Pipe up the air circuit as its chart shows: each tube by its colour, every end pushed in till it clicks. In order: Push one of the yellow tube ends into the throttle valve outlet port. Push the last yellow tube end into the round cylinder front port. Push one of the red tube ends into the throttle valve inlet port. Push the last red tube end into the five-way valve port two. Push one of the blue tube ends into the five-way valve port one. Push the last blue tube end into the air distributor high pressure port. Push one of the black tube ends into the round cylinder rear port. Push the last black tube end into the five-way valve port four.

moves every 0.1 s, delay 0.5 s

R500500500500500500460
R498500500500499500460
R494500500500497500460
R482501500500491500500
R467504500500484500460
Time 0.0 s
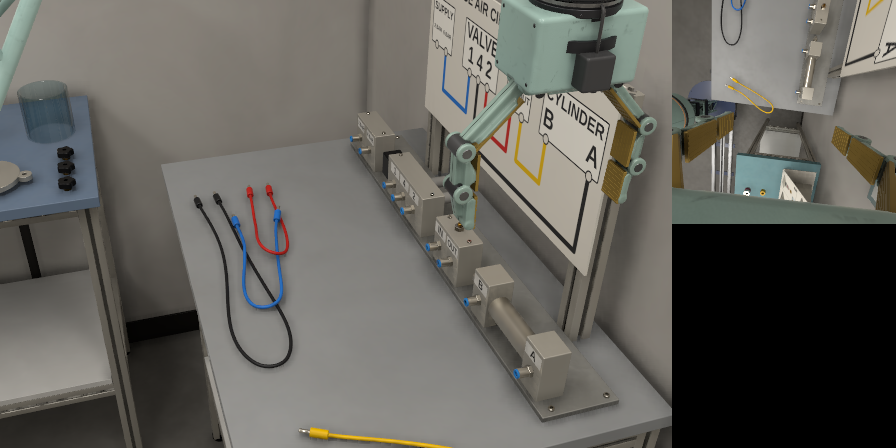C534 R556624440500600500596500529176e462491386

R452514500500476500460
R441527500500471500460
R436541499500468500460
R434550499500467501460
R435556499500467502460
R436557499500467502460
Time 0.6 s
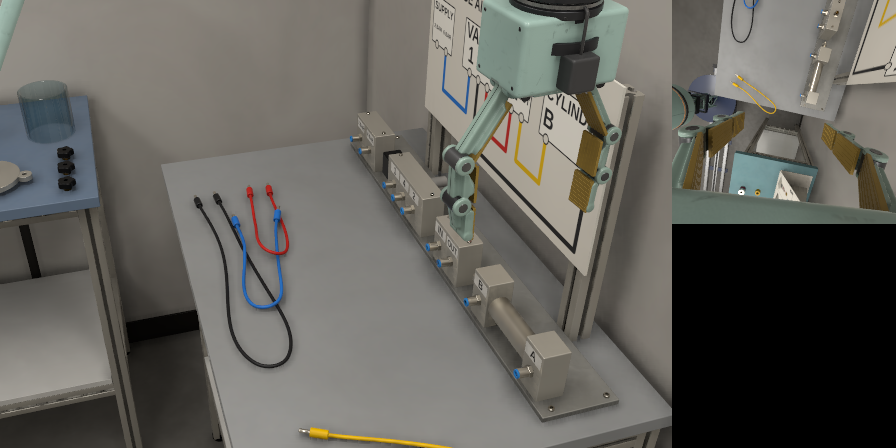C534 R546625440500600500590500544132e454487385

R440557499500470501461
R448556499500474501500
R463553500500482502500
R479546500500490503500
R492533500501496502500
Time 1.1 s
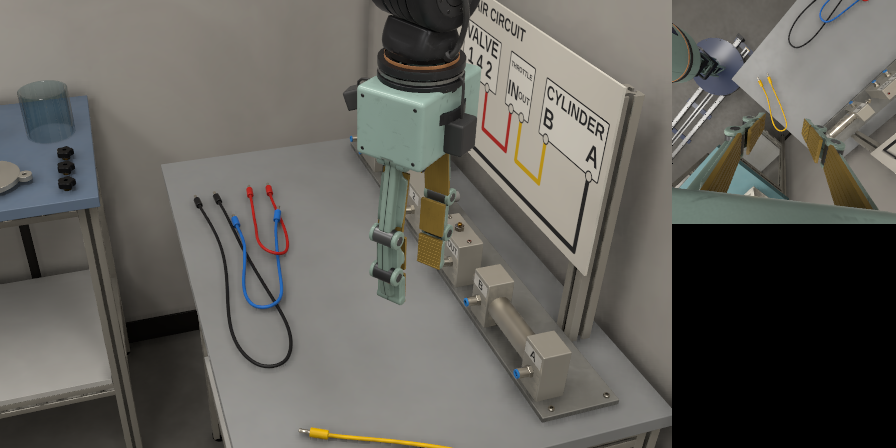C534 R514649440501600500551500586059e444485388

R498519499
R499508499
hold
hold
hold
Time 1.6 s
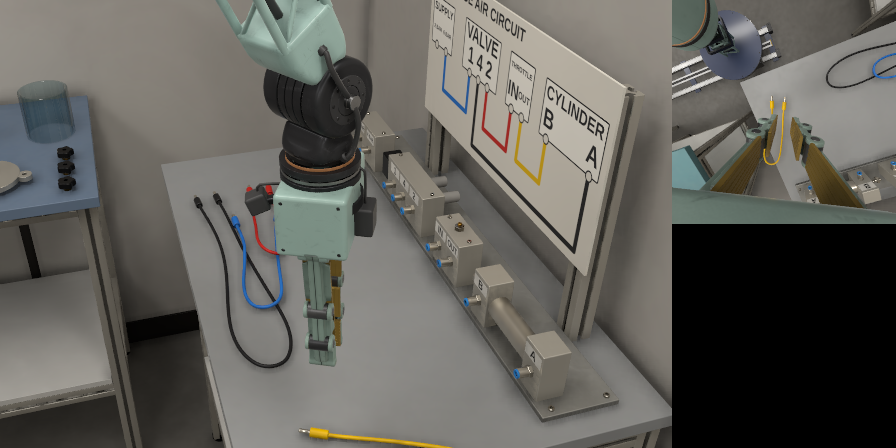C534 R494676440501600499518501598028e450490400

hold
R500503500
R500509500e501509500
R500518500e501518501
R500525500e502524502
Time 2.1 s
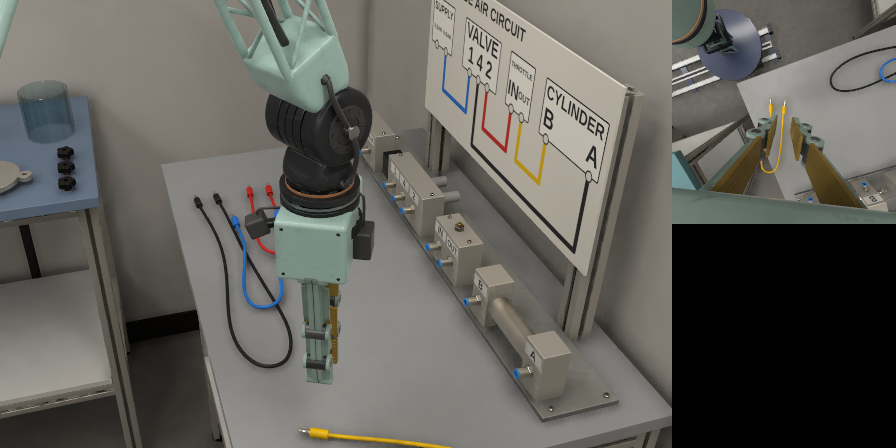C534 R494679440500600500518500598028e451491401

R500526500e502524502
R500524500e501523501
R500521500e499521500
R500519500e498520499
R500514500e496518496
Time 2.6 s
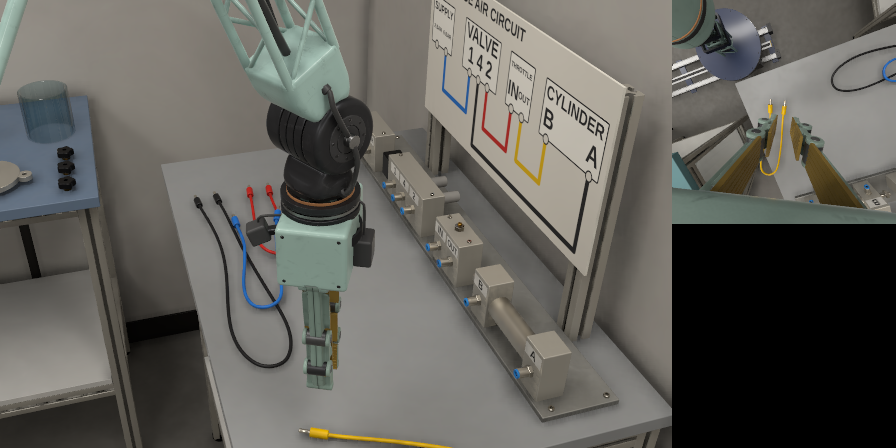C534 R494684440500600500518500598028e452497402

R500506500e496510496
hold
hold
hold
hold
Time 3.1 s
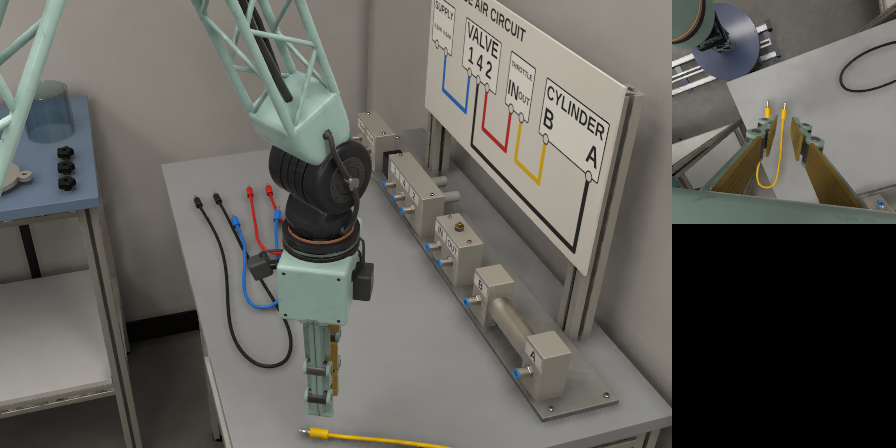C534 R494696440500600500518500598028e452508401

R500505500
R500511500
R500523500
R499531500
R499529500
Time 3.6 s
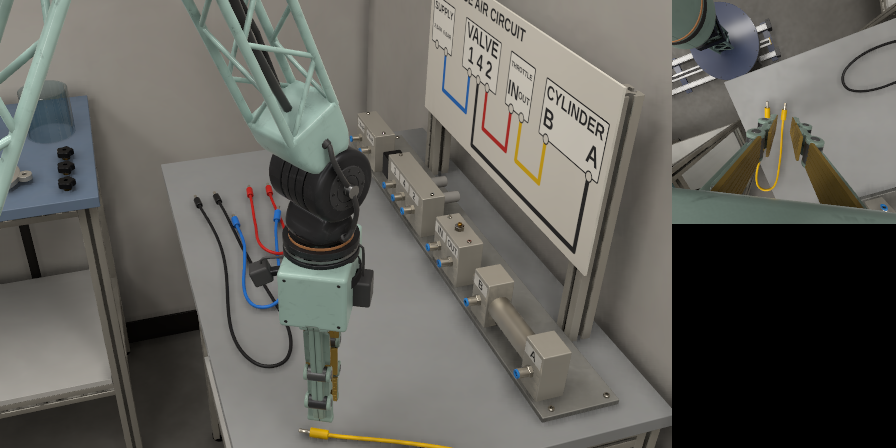C534 R494697440500600500518500598028e452509401

R499520500500500500500
R500510500
hold
hold
R500500500
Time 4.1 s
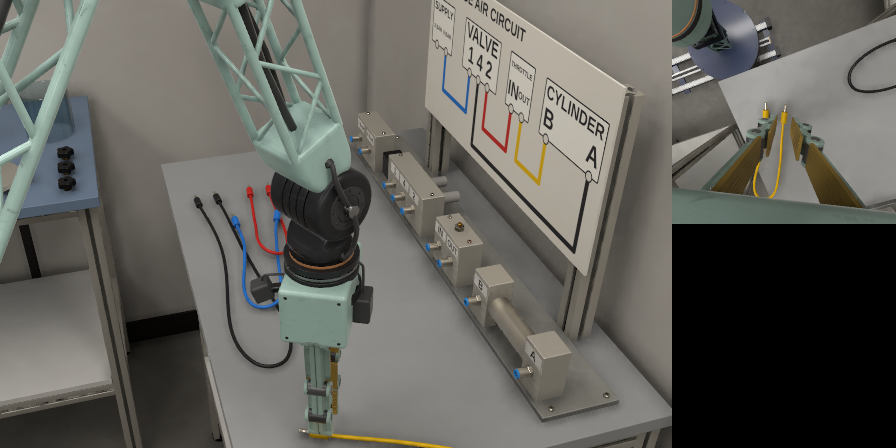C534 R494707440500600500518500598028e459515408

R501501500500500500472
R500500500
hold
hold
hold
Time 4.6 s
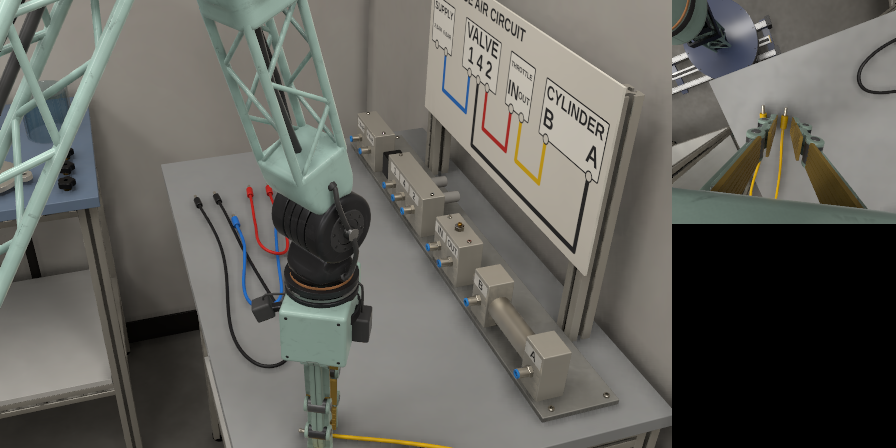C534 R493710440500600500518500598028e461517410

hold
hold
hold
R500496500
R500489500
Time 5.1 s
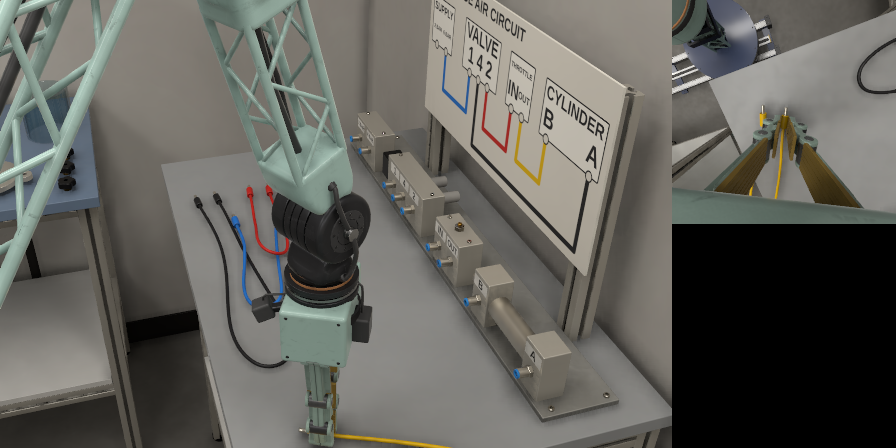C534 R494711440500600500518500598012e461517410

R501476503500503500500
R503466508500508500500
R508465519500518500500
R512472530499528500500
R516484539499535501500
R516494541499538500500
R517500541500538500500
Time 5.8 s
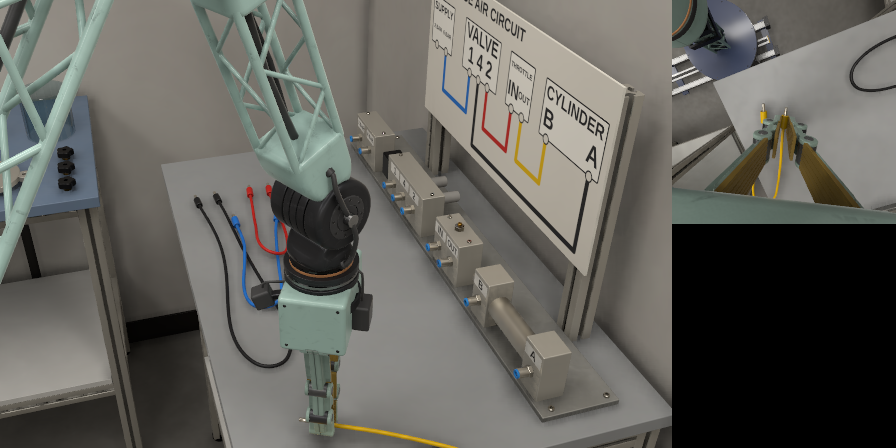C534 R494702442500600500523500597012e455512405

R517501542501539499500
R517501542501539499500
R516501543501540499500
R517501542501540498500
R517501542501540499500
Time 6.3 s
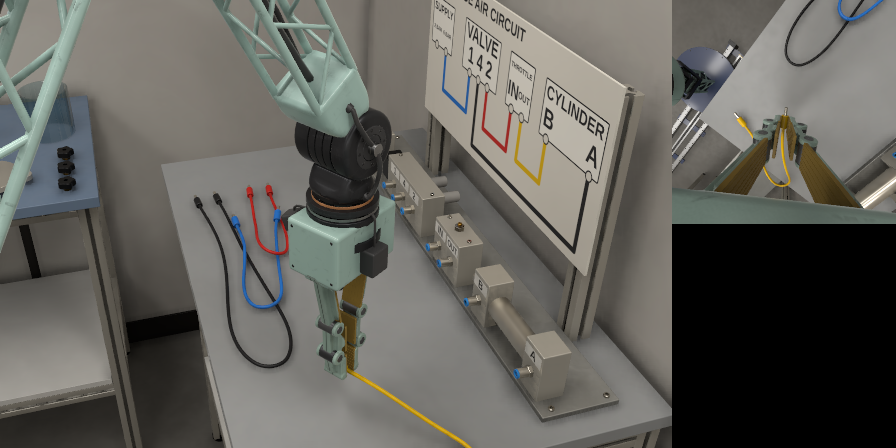C534 R501694460500600498574502567012e454514411

R517501543501540499500
R518501544501541499500
R518501544501541499500
R518501544501541499500
R518502545501542499500
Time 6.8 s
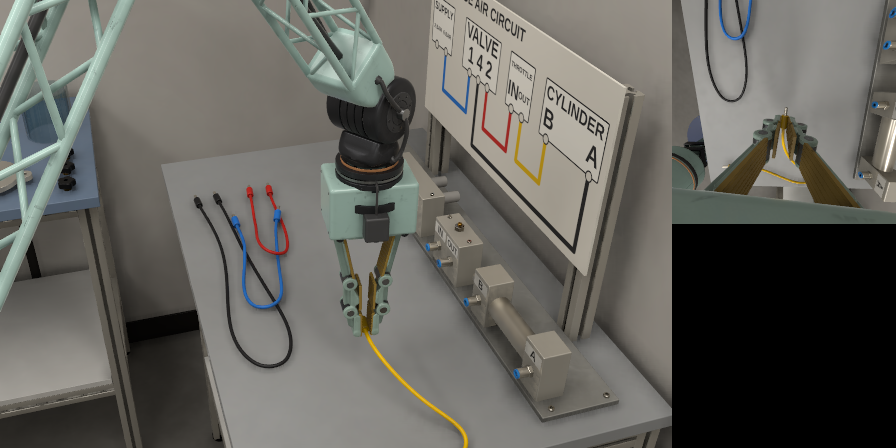C534 R510693481499600497600501502012e459523423

R518503546501543499500
R518508544501541499500
R517513539502536499500
R515515528502525499500
R514513517502514499500
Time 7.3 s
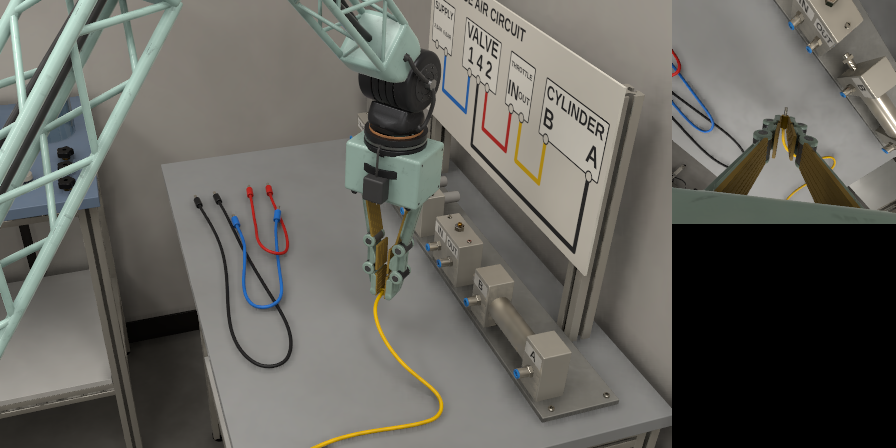C534 R520694503497600496575500434012e465534435

R513509509503506499500
R513505505
R510501503
R507500502
hold
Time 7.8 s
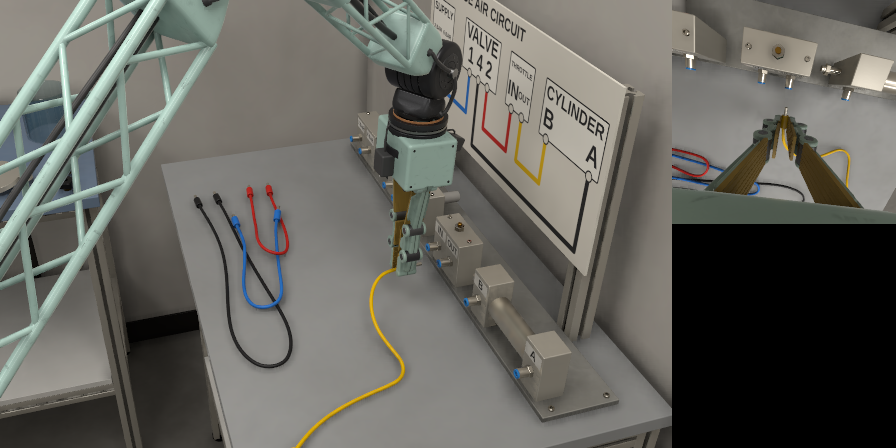C534 R528699521496600497531499405012e471548446

R502500500
hold
hold
hold
hold
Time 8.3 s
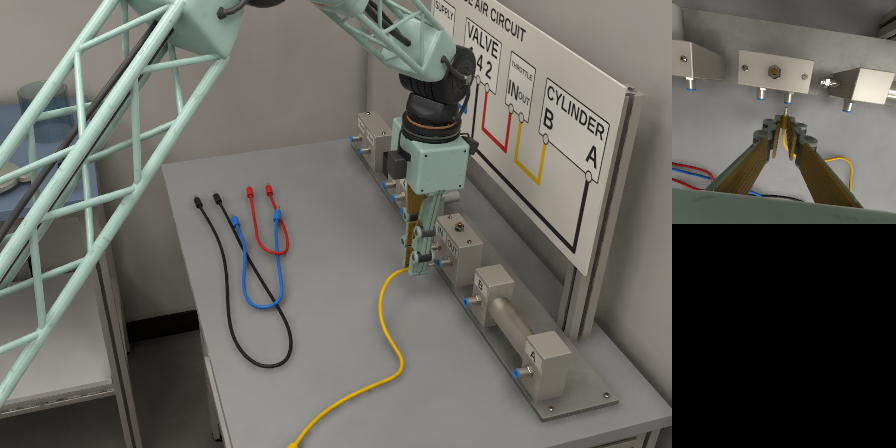C534 R532700522496600500529501404012e474550446

R502499500499500501500
R504499500499500502500
R506500501
R506500502
R506499502
R506500502
R506500502
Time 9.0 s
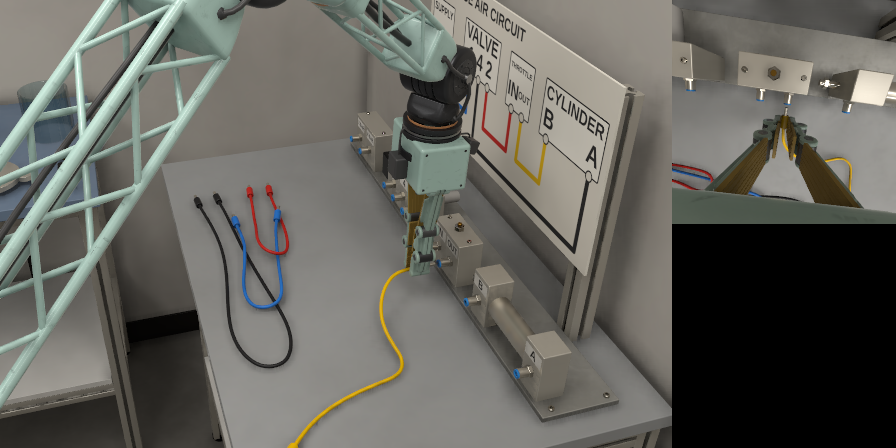C534 R533700522496600499529500404012e474551446

R507500502
R507500502
R508500502
R509500503
R508500503
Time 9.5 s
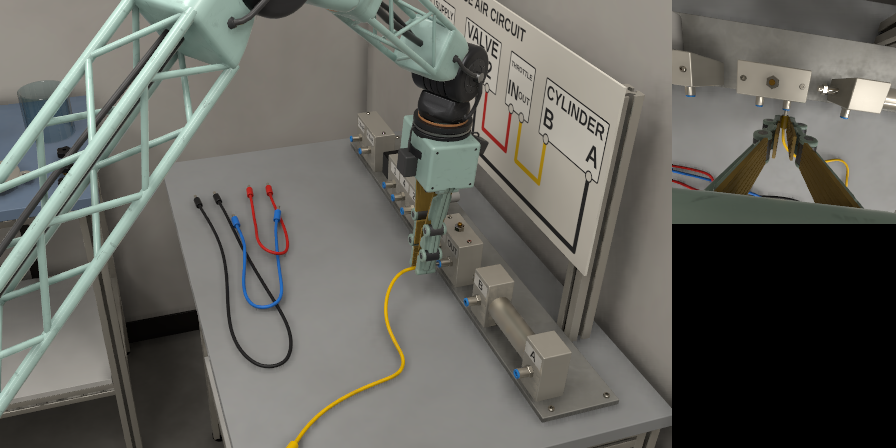C534 R536700523495600499529500404012e476553447

R506500502
hold
hold
hold
R502500501
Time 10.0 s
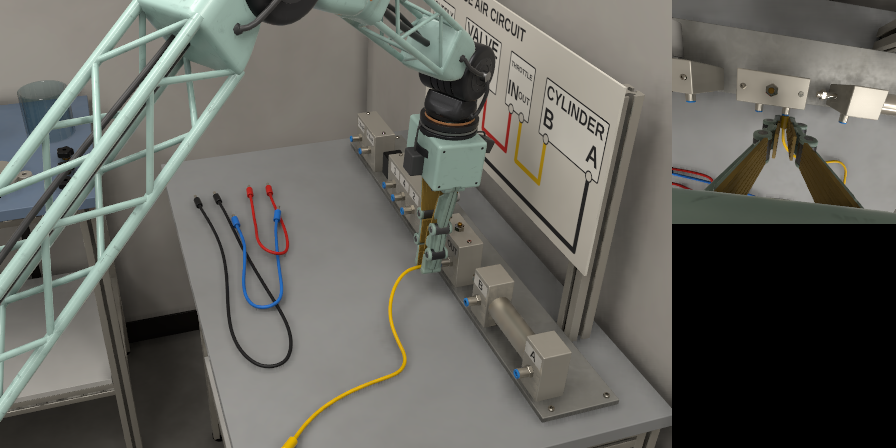C534 R538700524494600498529500404012e478555448

R499500500501500499514
R499500499
hold
hold
R500500500
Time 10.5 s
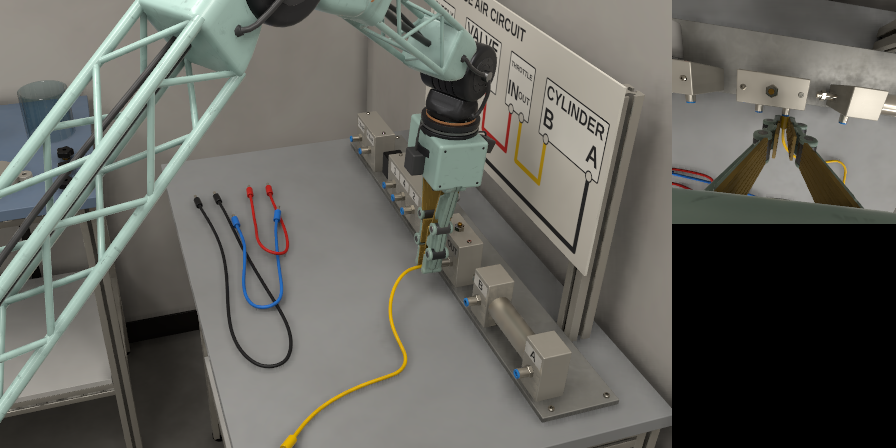C534 R538700524494600498529500404012e478555448

hold
hold
hold
R500497500
R500493500500501500504
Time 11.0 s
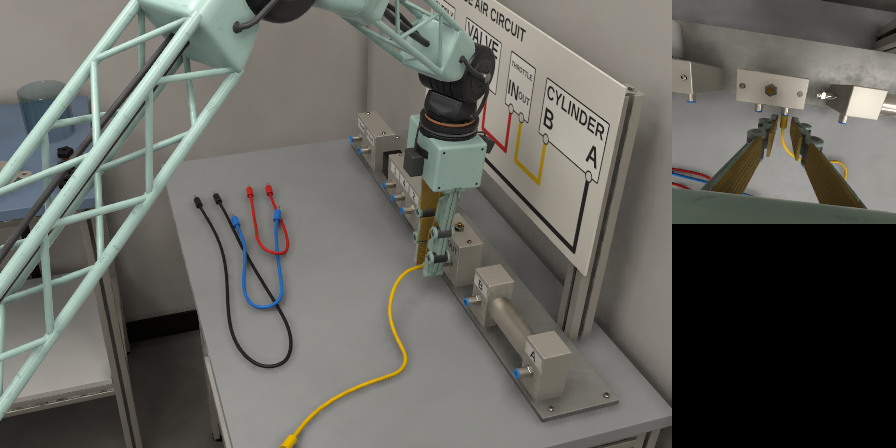C534 R538700523495600499529501404026e477554447

R499483498500502500500
R496475494500505499500
R489472483500513499497
R481476471500522499500
R474486458500532499500
R469492449499539499500
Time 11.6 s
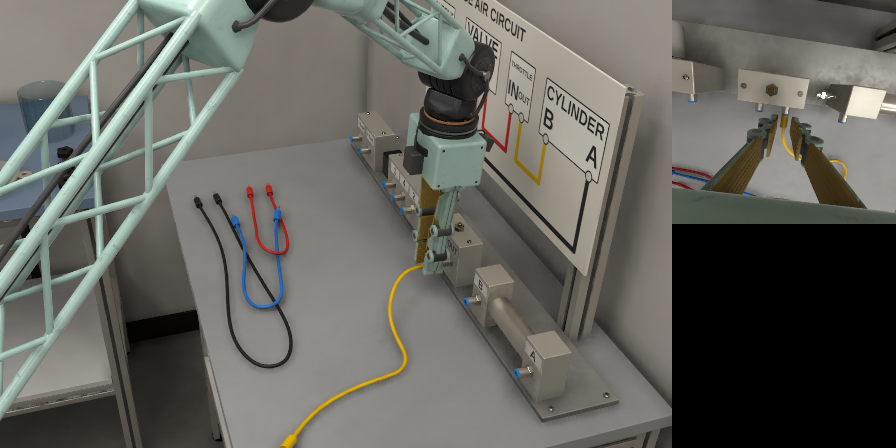C534 R537698523495600499528501404030e477552446

R467497446498541499500
R466499446498541499500
R466500446497541499500
R466500446497541500500
R467499447496541501500
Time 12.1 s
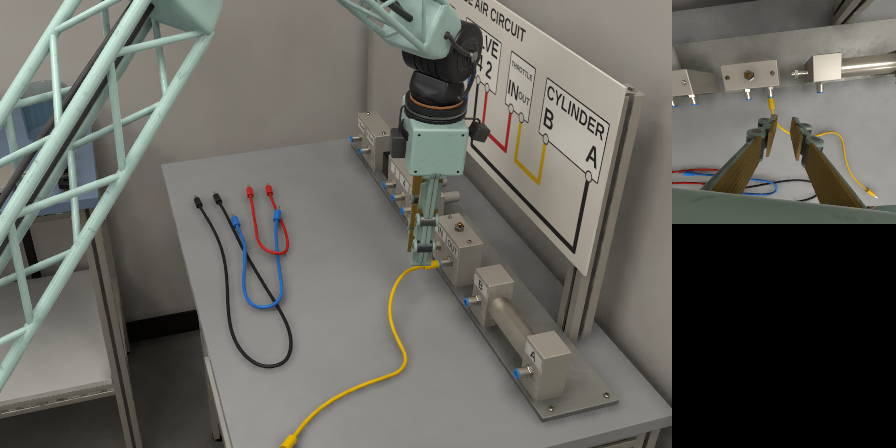C534 R529687510497600502492502400027e467534433

R467499447496541501500
R466500447496541501500
R466500446495541501500
R467501447495541502500
R466504446495541502500
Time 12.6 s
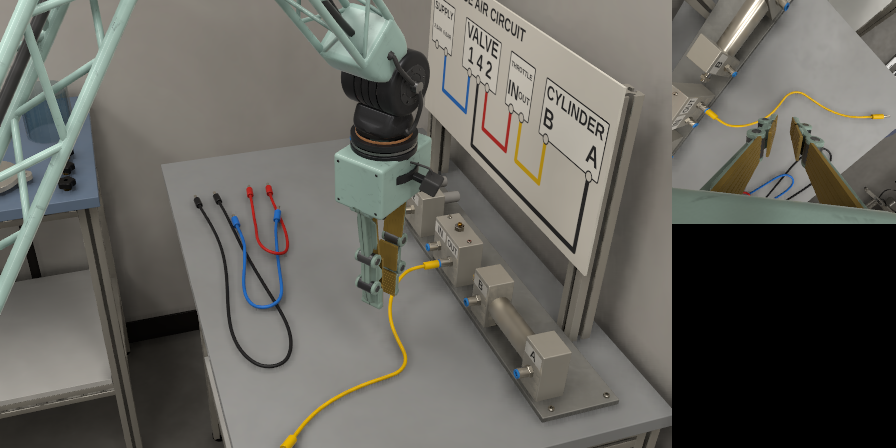C534 R511687482502600502426503432027e454517417

R468509449496539502500
R472514455496534502500
R481518468497524502500
R489519482497514502500
R495515493
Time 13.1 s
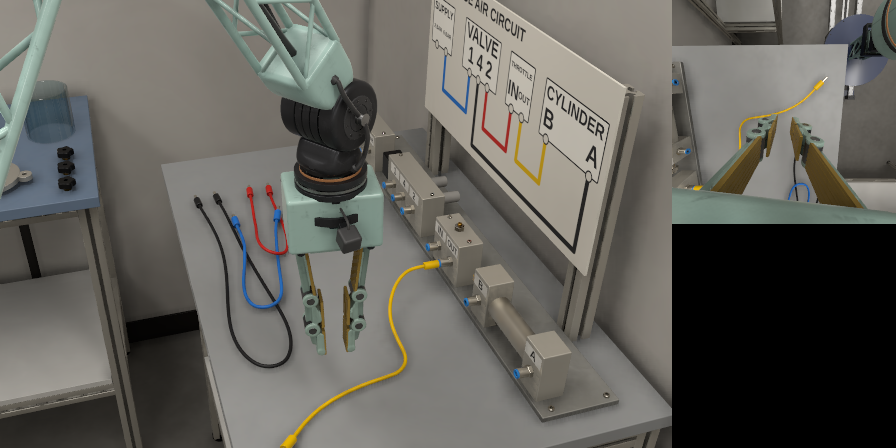C534 R494687455501600498400501500027e445508404

R499509499498502501500
R500504500499500501500
hold
hold
hold
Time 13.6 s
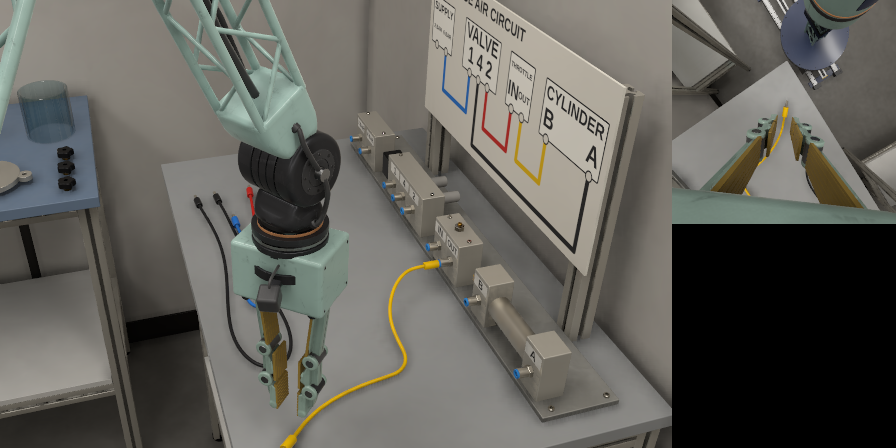C534 R483695438498600495410500544027e446507402

R500504500
R499510499499500500500
R499522499499499500500
R499530499499499500500
R499529498
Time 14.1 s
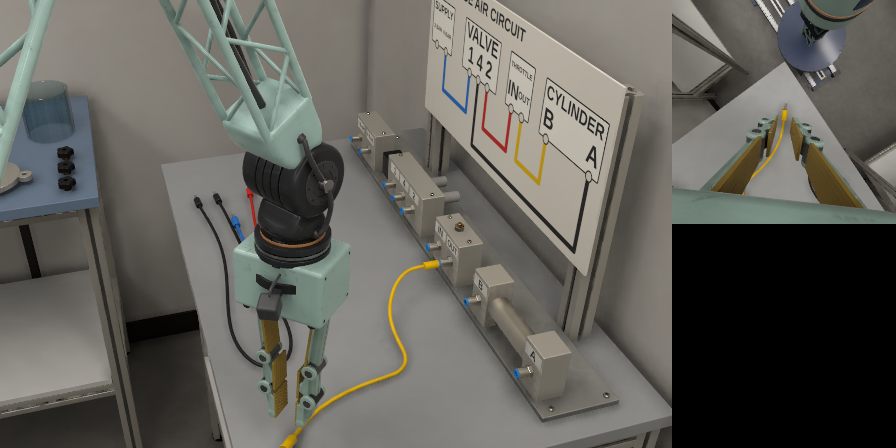C534 R483697438497600494410499544027e448508403

R499520498
R499509499
R500504500
hold
hold
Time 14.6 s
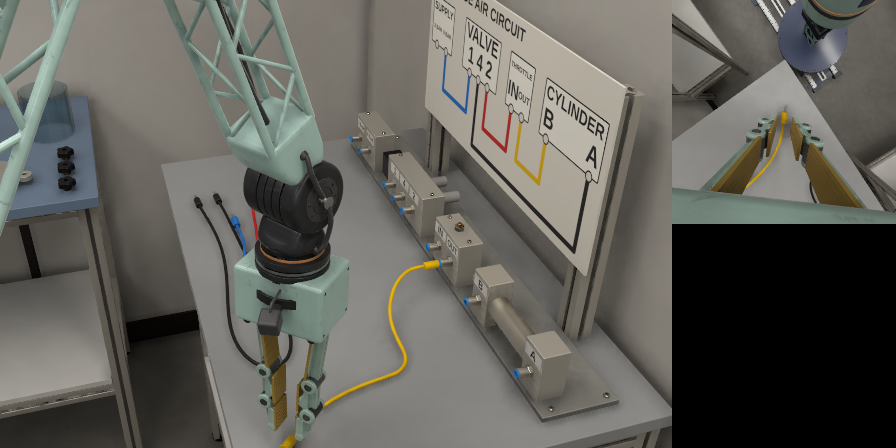C534 R483706437496600492410500544027e455514411

hold
R500500500500500500473
hold
hold
hold
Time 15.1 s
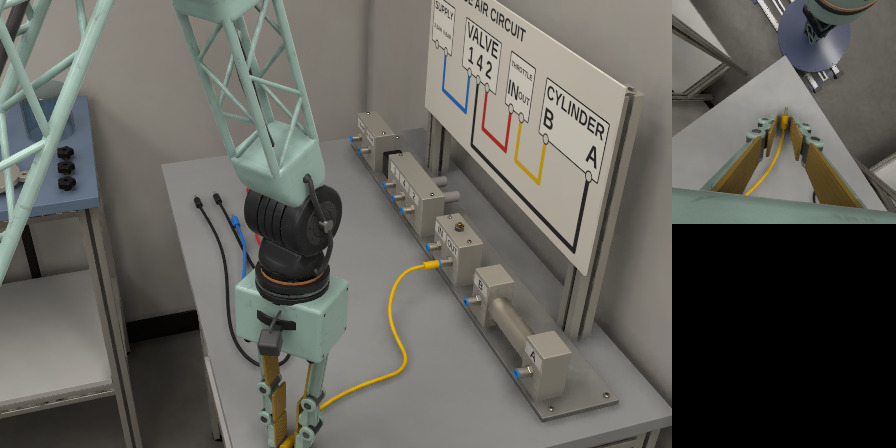C534 R483710437496600493410500544027e456516412

hold
hold
hold
hold
R500495500
R500489500
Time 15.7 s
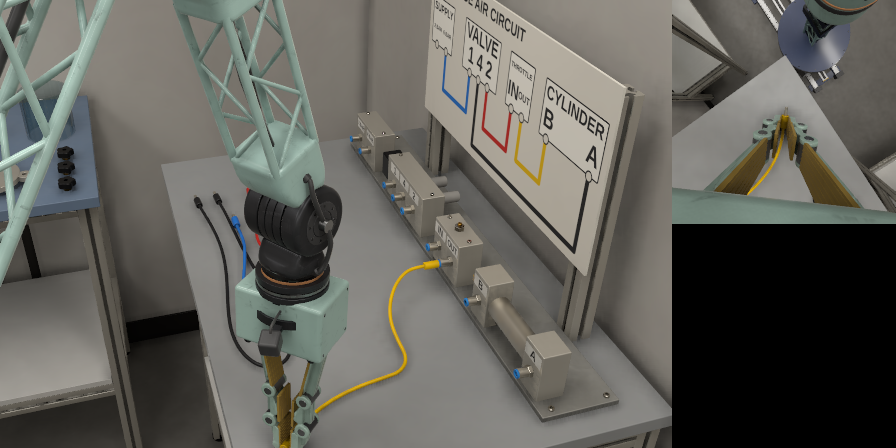C534 R483710437496600493410500544012e456516412

R502476502500497500500
R506467506500493500500
R514464516501482500500
R523471525501471500500
R529484532501463500500
R531494536502460500500
R532500536503460500500
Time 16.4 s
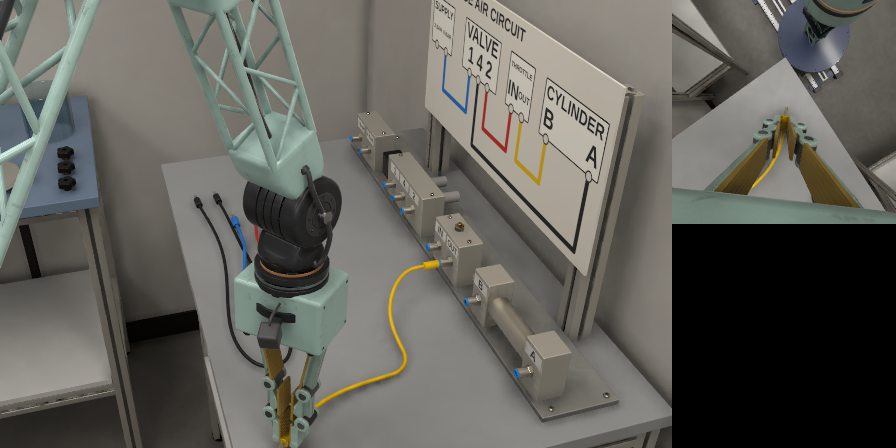C534 R483704438497600493409500541012e451511407

R531501535504461500500
R530500534504461500500
R530501533504462500500
R530500533504462500500
R530501533504462501500
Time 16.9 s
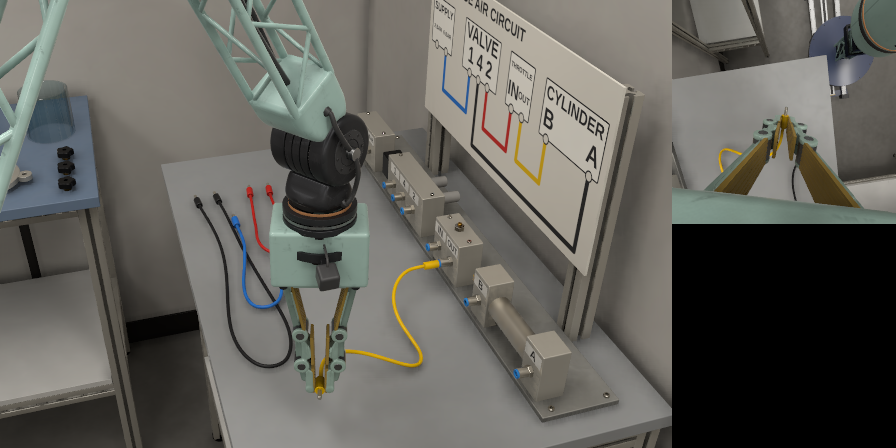C534 R496694452499600494401498486012e452512409

R530501533503462501500
R530501534503462502500
R531501535502461502500
R532502535502460502500
R531508534502461501500
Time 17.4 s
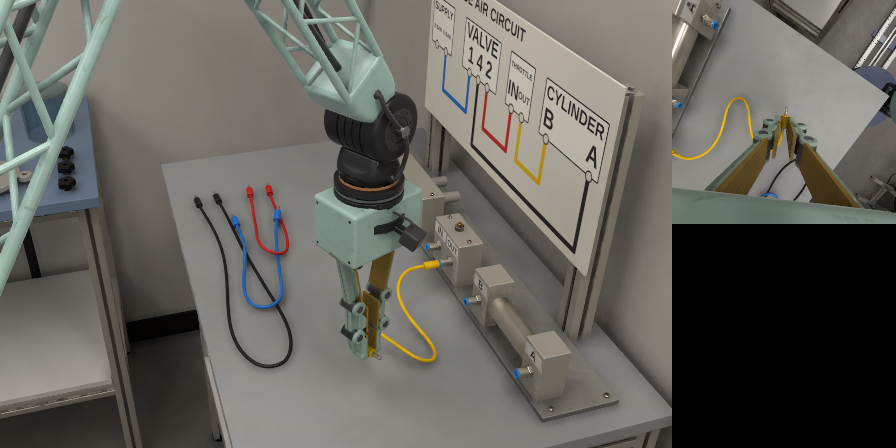C534 R511693469499600498433498426012e460519416

R529513531502464501500
R523515523502475500500
R519514515502486500500
R515509509502495499500
R513505505
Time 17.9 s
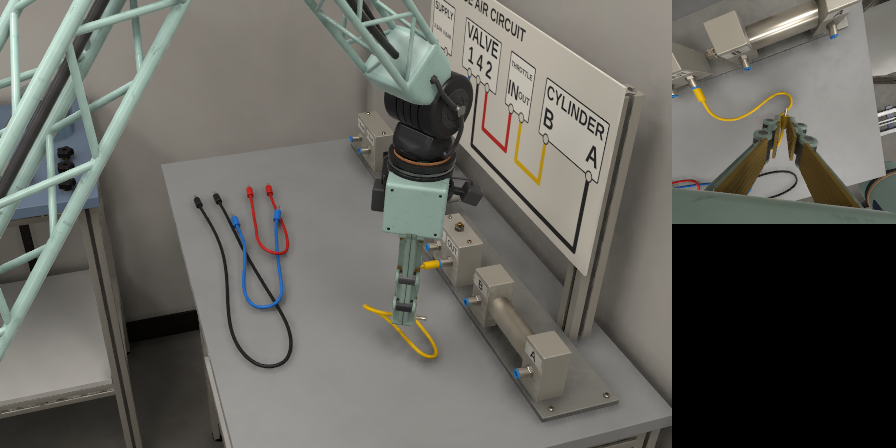C534 R527694486495600498497498400012e471532426

R509500503
R506500501500500499500
R503501501
R502501501
hold
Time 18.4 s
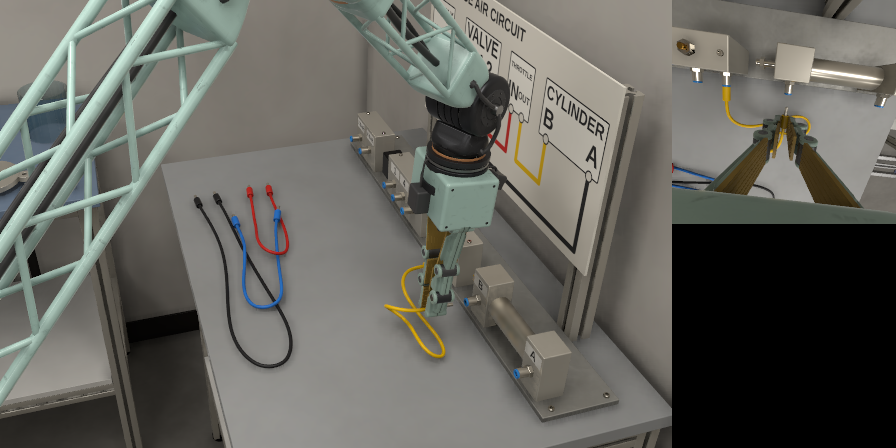C534 R538700495493600498529500404012e479542432

hold
hold
R501499500
R502499501
R504499501500499501500
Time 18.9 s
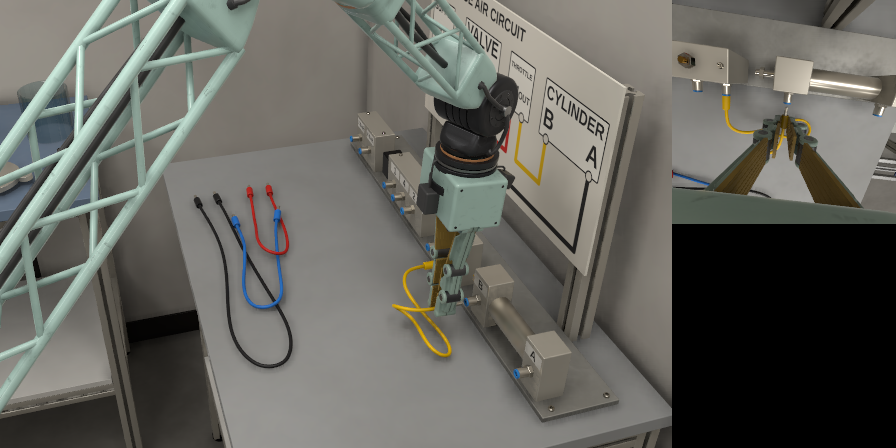C534 R540700496494600498529500404012e480542432

R505500502
R506500501
R506500502
R507500502
R507499502
R507499502
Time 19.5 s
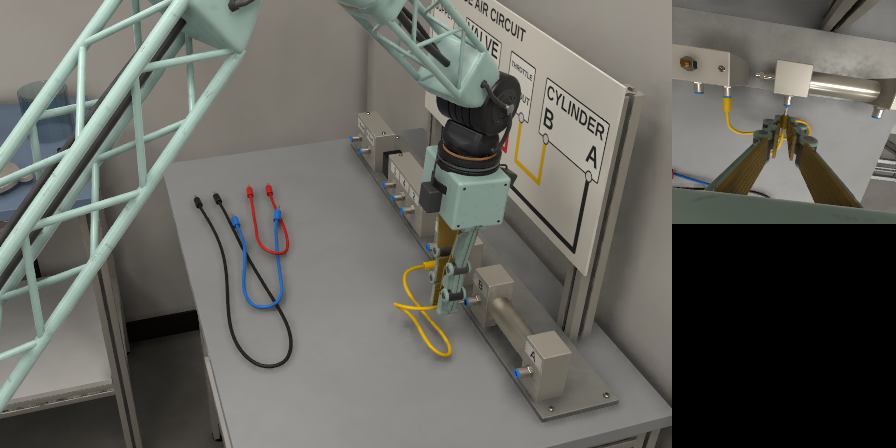C534 R542700496493600498529500404012e480543433

R507499502
R508499503
R509499503
R508499503
hold
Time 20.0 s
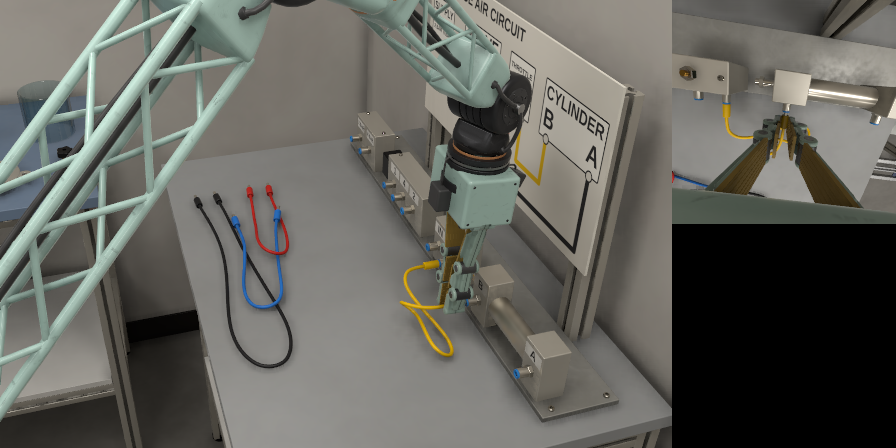C534 R544700497492600497529500404012e482545433

hold
R502499501
R499499500501500498514
R499499500
hold
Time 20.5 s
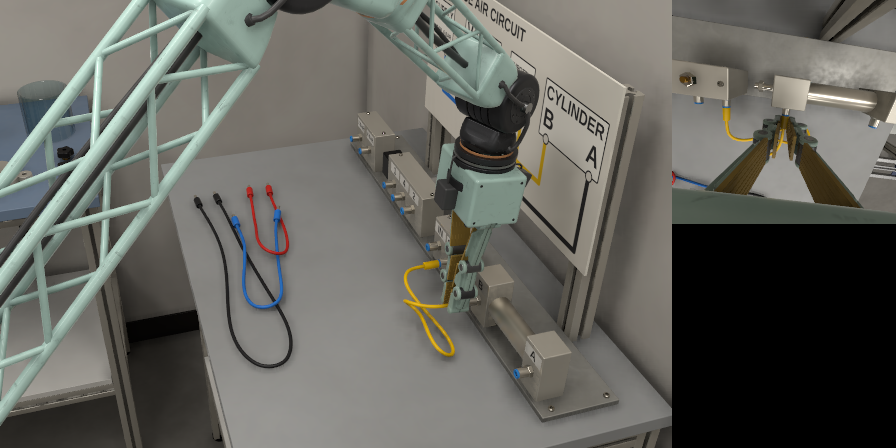C534 R546700497492600497529499404012e484547434

hold
hold
hold
hold
hold
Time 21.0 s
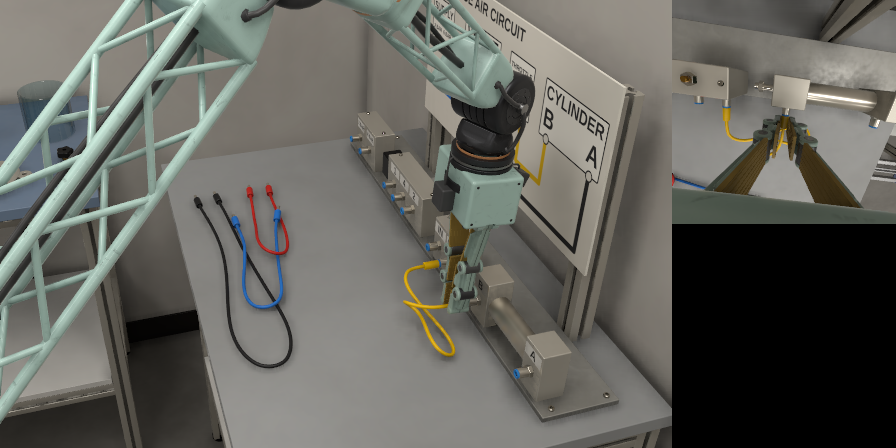C534 R546700497493600498529500404022e483545433

R500497500
R499493500500500500504
R498483502500499500500
R495474506500497500500
R486472516500492500500
R475477526500486500497
R463488538500479499500
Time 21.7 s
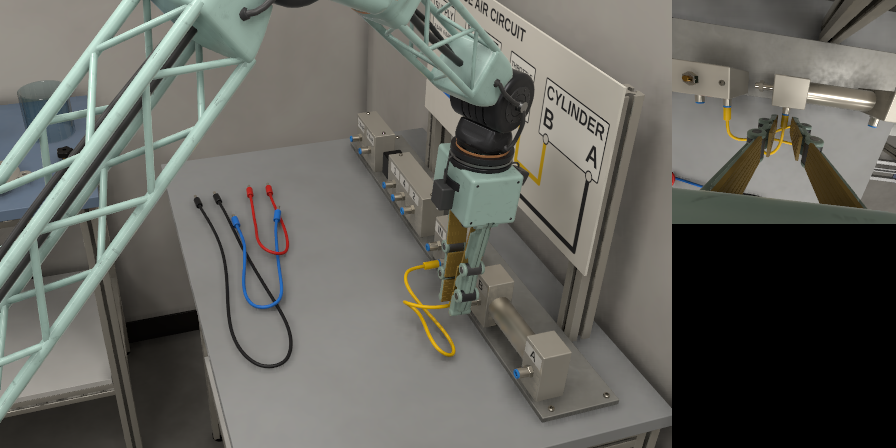C534 R545698497494600498529500404026e482545433

R456494544500475499500
R453499548500473499500
R454500548501473499500
R454500548502473500500
R453500548502474500500
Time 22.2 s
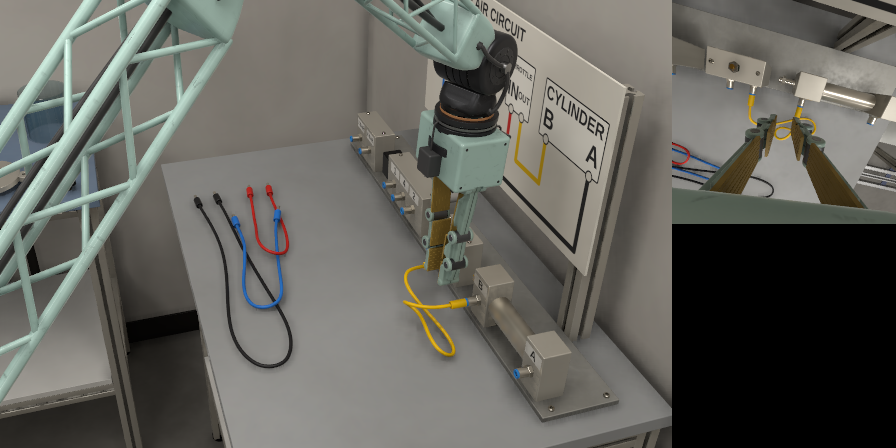C534 R536687507495600497547500412029e473540435

R453501549502474500500
R453501548502474500500
R454501548503473501500
R454500548503473501500
R454500548503473501500
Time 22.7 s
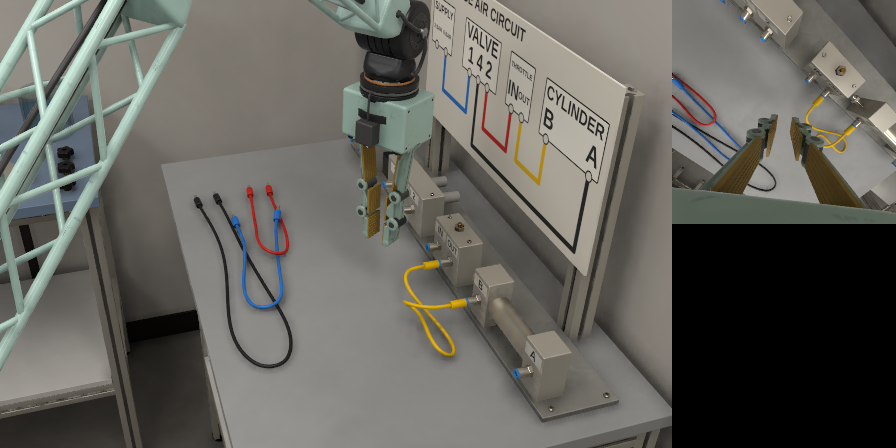C534 R512686532499600496583499444027e459543449

R455502548503474501500
R459506543502477501500
R466510536502481501500
R478514524502487501500
R489514511502493501500
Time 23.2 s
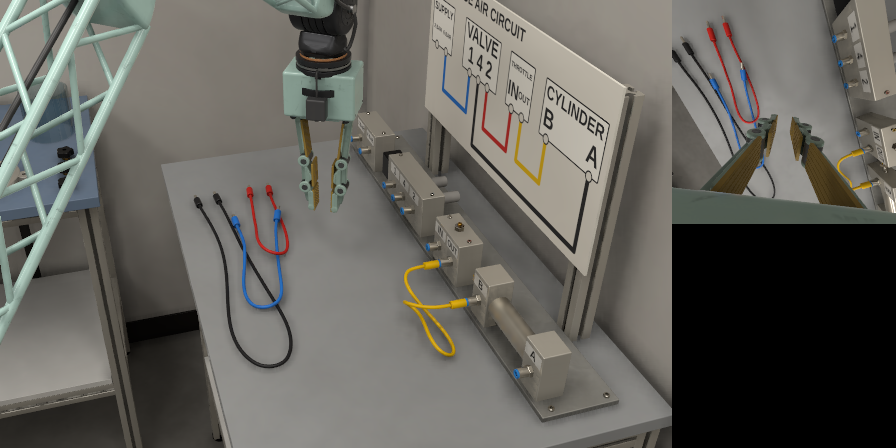C534 R489686557500600498599499488027e445549463

R497510504
R499506500502500501500
R501503500
hold
R500500500
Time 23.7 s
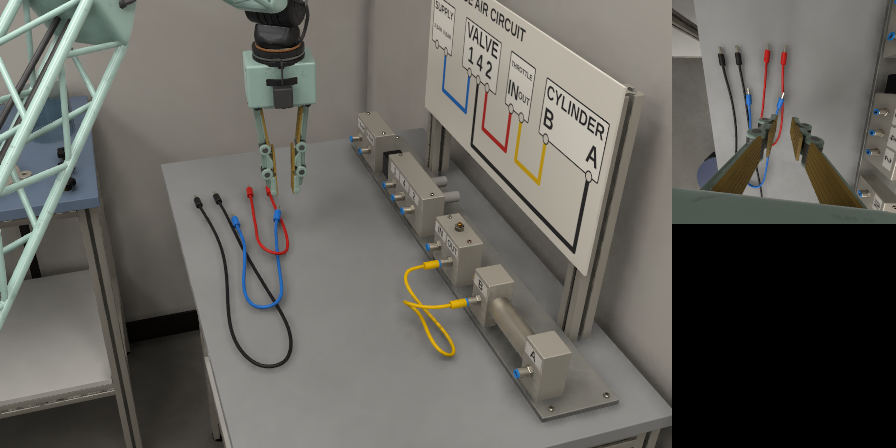C534 R474691573500600498598500518027e438558473

hold
B501500500
B508500500
B522500500
B538500500
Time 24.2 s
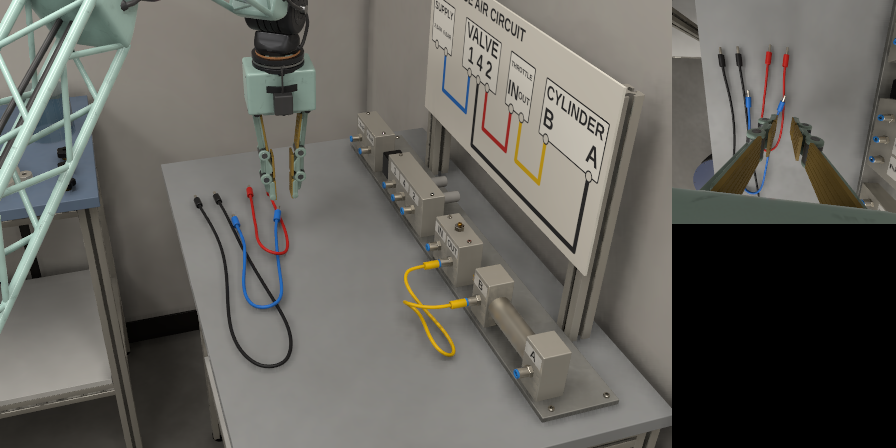C534 R474693573500600500598500518027e438558472

B549500500
B554500501
B552500501
B543500500
B528500500
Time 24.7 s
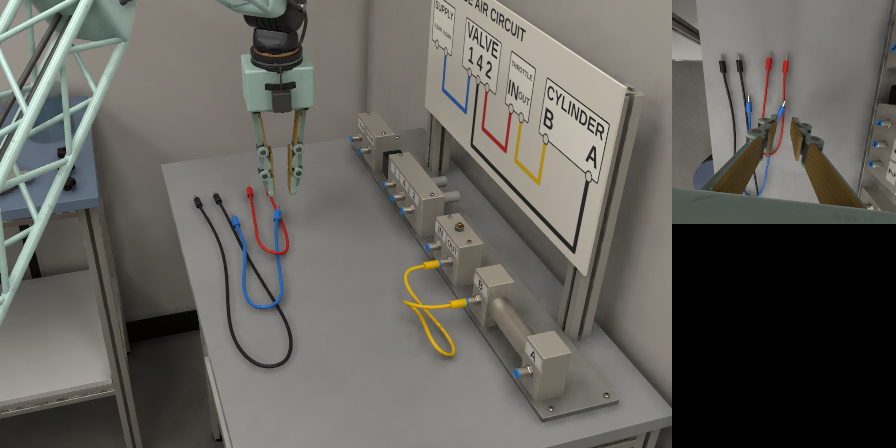C534 R471693580499600501598501518027e436557479

B512500500
hold
hold
hold
hold
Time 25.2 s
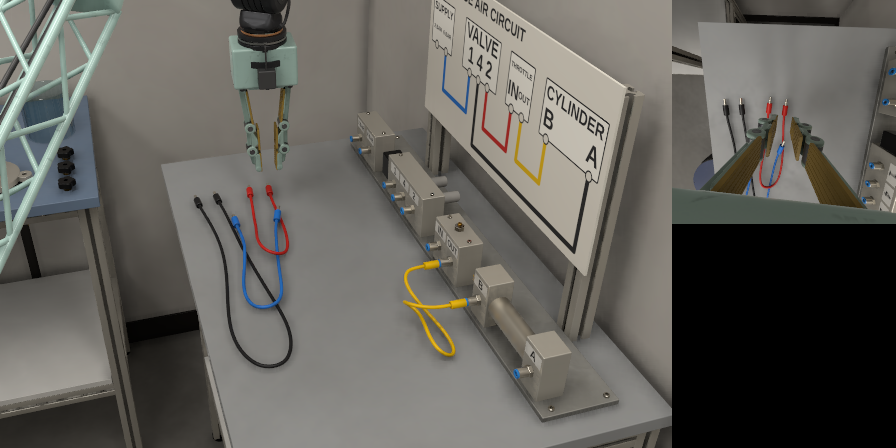C534 R464693603500600499598500518027e429558502

hold
R500506500
R501514499
R501529499
R501539499
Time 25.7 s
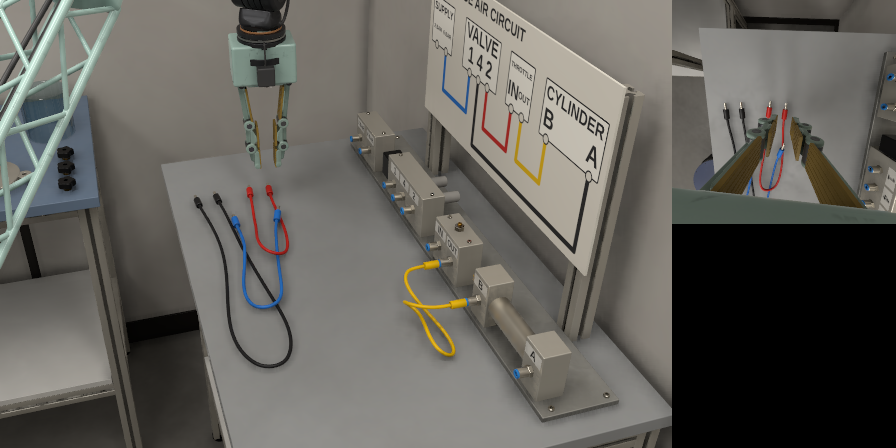C534 R464693603500600500598500518027e429558503

R500537499
R501526500
R500512500501500499500
R500506500
hold
hold
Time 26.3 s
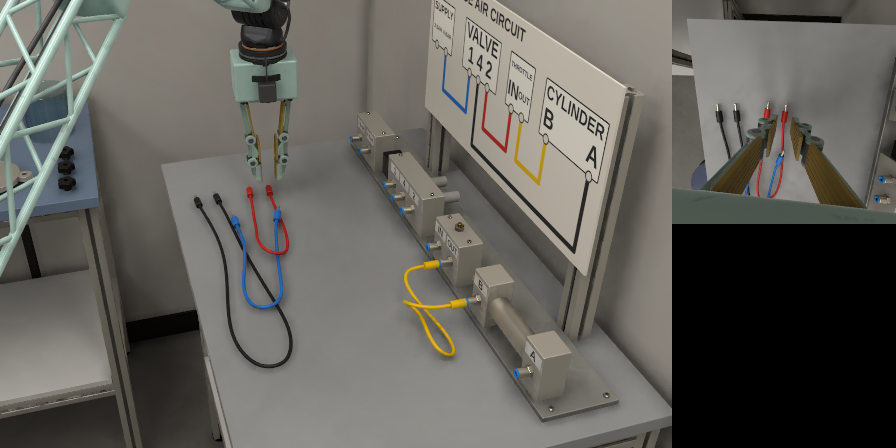C534 R464706603499600499598501518027e431564507

hold
R500499500500500500473
hold
hold
hold
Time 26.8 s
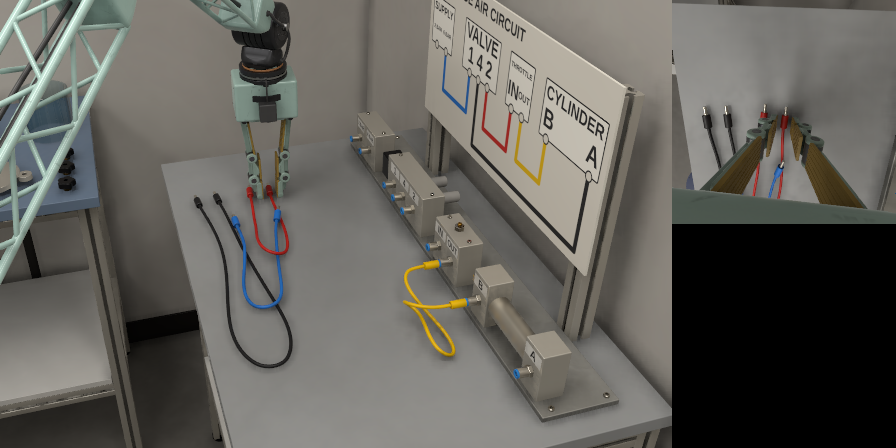C534 R465711603500600500598500518027e431565507

hold
hold
hold
hold
R500496500
R500490500
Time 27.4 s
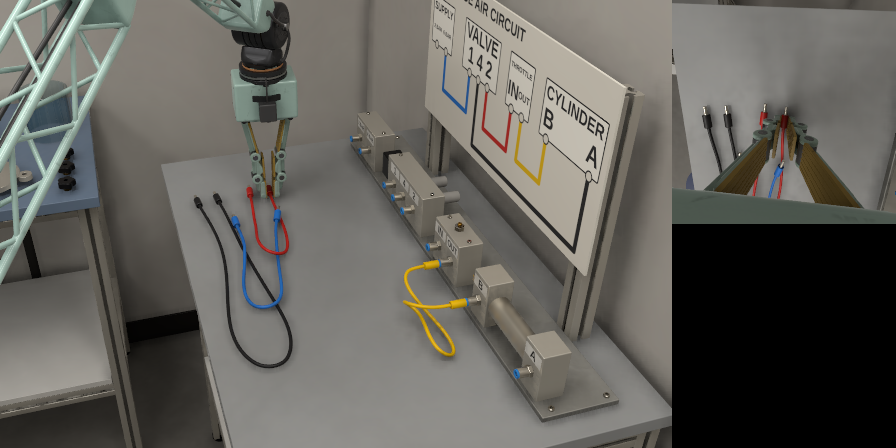C534 R465711603500600500598500518012e431565507

R502477497500502500500
R506466493500505500500
R516463481500511500500
R526469470499518501500
R536482458499524501500
R541492452498528501500
R543499449498531501500
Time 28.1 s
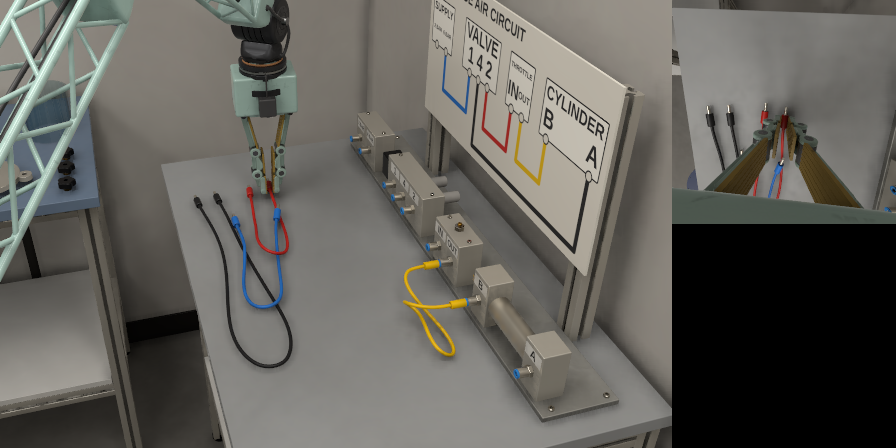C534 R465705602500600500599500517012e430560504

R544500448498531500500
R543499448498530500500
R543500448498530500500
R543500448497531500500
R543500449497531500500
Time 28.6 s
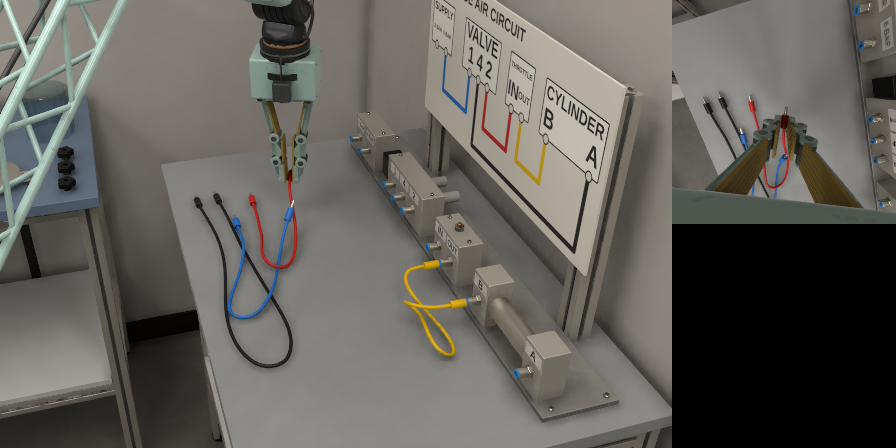C534 R481694583500600501598500478012e439547489

R543501450498530500500
R542503450498529500500
R538508455498526500500
R532513464498522500500
R524514478498514499500
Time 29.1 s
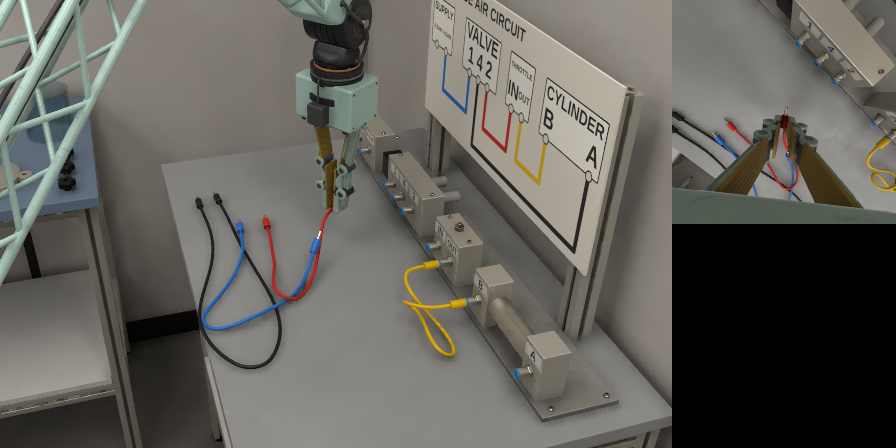C534 R502694556498600501571502430012e452540475

R519512491499507499500
R514507500
R512503503
R509500503500500499500
R506500502
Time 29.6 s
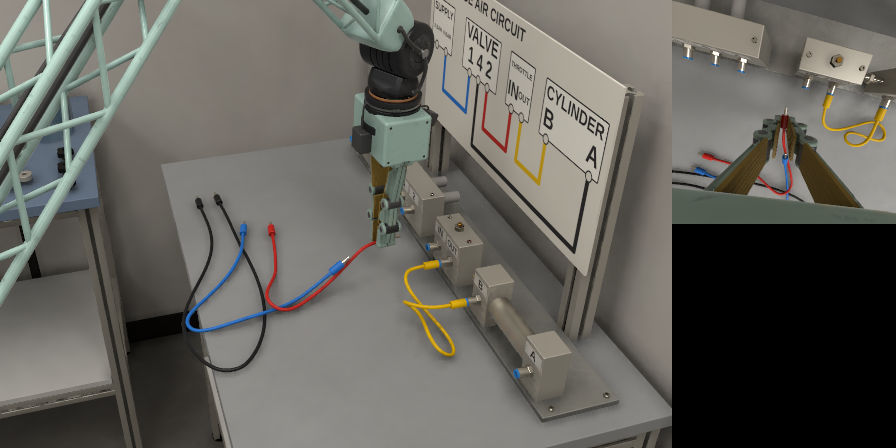C534 R522697534497600500532501405012e464539465

R503500502500500499500
R501500501
hold
hold
hold
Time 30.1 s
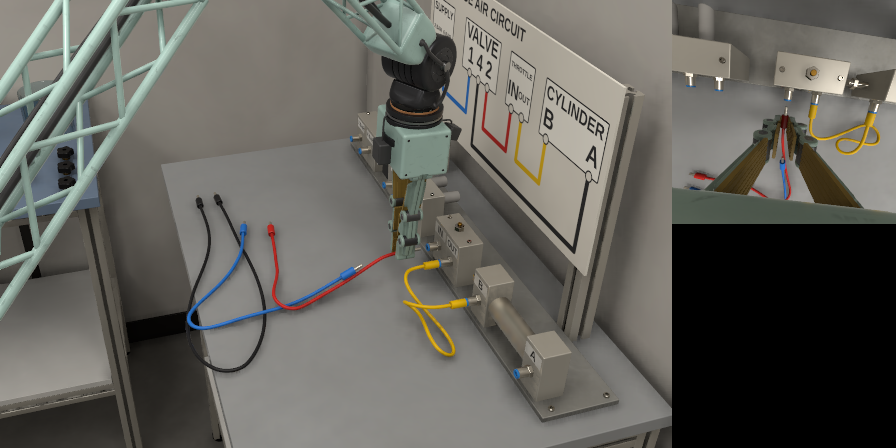C534 R528700534498600500529500404012e467542466

hold
hold
hold
hold
hold
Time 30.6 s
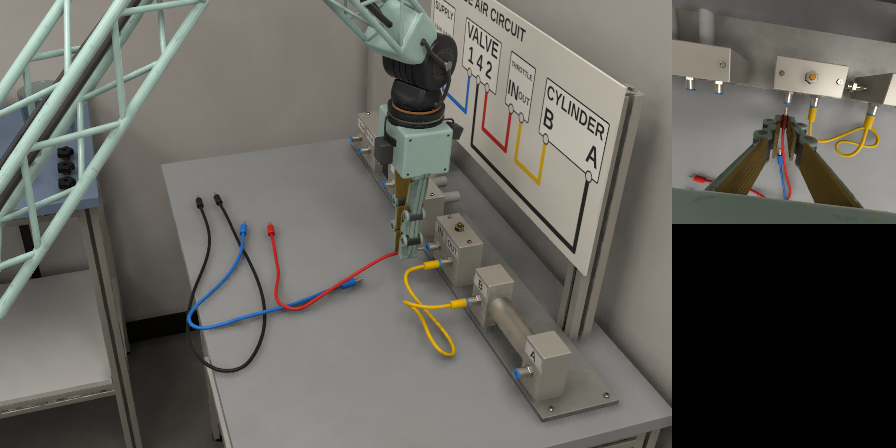C534 R529700534498600500529500404012e467542466

R502500501500500501500
R503499501499500502500
R505500501
R505500501
R506500502
R506499502
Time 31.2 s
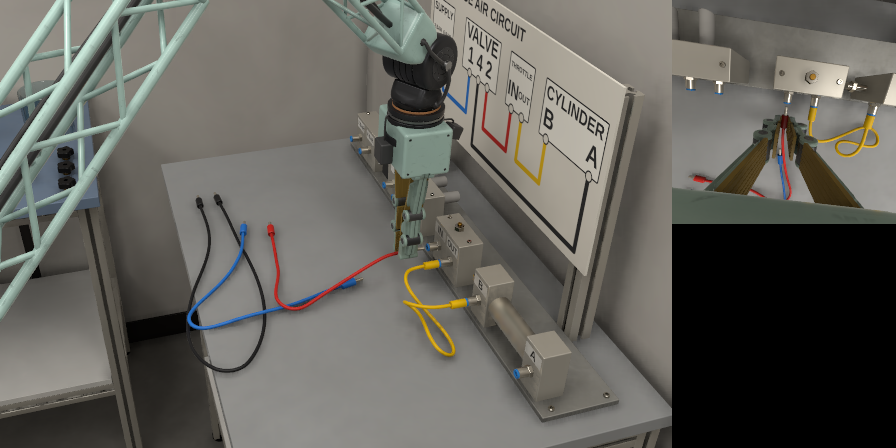C534 R529700534498600500529500404012e467543466

R506500502
R506500502
R507500502
R507500502
R508500503
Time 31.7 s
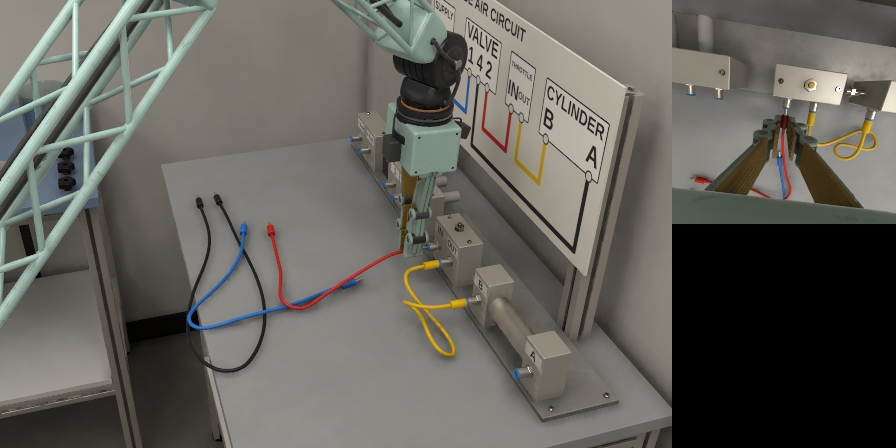C534 R531700535496600498529500404012e469545467

R509500503
hold
R506500502501500499500
hold
hold
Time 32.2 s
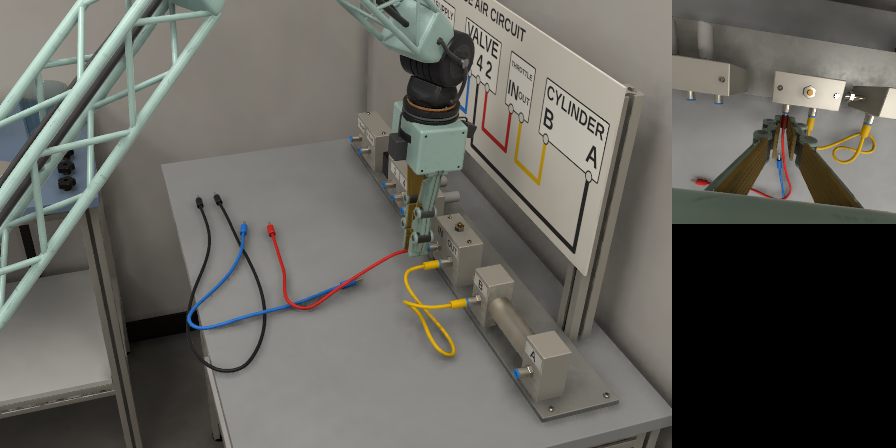C534 R534700536496600498529499404012e471547467

R502500501
R499500500501500499514
R499500500501500499500
hold
hold
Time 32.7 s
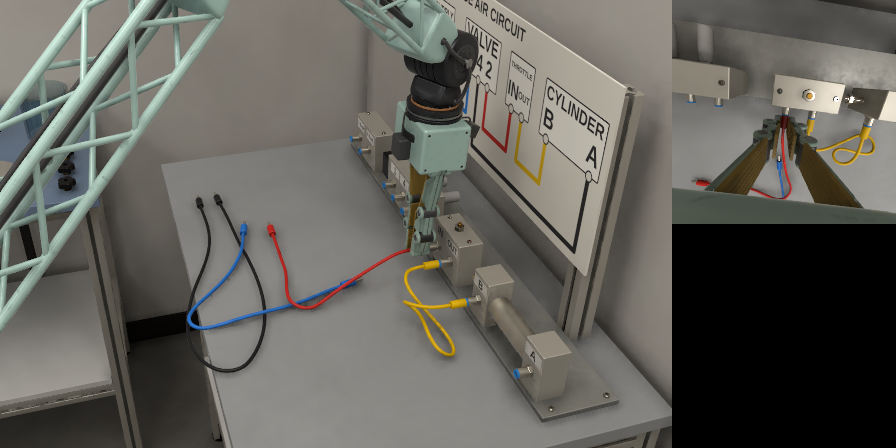C534 R534700536495600498529500404012e471547468

hold
hold
R500498500
R500495500500500500504
R498488500500499500500
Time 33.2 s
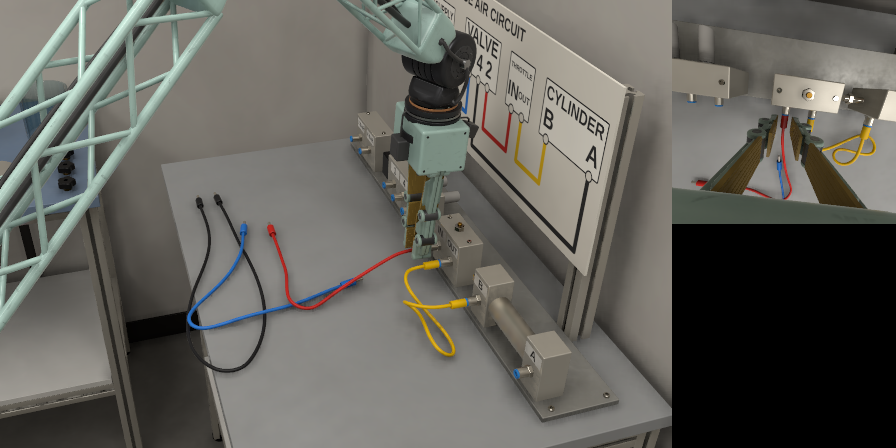C534 R534700536496600499529500404026e471546467

R494483502500496500500
R483481508500489500497
R470483514500480499500
R455489520500471499500
R447495523500465499500
R442499526500462500500
R441500527500462500500
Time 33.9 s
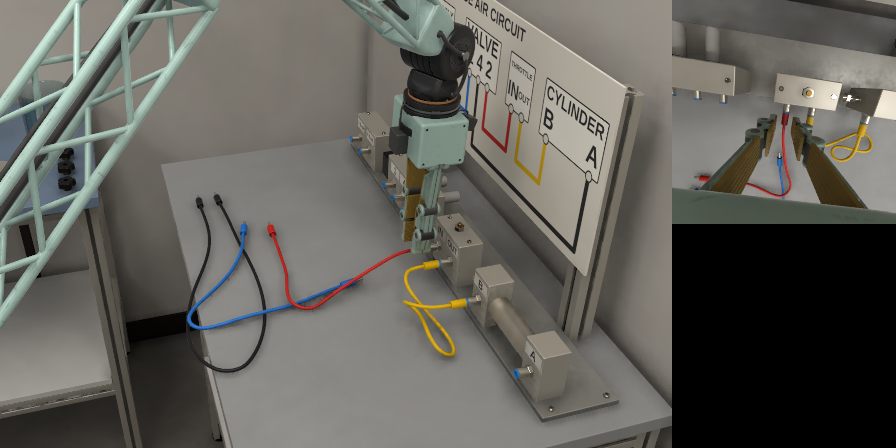C534 R532694536496600499533500405030e467543466

R441500527500462500500
R441500526501462501500
R441500526501461501500
R443501525501462501500
R449505523501467502500
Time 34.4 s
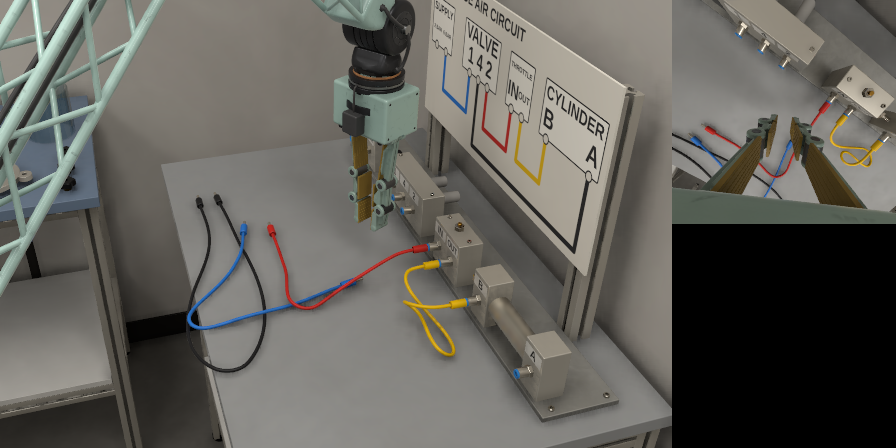C534 R508691547499600498578500438027e450536472

R459510519501474502500
R474513512501483502500
R486514506501491502500
R497510502
R500506500
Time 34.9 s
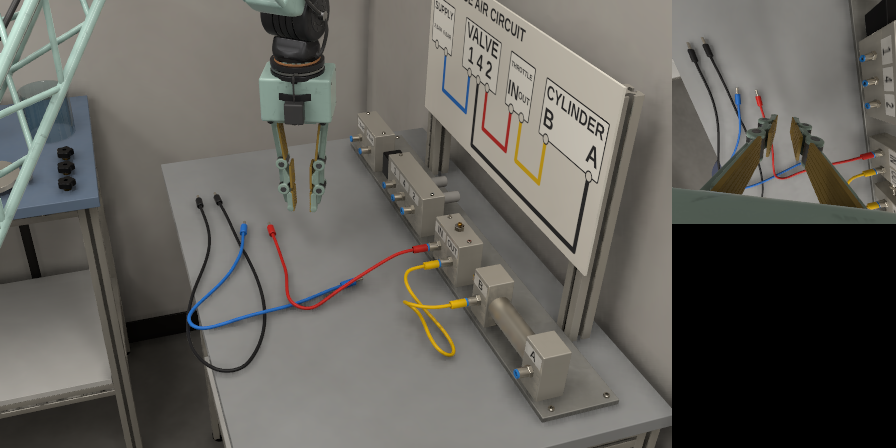C534 R478691561502600499600498502027e434534479

R500502499
hold
hold
hold
hold
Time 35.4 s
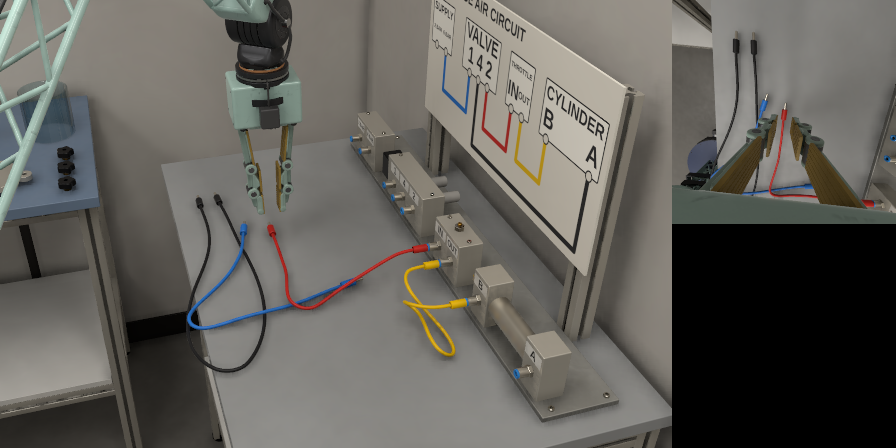C534 R468697566500600499597500524027e431537483

hold
R500504500
R501511500
R501523501500499500500
R501530501
R500529500
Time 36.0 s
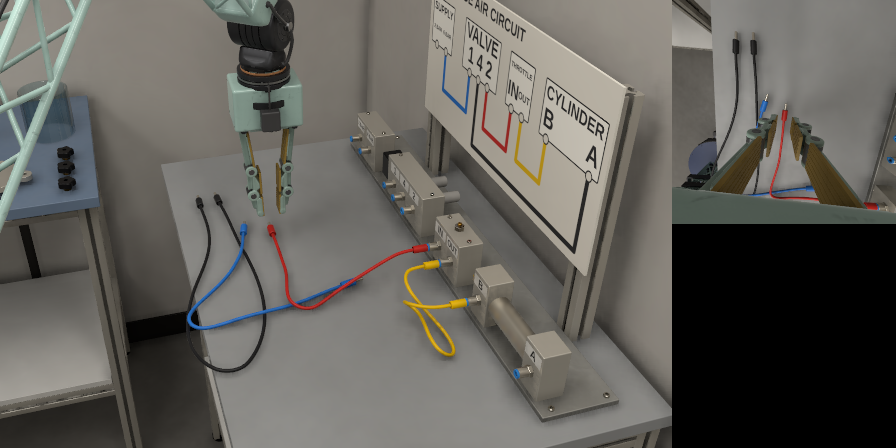C534 R468697565500600500597500523027e431536483

R500520500
R500510500
hold
hold
hold
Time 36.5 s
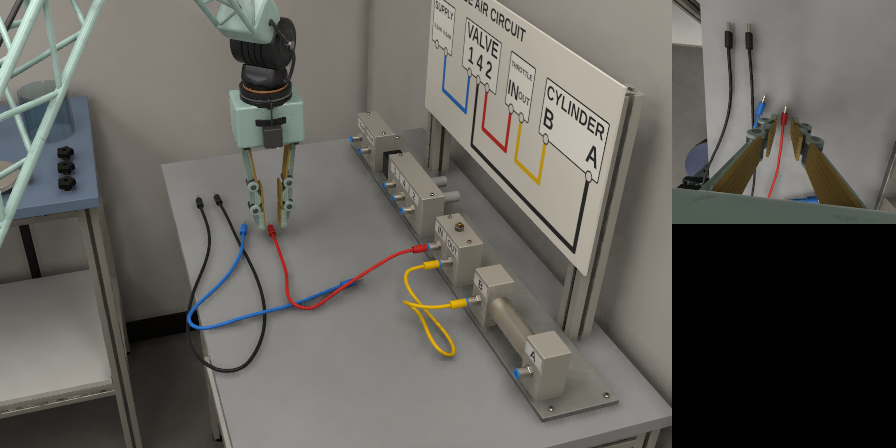C534 R468708566499600499597501524027e434542488

hold
R500501500500500500473
hold
hold
hold
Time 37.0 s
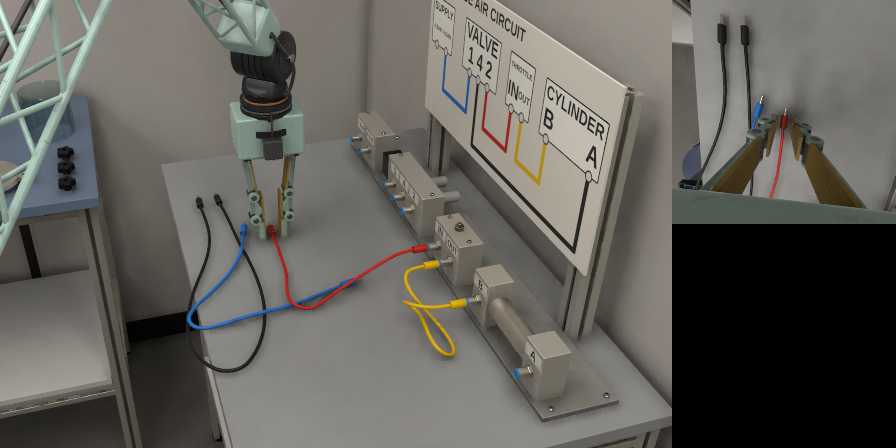C534 R468710566500600500597500524027e434543488

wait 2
R500495500
R500490500
R502477499500503500500
R507468499500507500500
R517464498499516500500
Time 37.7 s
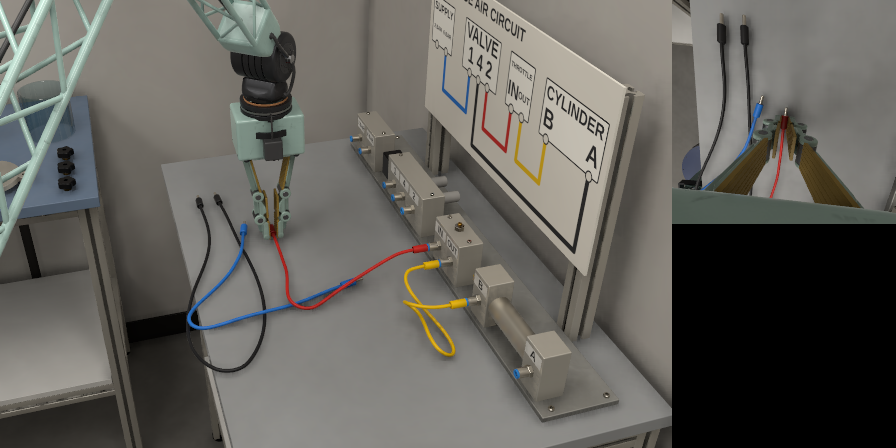C534 R468711566500600500597500524012e434543489

R528469499499526500500
R539482498499537501500
R545492497499543500500
R549500497500546500500
R549502497500546499500
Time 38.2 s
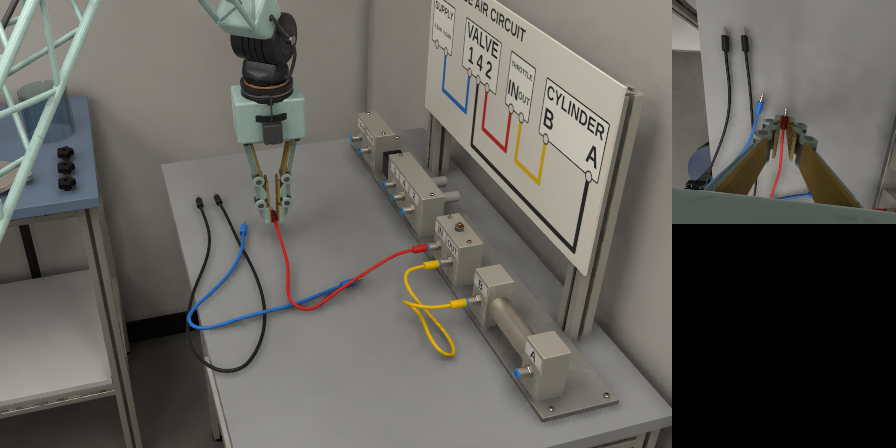C534 R471698565501600501599499513012e433537483

R549502497500546499500
R547504497500545499500
R543509497500540499500
R535513498500532498500
R527514500500520498500
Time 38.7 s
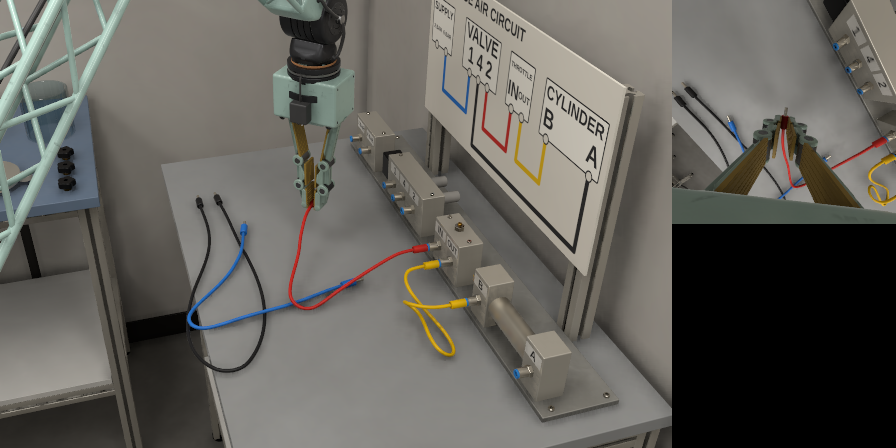C534 R494694564499600499582501443012e446541481

R520512502500510498500
R515507503
R511503504501501499500
R508500503
R505500502
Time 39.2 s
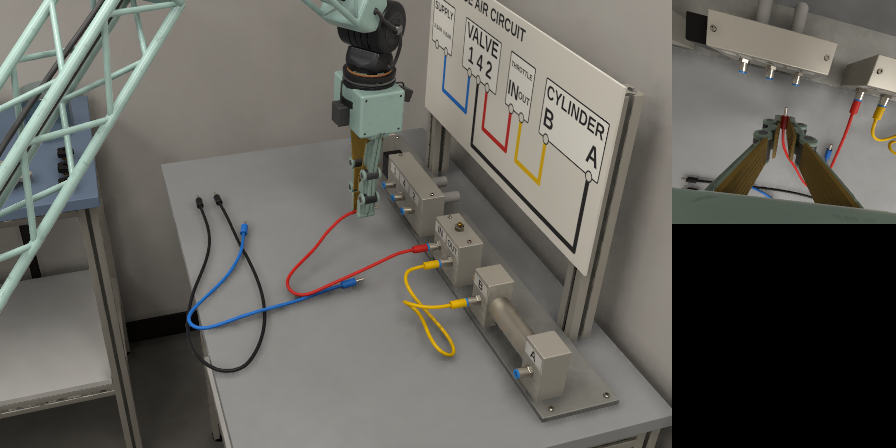C534 R513698562498600499532500405012e458550482

R503500501
hold
hold
hold
hold
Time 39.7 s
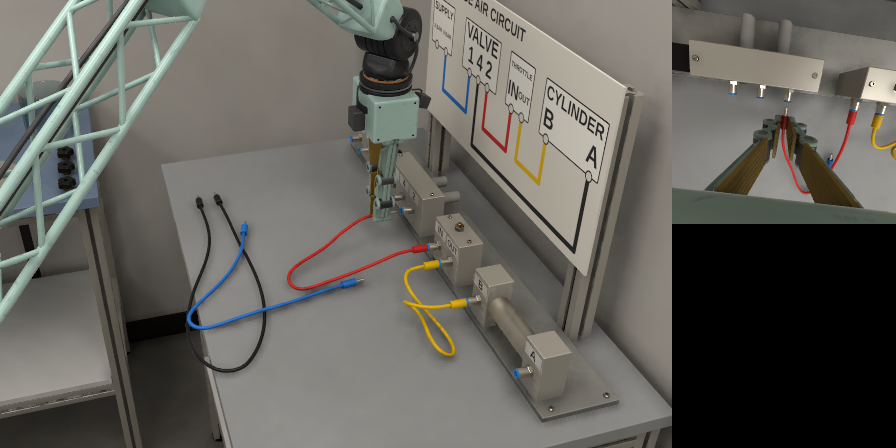C534 R519700564499600500529500404012e461553483

R502500501
R504500501500500499500
R506500501
R506500502
R506500502
R506500502
R506500502
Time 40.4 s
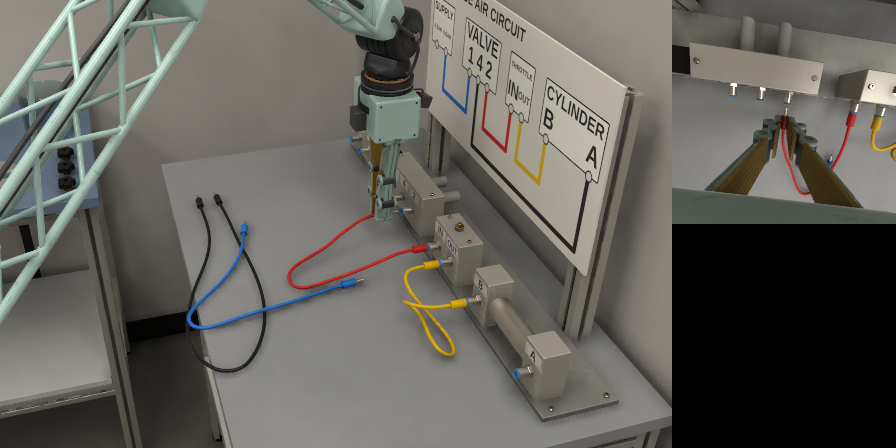C534 R520700564499600500529500404012e461554483

R507500502
R507500502
R508500502
R509500503
R509500503
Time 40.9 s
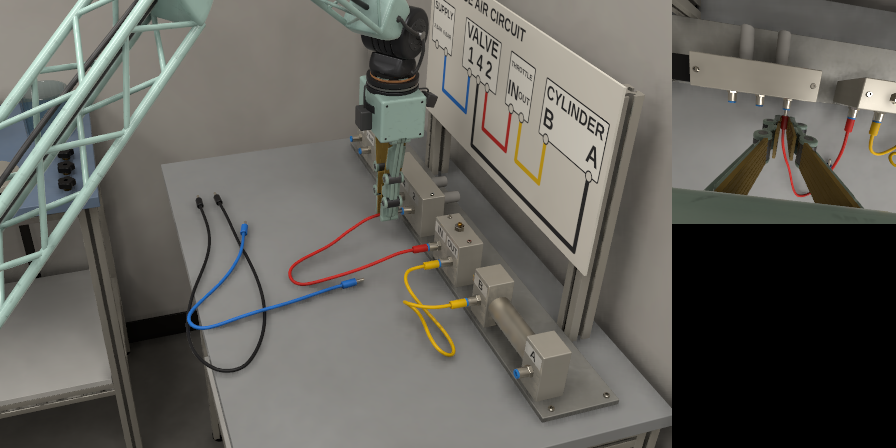C534 R523700565500600500529500404012e463556483

R506500502
R506500502
hold
hold
R502500501
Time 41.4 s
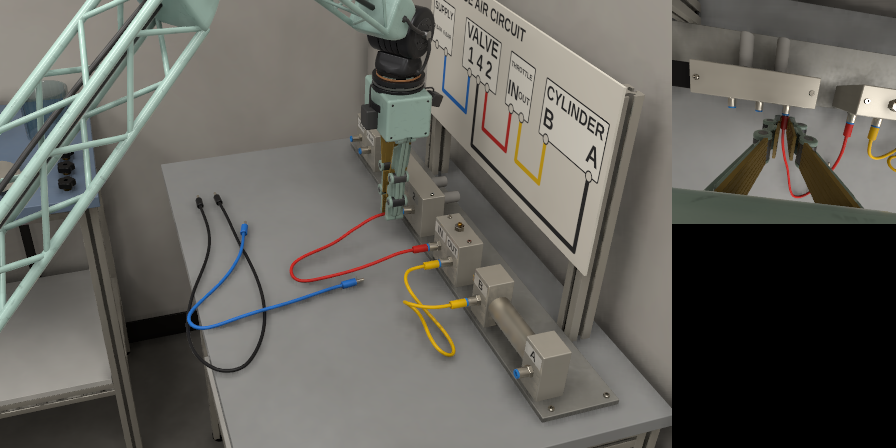C534 R525700566499600499529500404012e464558484

R499500500501500499514
hold
hold
hold
hold
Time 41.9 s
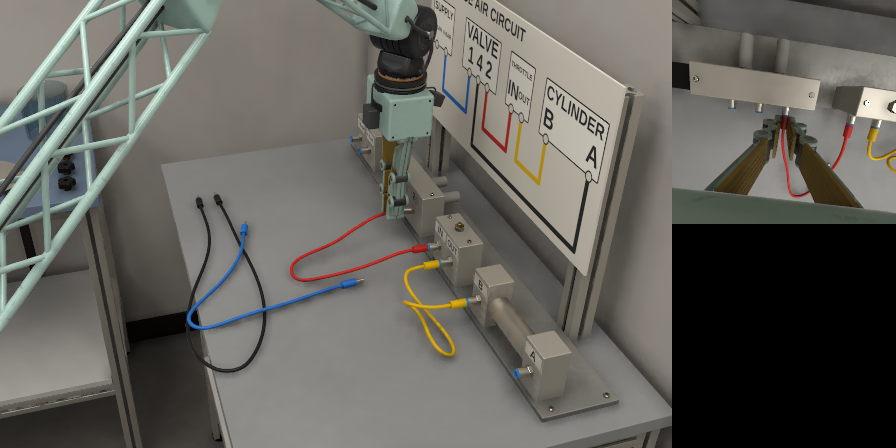C534 R525700566499600499529500404012e464558484

hold
R500498500
R500495500
R498488500500499500500
R494483500500497500500
R483481500500491500500
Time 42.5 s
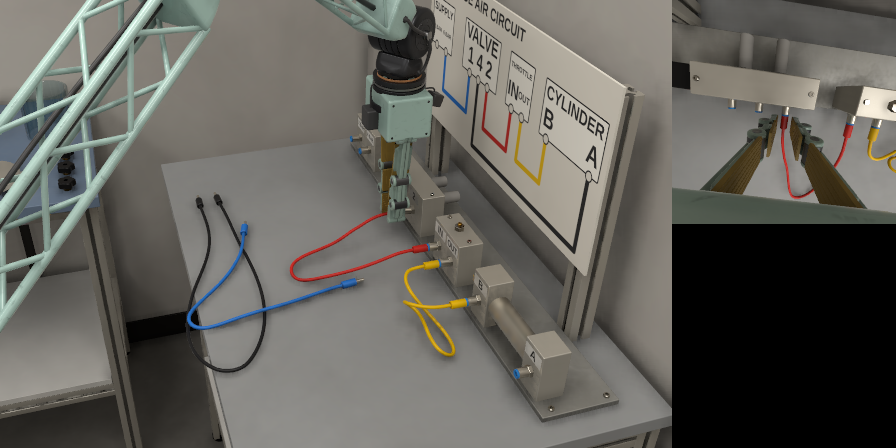C534 R525700565500600500529500404026e464557483

R470484500500484500496
R454489500499476500500
R443494500499470500500
R438498501499467500500
R436500501499466500500
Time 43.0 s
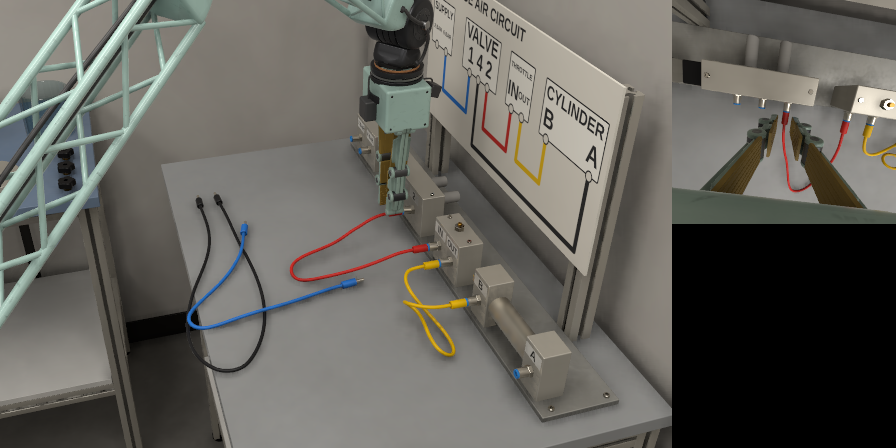C534 R522694565500600500534501406026e461552482

R436499501499466501500
R436500500499467501500
R437500500499467502500
R438502500499468502500
R448505500499472502500
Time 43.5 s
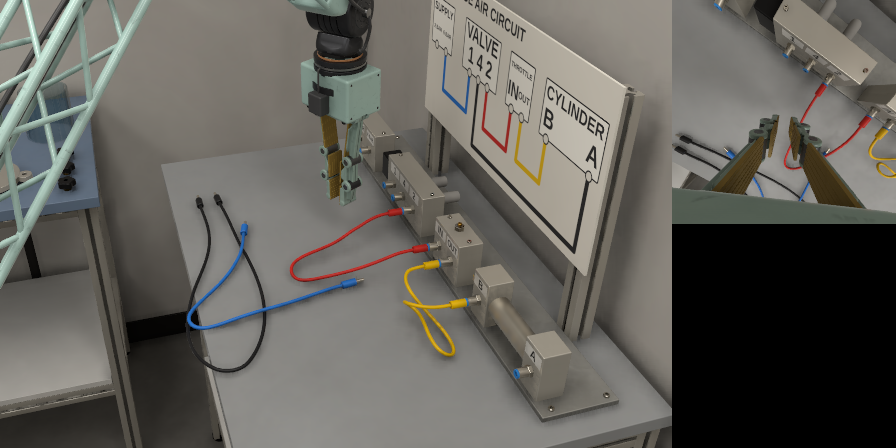C534 R494691566501600501576499435022e444541481

R458509500499477502500
R474512501500486502500
R486513501500493502500
R496510500
R500506500
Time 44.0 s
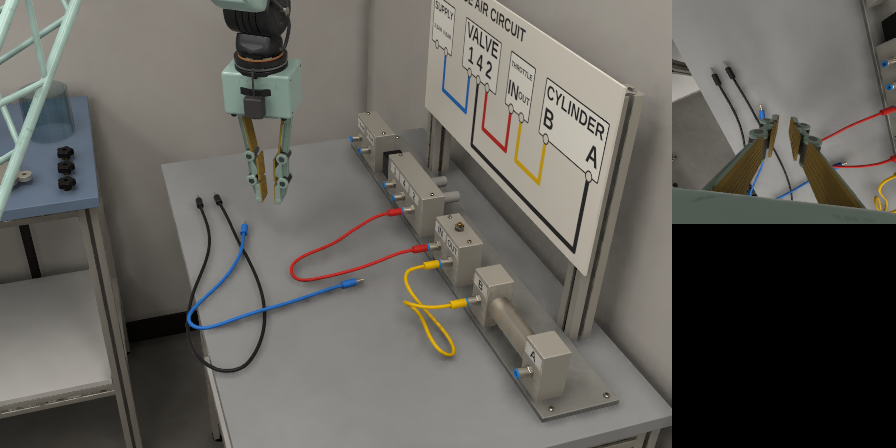C534 R463692566502600500599498487022e427533481

R501502500500500501500
hold
hold
R499504500
R499510499
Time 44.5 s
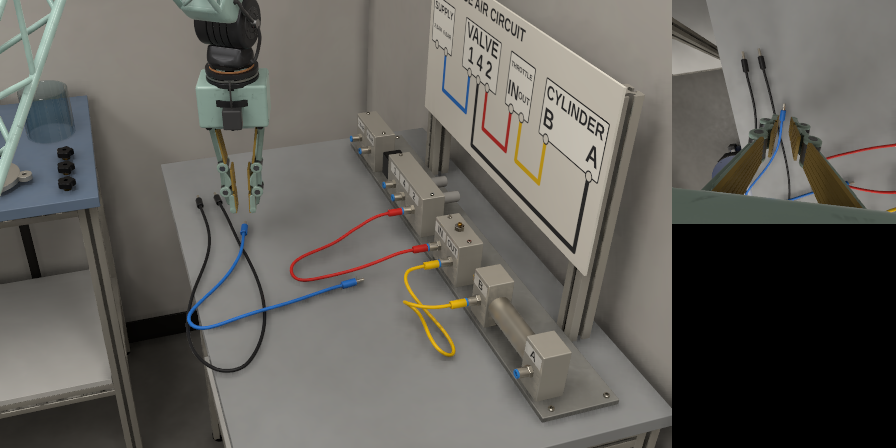C534 R455697566501600500600499501022e424534483

R498521499
R499528500
R499527500
R500519500
R500509500
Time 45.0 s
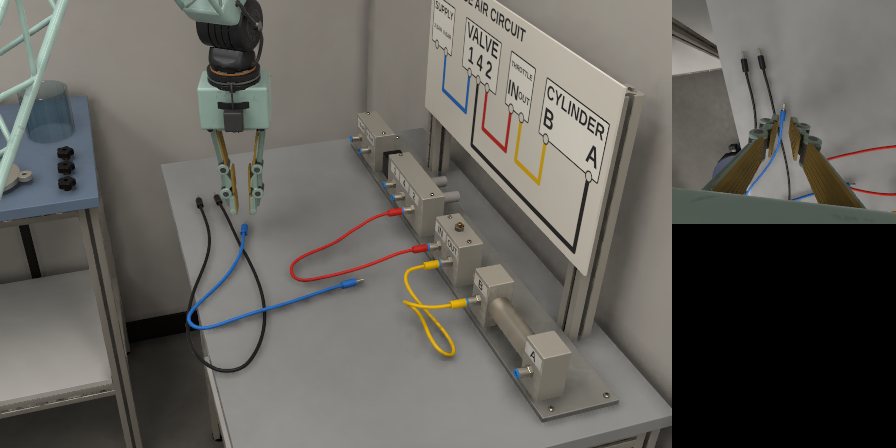C534 R455699566500600500600500502022e424535484

R500504500
hold
hold
R500501500500500500478
hold
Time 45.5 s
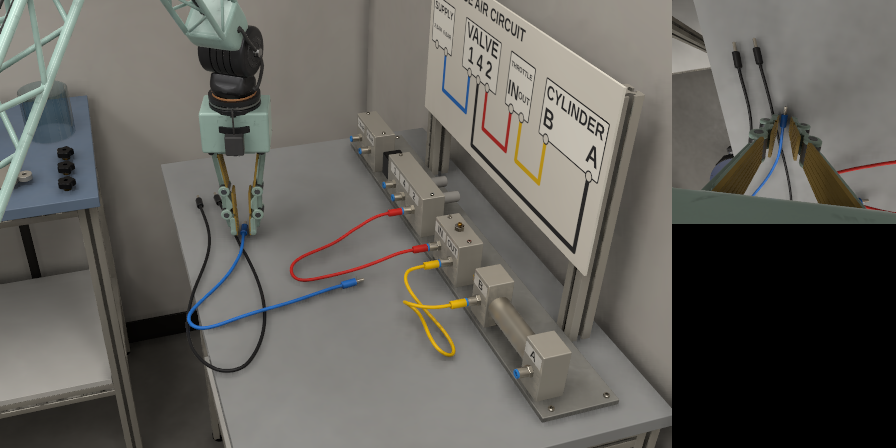C534 R455710566500600500600500502022e426541489

hold
R500501500
hold
hold
R500496500
R501490500
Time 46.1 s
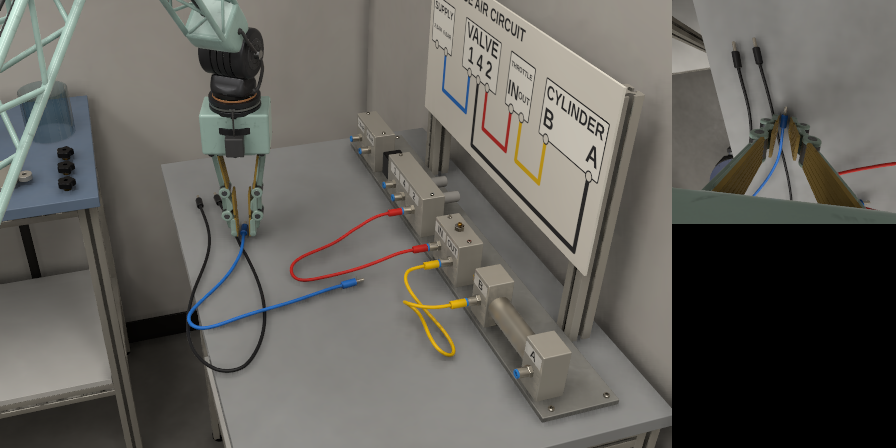C534 R455710566500600500600500502013e426541489

R504475502500503500500
R511464504500508500500
R526463510500519500500
R541471516500529500500
R554485522499539501500
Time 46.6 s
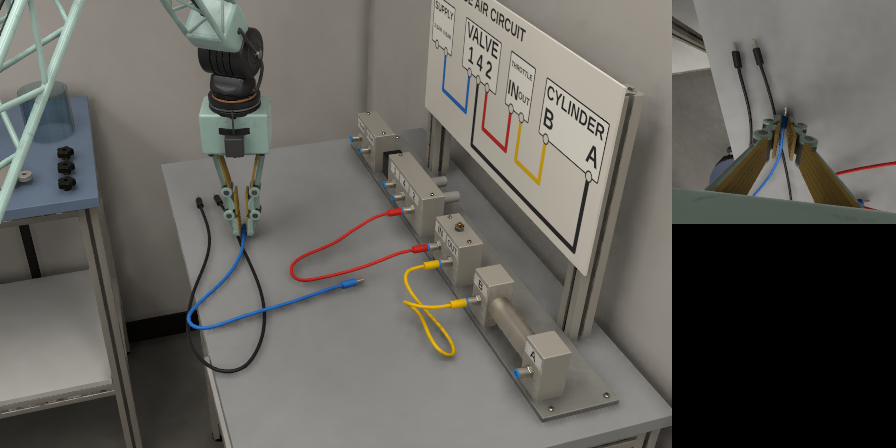C534 R455708566500600500600500502012e426540488

R562495525500544500500
R566502527501547499500
R565504526502546498500
R561507524502543497500
R554513521501537497500
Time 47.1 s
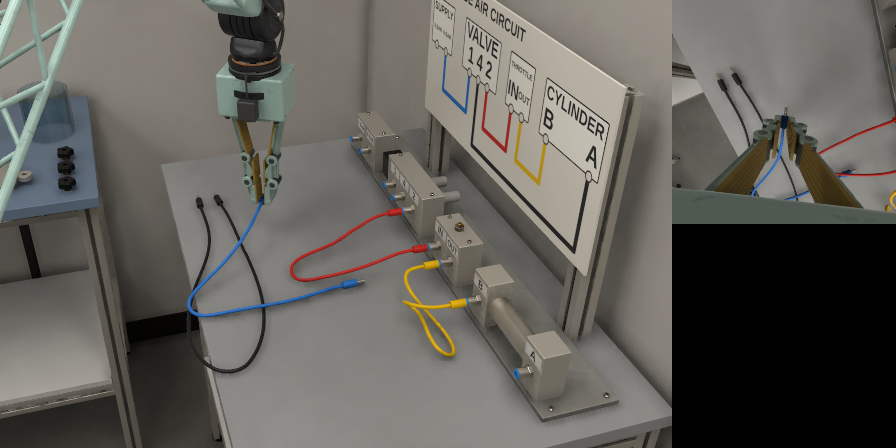C534 R470693572500600500593500463012e432539485

R540516516501526497500
R528515511502515497500
R520509507
R515504505
R510502503
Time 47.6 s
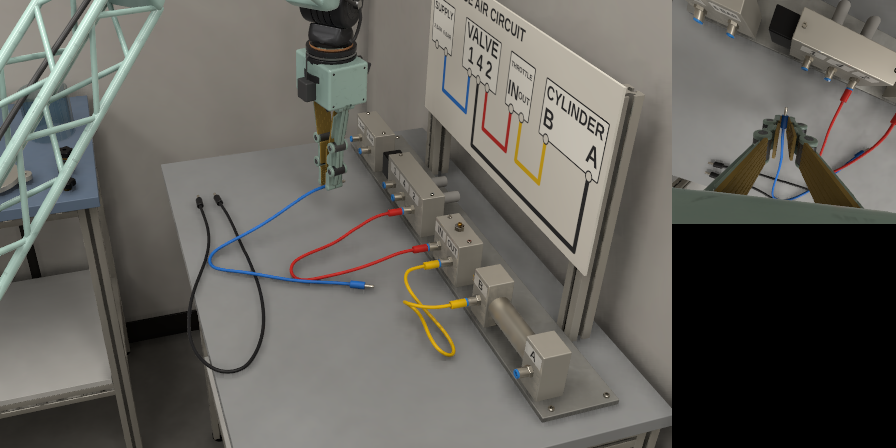C534 R501695584499600499541499409012e450557493

R506501502
hold
R502500501
R501500500
hold
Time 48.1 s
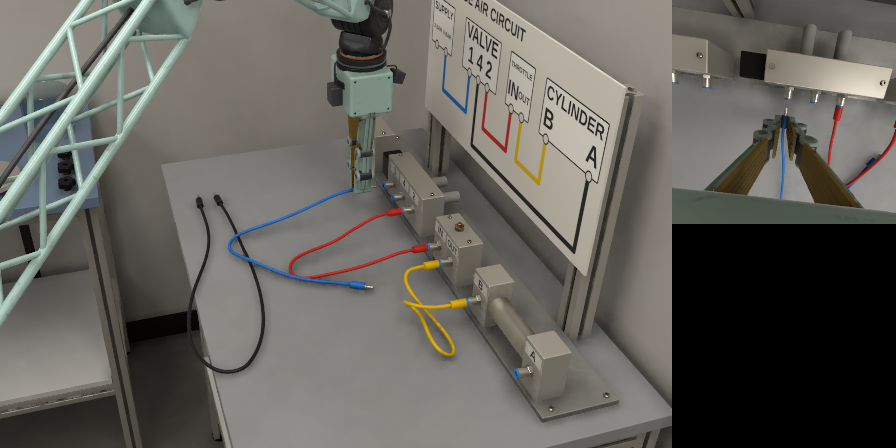C534 R511699588501600500529500404012e455565495

hold
hold
R501500500
R503499501499501501500
R505498502
R506499502500500501500
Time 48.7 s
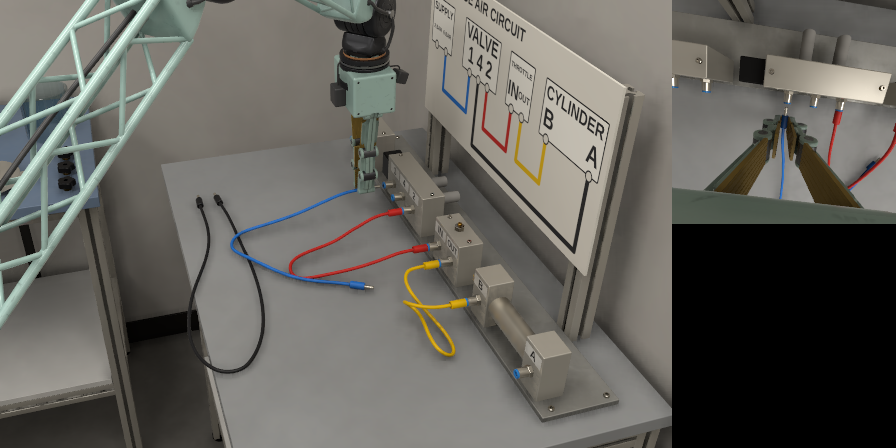C534 R512699588502600501529500404012e456565495

R506501501
R506501502
R507500502500500500500
R507500502
R507500502
R507500502
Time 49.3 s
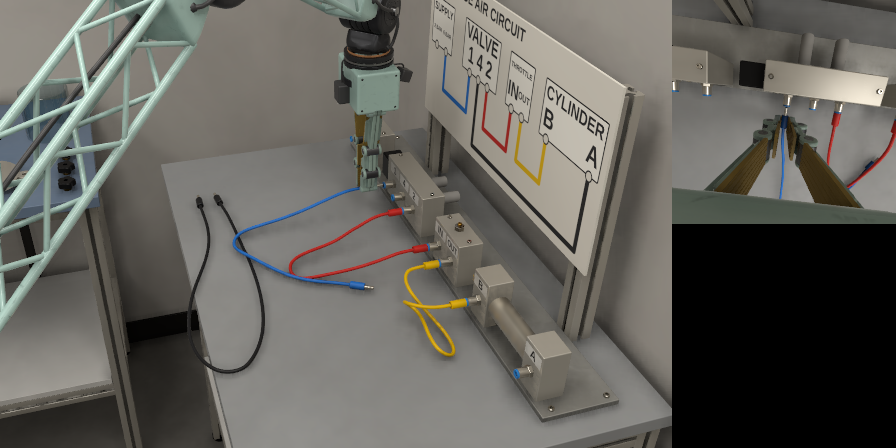C534 R514698588501600500529500404012e457567496

R507500502
R509500503
R508500503
R506500502
hold
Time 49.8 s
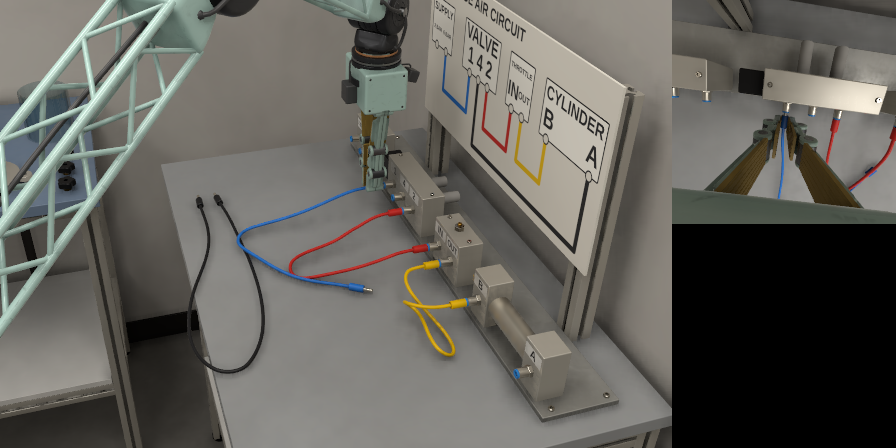C534 R517699589500600500529500404012e459570497

hold
R502500501
R499500500501500498514
hold
hold
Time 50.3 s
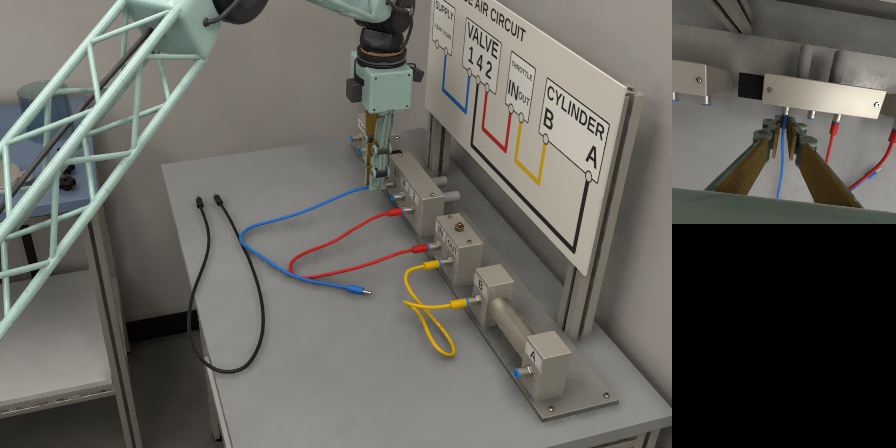C534 R518699590499600499529499404012e460572497

hold
hold
hold
hold
hold
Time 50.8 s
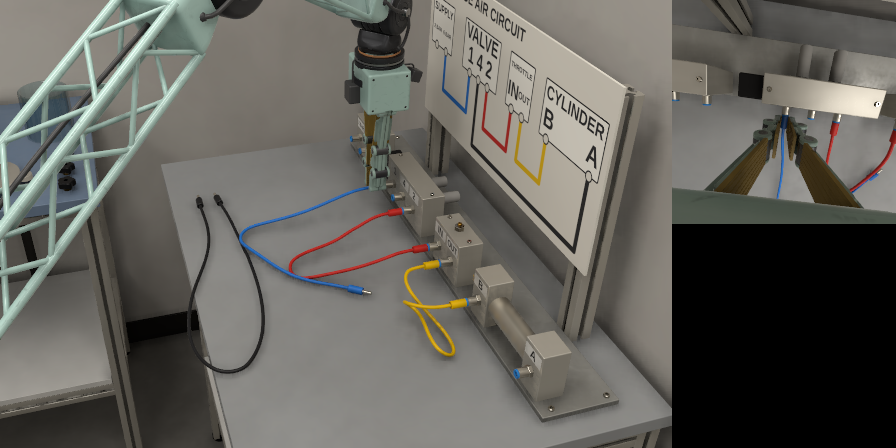C534 R518699589500600500529500404015e460570496

hold
R500496500
R500491500
R500483498
R499480494500502500500
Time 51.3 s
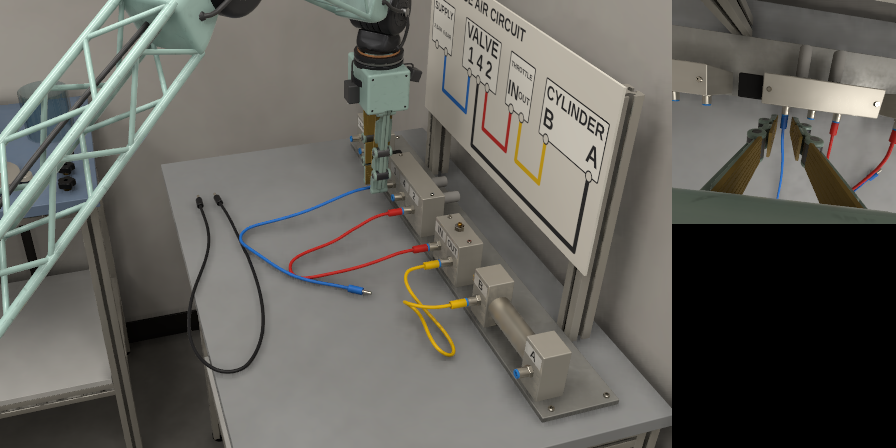C534 R518699590501600500529500404026e459570497

R497483483500505501500
R494492470499508501497
R493497455499512500500
R491498445500515500500
R490498438500517501500
R489499437499517501500
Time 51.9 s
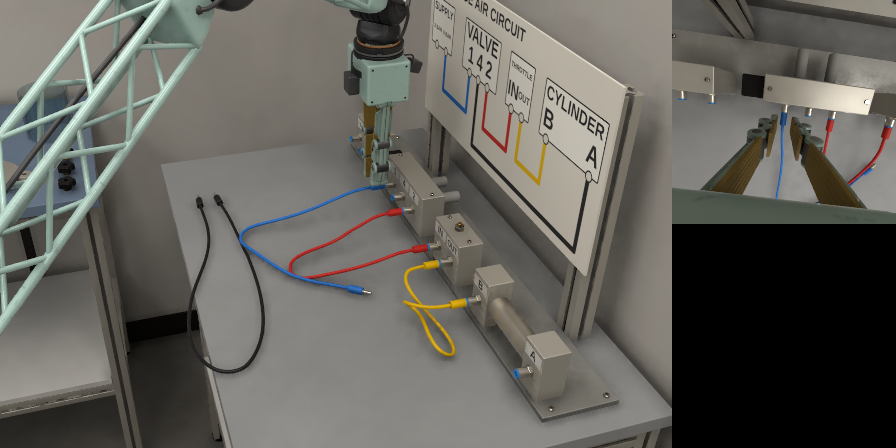C534 R518692588501600501527500404026e458564493

R489499438498517501500
R489499438498516501500
R490500438498516502500
R490501439497516502500
R491505447497514502500
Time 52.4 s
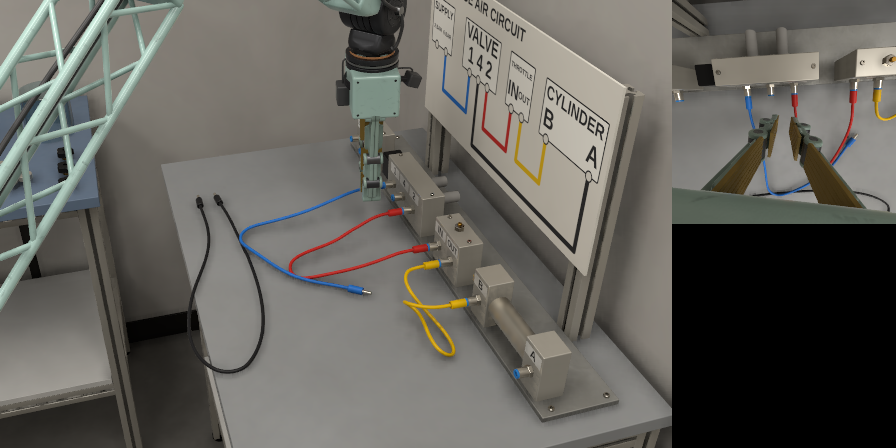C534 R513691562501600502503502400023e454543476

R492509457497512501500
R496512474497508501500
R498512487
R500510496498501501500
R500507499
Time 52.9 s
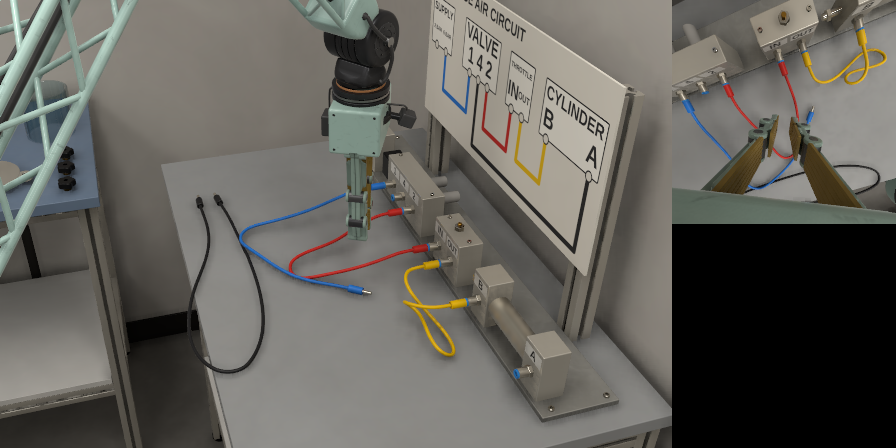C534 R507691531501600502474502403023e451528459

hold
hold
hold
R500505500
R500511500
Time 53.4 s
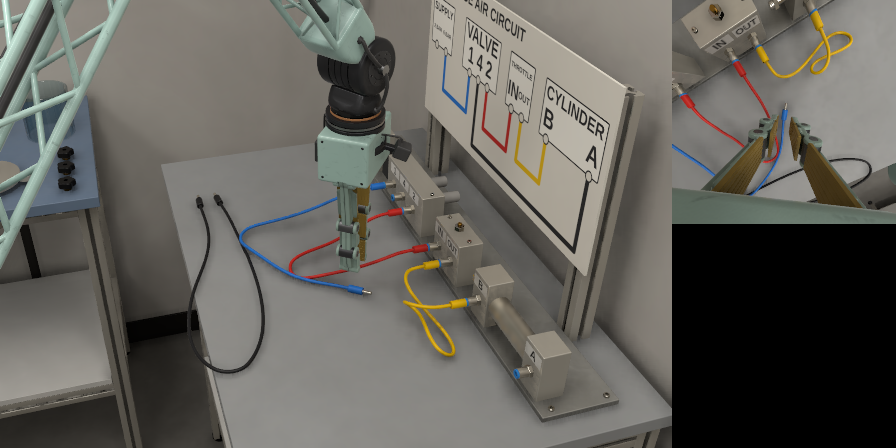C534 R505697521500600501465501406023e453527458

R500523500
R500530499
R500529499
R500520500
R500510500
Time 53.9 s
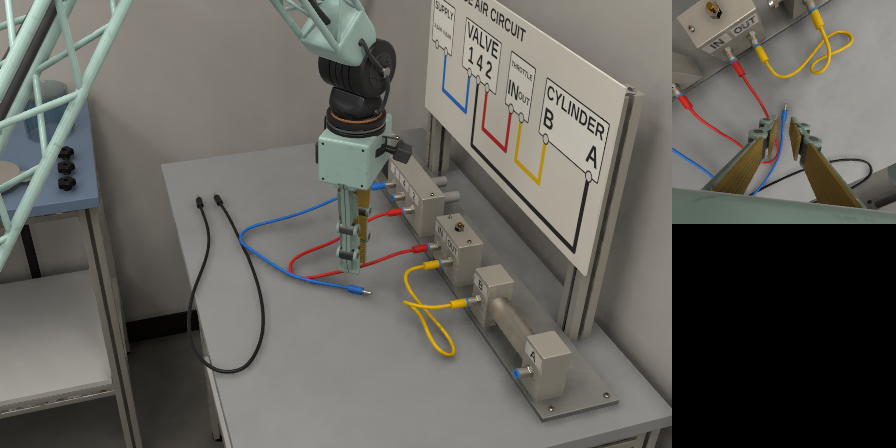C534 R506698521500600500465500406023e454529459

hold
R500501500
hold
R500500500500501500477
hold
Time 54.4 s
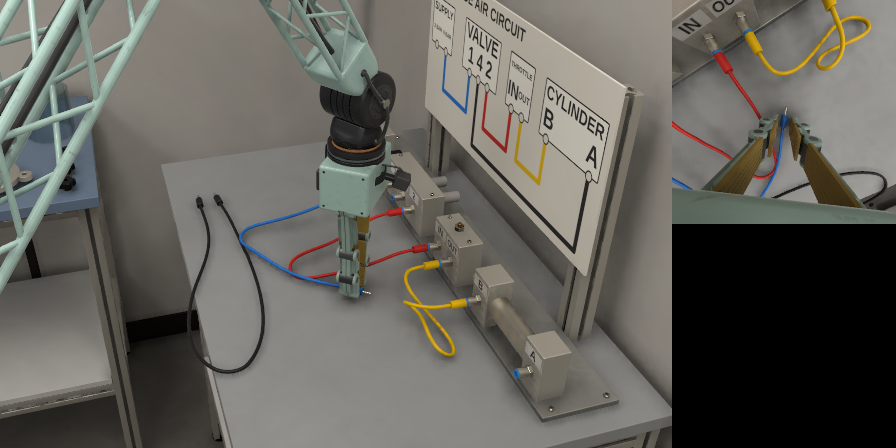C534 R506710521499600500465499406023e458535464

hold
hold
hold
hold
hold
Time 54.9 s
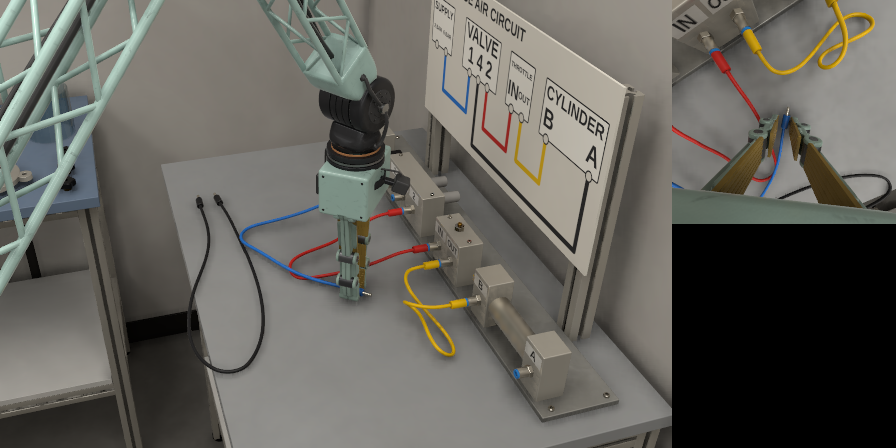C534 R506711521500600500464500407023e458535464

hold
R500495500
R500487501
R499470503500499500500
R499455509500498500500
R498450522500496500500
R497458537500493500500
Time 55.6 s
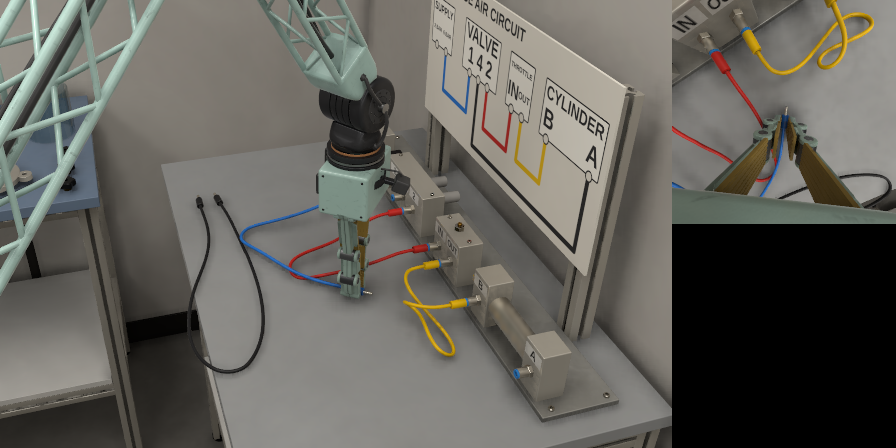C534 R506710521500600500464500407012e458534464

R494475552500490500500
R493488562501489500500
R493499567502488500500
R493502567503488500500
R493502567505487500500
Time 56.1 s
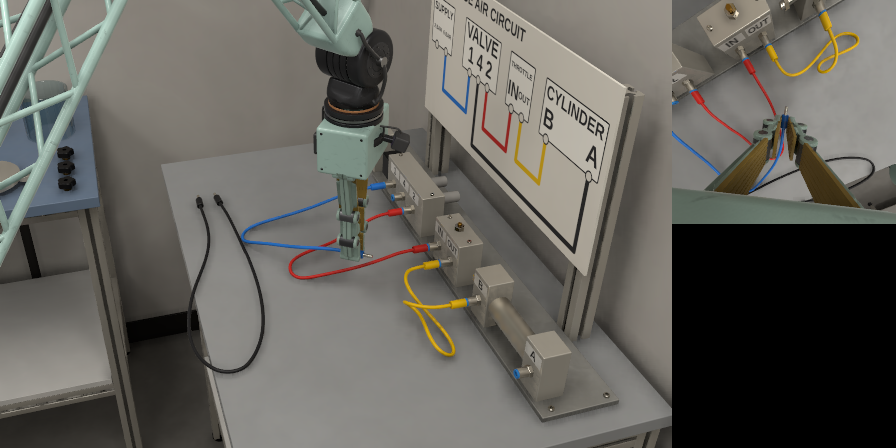C534 R505690529500600501470501405012e450527460

R492502567505487500500
R493502566505488500500
R493501567505488500500
R493502568505488500500
R492503568505488500500
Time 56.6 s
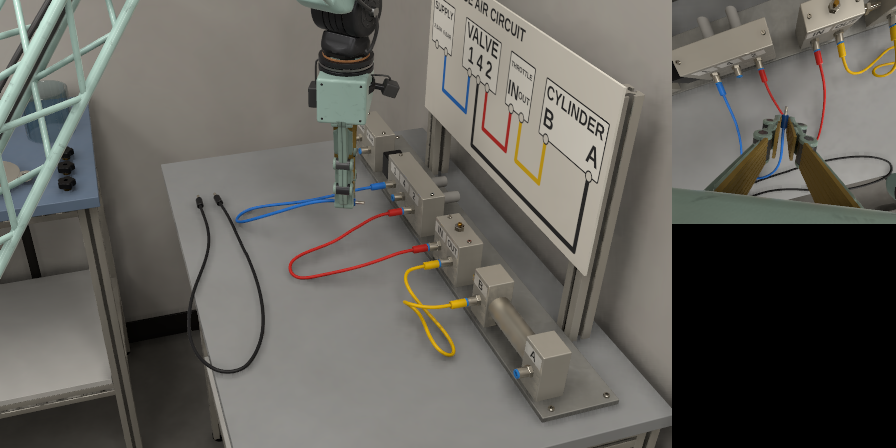C534 R502687561500600501490501400012e448539477

R493506567505488500500
R493510565505488500500
R495520558505489500500
R497529547504491500500
R502530531504495500500
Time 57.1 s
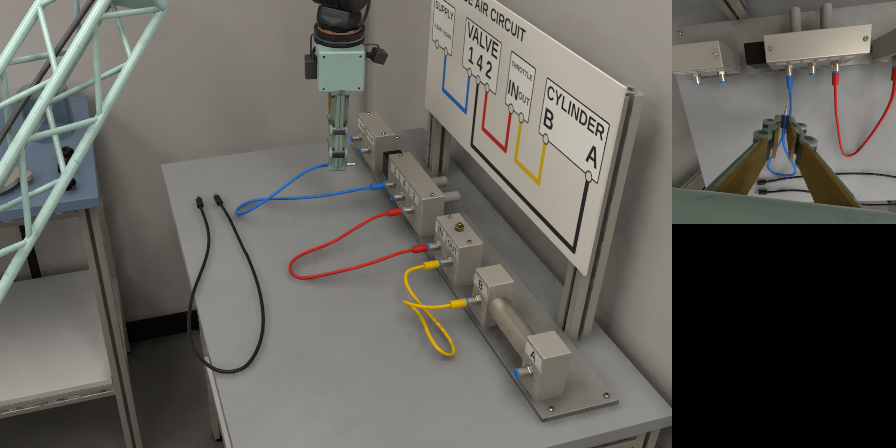C534 R498687595498600504511505401012e448558495

R508525518
R511513509503499500500
R512506506
R509502503
R506501502
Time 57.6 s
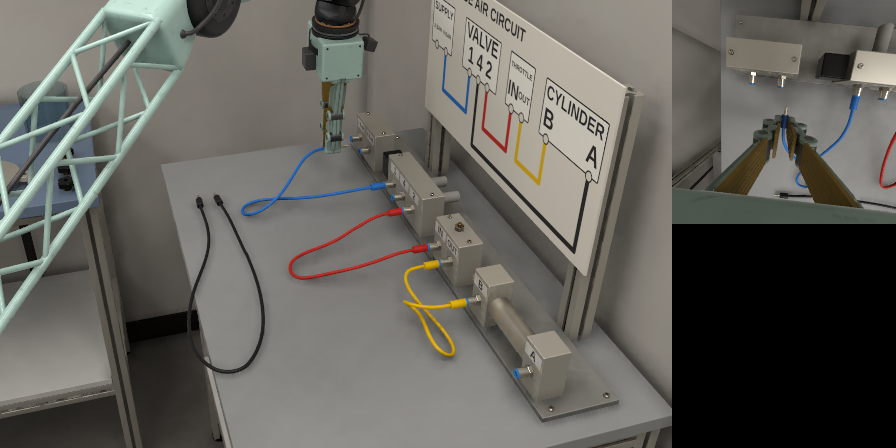C534 R497696620497600506528507404012e449585511

hold
hold
hold
hold
R502500501
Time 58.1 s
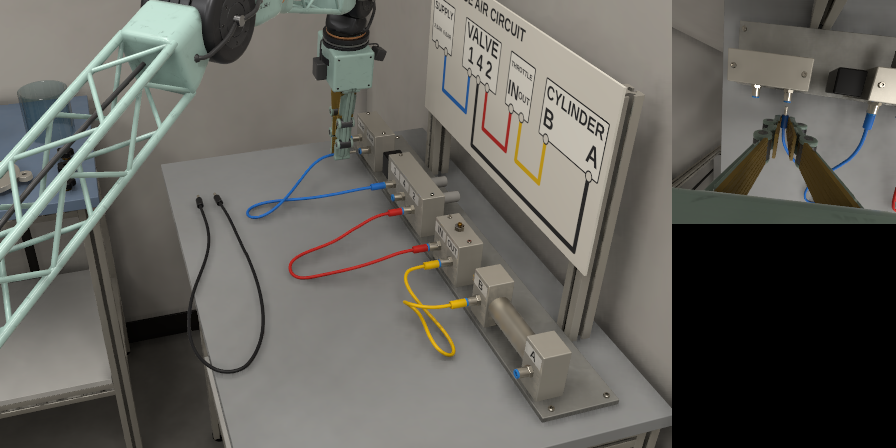C534 R501700623496600509529510405012e453592512

R503500501
R505501502
R505501502
R506501502
R506500502
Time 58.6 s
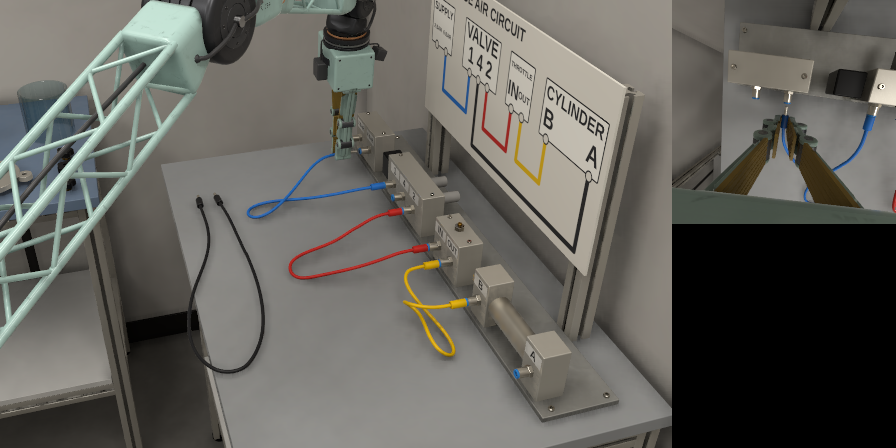C534 R502700623497600509529510405012e453592512

R507500502501500499500
R507500502
R507500502
R507500503
R508500503
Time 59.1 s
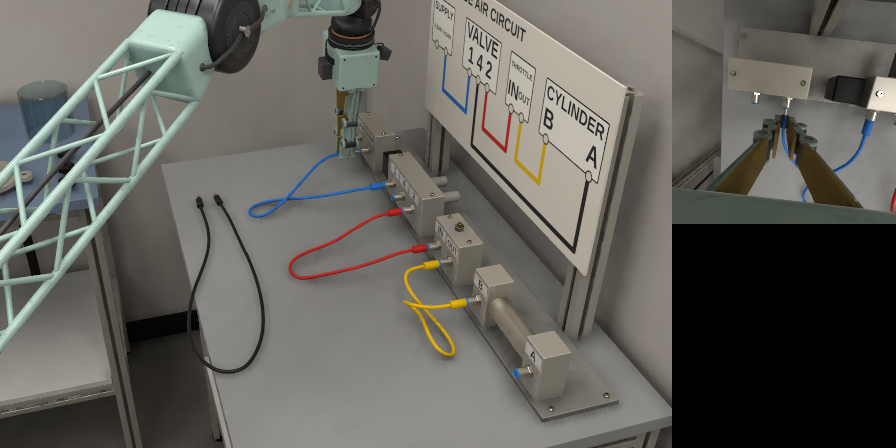C534 R504700624496600509529509405012e454596513

R509500503
R507500503
hold
hold
R502500501
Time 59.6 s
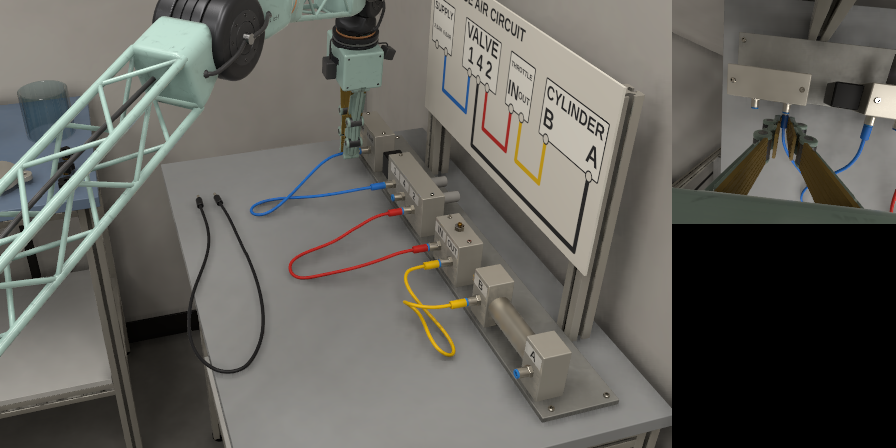C534 R506700625497600509529509405012e456599514

R499500500501500499514
hold
hold
hold
hold
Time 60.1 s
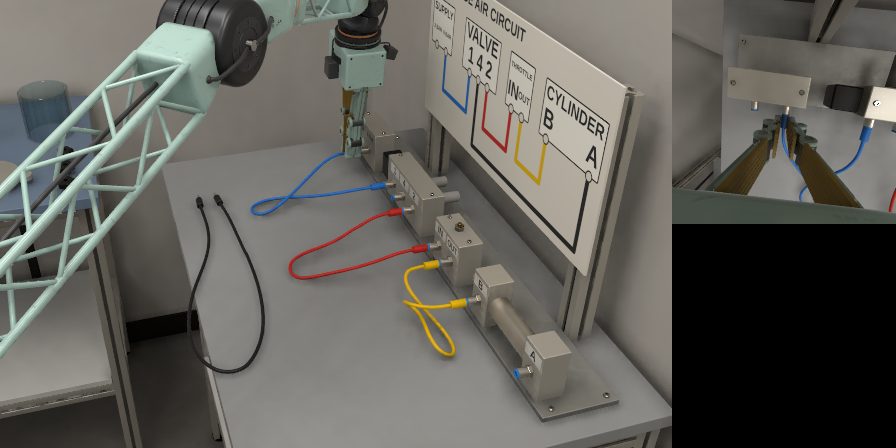C534 R507700625496600509529509405012e456599514

hold
hold
R500498500
R499494500500500500504
R498487499500499500500
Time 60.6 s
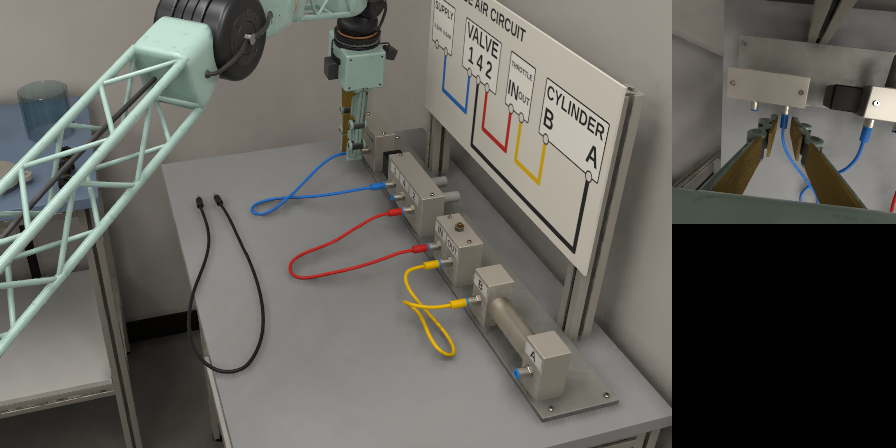C534 R507700625497600509529510405026e456598513

R495480498500497500500
R484478493499491500500
R471480487499484500497
R457487481498476499500
R448492476498470499507
R443498474497467498500
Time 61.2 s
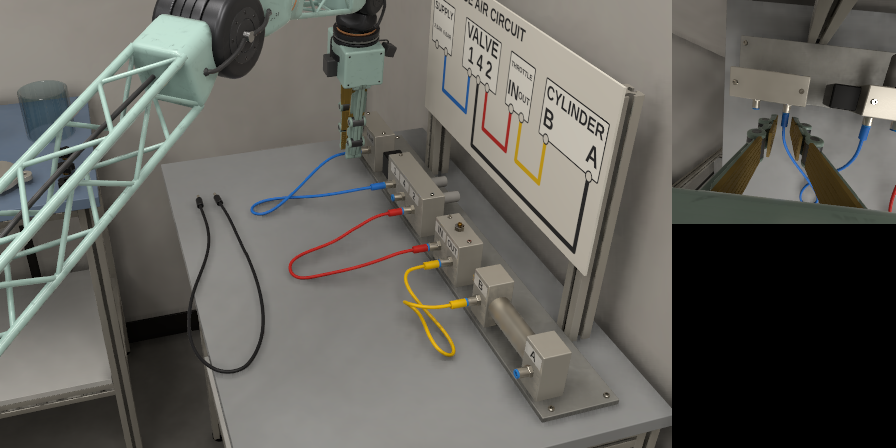C534 R506696625497600509530510405030e455595513

R442498473497467499500
R442499473497467499500
R441499473497466499500
R441499474497466499500
R441499474497466499500
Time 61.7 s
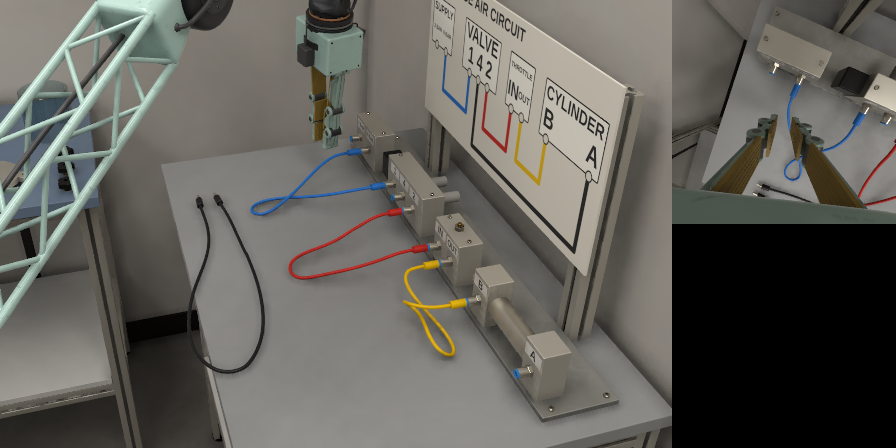C534 R487690616496600507563508423027e442570506

R443501474497467499500
R444502475498468499500
R451507478498472499500
R460511482498477499500
R475515490498486500500
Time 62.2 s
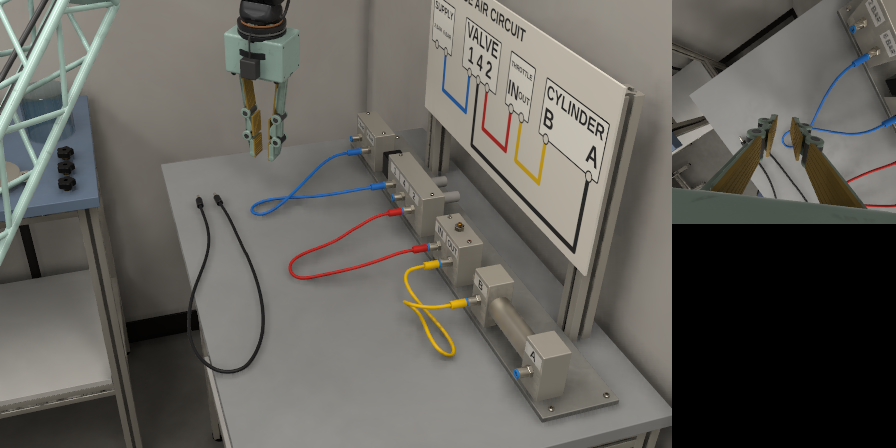C534 R457689603498600503596503472027e424551499

R488516495498493501500
R496512499
R499507499
R500502500500500501500
hold
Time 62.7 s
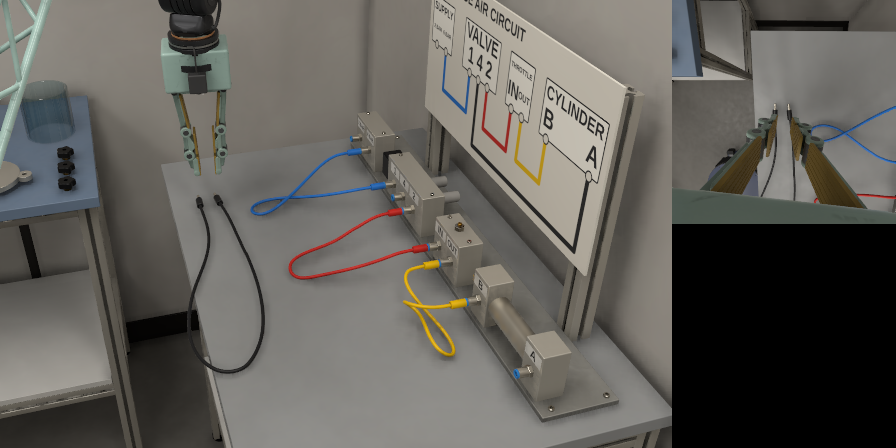C534 R432693592501600502598499522027e410542495

hold
hold
R500504500
R500511500
R500523500
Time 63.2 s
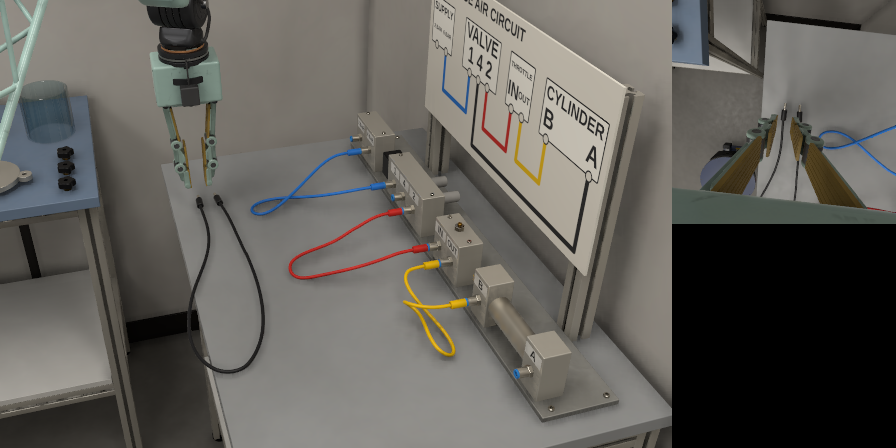C534 R431697591500600500597500525027e410544497

R500530500
R500529500
R500520500
R500509500
R500504500
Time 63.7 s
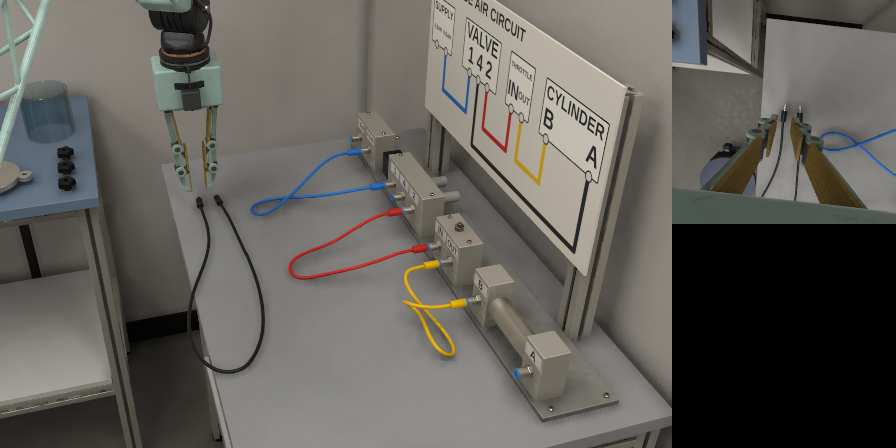C534 R431701591500600500597500525027e411546498

hold
hold
R500500500500500500473
hold
hold
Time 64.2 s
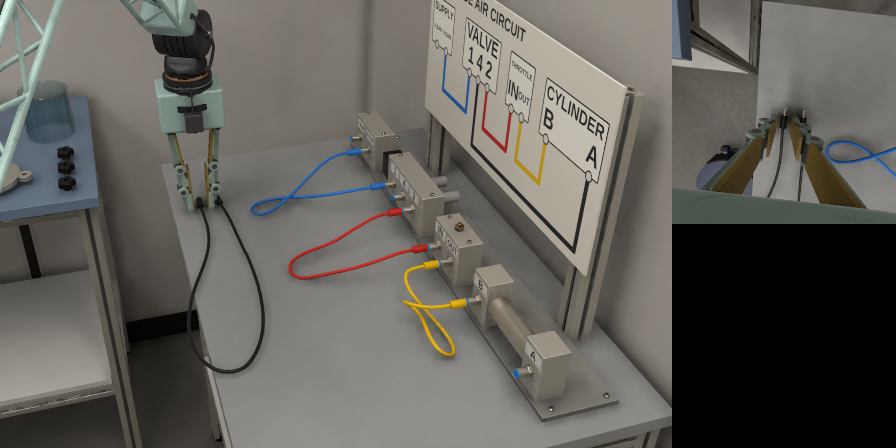C534 R431711591500600500597500525027e412550502

hold
hold
hold
hold
hold
R500495500
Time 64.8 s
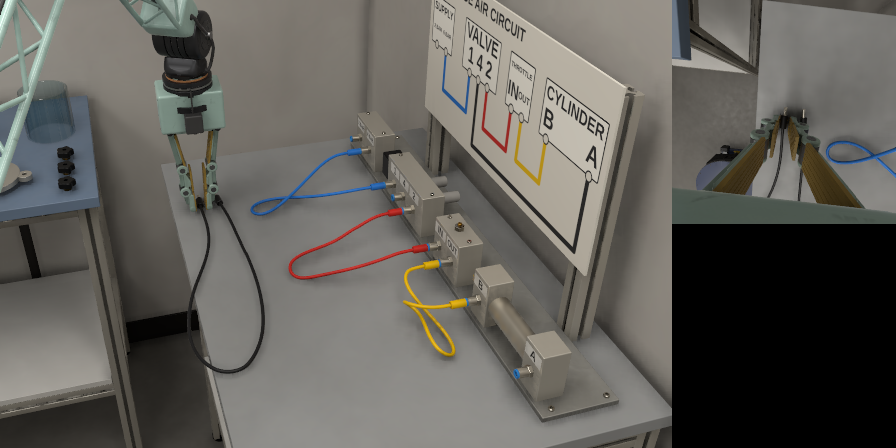C534 R431711591500600500597500525012e412550502

R500488500
R504472498
R510460494
R525457486
R539466477
R554481470
R561492465
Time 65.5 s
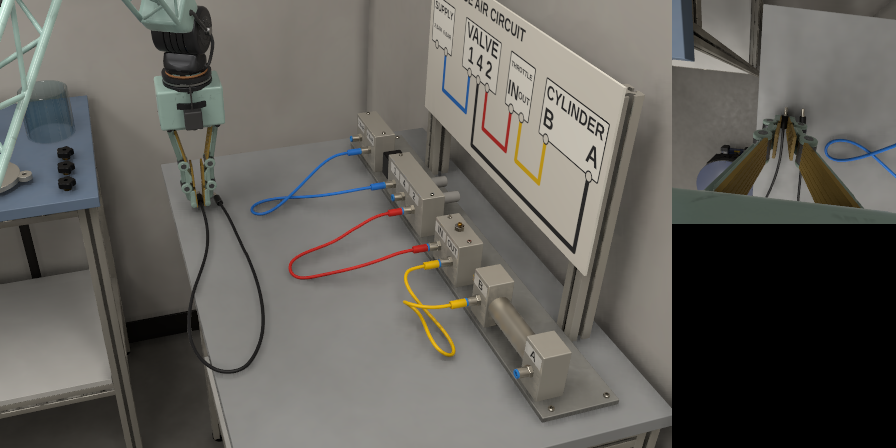C534 R431706591500600501597500525012e411548500

R565500463
R565501463
R564499463
R564499463
R563500463
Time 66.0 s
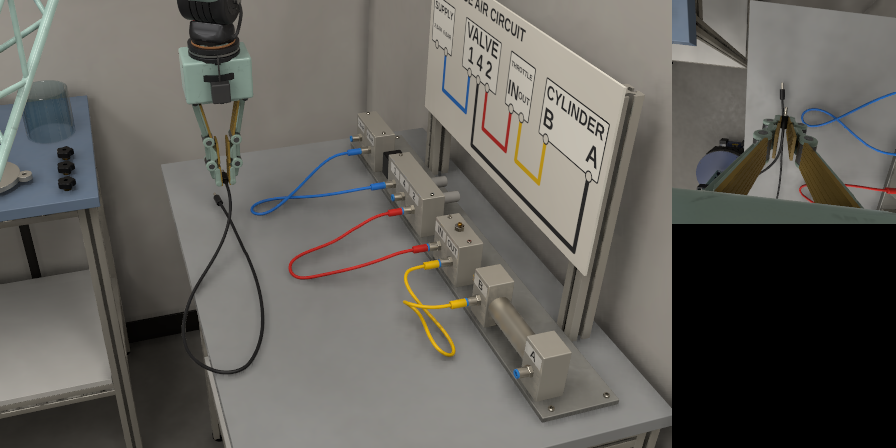C534 R452691579499600502597501525012e422537487

R562501462
R559501460499502498500
R555500456499505498500
R550500452499512498500
R545500449499519499500
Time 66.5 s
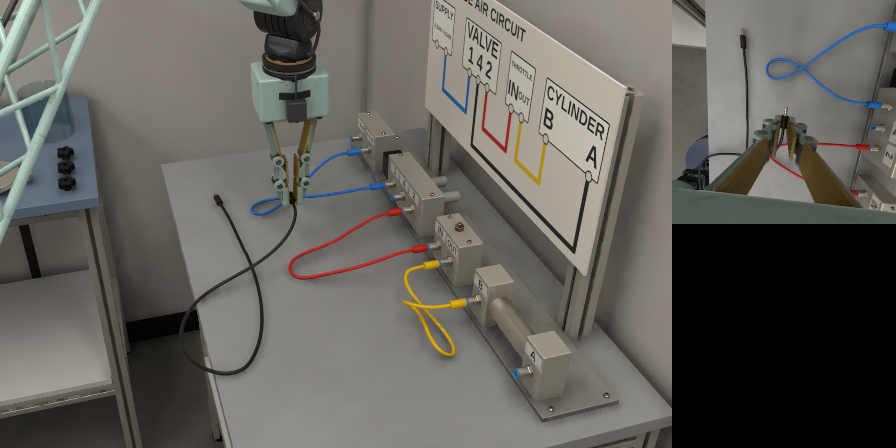C534 R485691559498600501597501525012e440535476

R541500445498526499500
R537499442498530499500
R532500438498532499500
R529500435498532499500
R526500433498531499500
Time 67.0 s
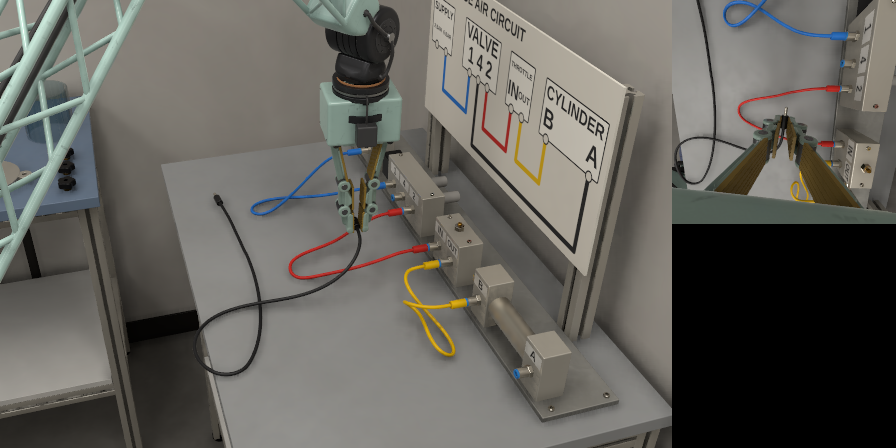C534 R512691536499600502600501510012e455532463

R525500432498532500500
R524500432498532500500
R525500432498532500500
R525502432497532500500
R525503433497531500500
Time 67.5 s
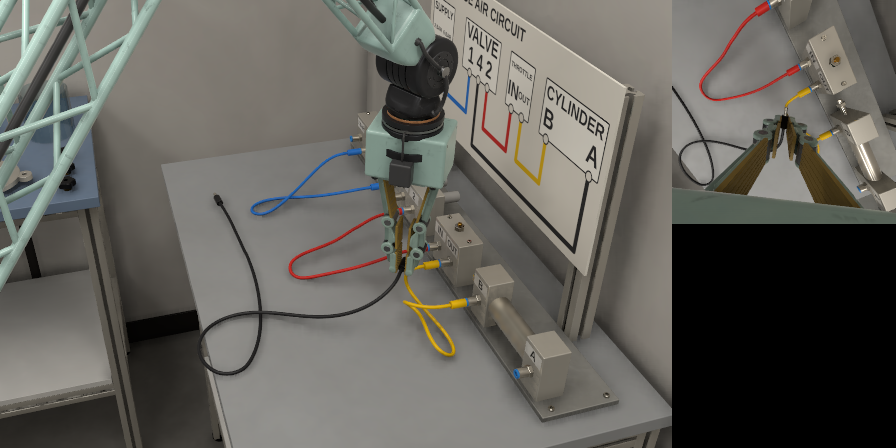C534 R528691504500600502590501456012e463526446

R522509439498528500500
R519517448498524499500
R517520466497517499500
R516518484497510499500
R514511497
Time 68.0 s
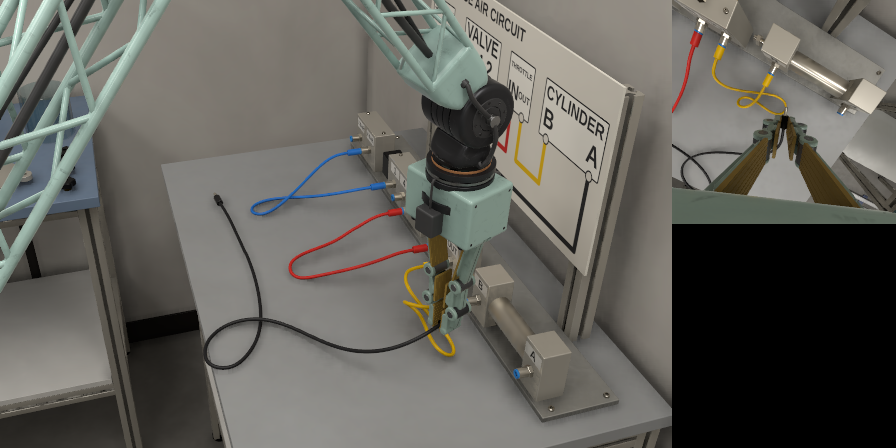C534 R541692470500600502553502415012e470522427

R512506503
R509501503
R506500502
hold
R502500501
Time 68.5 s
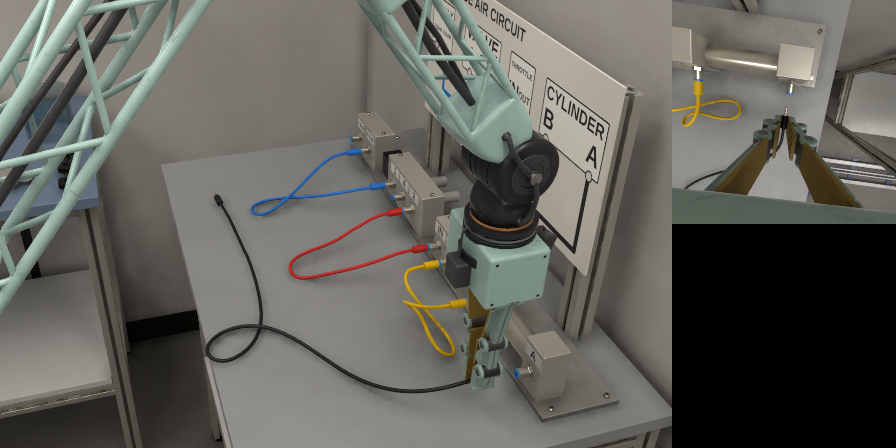C534 R549700454500600501528501404012e479526421

hold
hold
hold
hold
R502499501500500502500
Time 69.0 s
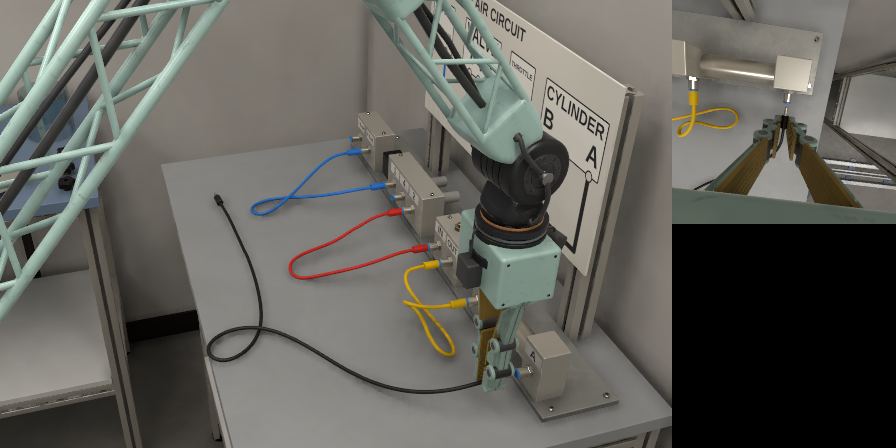C534 R552700455501600500529500404012e480527422

R504498502499500504500
R505499502
R506501502
R506500501
R506500502
R507500502
R507500502
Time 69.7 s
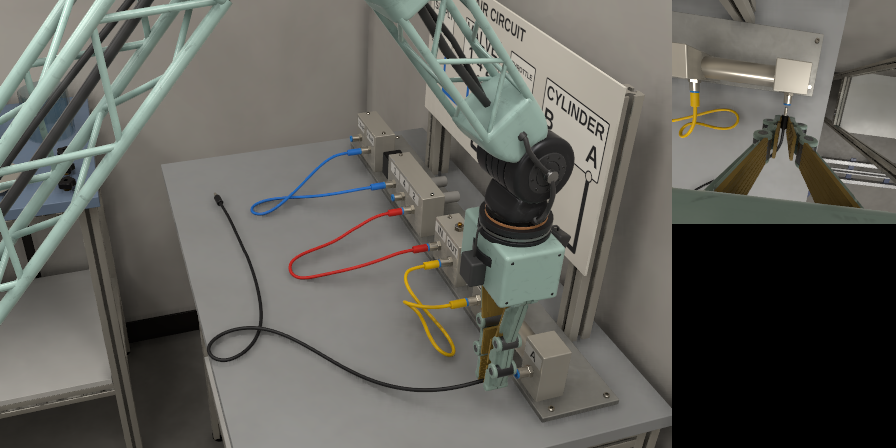C534 R553699456498600500529500404012e482529422

R507500502
R508500503
R509500503
R510500503
hold
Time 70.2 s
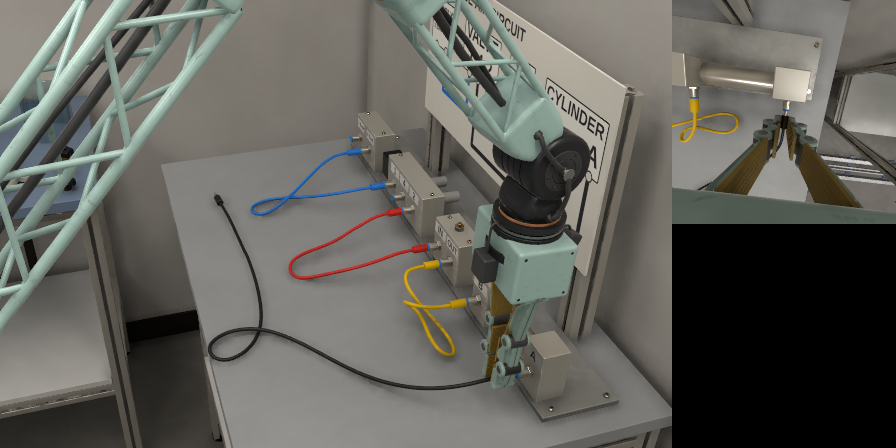C534 R556700456497600499528500404012e484531423

hold
hold
R502500501
R500500500500500499514
R499500500
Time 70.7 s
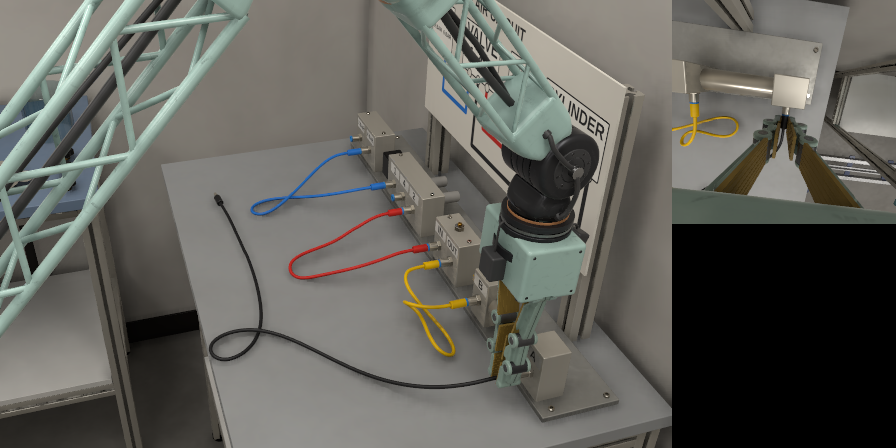C534 R558700457496600499529500404012e486532423

hold
hold
hold
R500500500
hold
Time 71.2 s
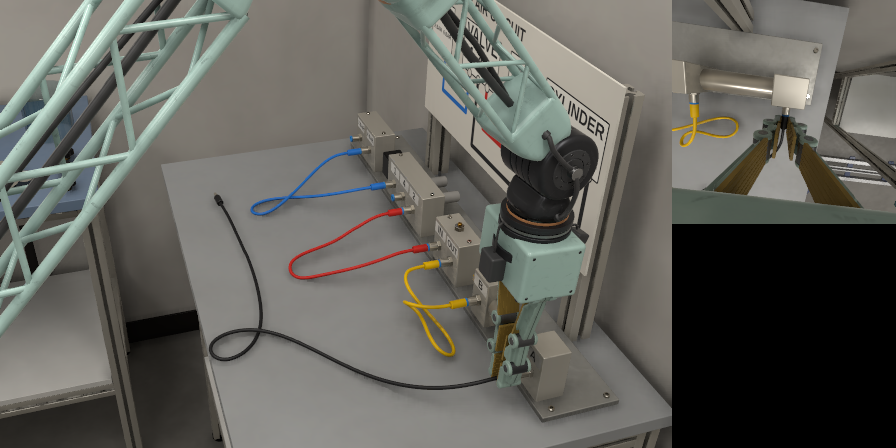C534 R558700457497600499528500404014e485532423

hold
R500496500500500500504
R500490501
R498478503501499500500
R494468507500497500500
R484466517500493500497
R473473530500490500500
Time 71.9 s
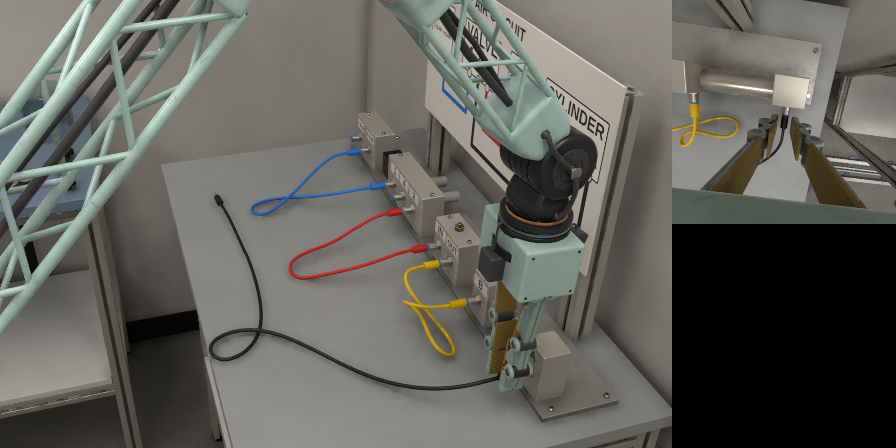C534 R558700457497600499529500404026e485531423

R463486542500486500500
R458494549500483500500
R455500553500482501500
R454501553500482501500
R454501552501481501500
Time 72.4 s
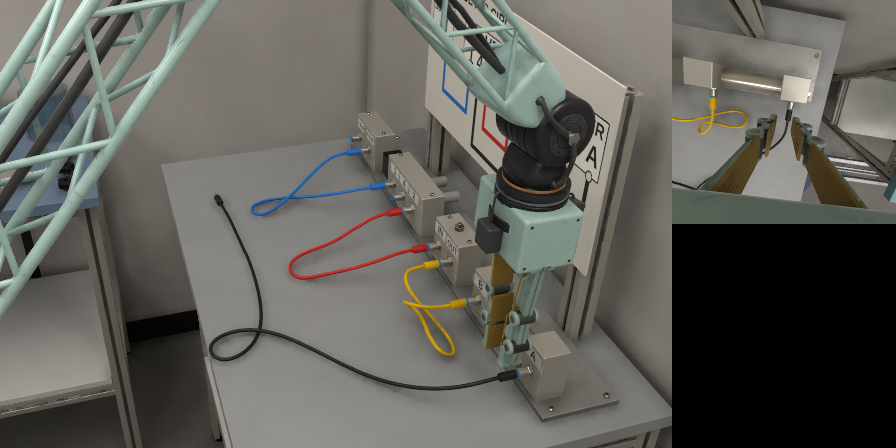C534 R554687462497600500535501406030e475524423

R454500552501481501500
R455500552501482501500
R455500553502482501500
R454501552502482502500
R454501552502482502500
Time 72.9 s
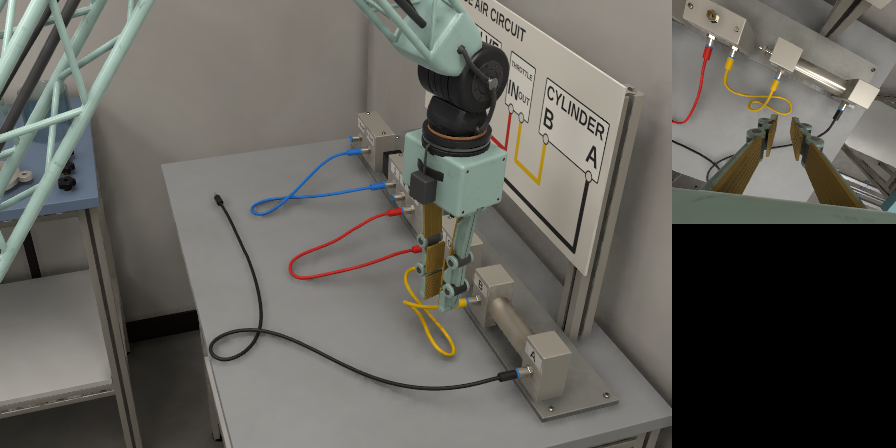C534 R532684487499600498561499421027e461521437

R455501553502482502500
R454500553502482501500
R454500553502482501500
R454501552502482501500
R455500553502482502500
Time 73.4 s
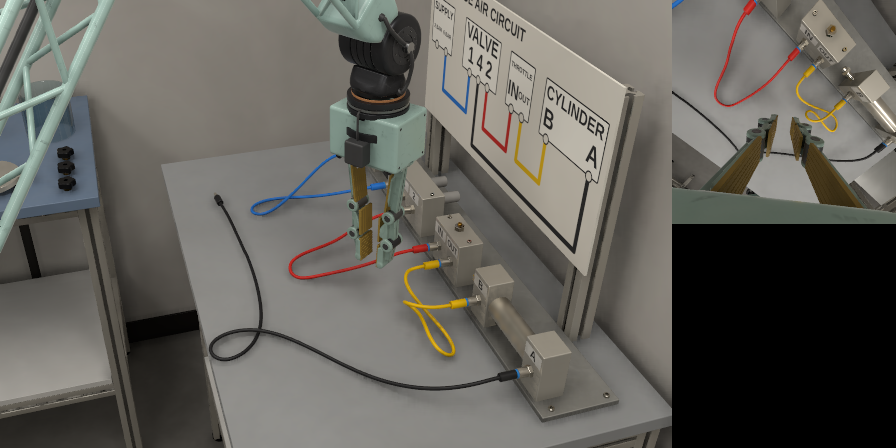C534 R509684514500600497583498445027e449521452

R454501553502482502500
R455501553502482502500
R455501553502482501500
R455501553502482501500
R454502553502481501500
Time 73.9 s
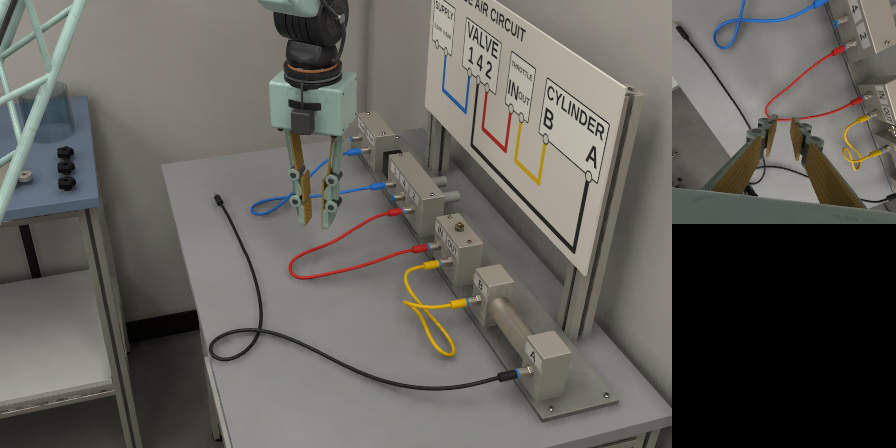C534 R485684540501600497597498475027e436525466

R454505553502481502500
R455510552502482502500
R460518547502484501500
R465523541502486501500
R477525527502491501500
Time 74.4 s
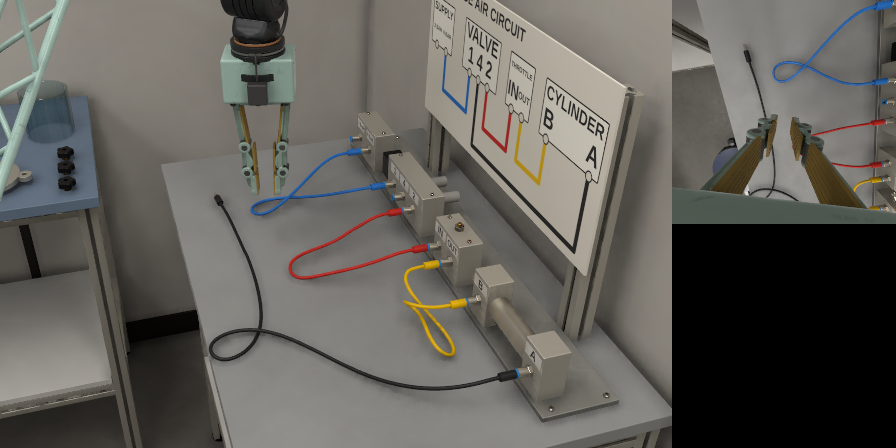C534 R462684568501600498600499507027e424533481

R488522515503495501500
R497513505
R500507502
R501503500
hold
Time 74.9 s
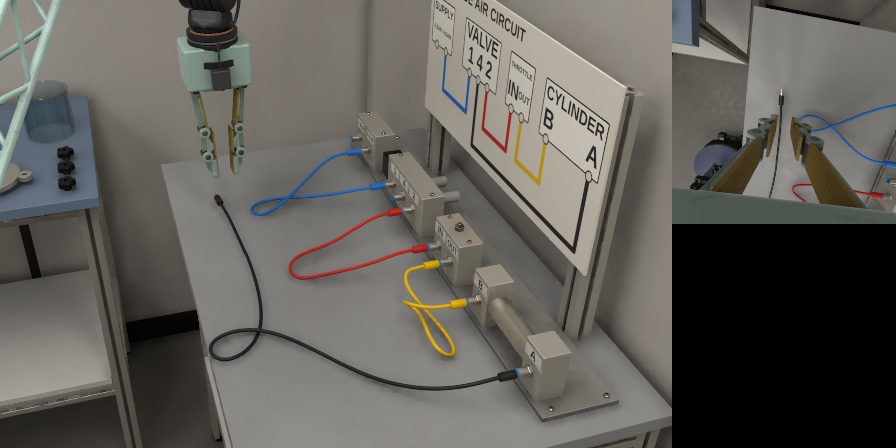C534 R442692591501600497594500535027e415546497

hold
hold
hold
hold
hold
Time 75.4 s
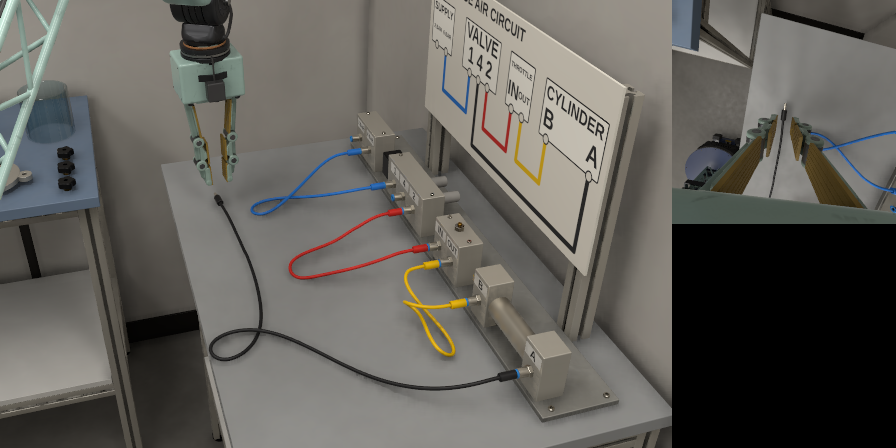C534 R440697594500600500593500537027e415547498

hold
R500505500
R500511500
R500523500
R500530499
R500529500
R500521500500500500500
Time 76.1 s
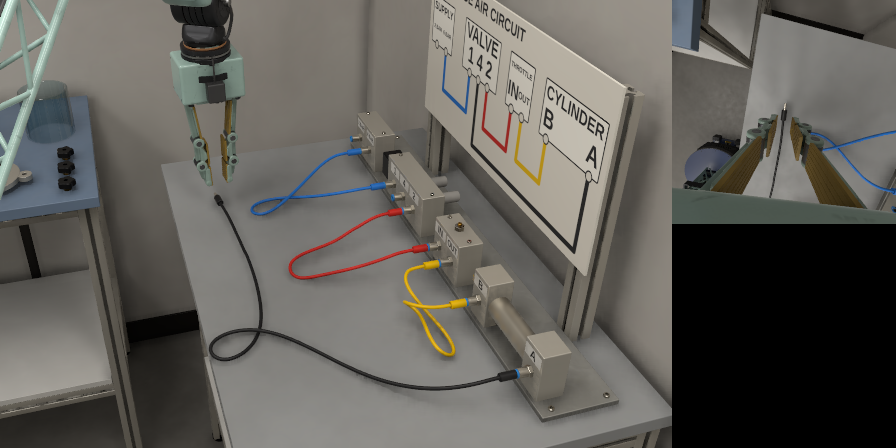C534 R440697594500600500593500537027e416547498

R500509500
R500504500
hold
hold
hold
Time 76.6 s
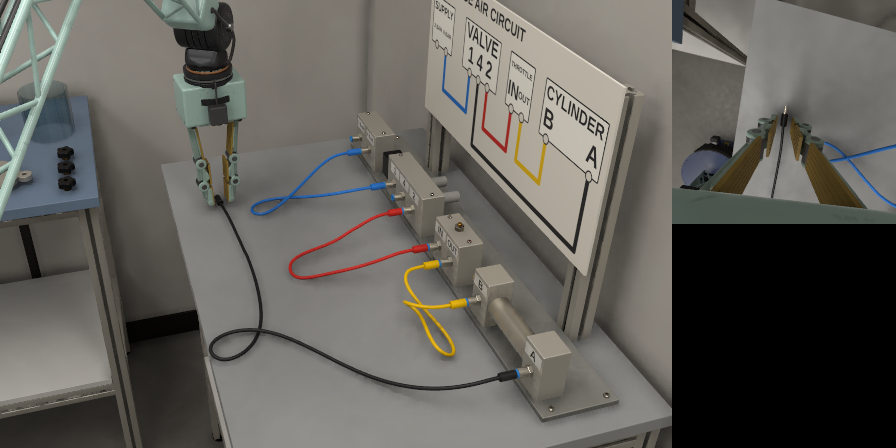C534 R440710593500600499593500537027e417553503

R500500500500500500473
hold
hold
hold
hold
hold
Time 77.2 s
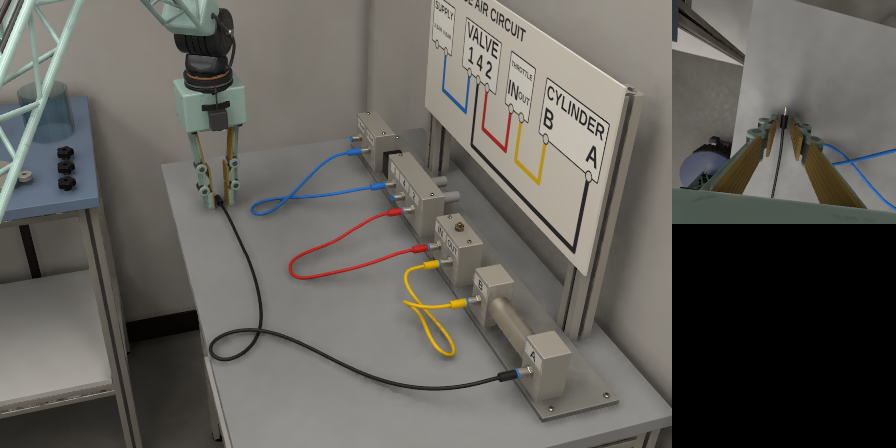C534 R440711593500600500593500537027e417554503

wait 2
R500495500
R501489500
R503475499500502500500
R508463498500505500500
R521458494500514500500
R535465491499524501500
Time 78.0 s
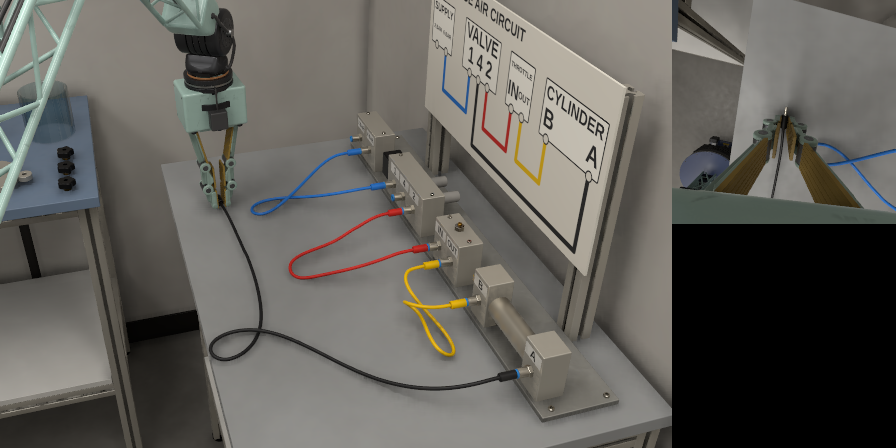C534 R440710593500600500593500537012e417553503

R550479487499533501500
R558491484499539501500
R563498483499542500500
R564500483499543500500
R563501483499542499500
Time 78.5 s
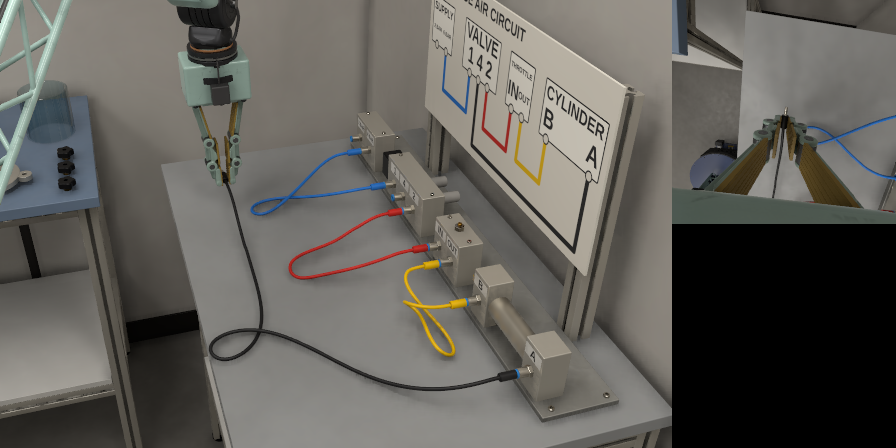C534 R448694591500600501598499519012e419545496

R564501483499542499500
R563503483499542499500
R561506483499541499500
R553514486500535498500
R544519489500528498500
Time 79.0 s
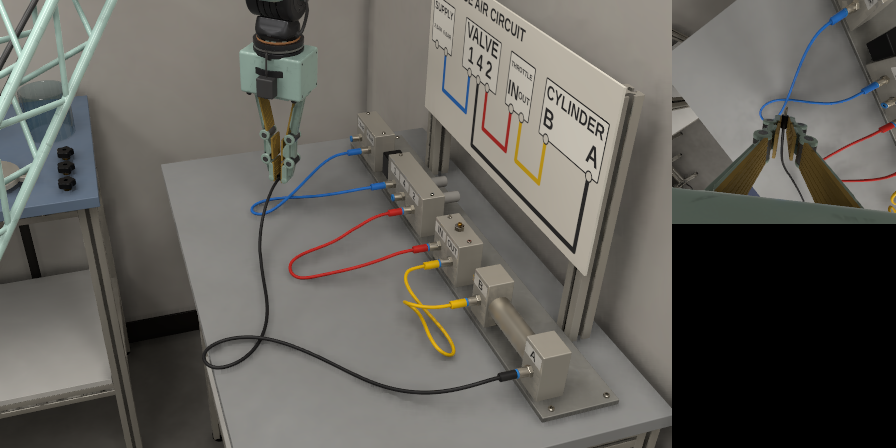C534 R479691583498600500586502448012e437547491

R531519495500517498500
R521515500500508498500
R514508503
R511503503
R508500503
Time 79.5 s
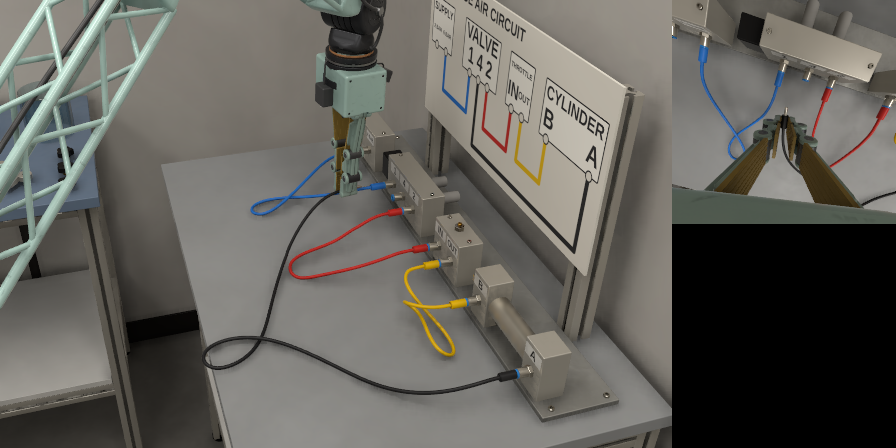C534 R507696575497600500536501407012e454554488

R505501502
hold
hold
hold
hold
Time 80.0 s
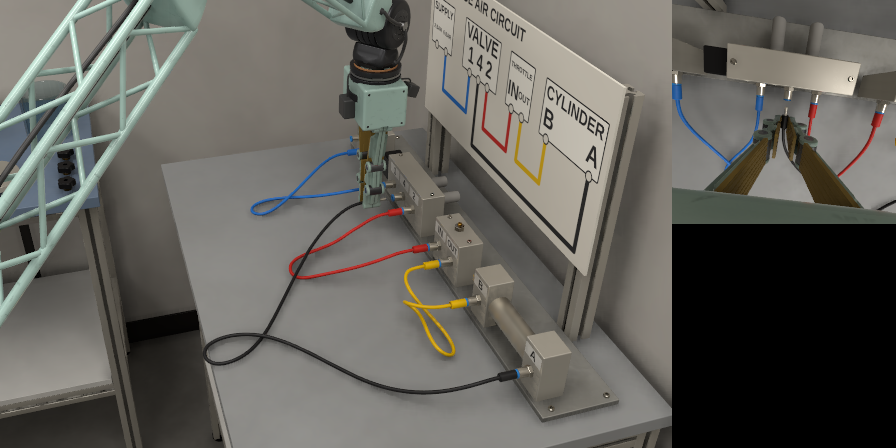C534 R515700575498600500529500404012e459559489

hold
R501500500
hold
R502499501
R503499502500501501500
R505499502
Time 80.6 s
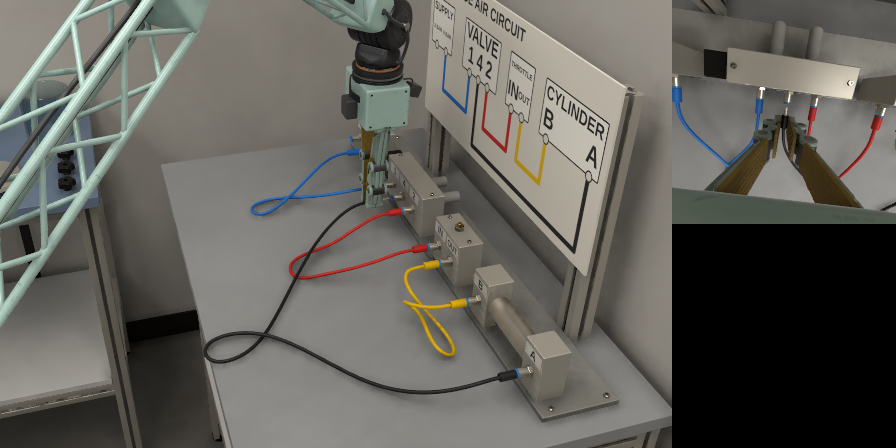C534 R516700576499600500529500404012e459560489

R506500502
R506500502
R506500502
R507500502
R507500502
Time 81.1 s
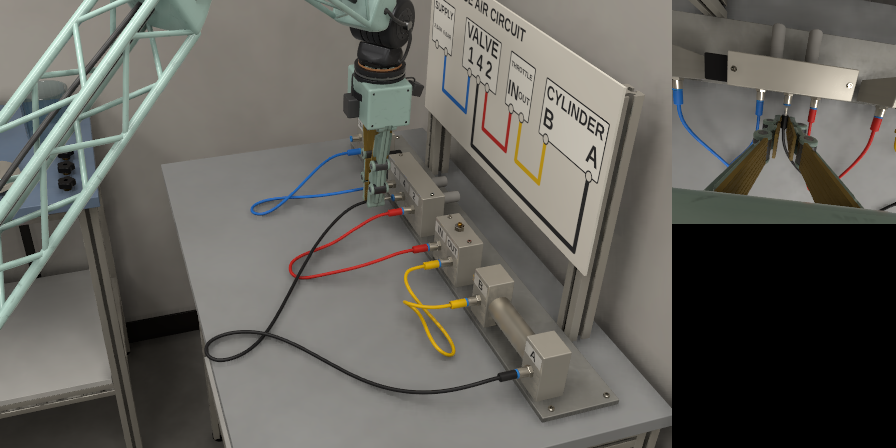C534 R517700576498600500528500404012e460561489

R507499502
R507499502
R509500503
R509500503
R507499502
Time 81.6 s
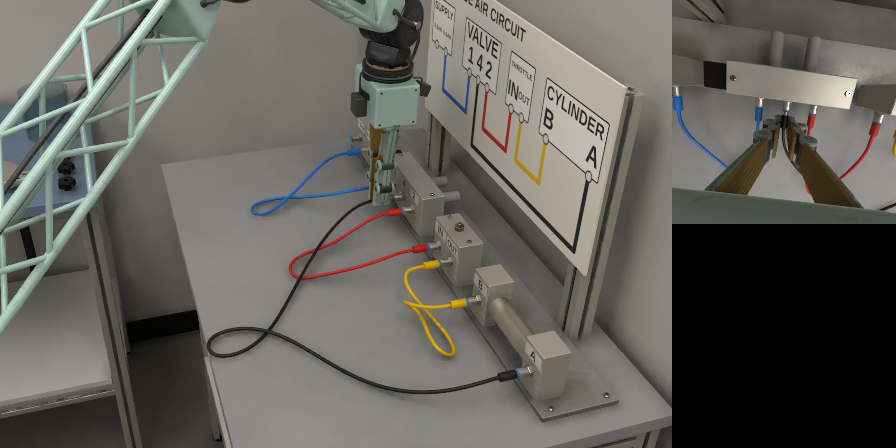C534 R520700577497600499528500404012e462563490

hold
hold
R502499501
R500499500501500498514
R499499500
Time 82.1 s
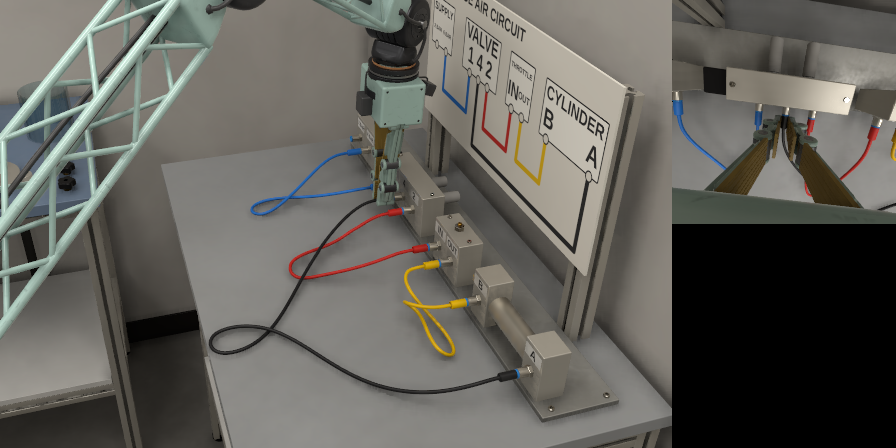C534 R521700578496600499528500404012e463565491

hold
R500500500
hold
hold
hold
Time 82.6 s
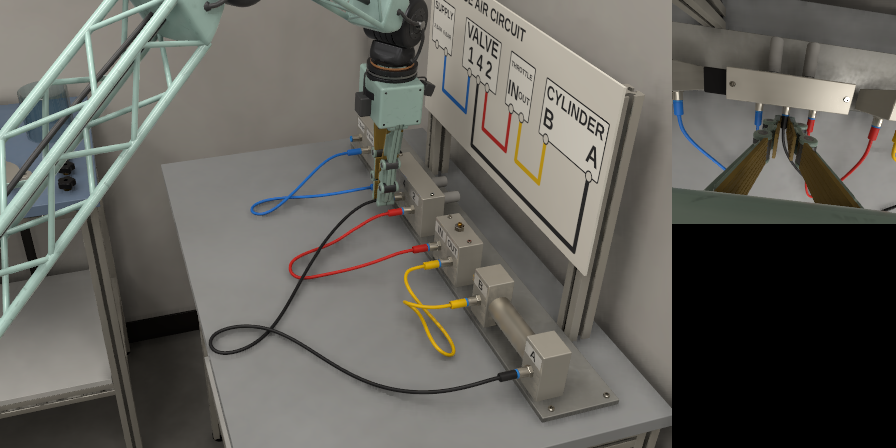C534 R521700577498600500528500404021e463564490

R500497500
R500492500
R499479500
R497468499500500500534
R489456496
R479450493
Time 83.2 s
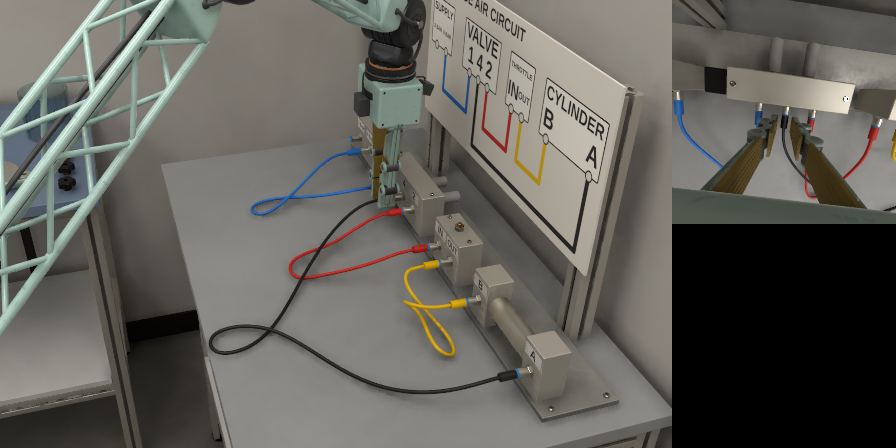C534 R521699578498600500528500404026e462563490

R469449491
R463452489499500500500
R463462489
R468473490499500500500
R478487494
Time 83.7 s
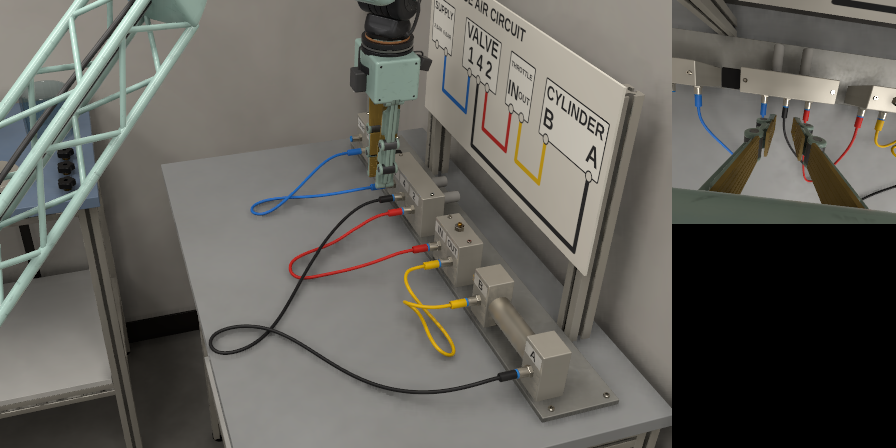C534 R517682576499600501528501404046e457553485

R488495496
R496500499498500501500
R499501500
hold
hold
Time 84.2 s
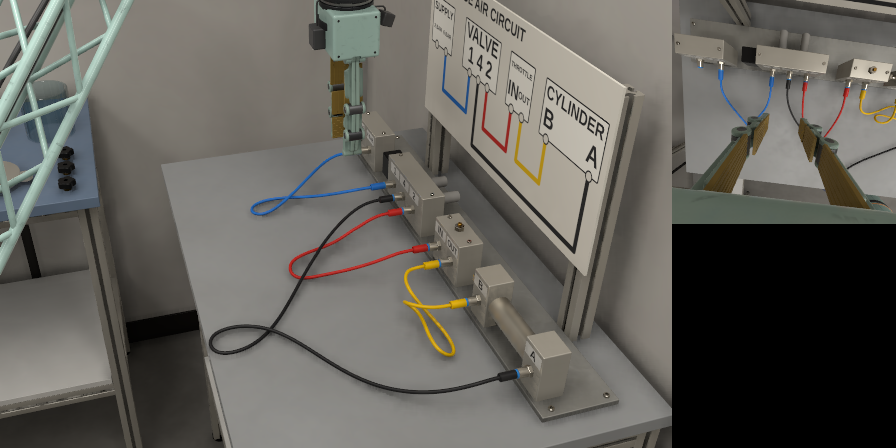C534 R501665571501600501528501404060e444536476

hold
hold
hold
hold
hold
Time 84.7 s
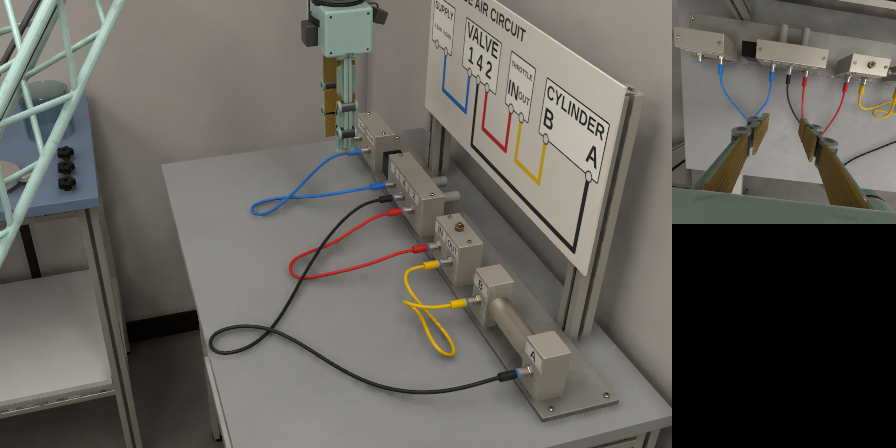C534 R500665571500600500528500404060e444537477

hold
hold
hold
hold
hold
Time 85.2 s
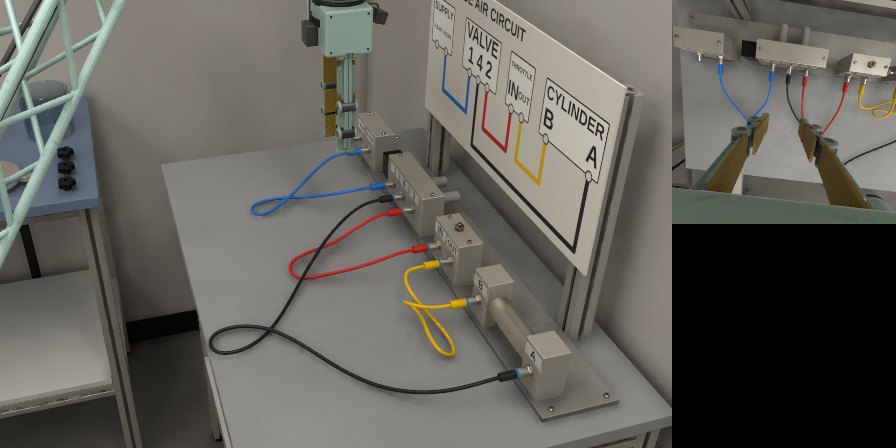C534 R500665571500600500528500404060e444537477

hold
hold
hold
hold
hold
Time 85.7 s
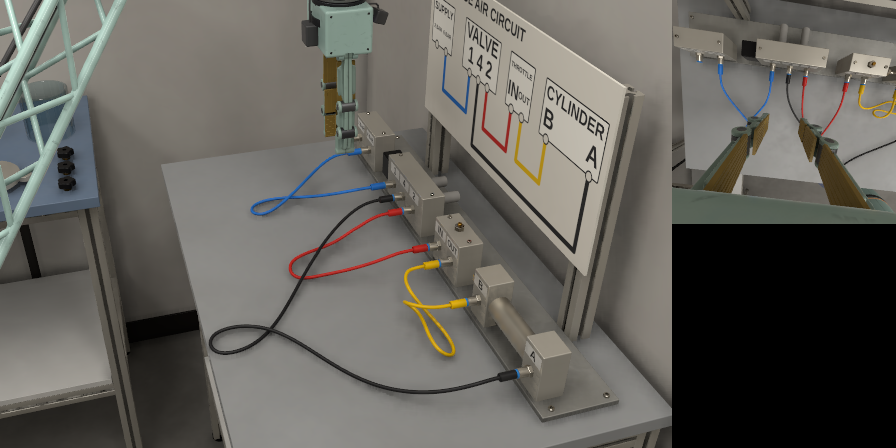C534 R500665571500600500528500404060e444537477

done
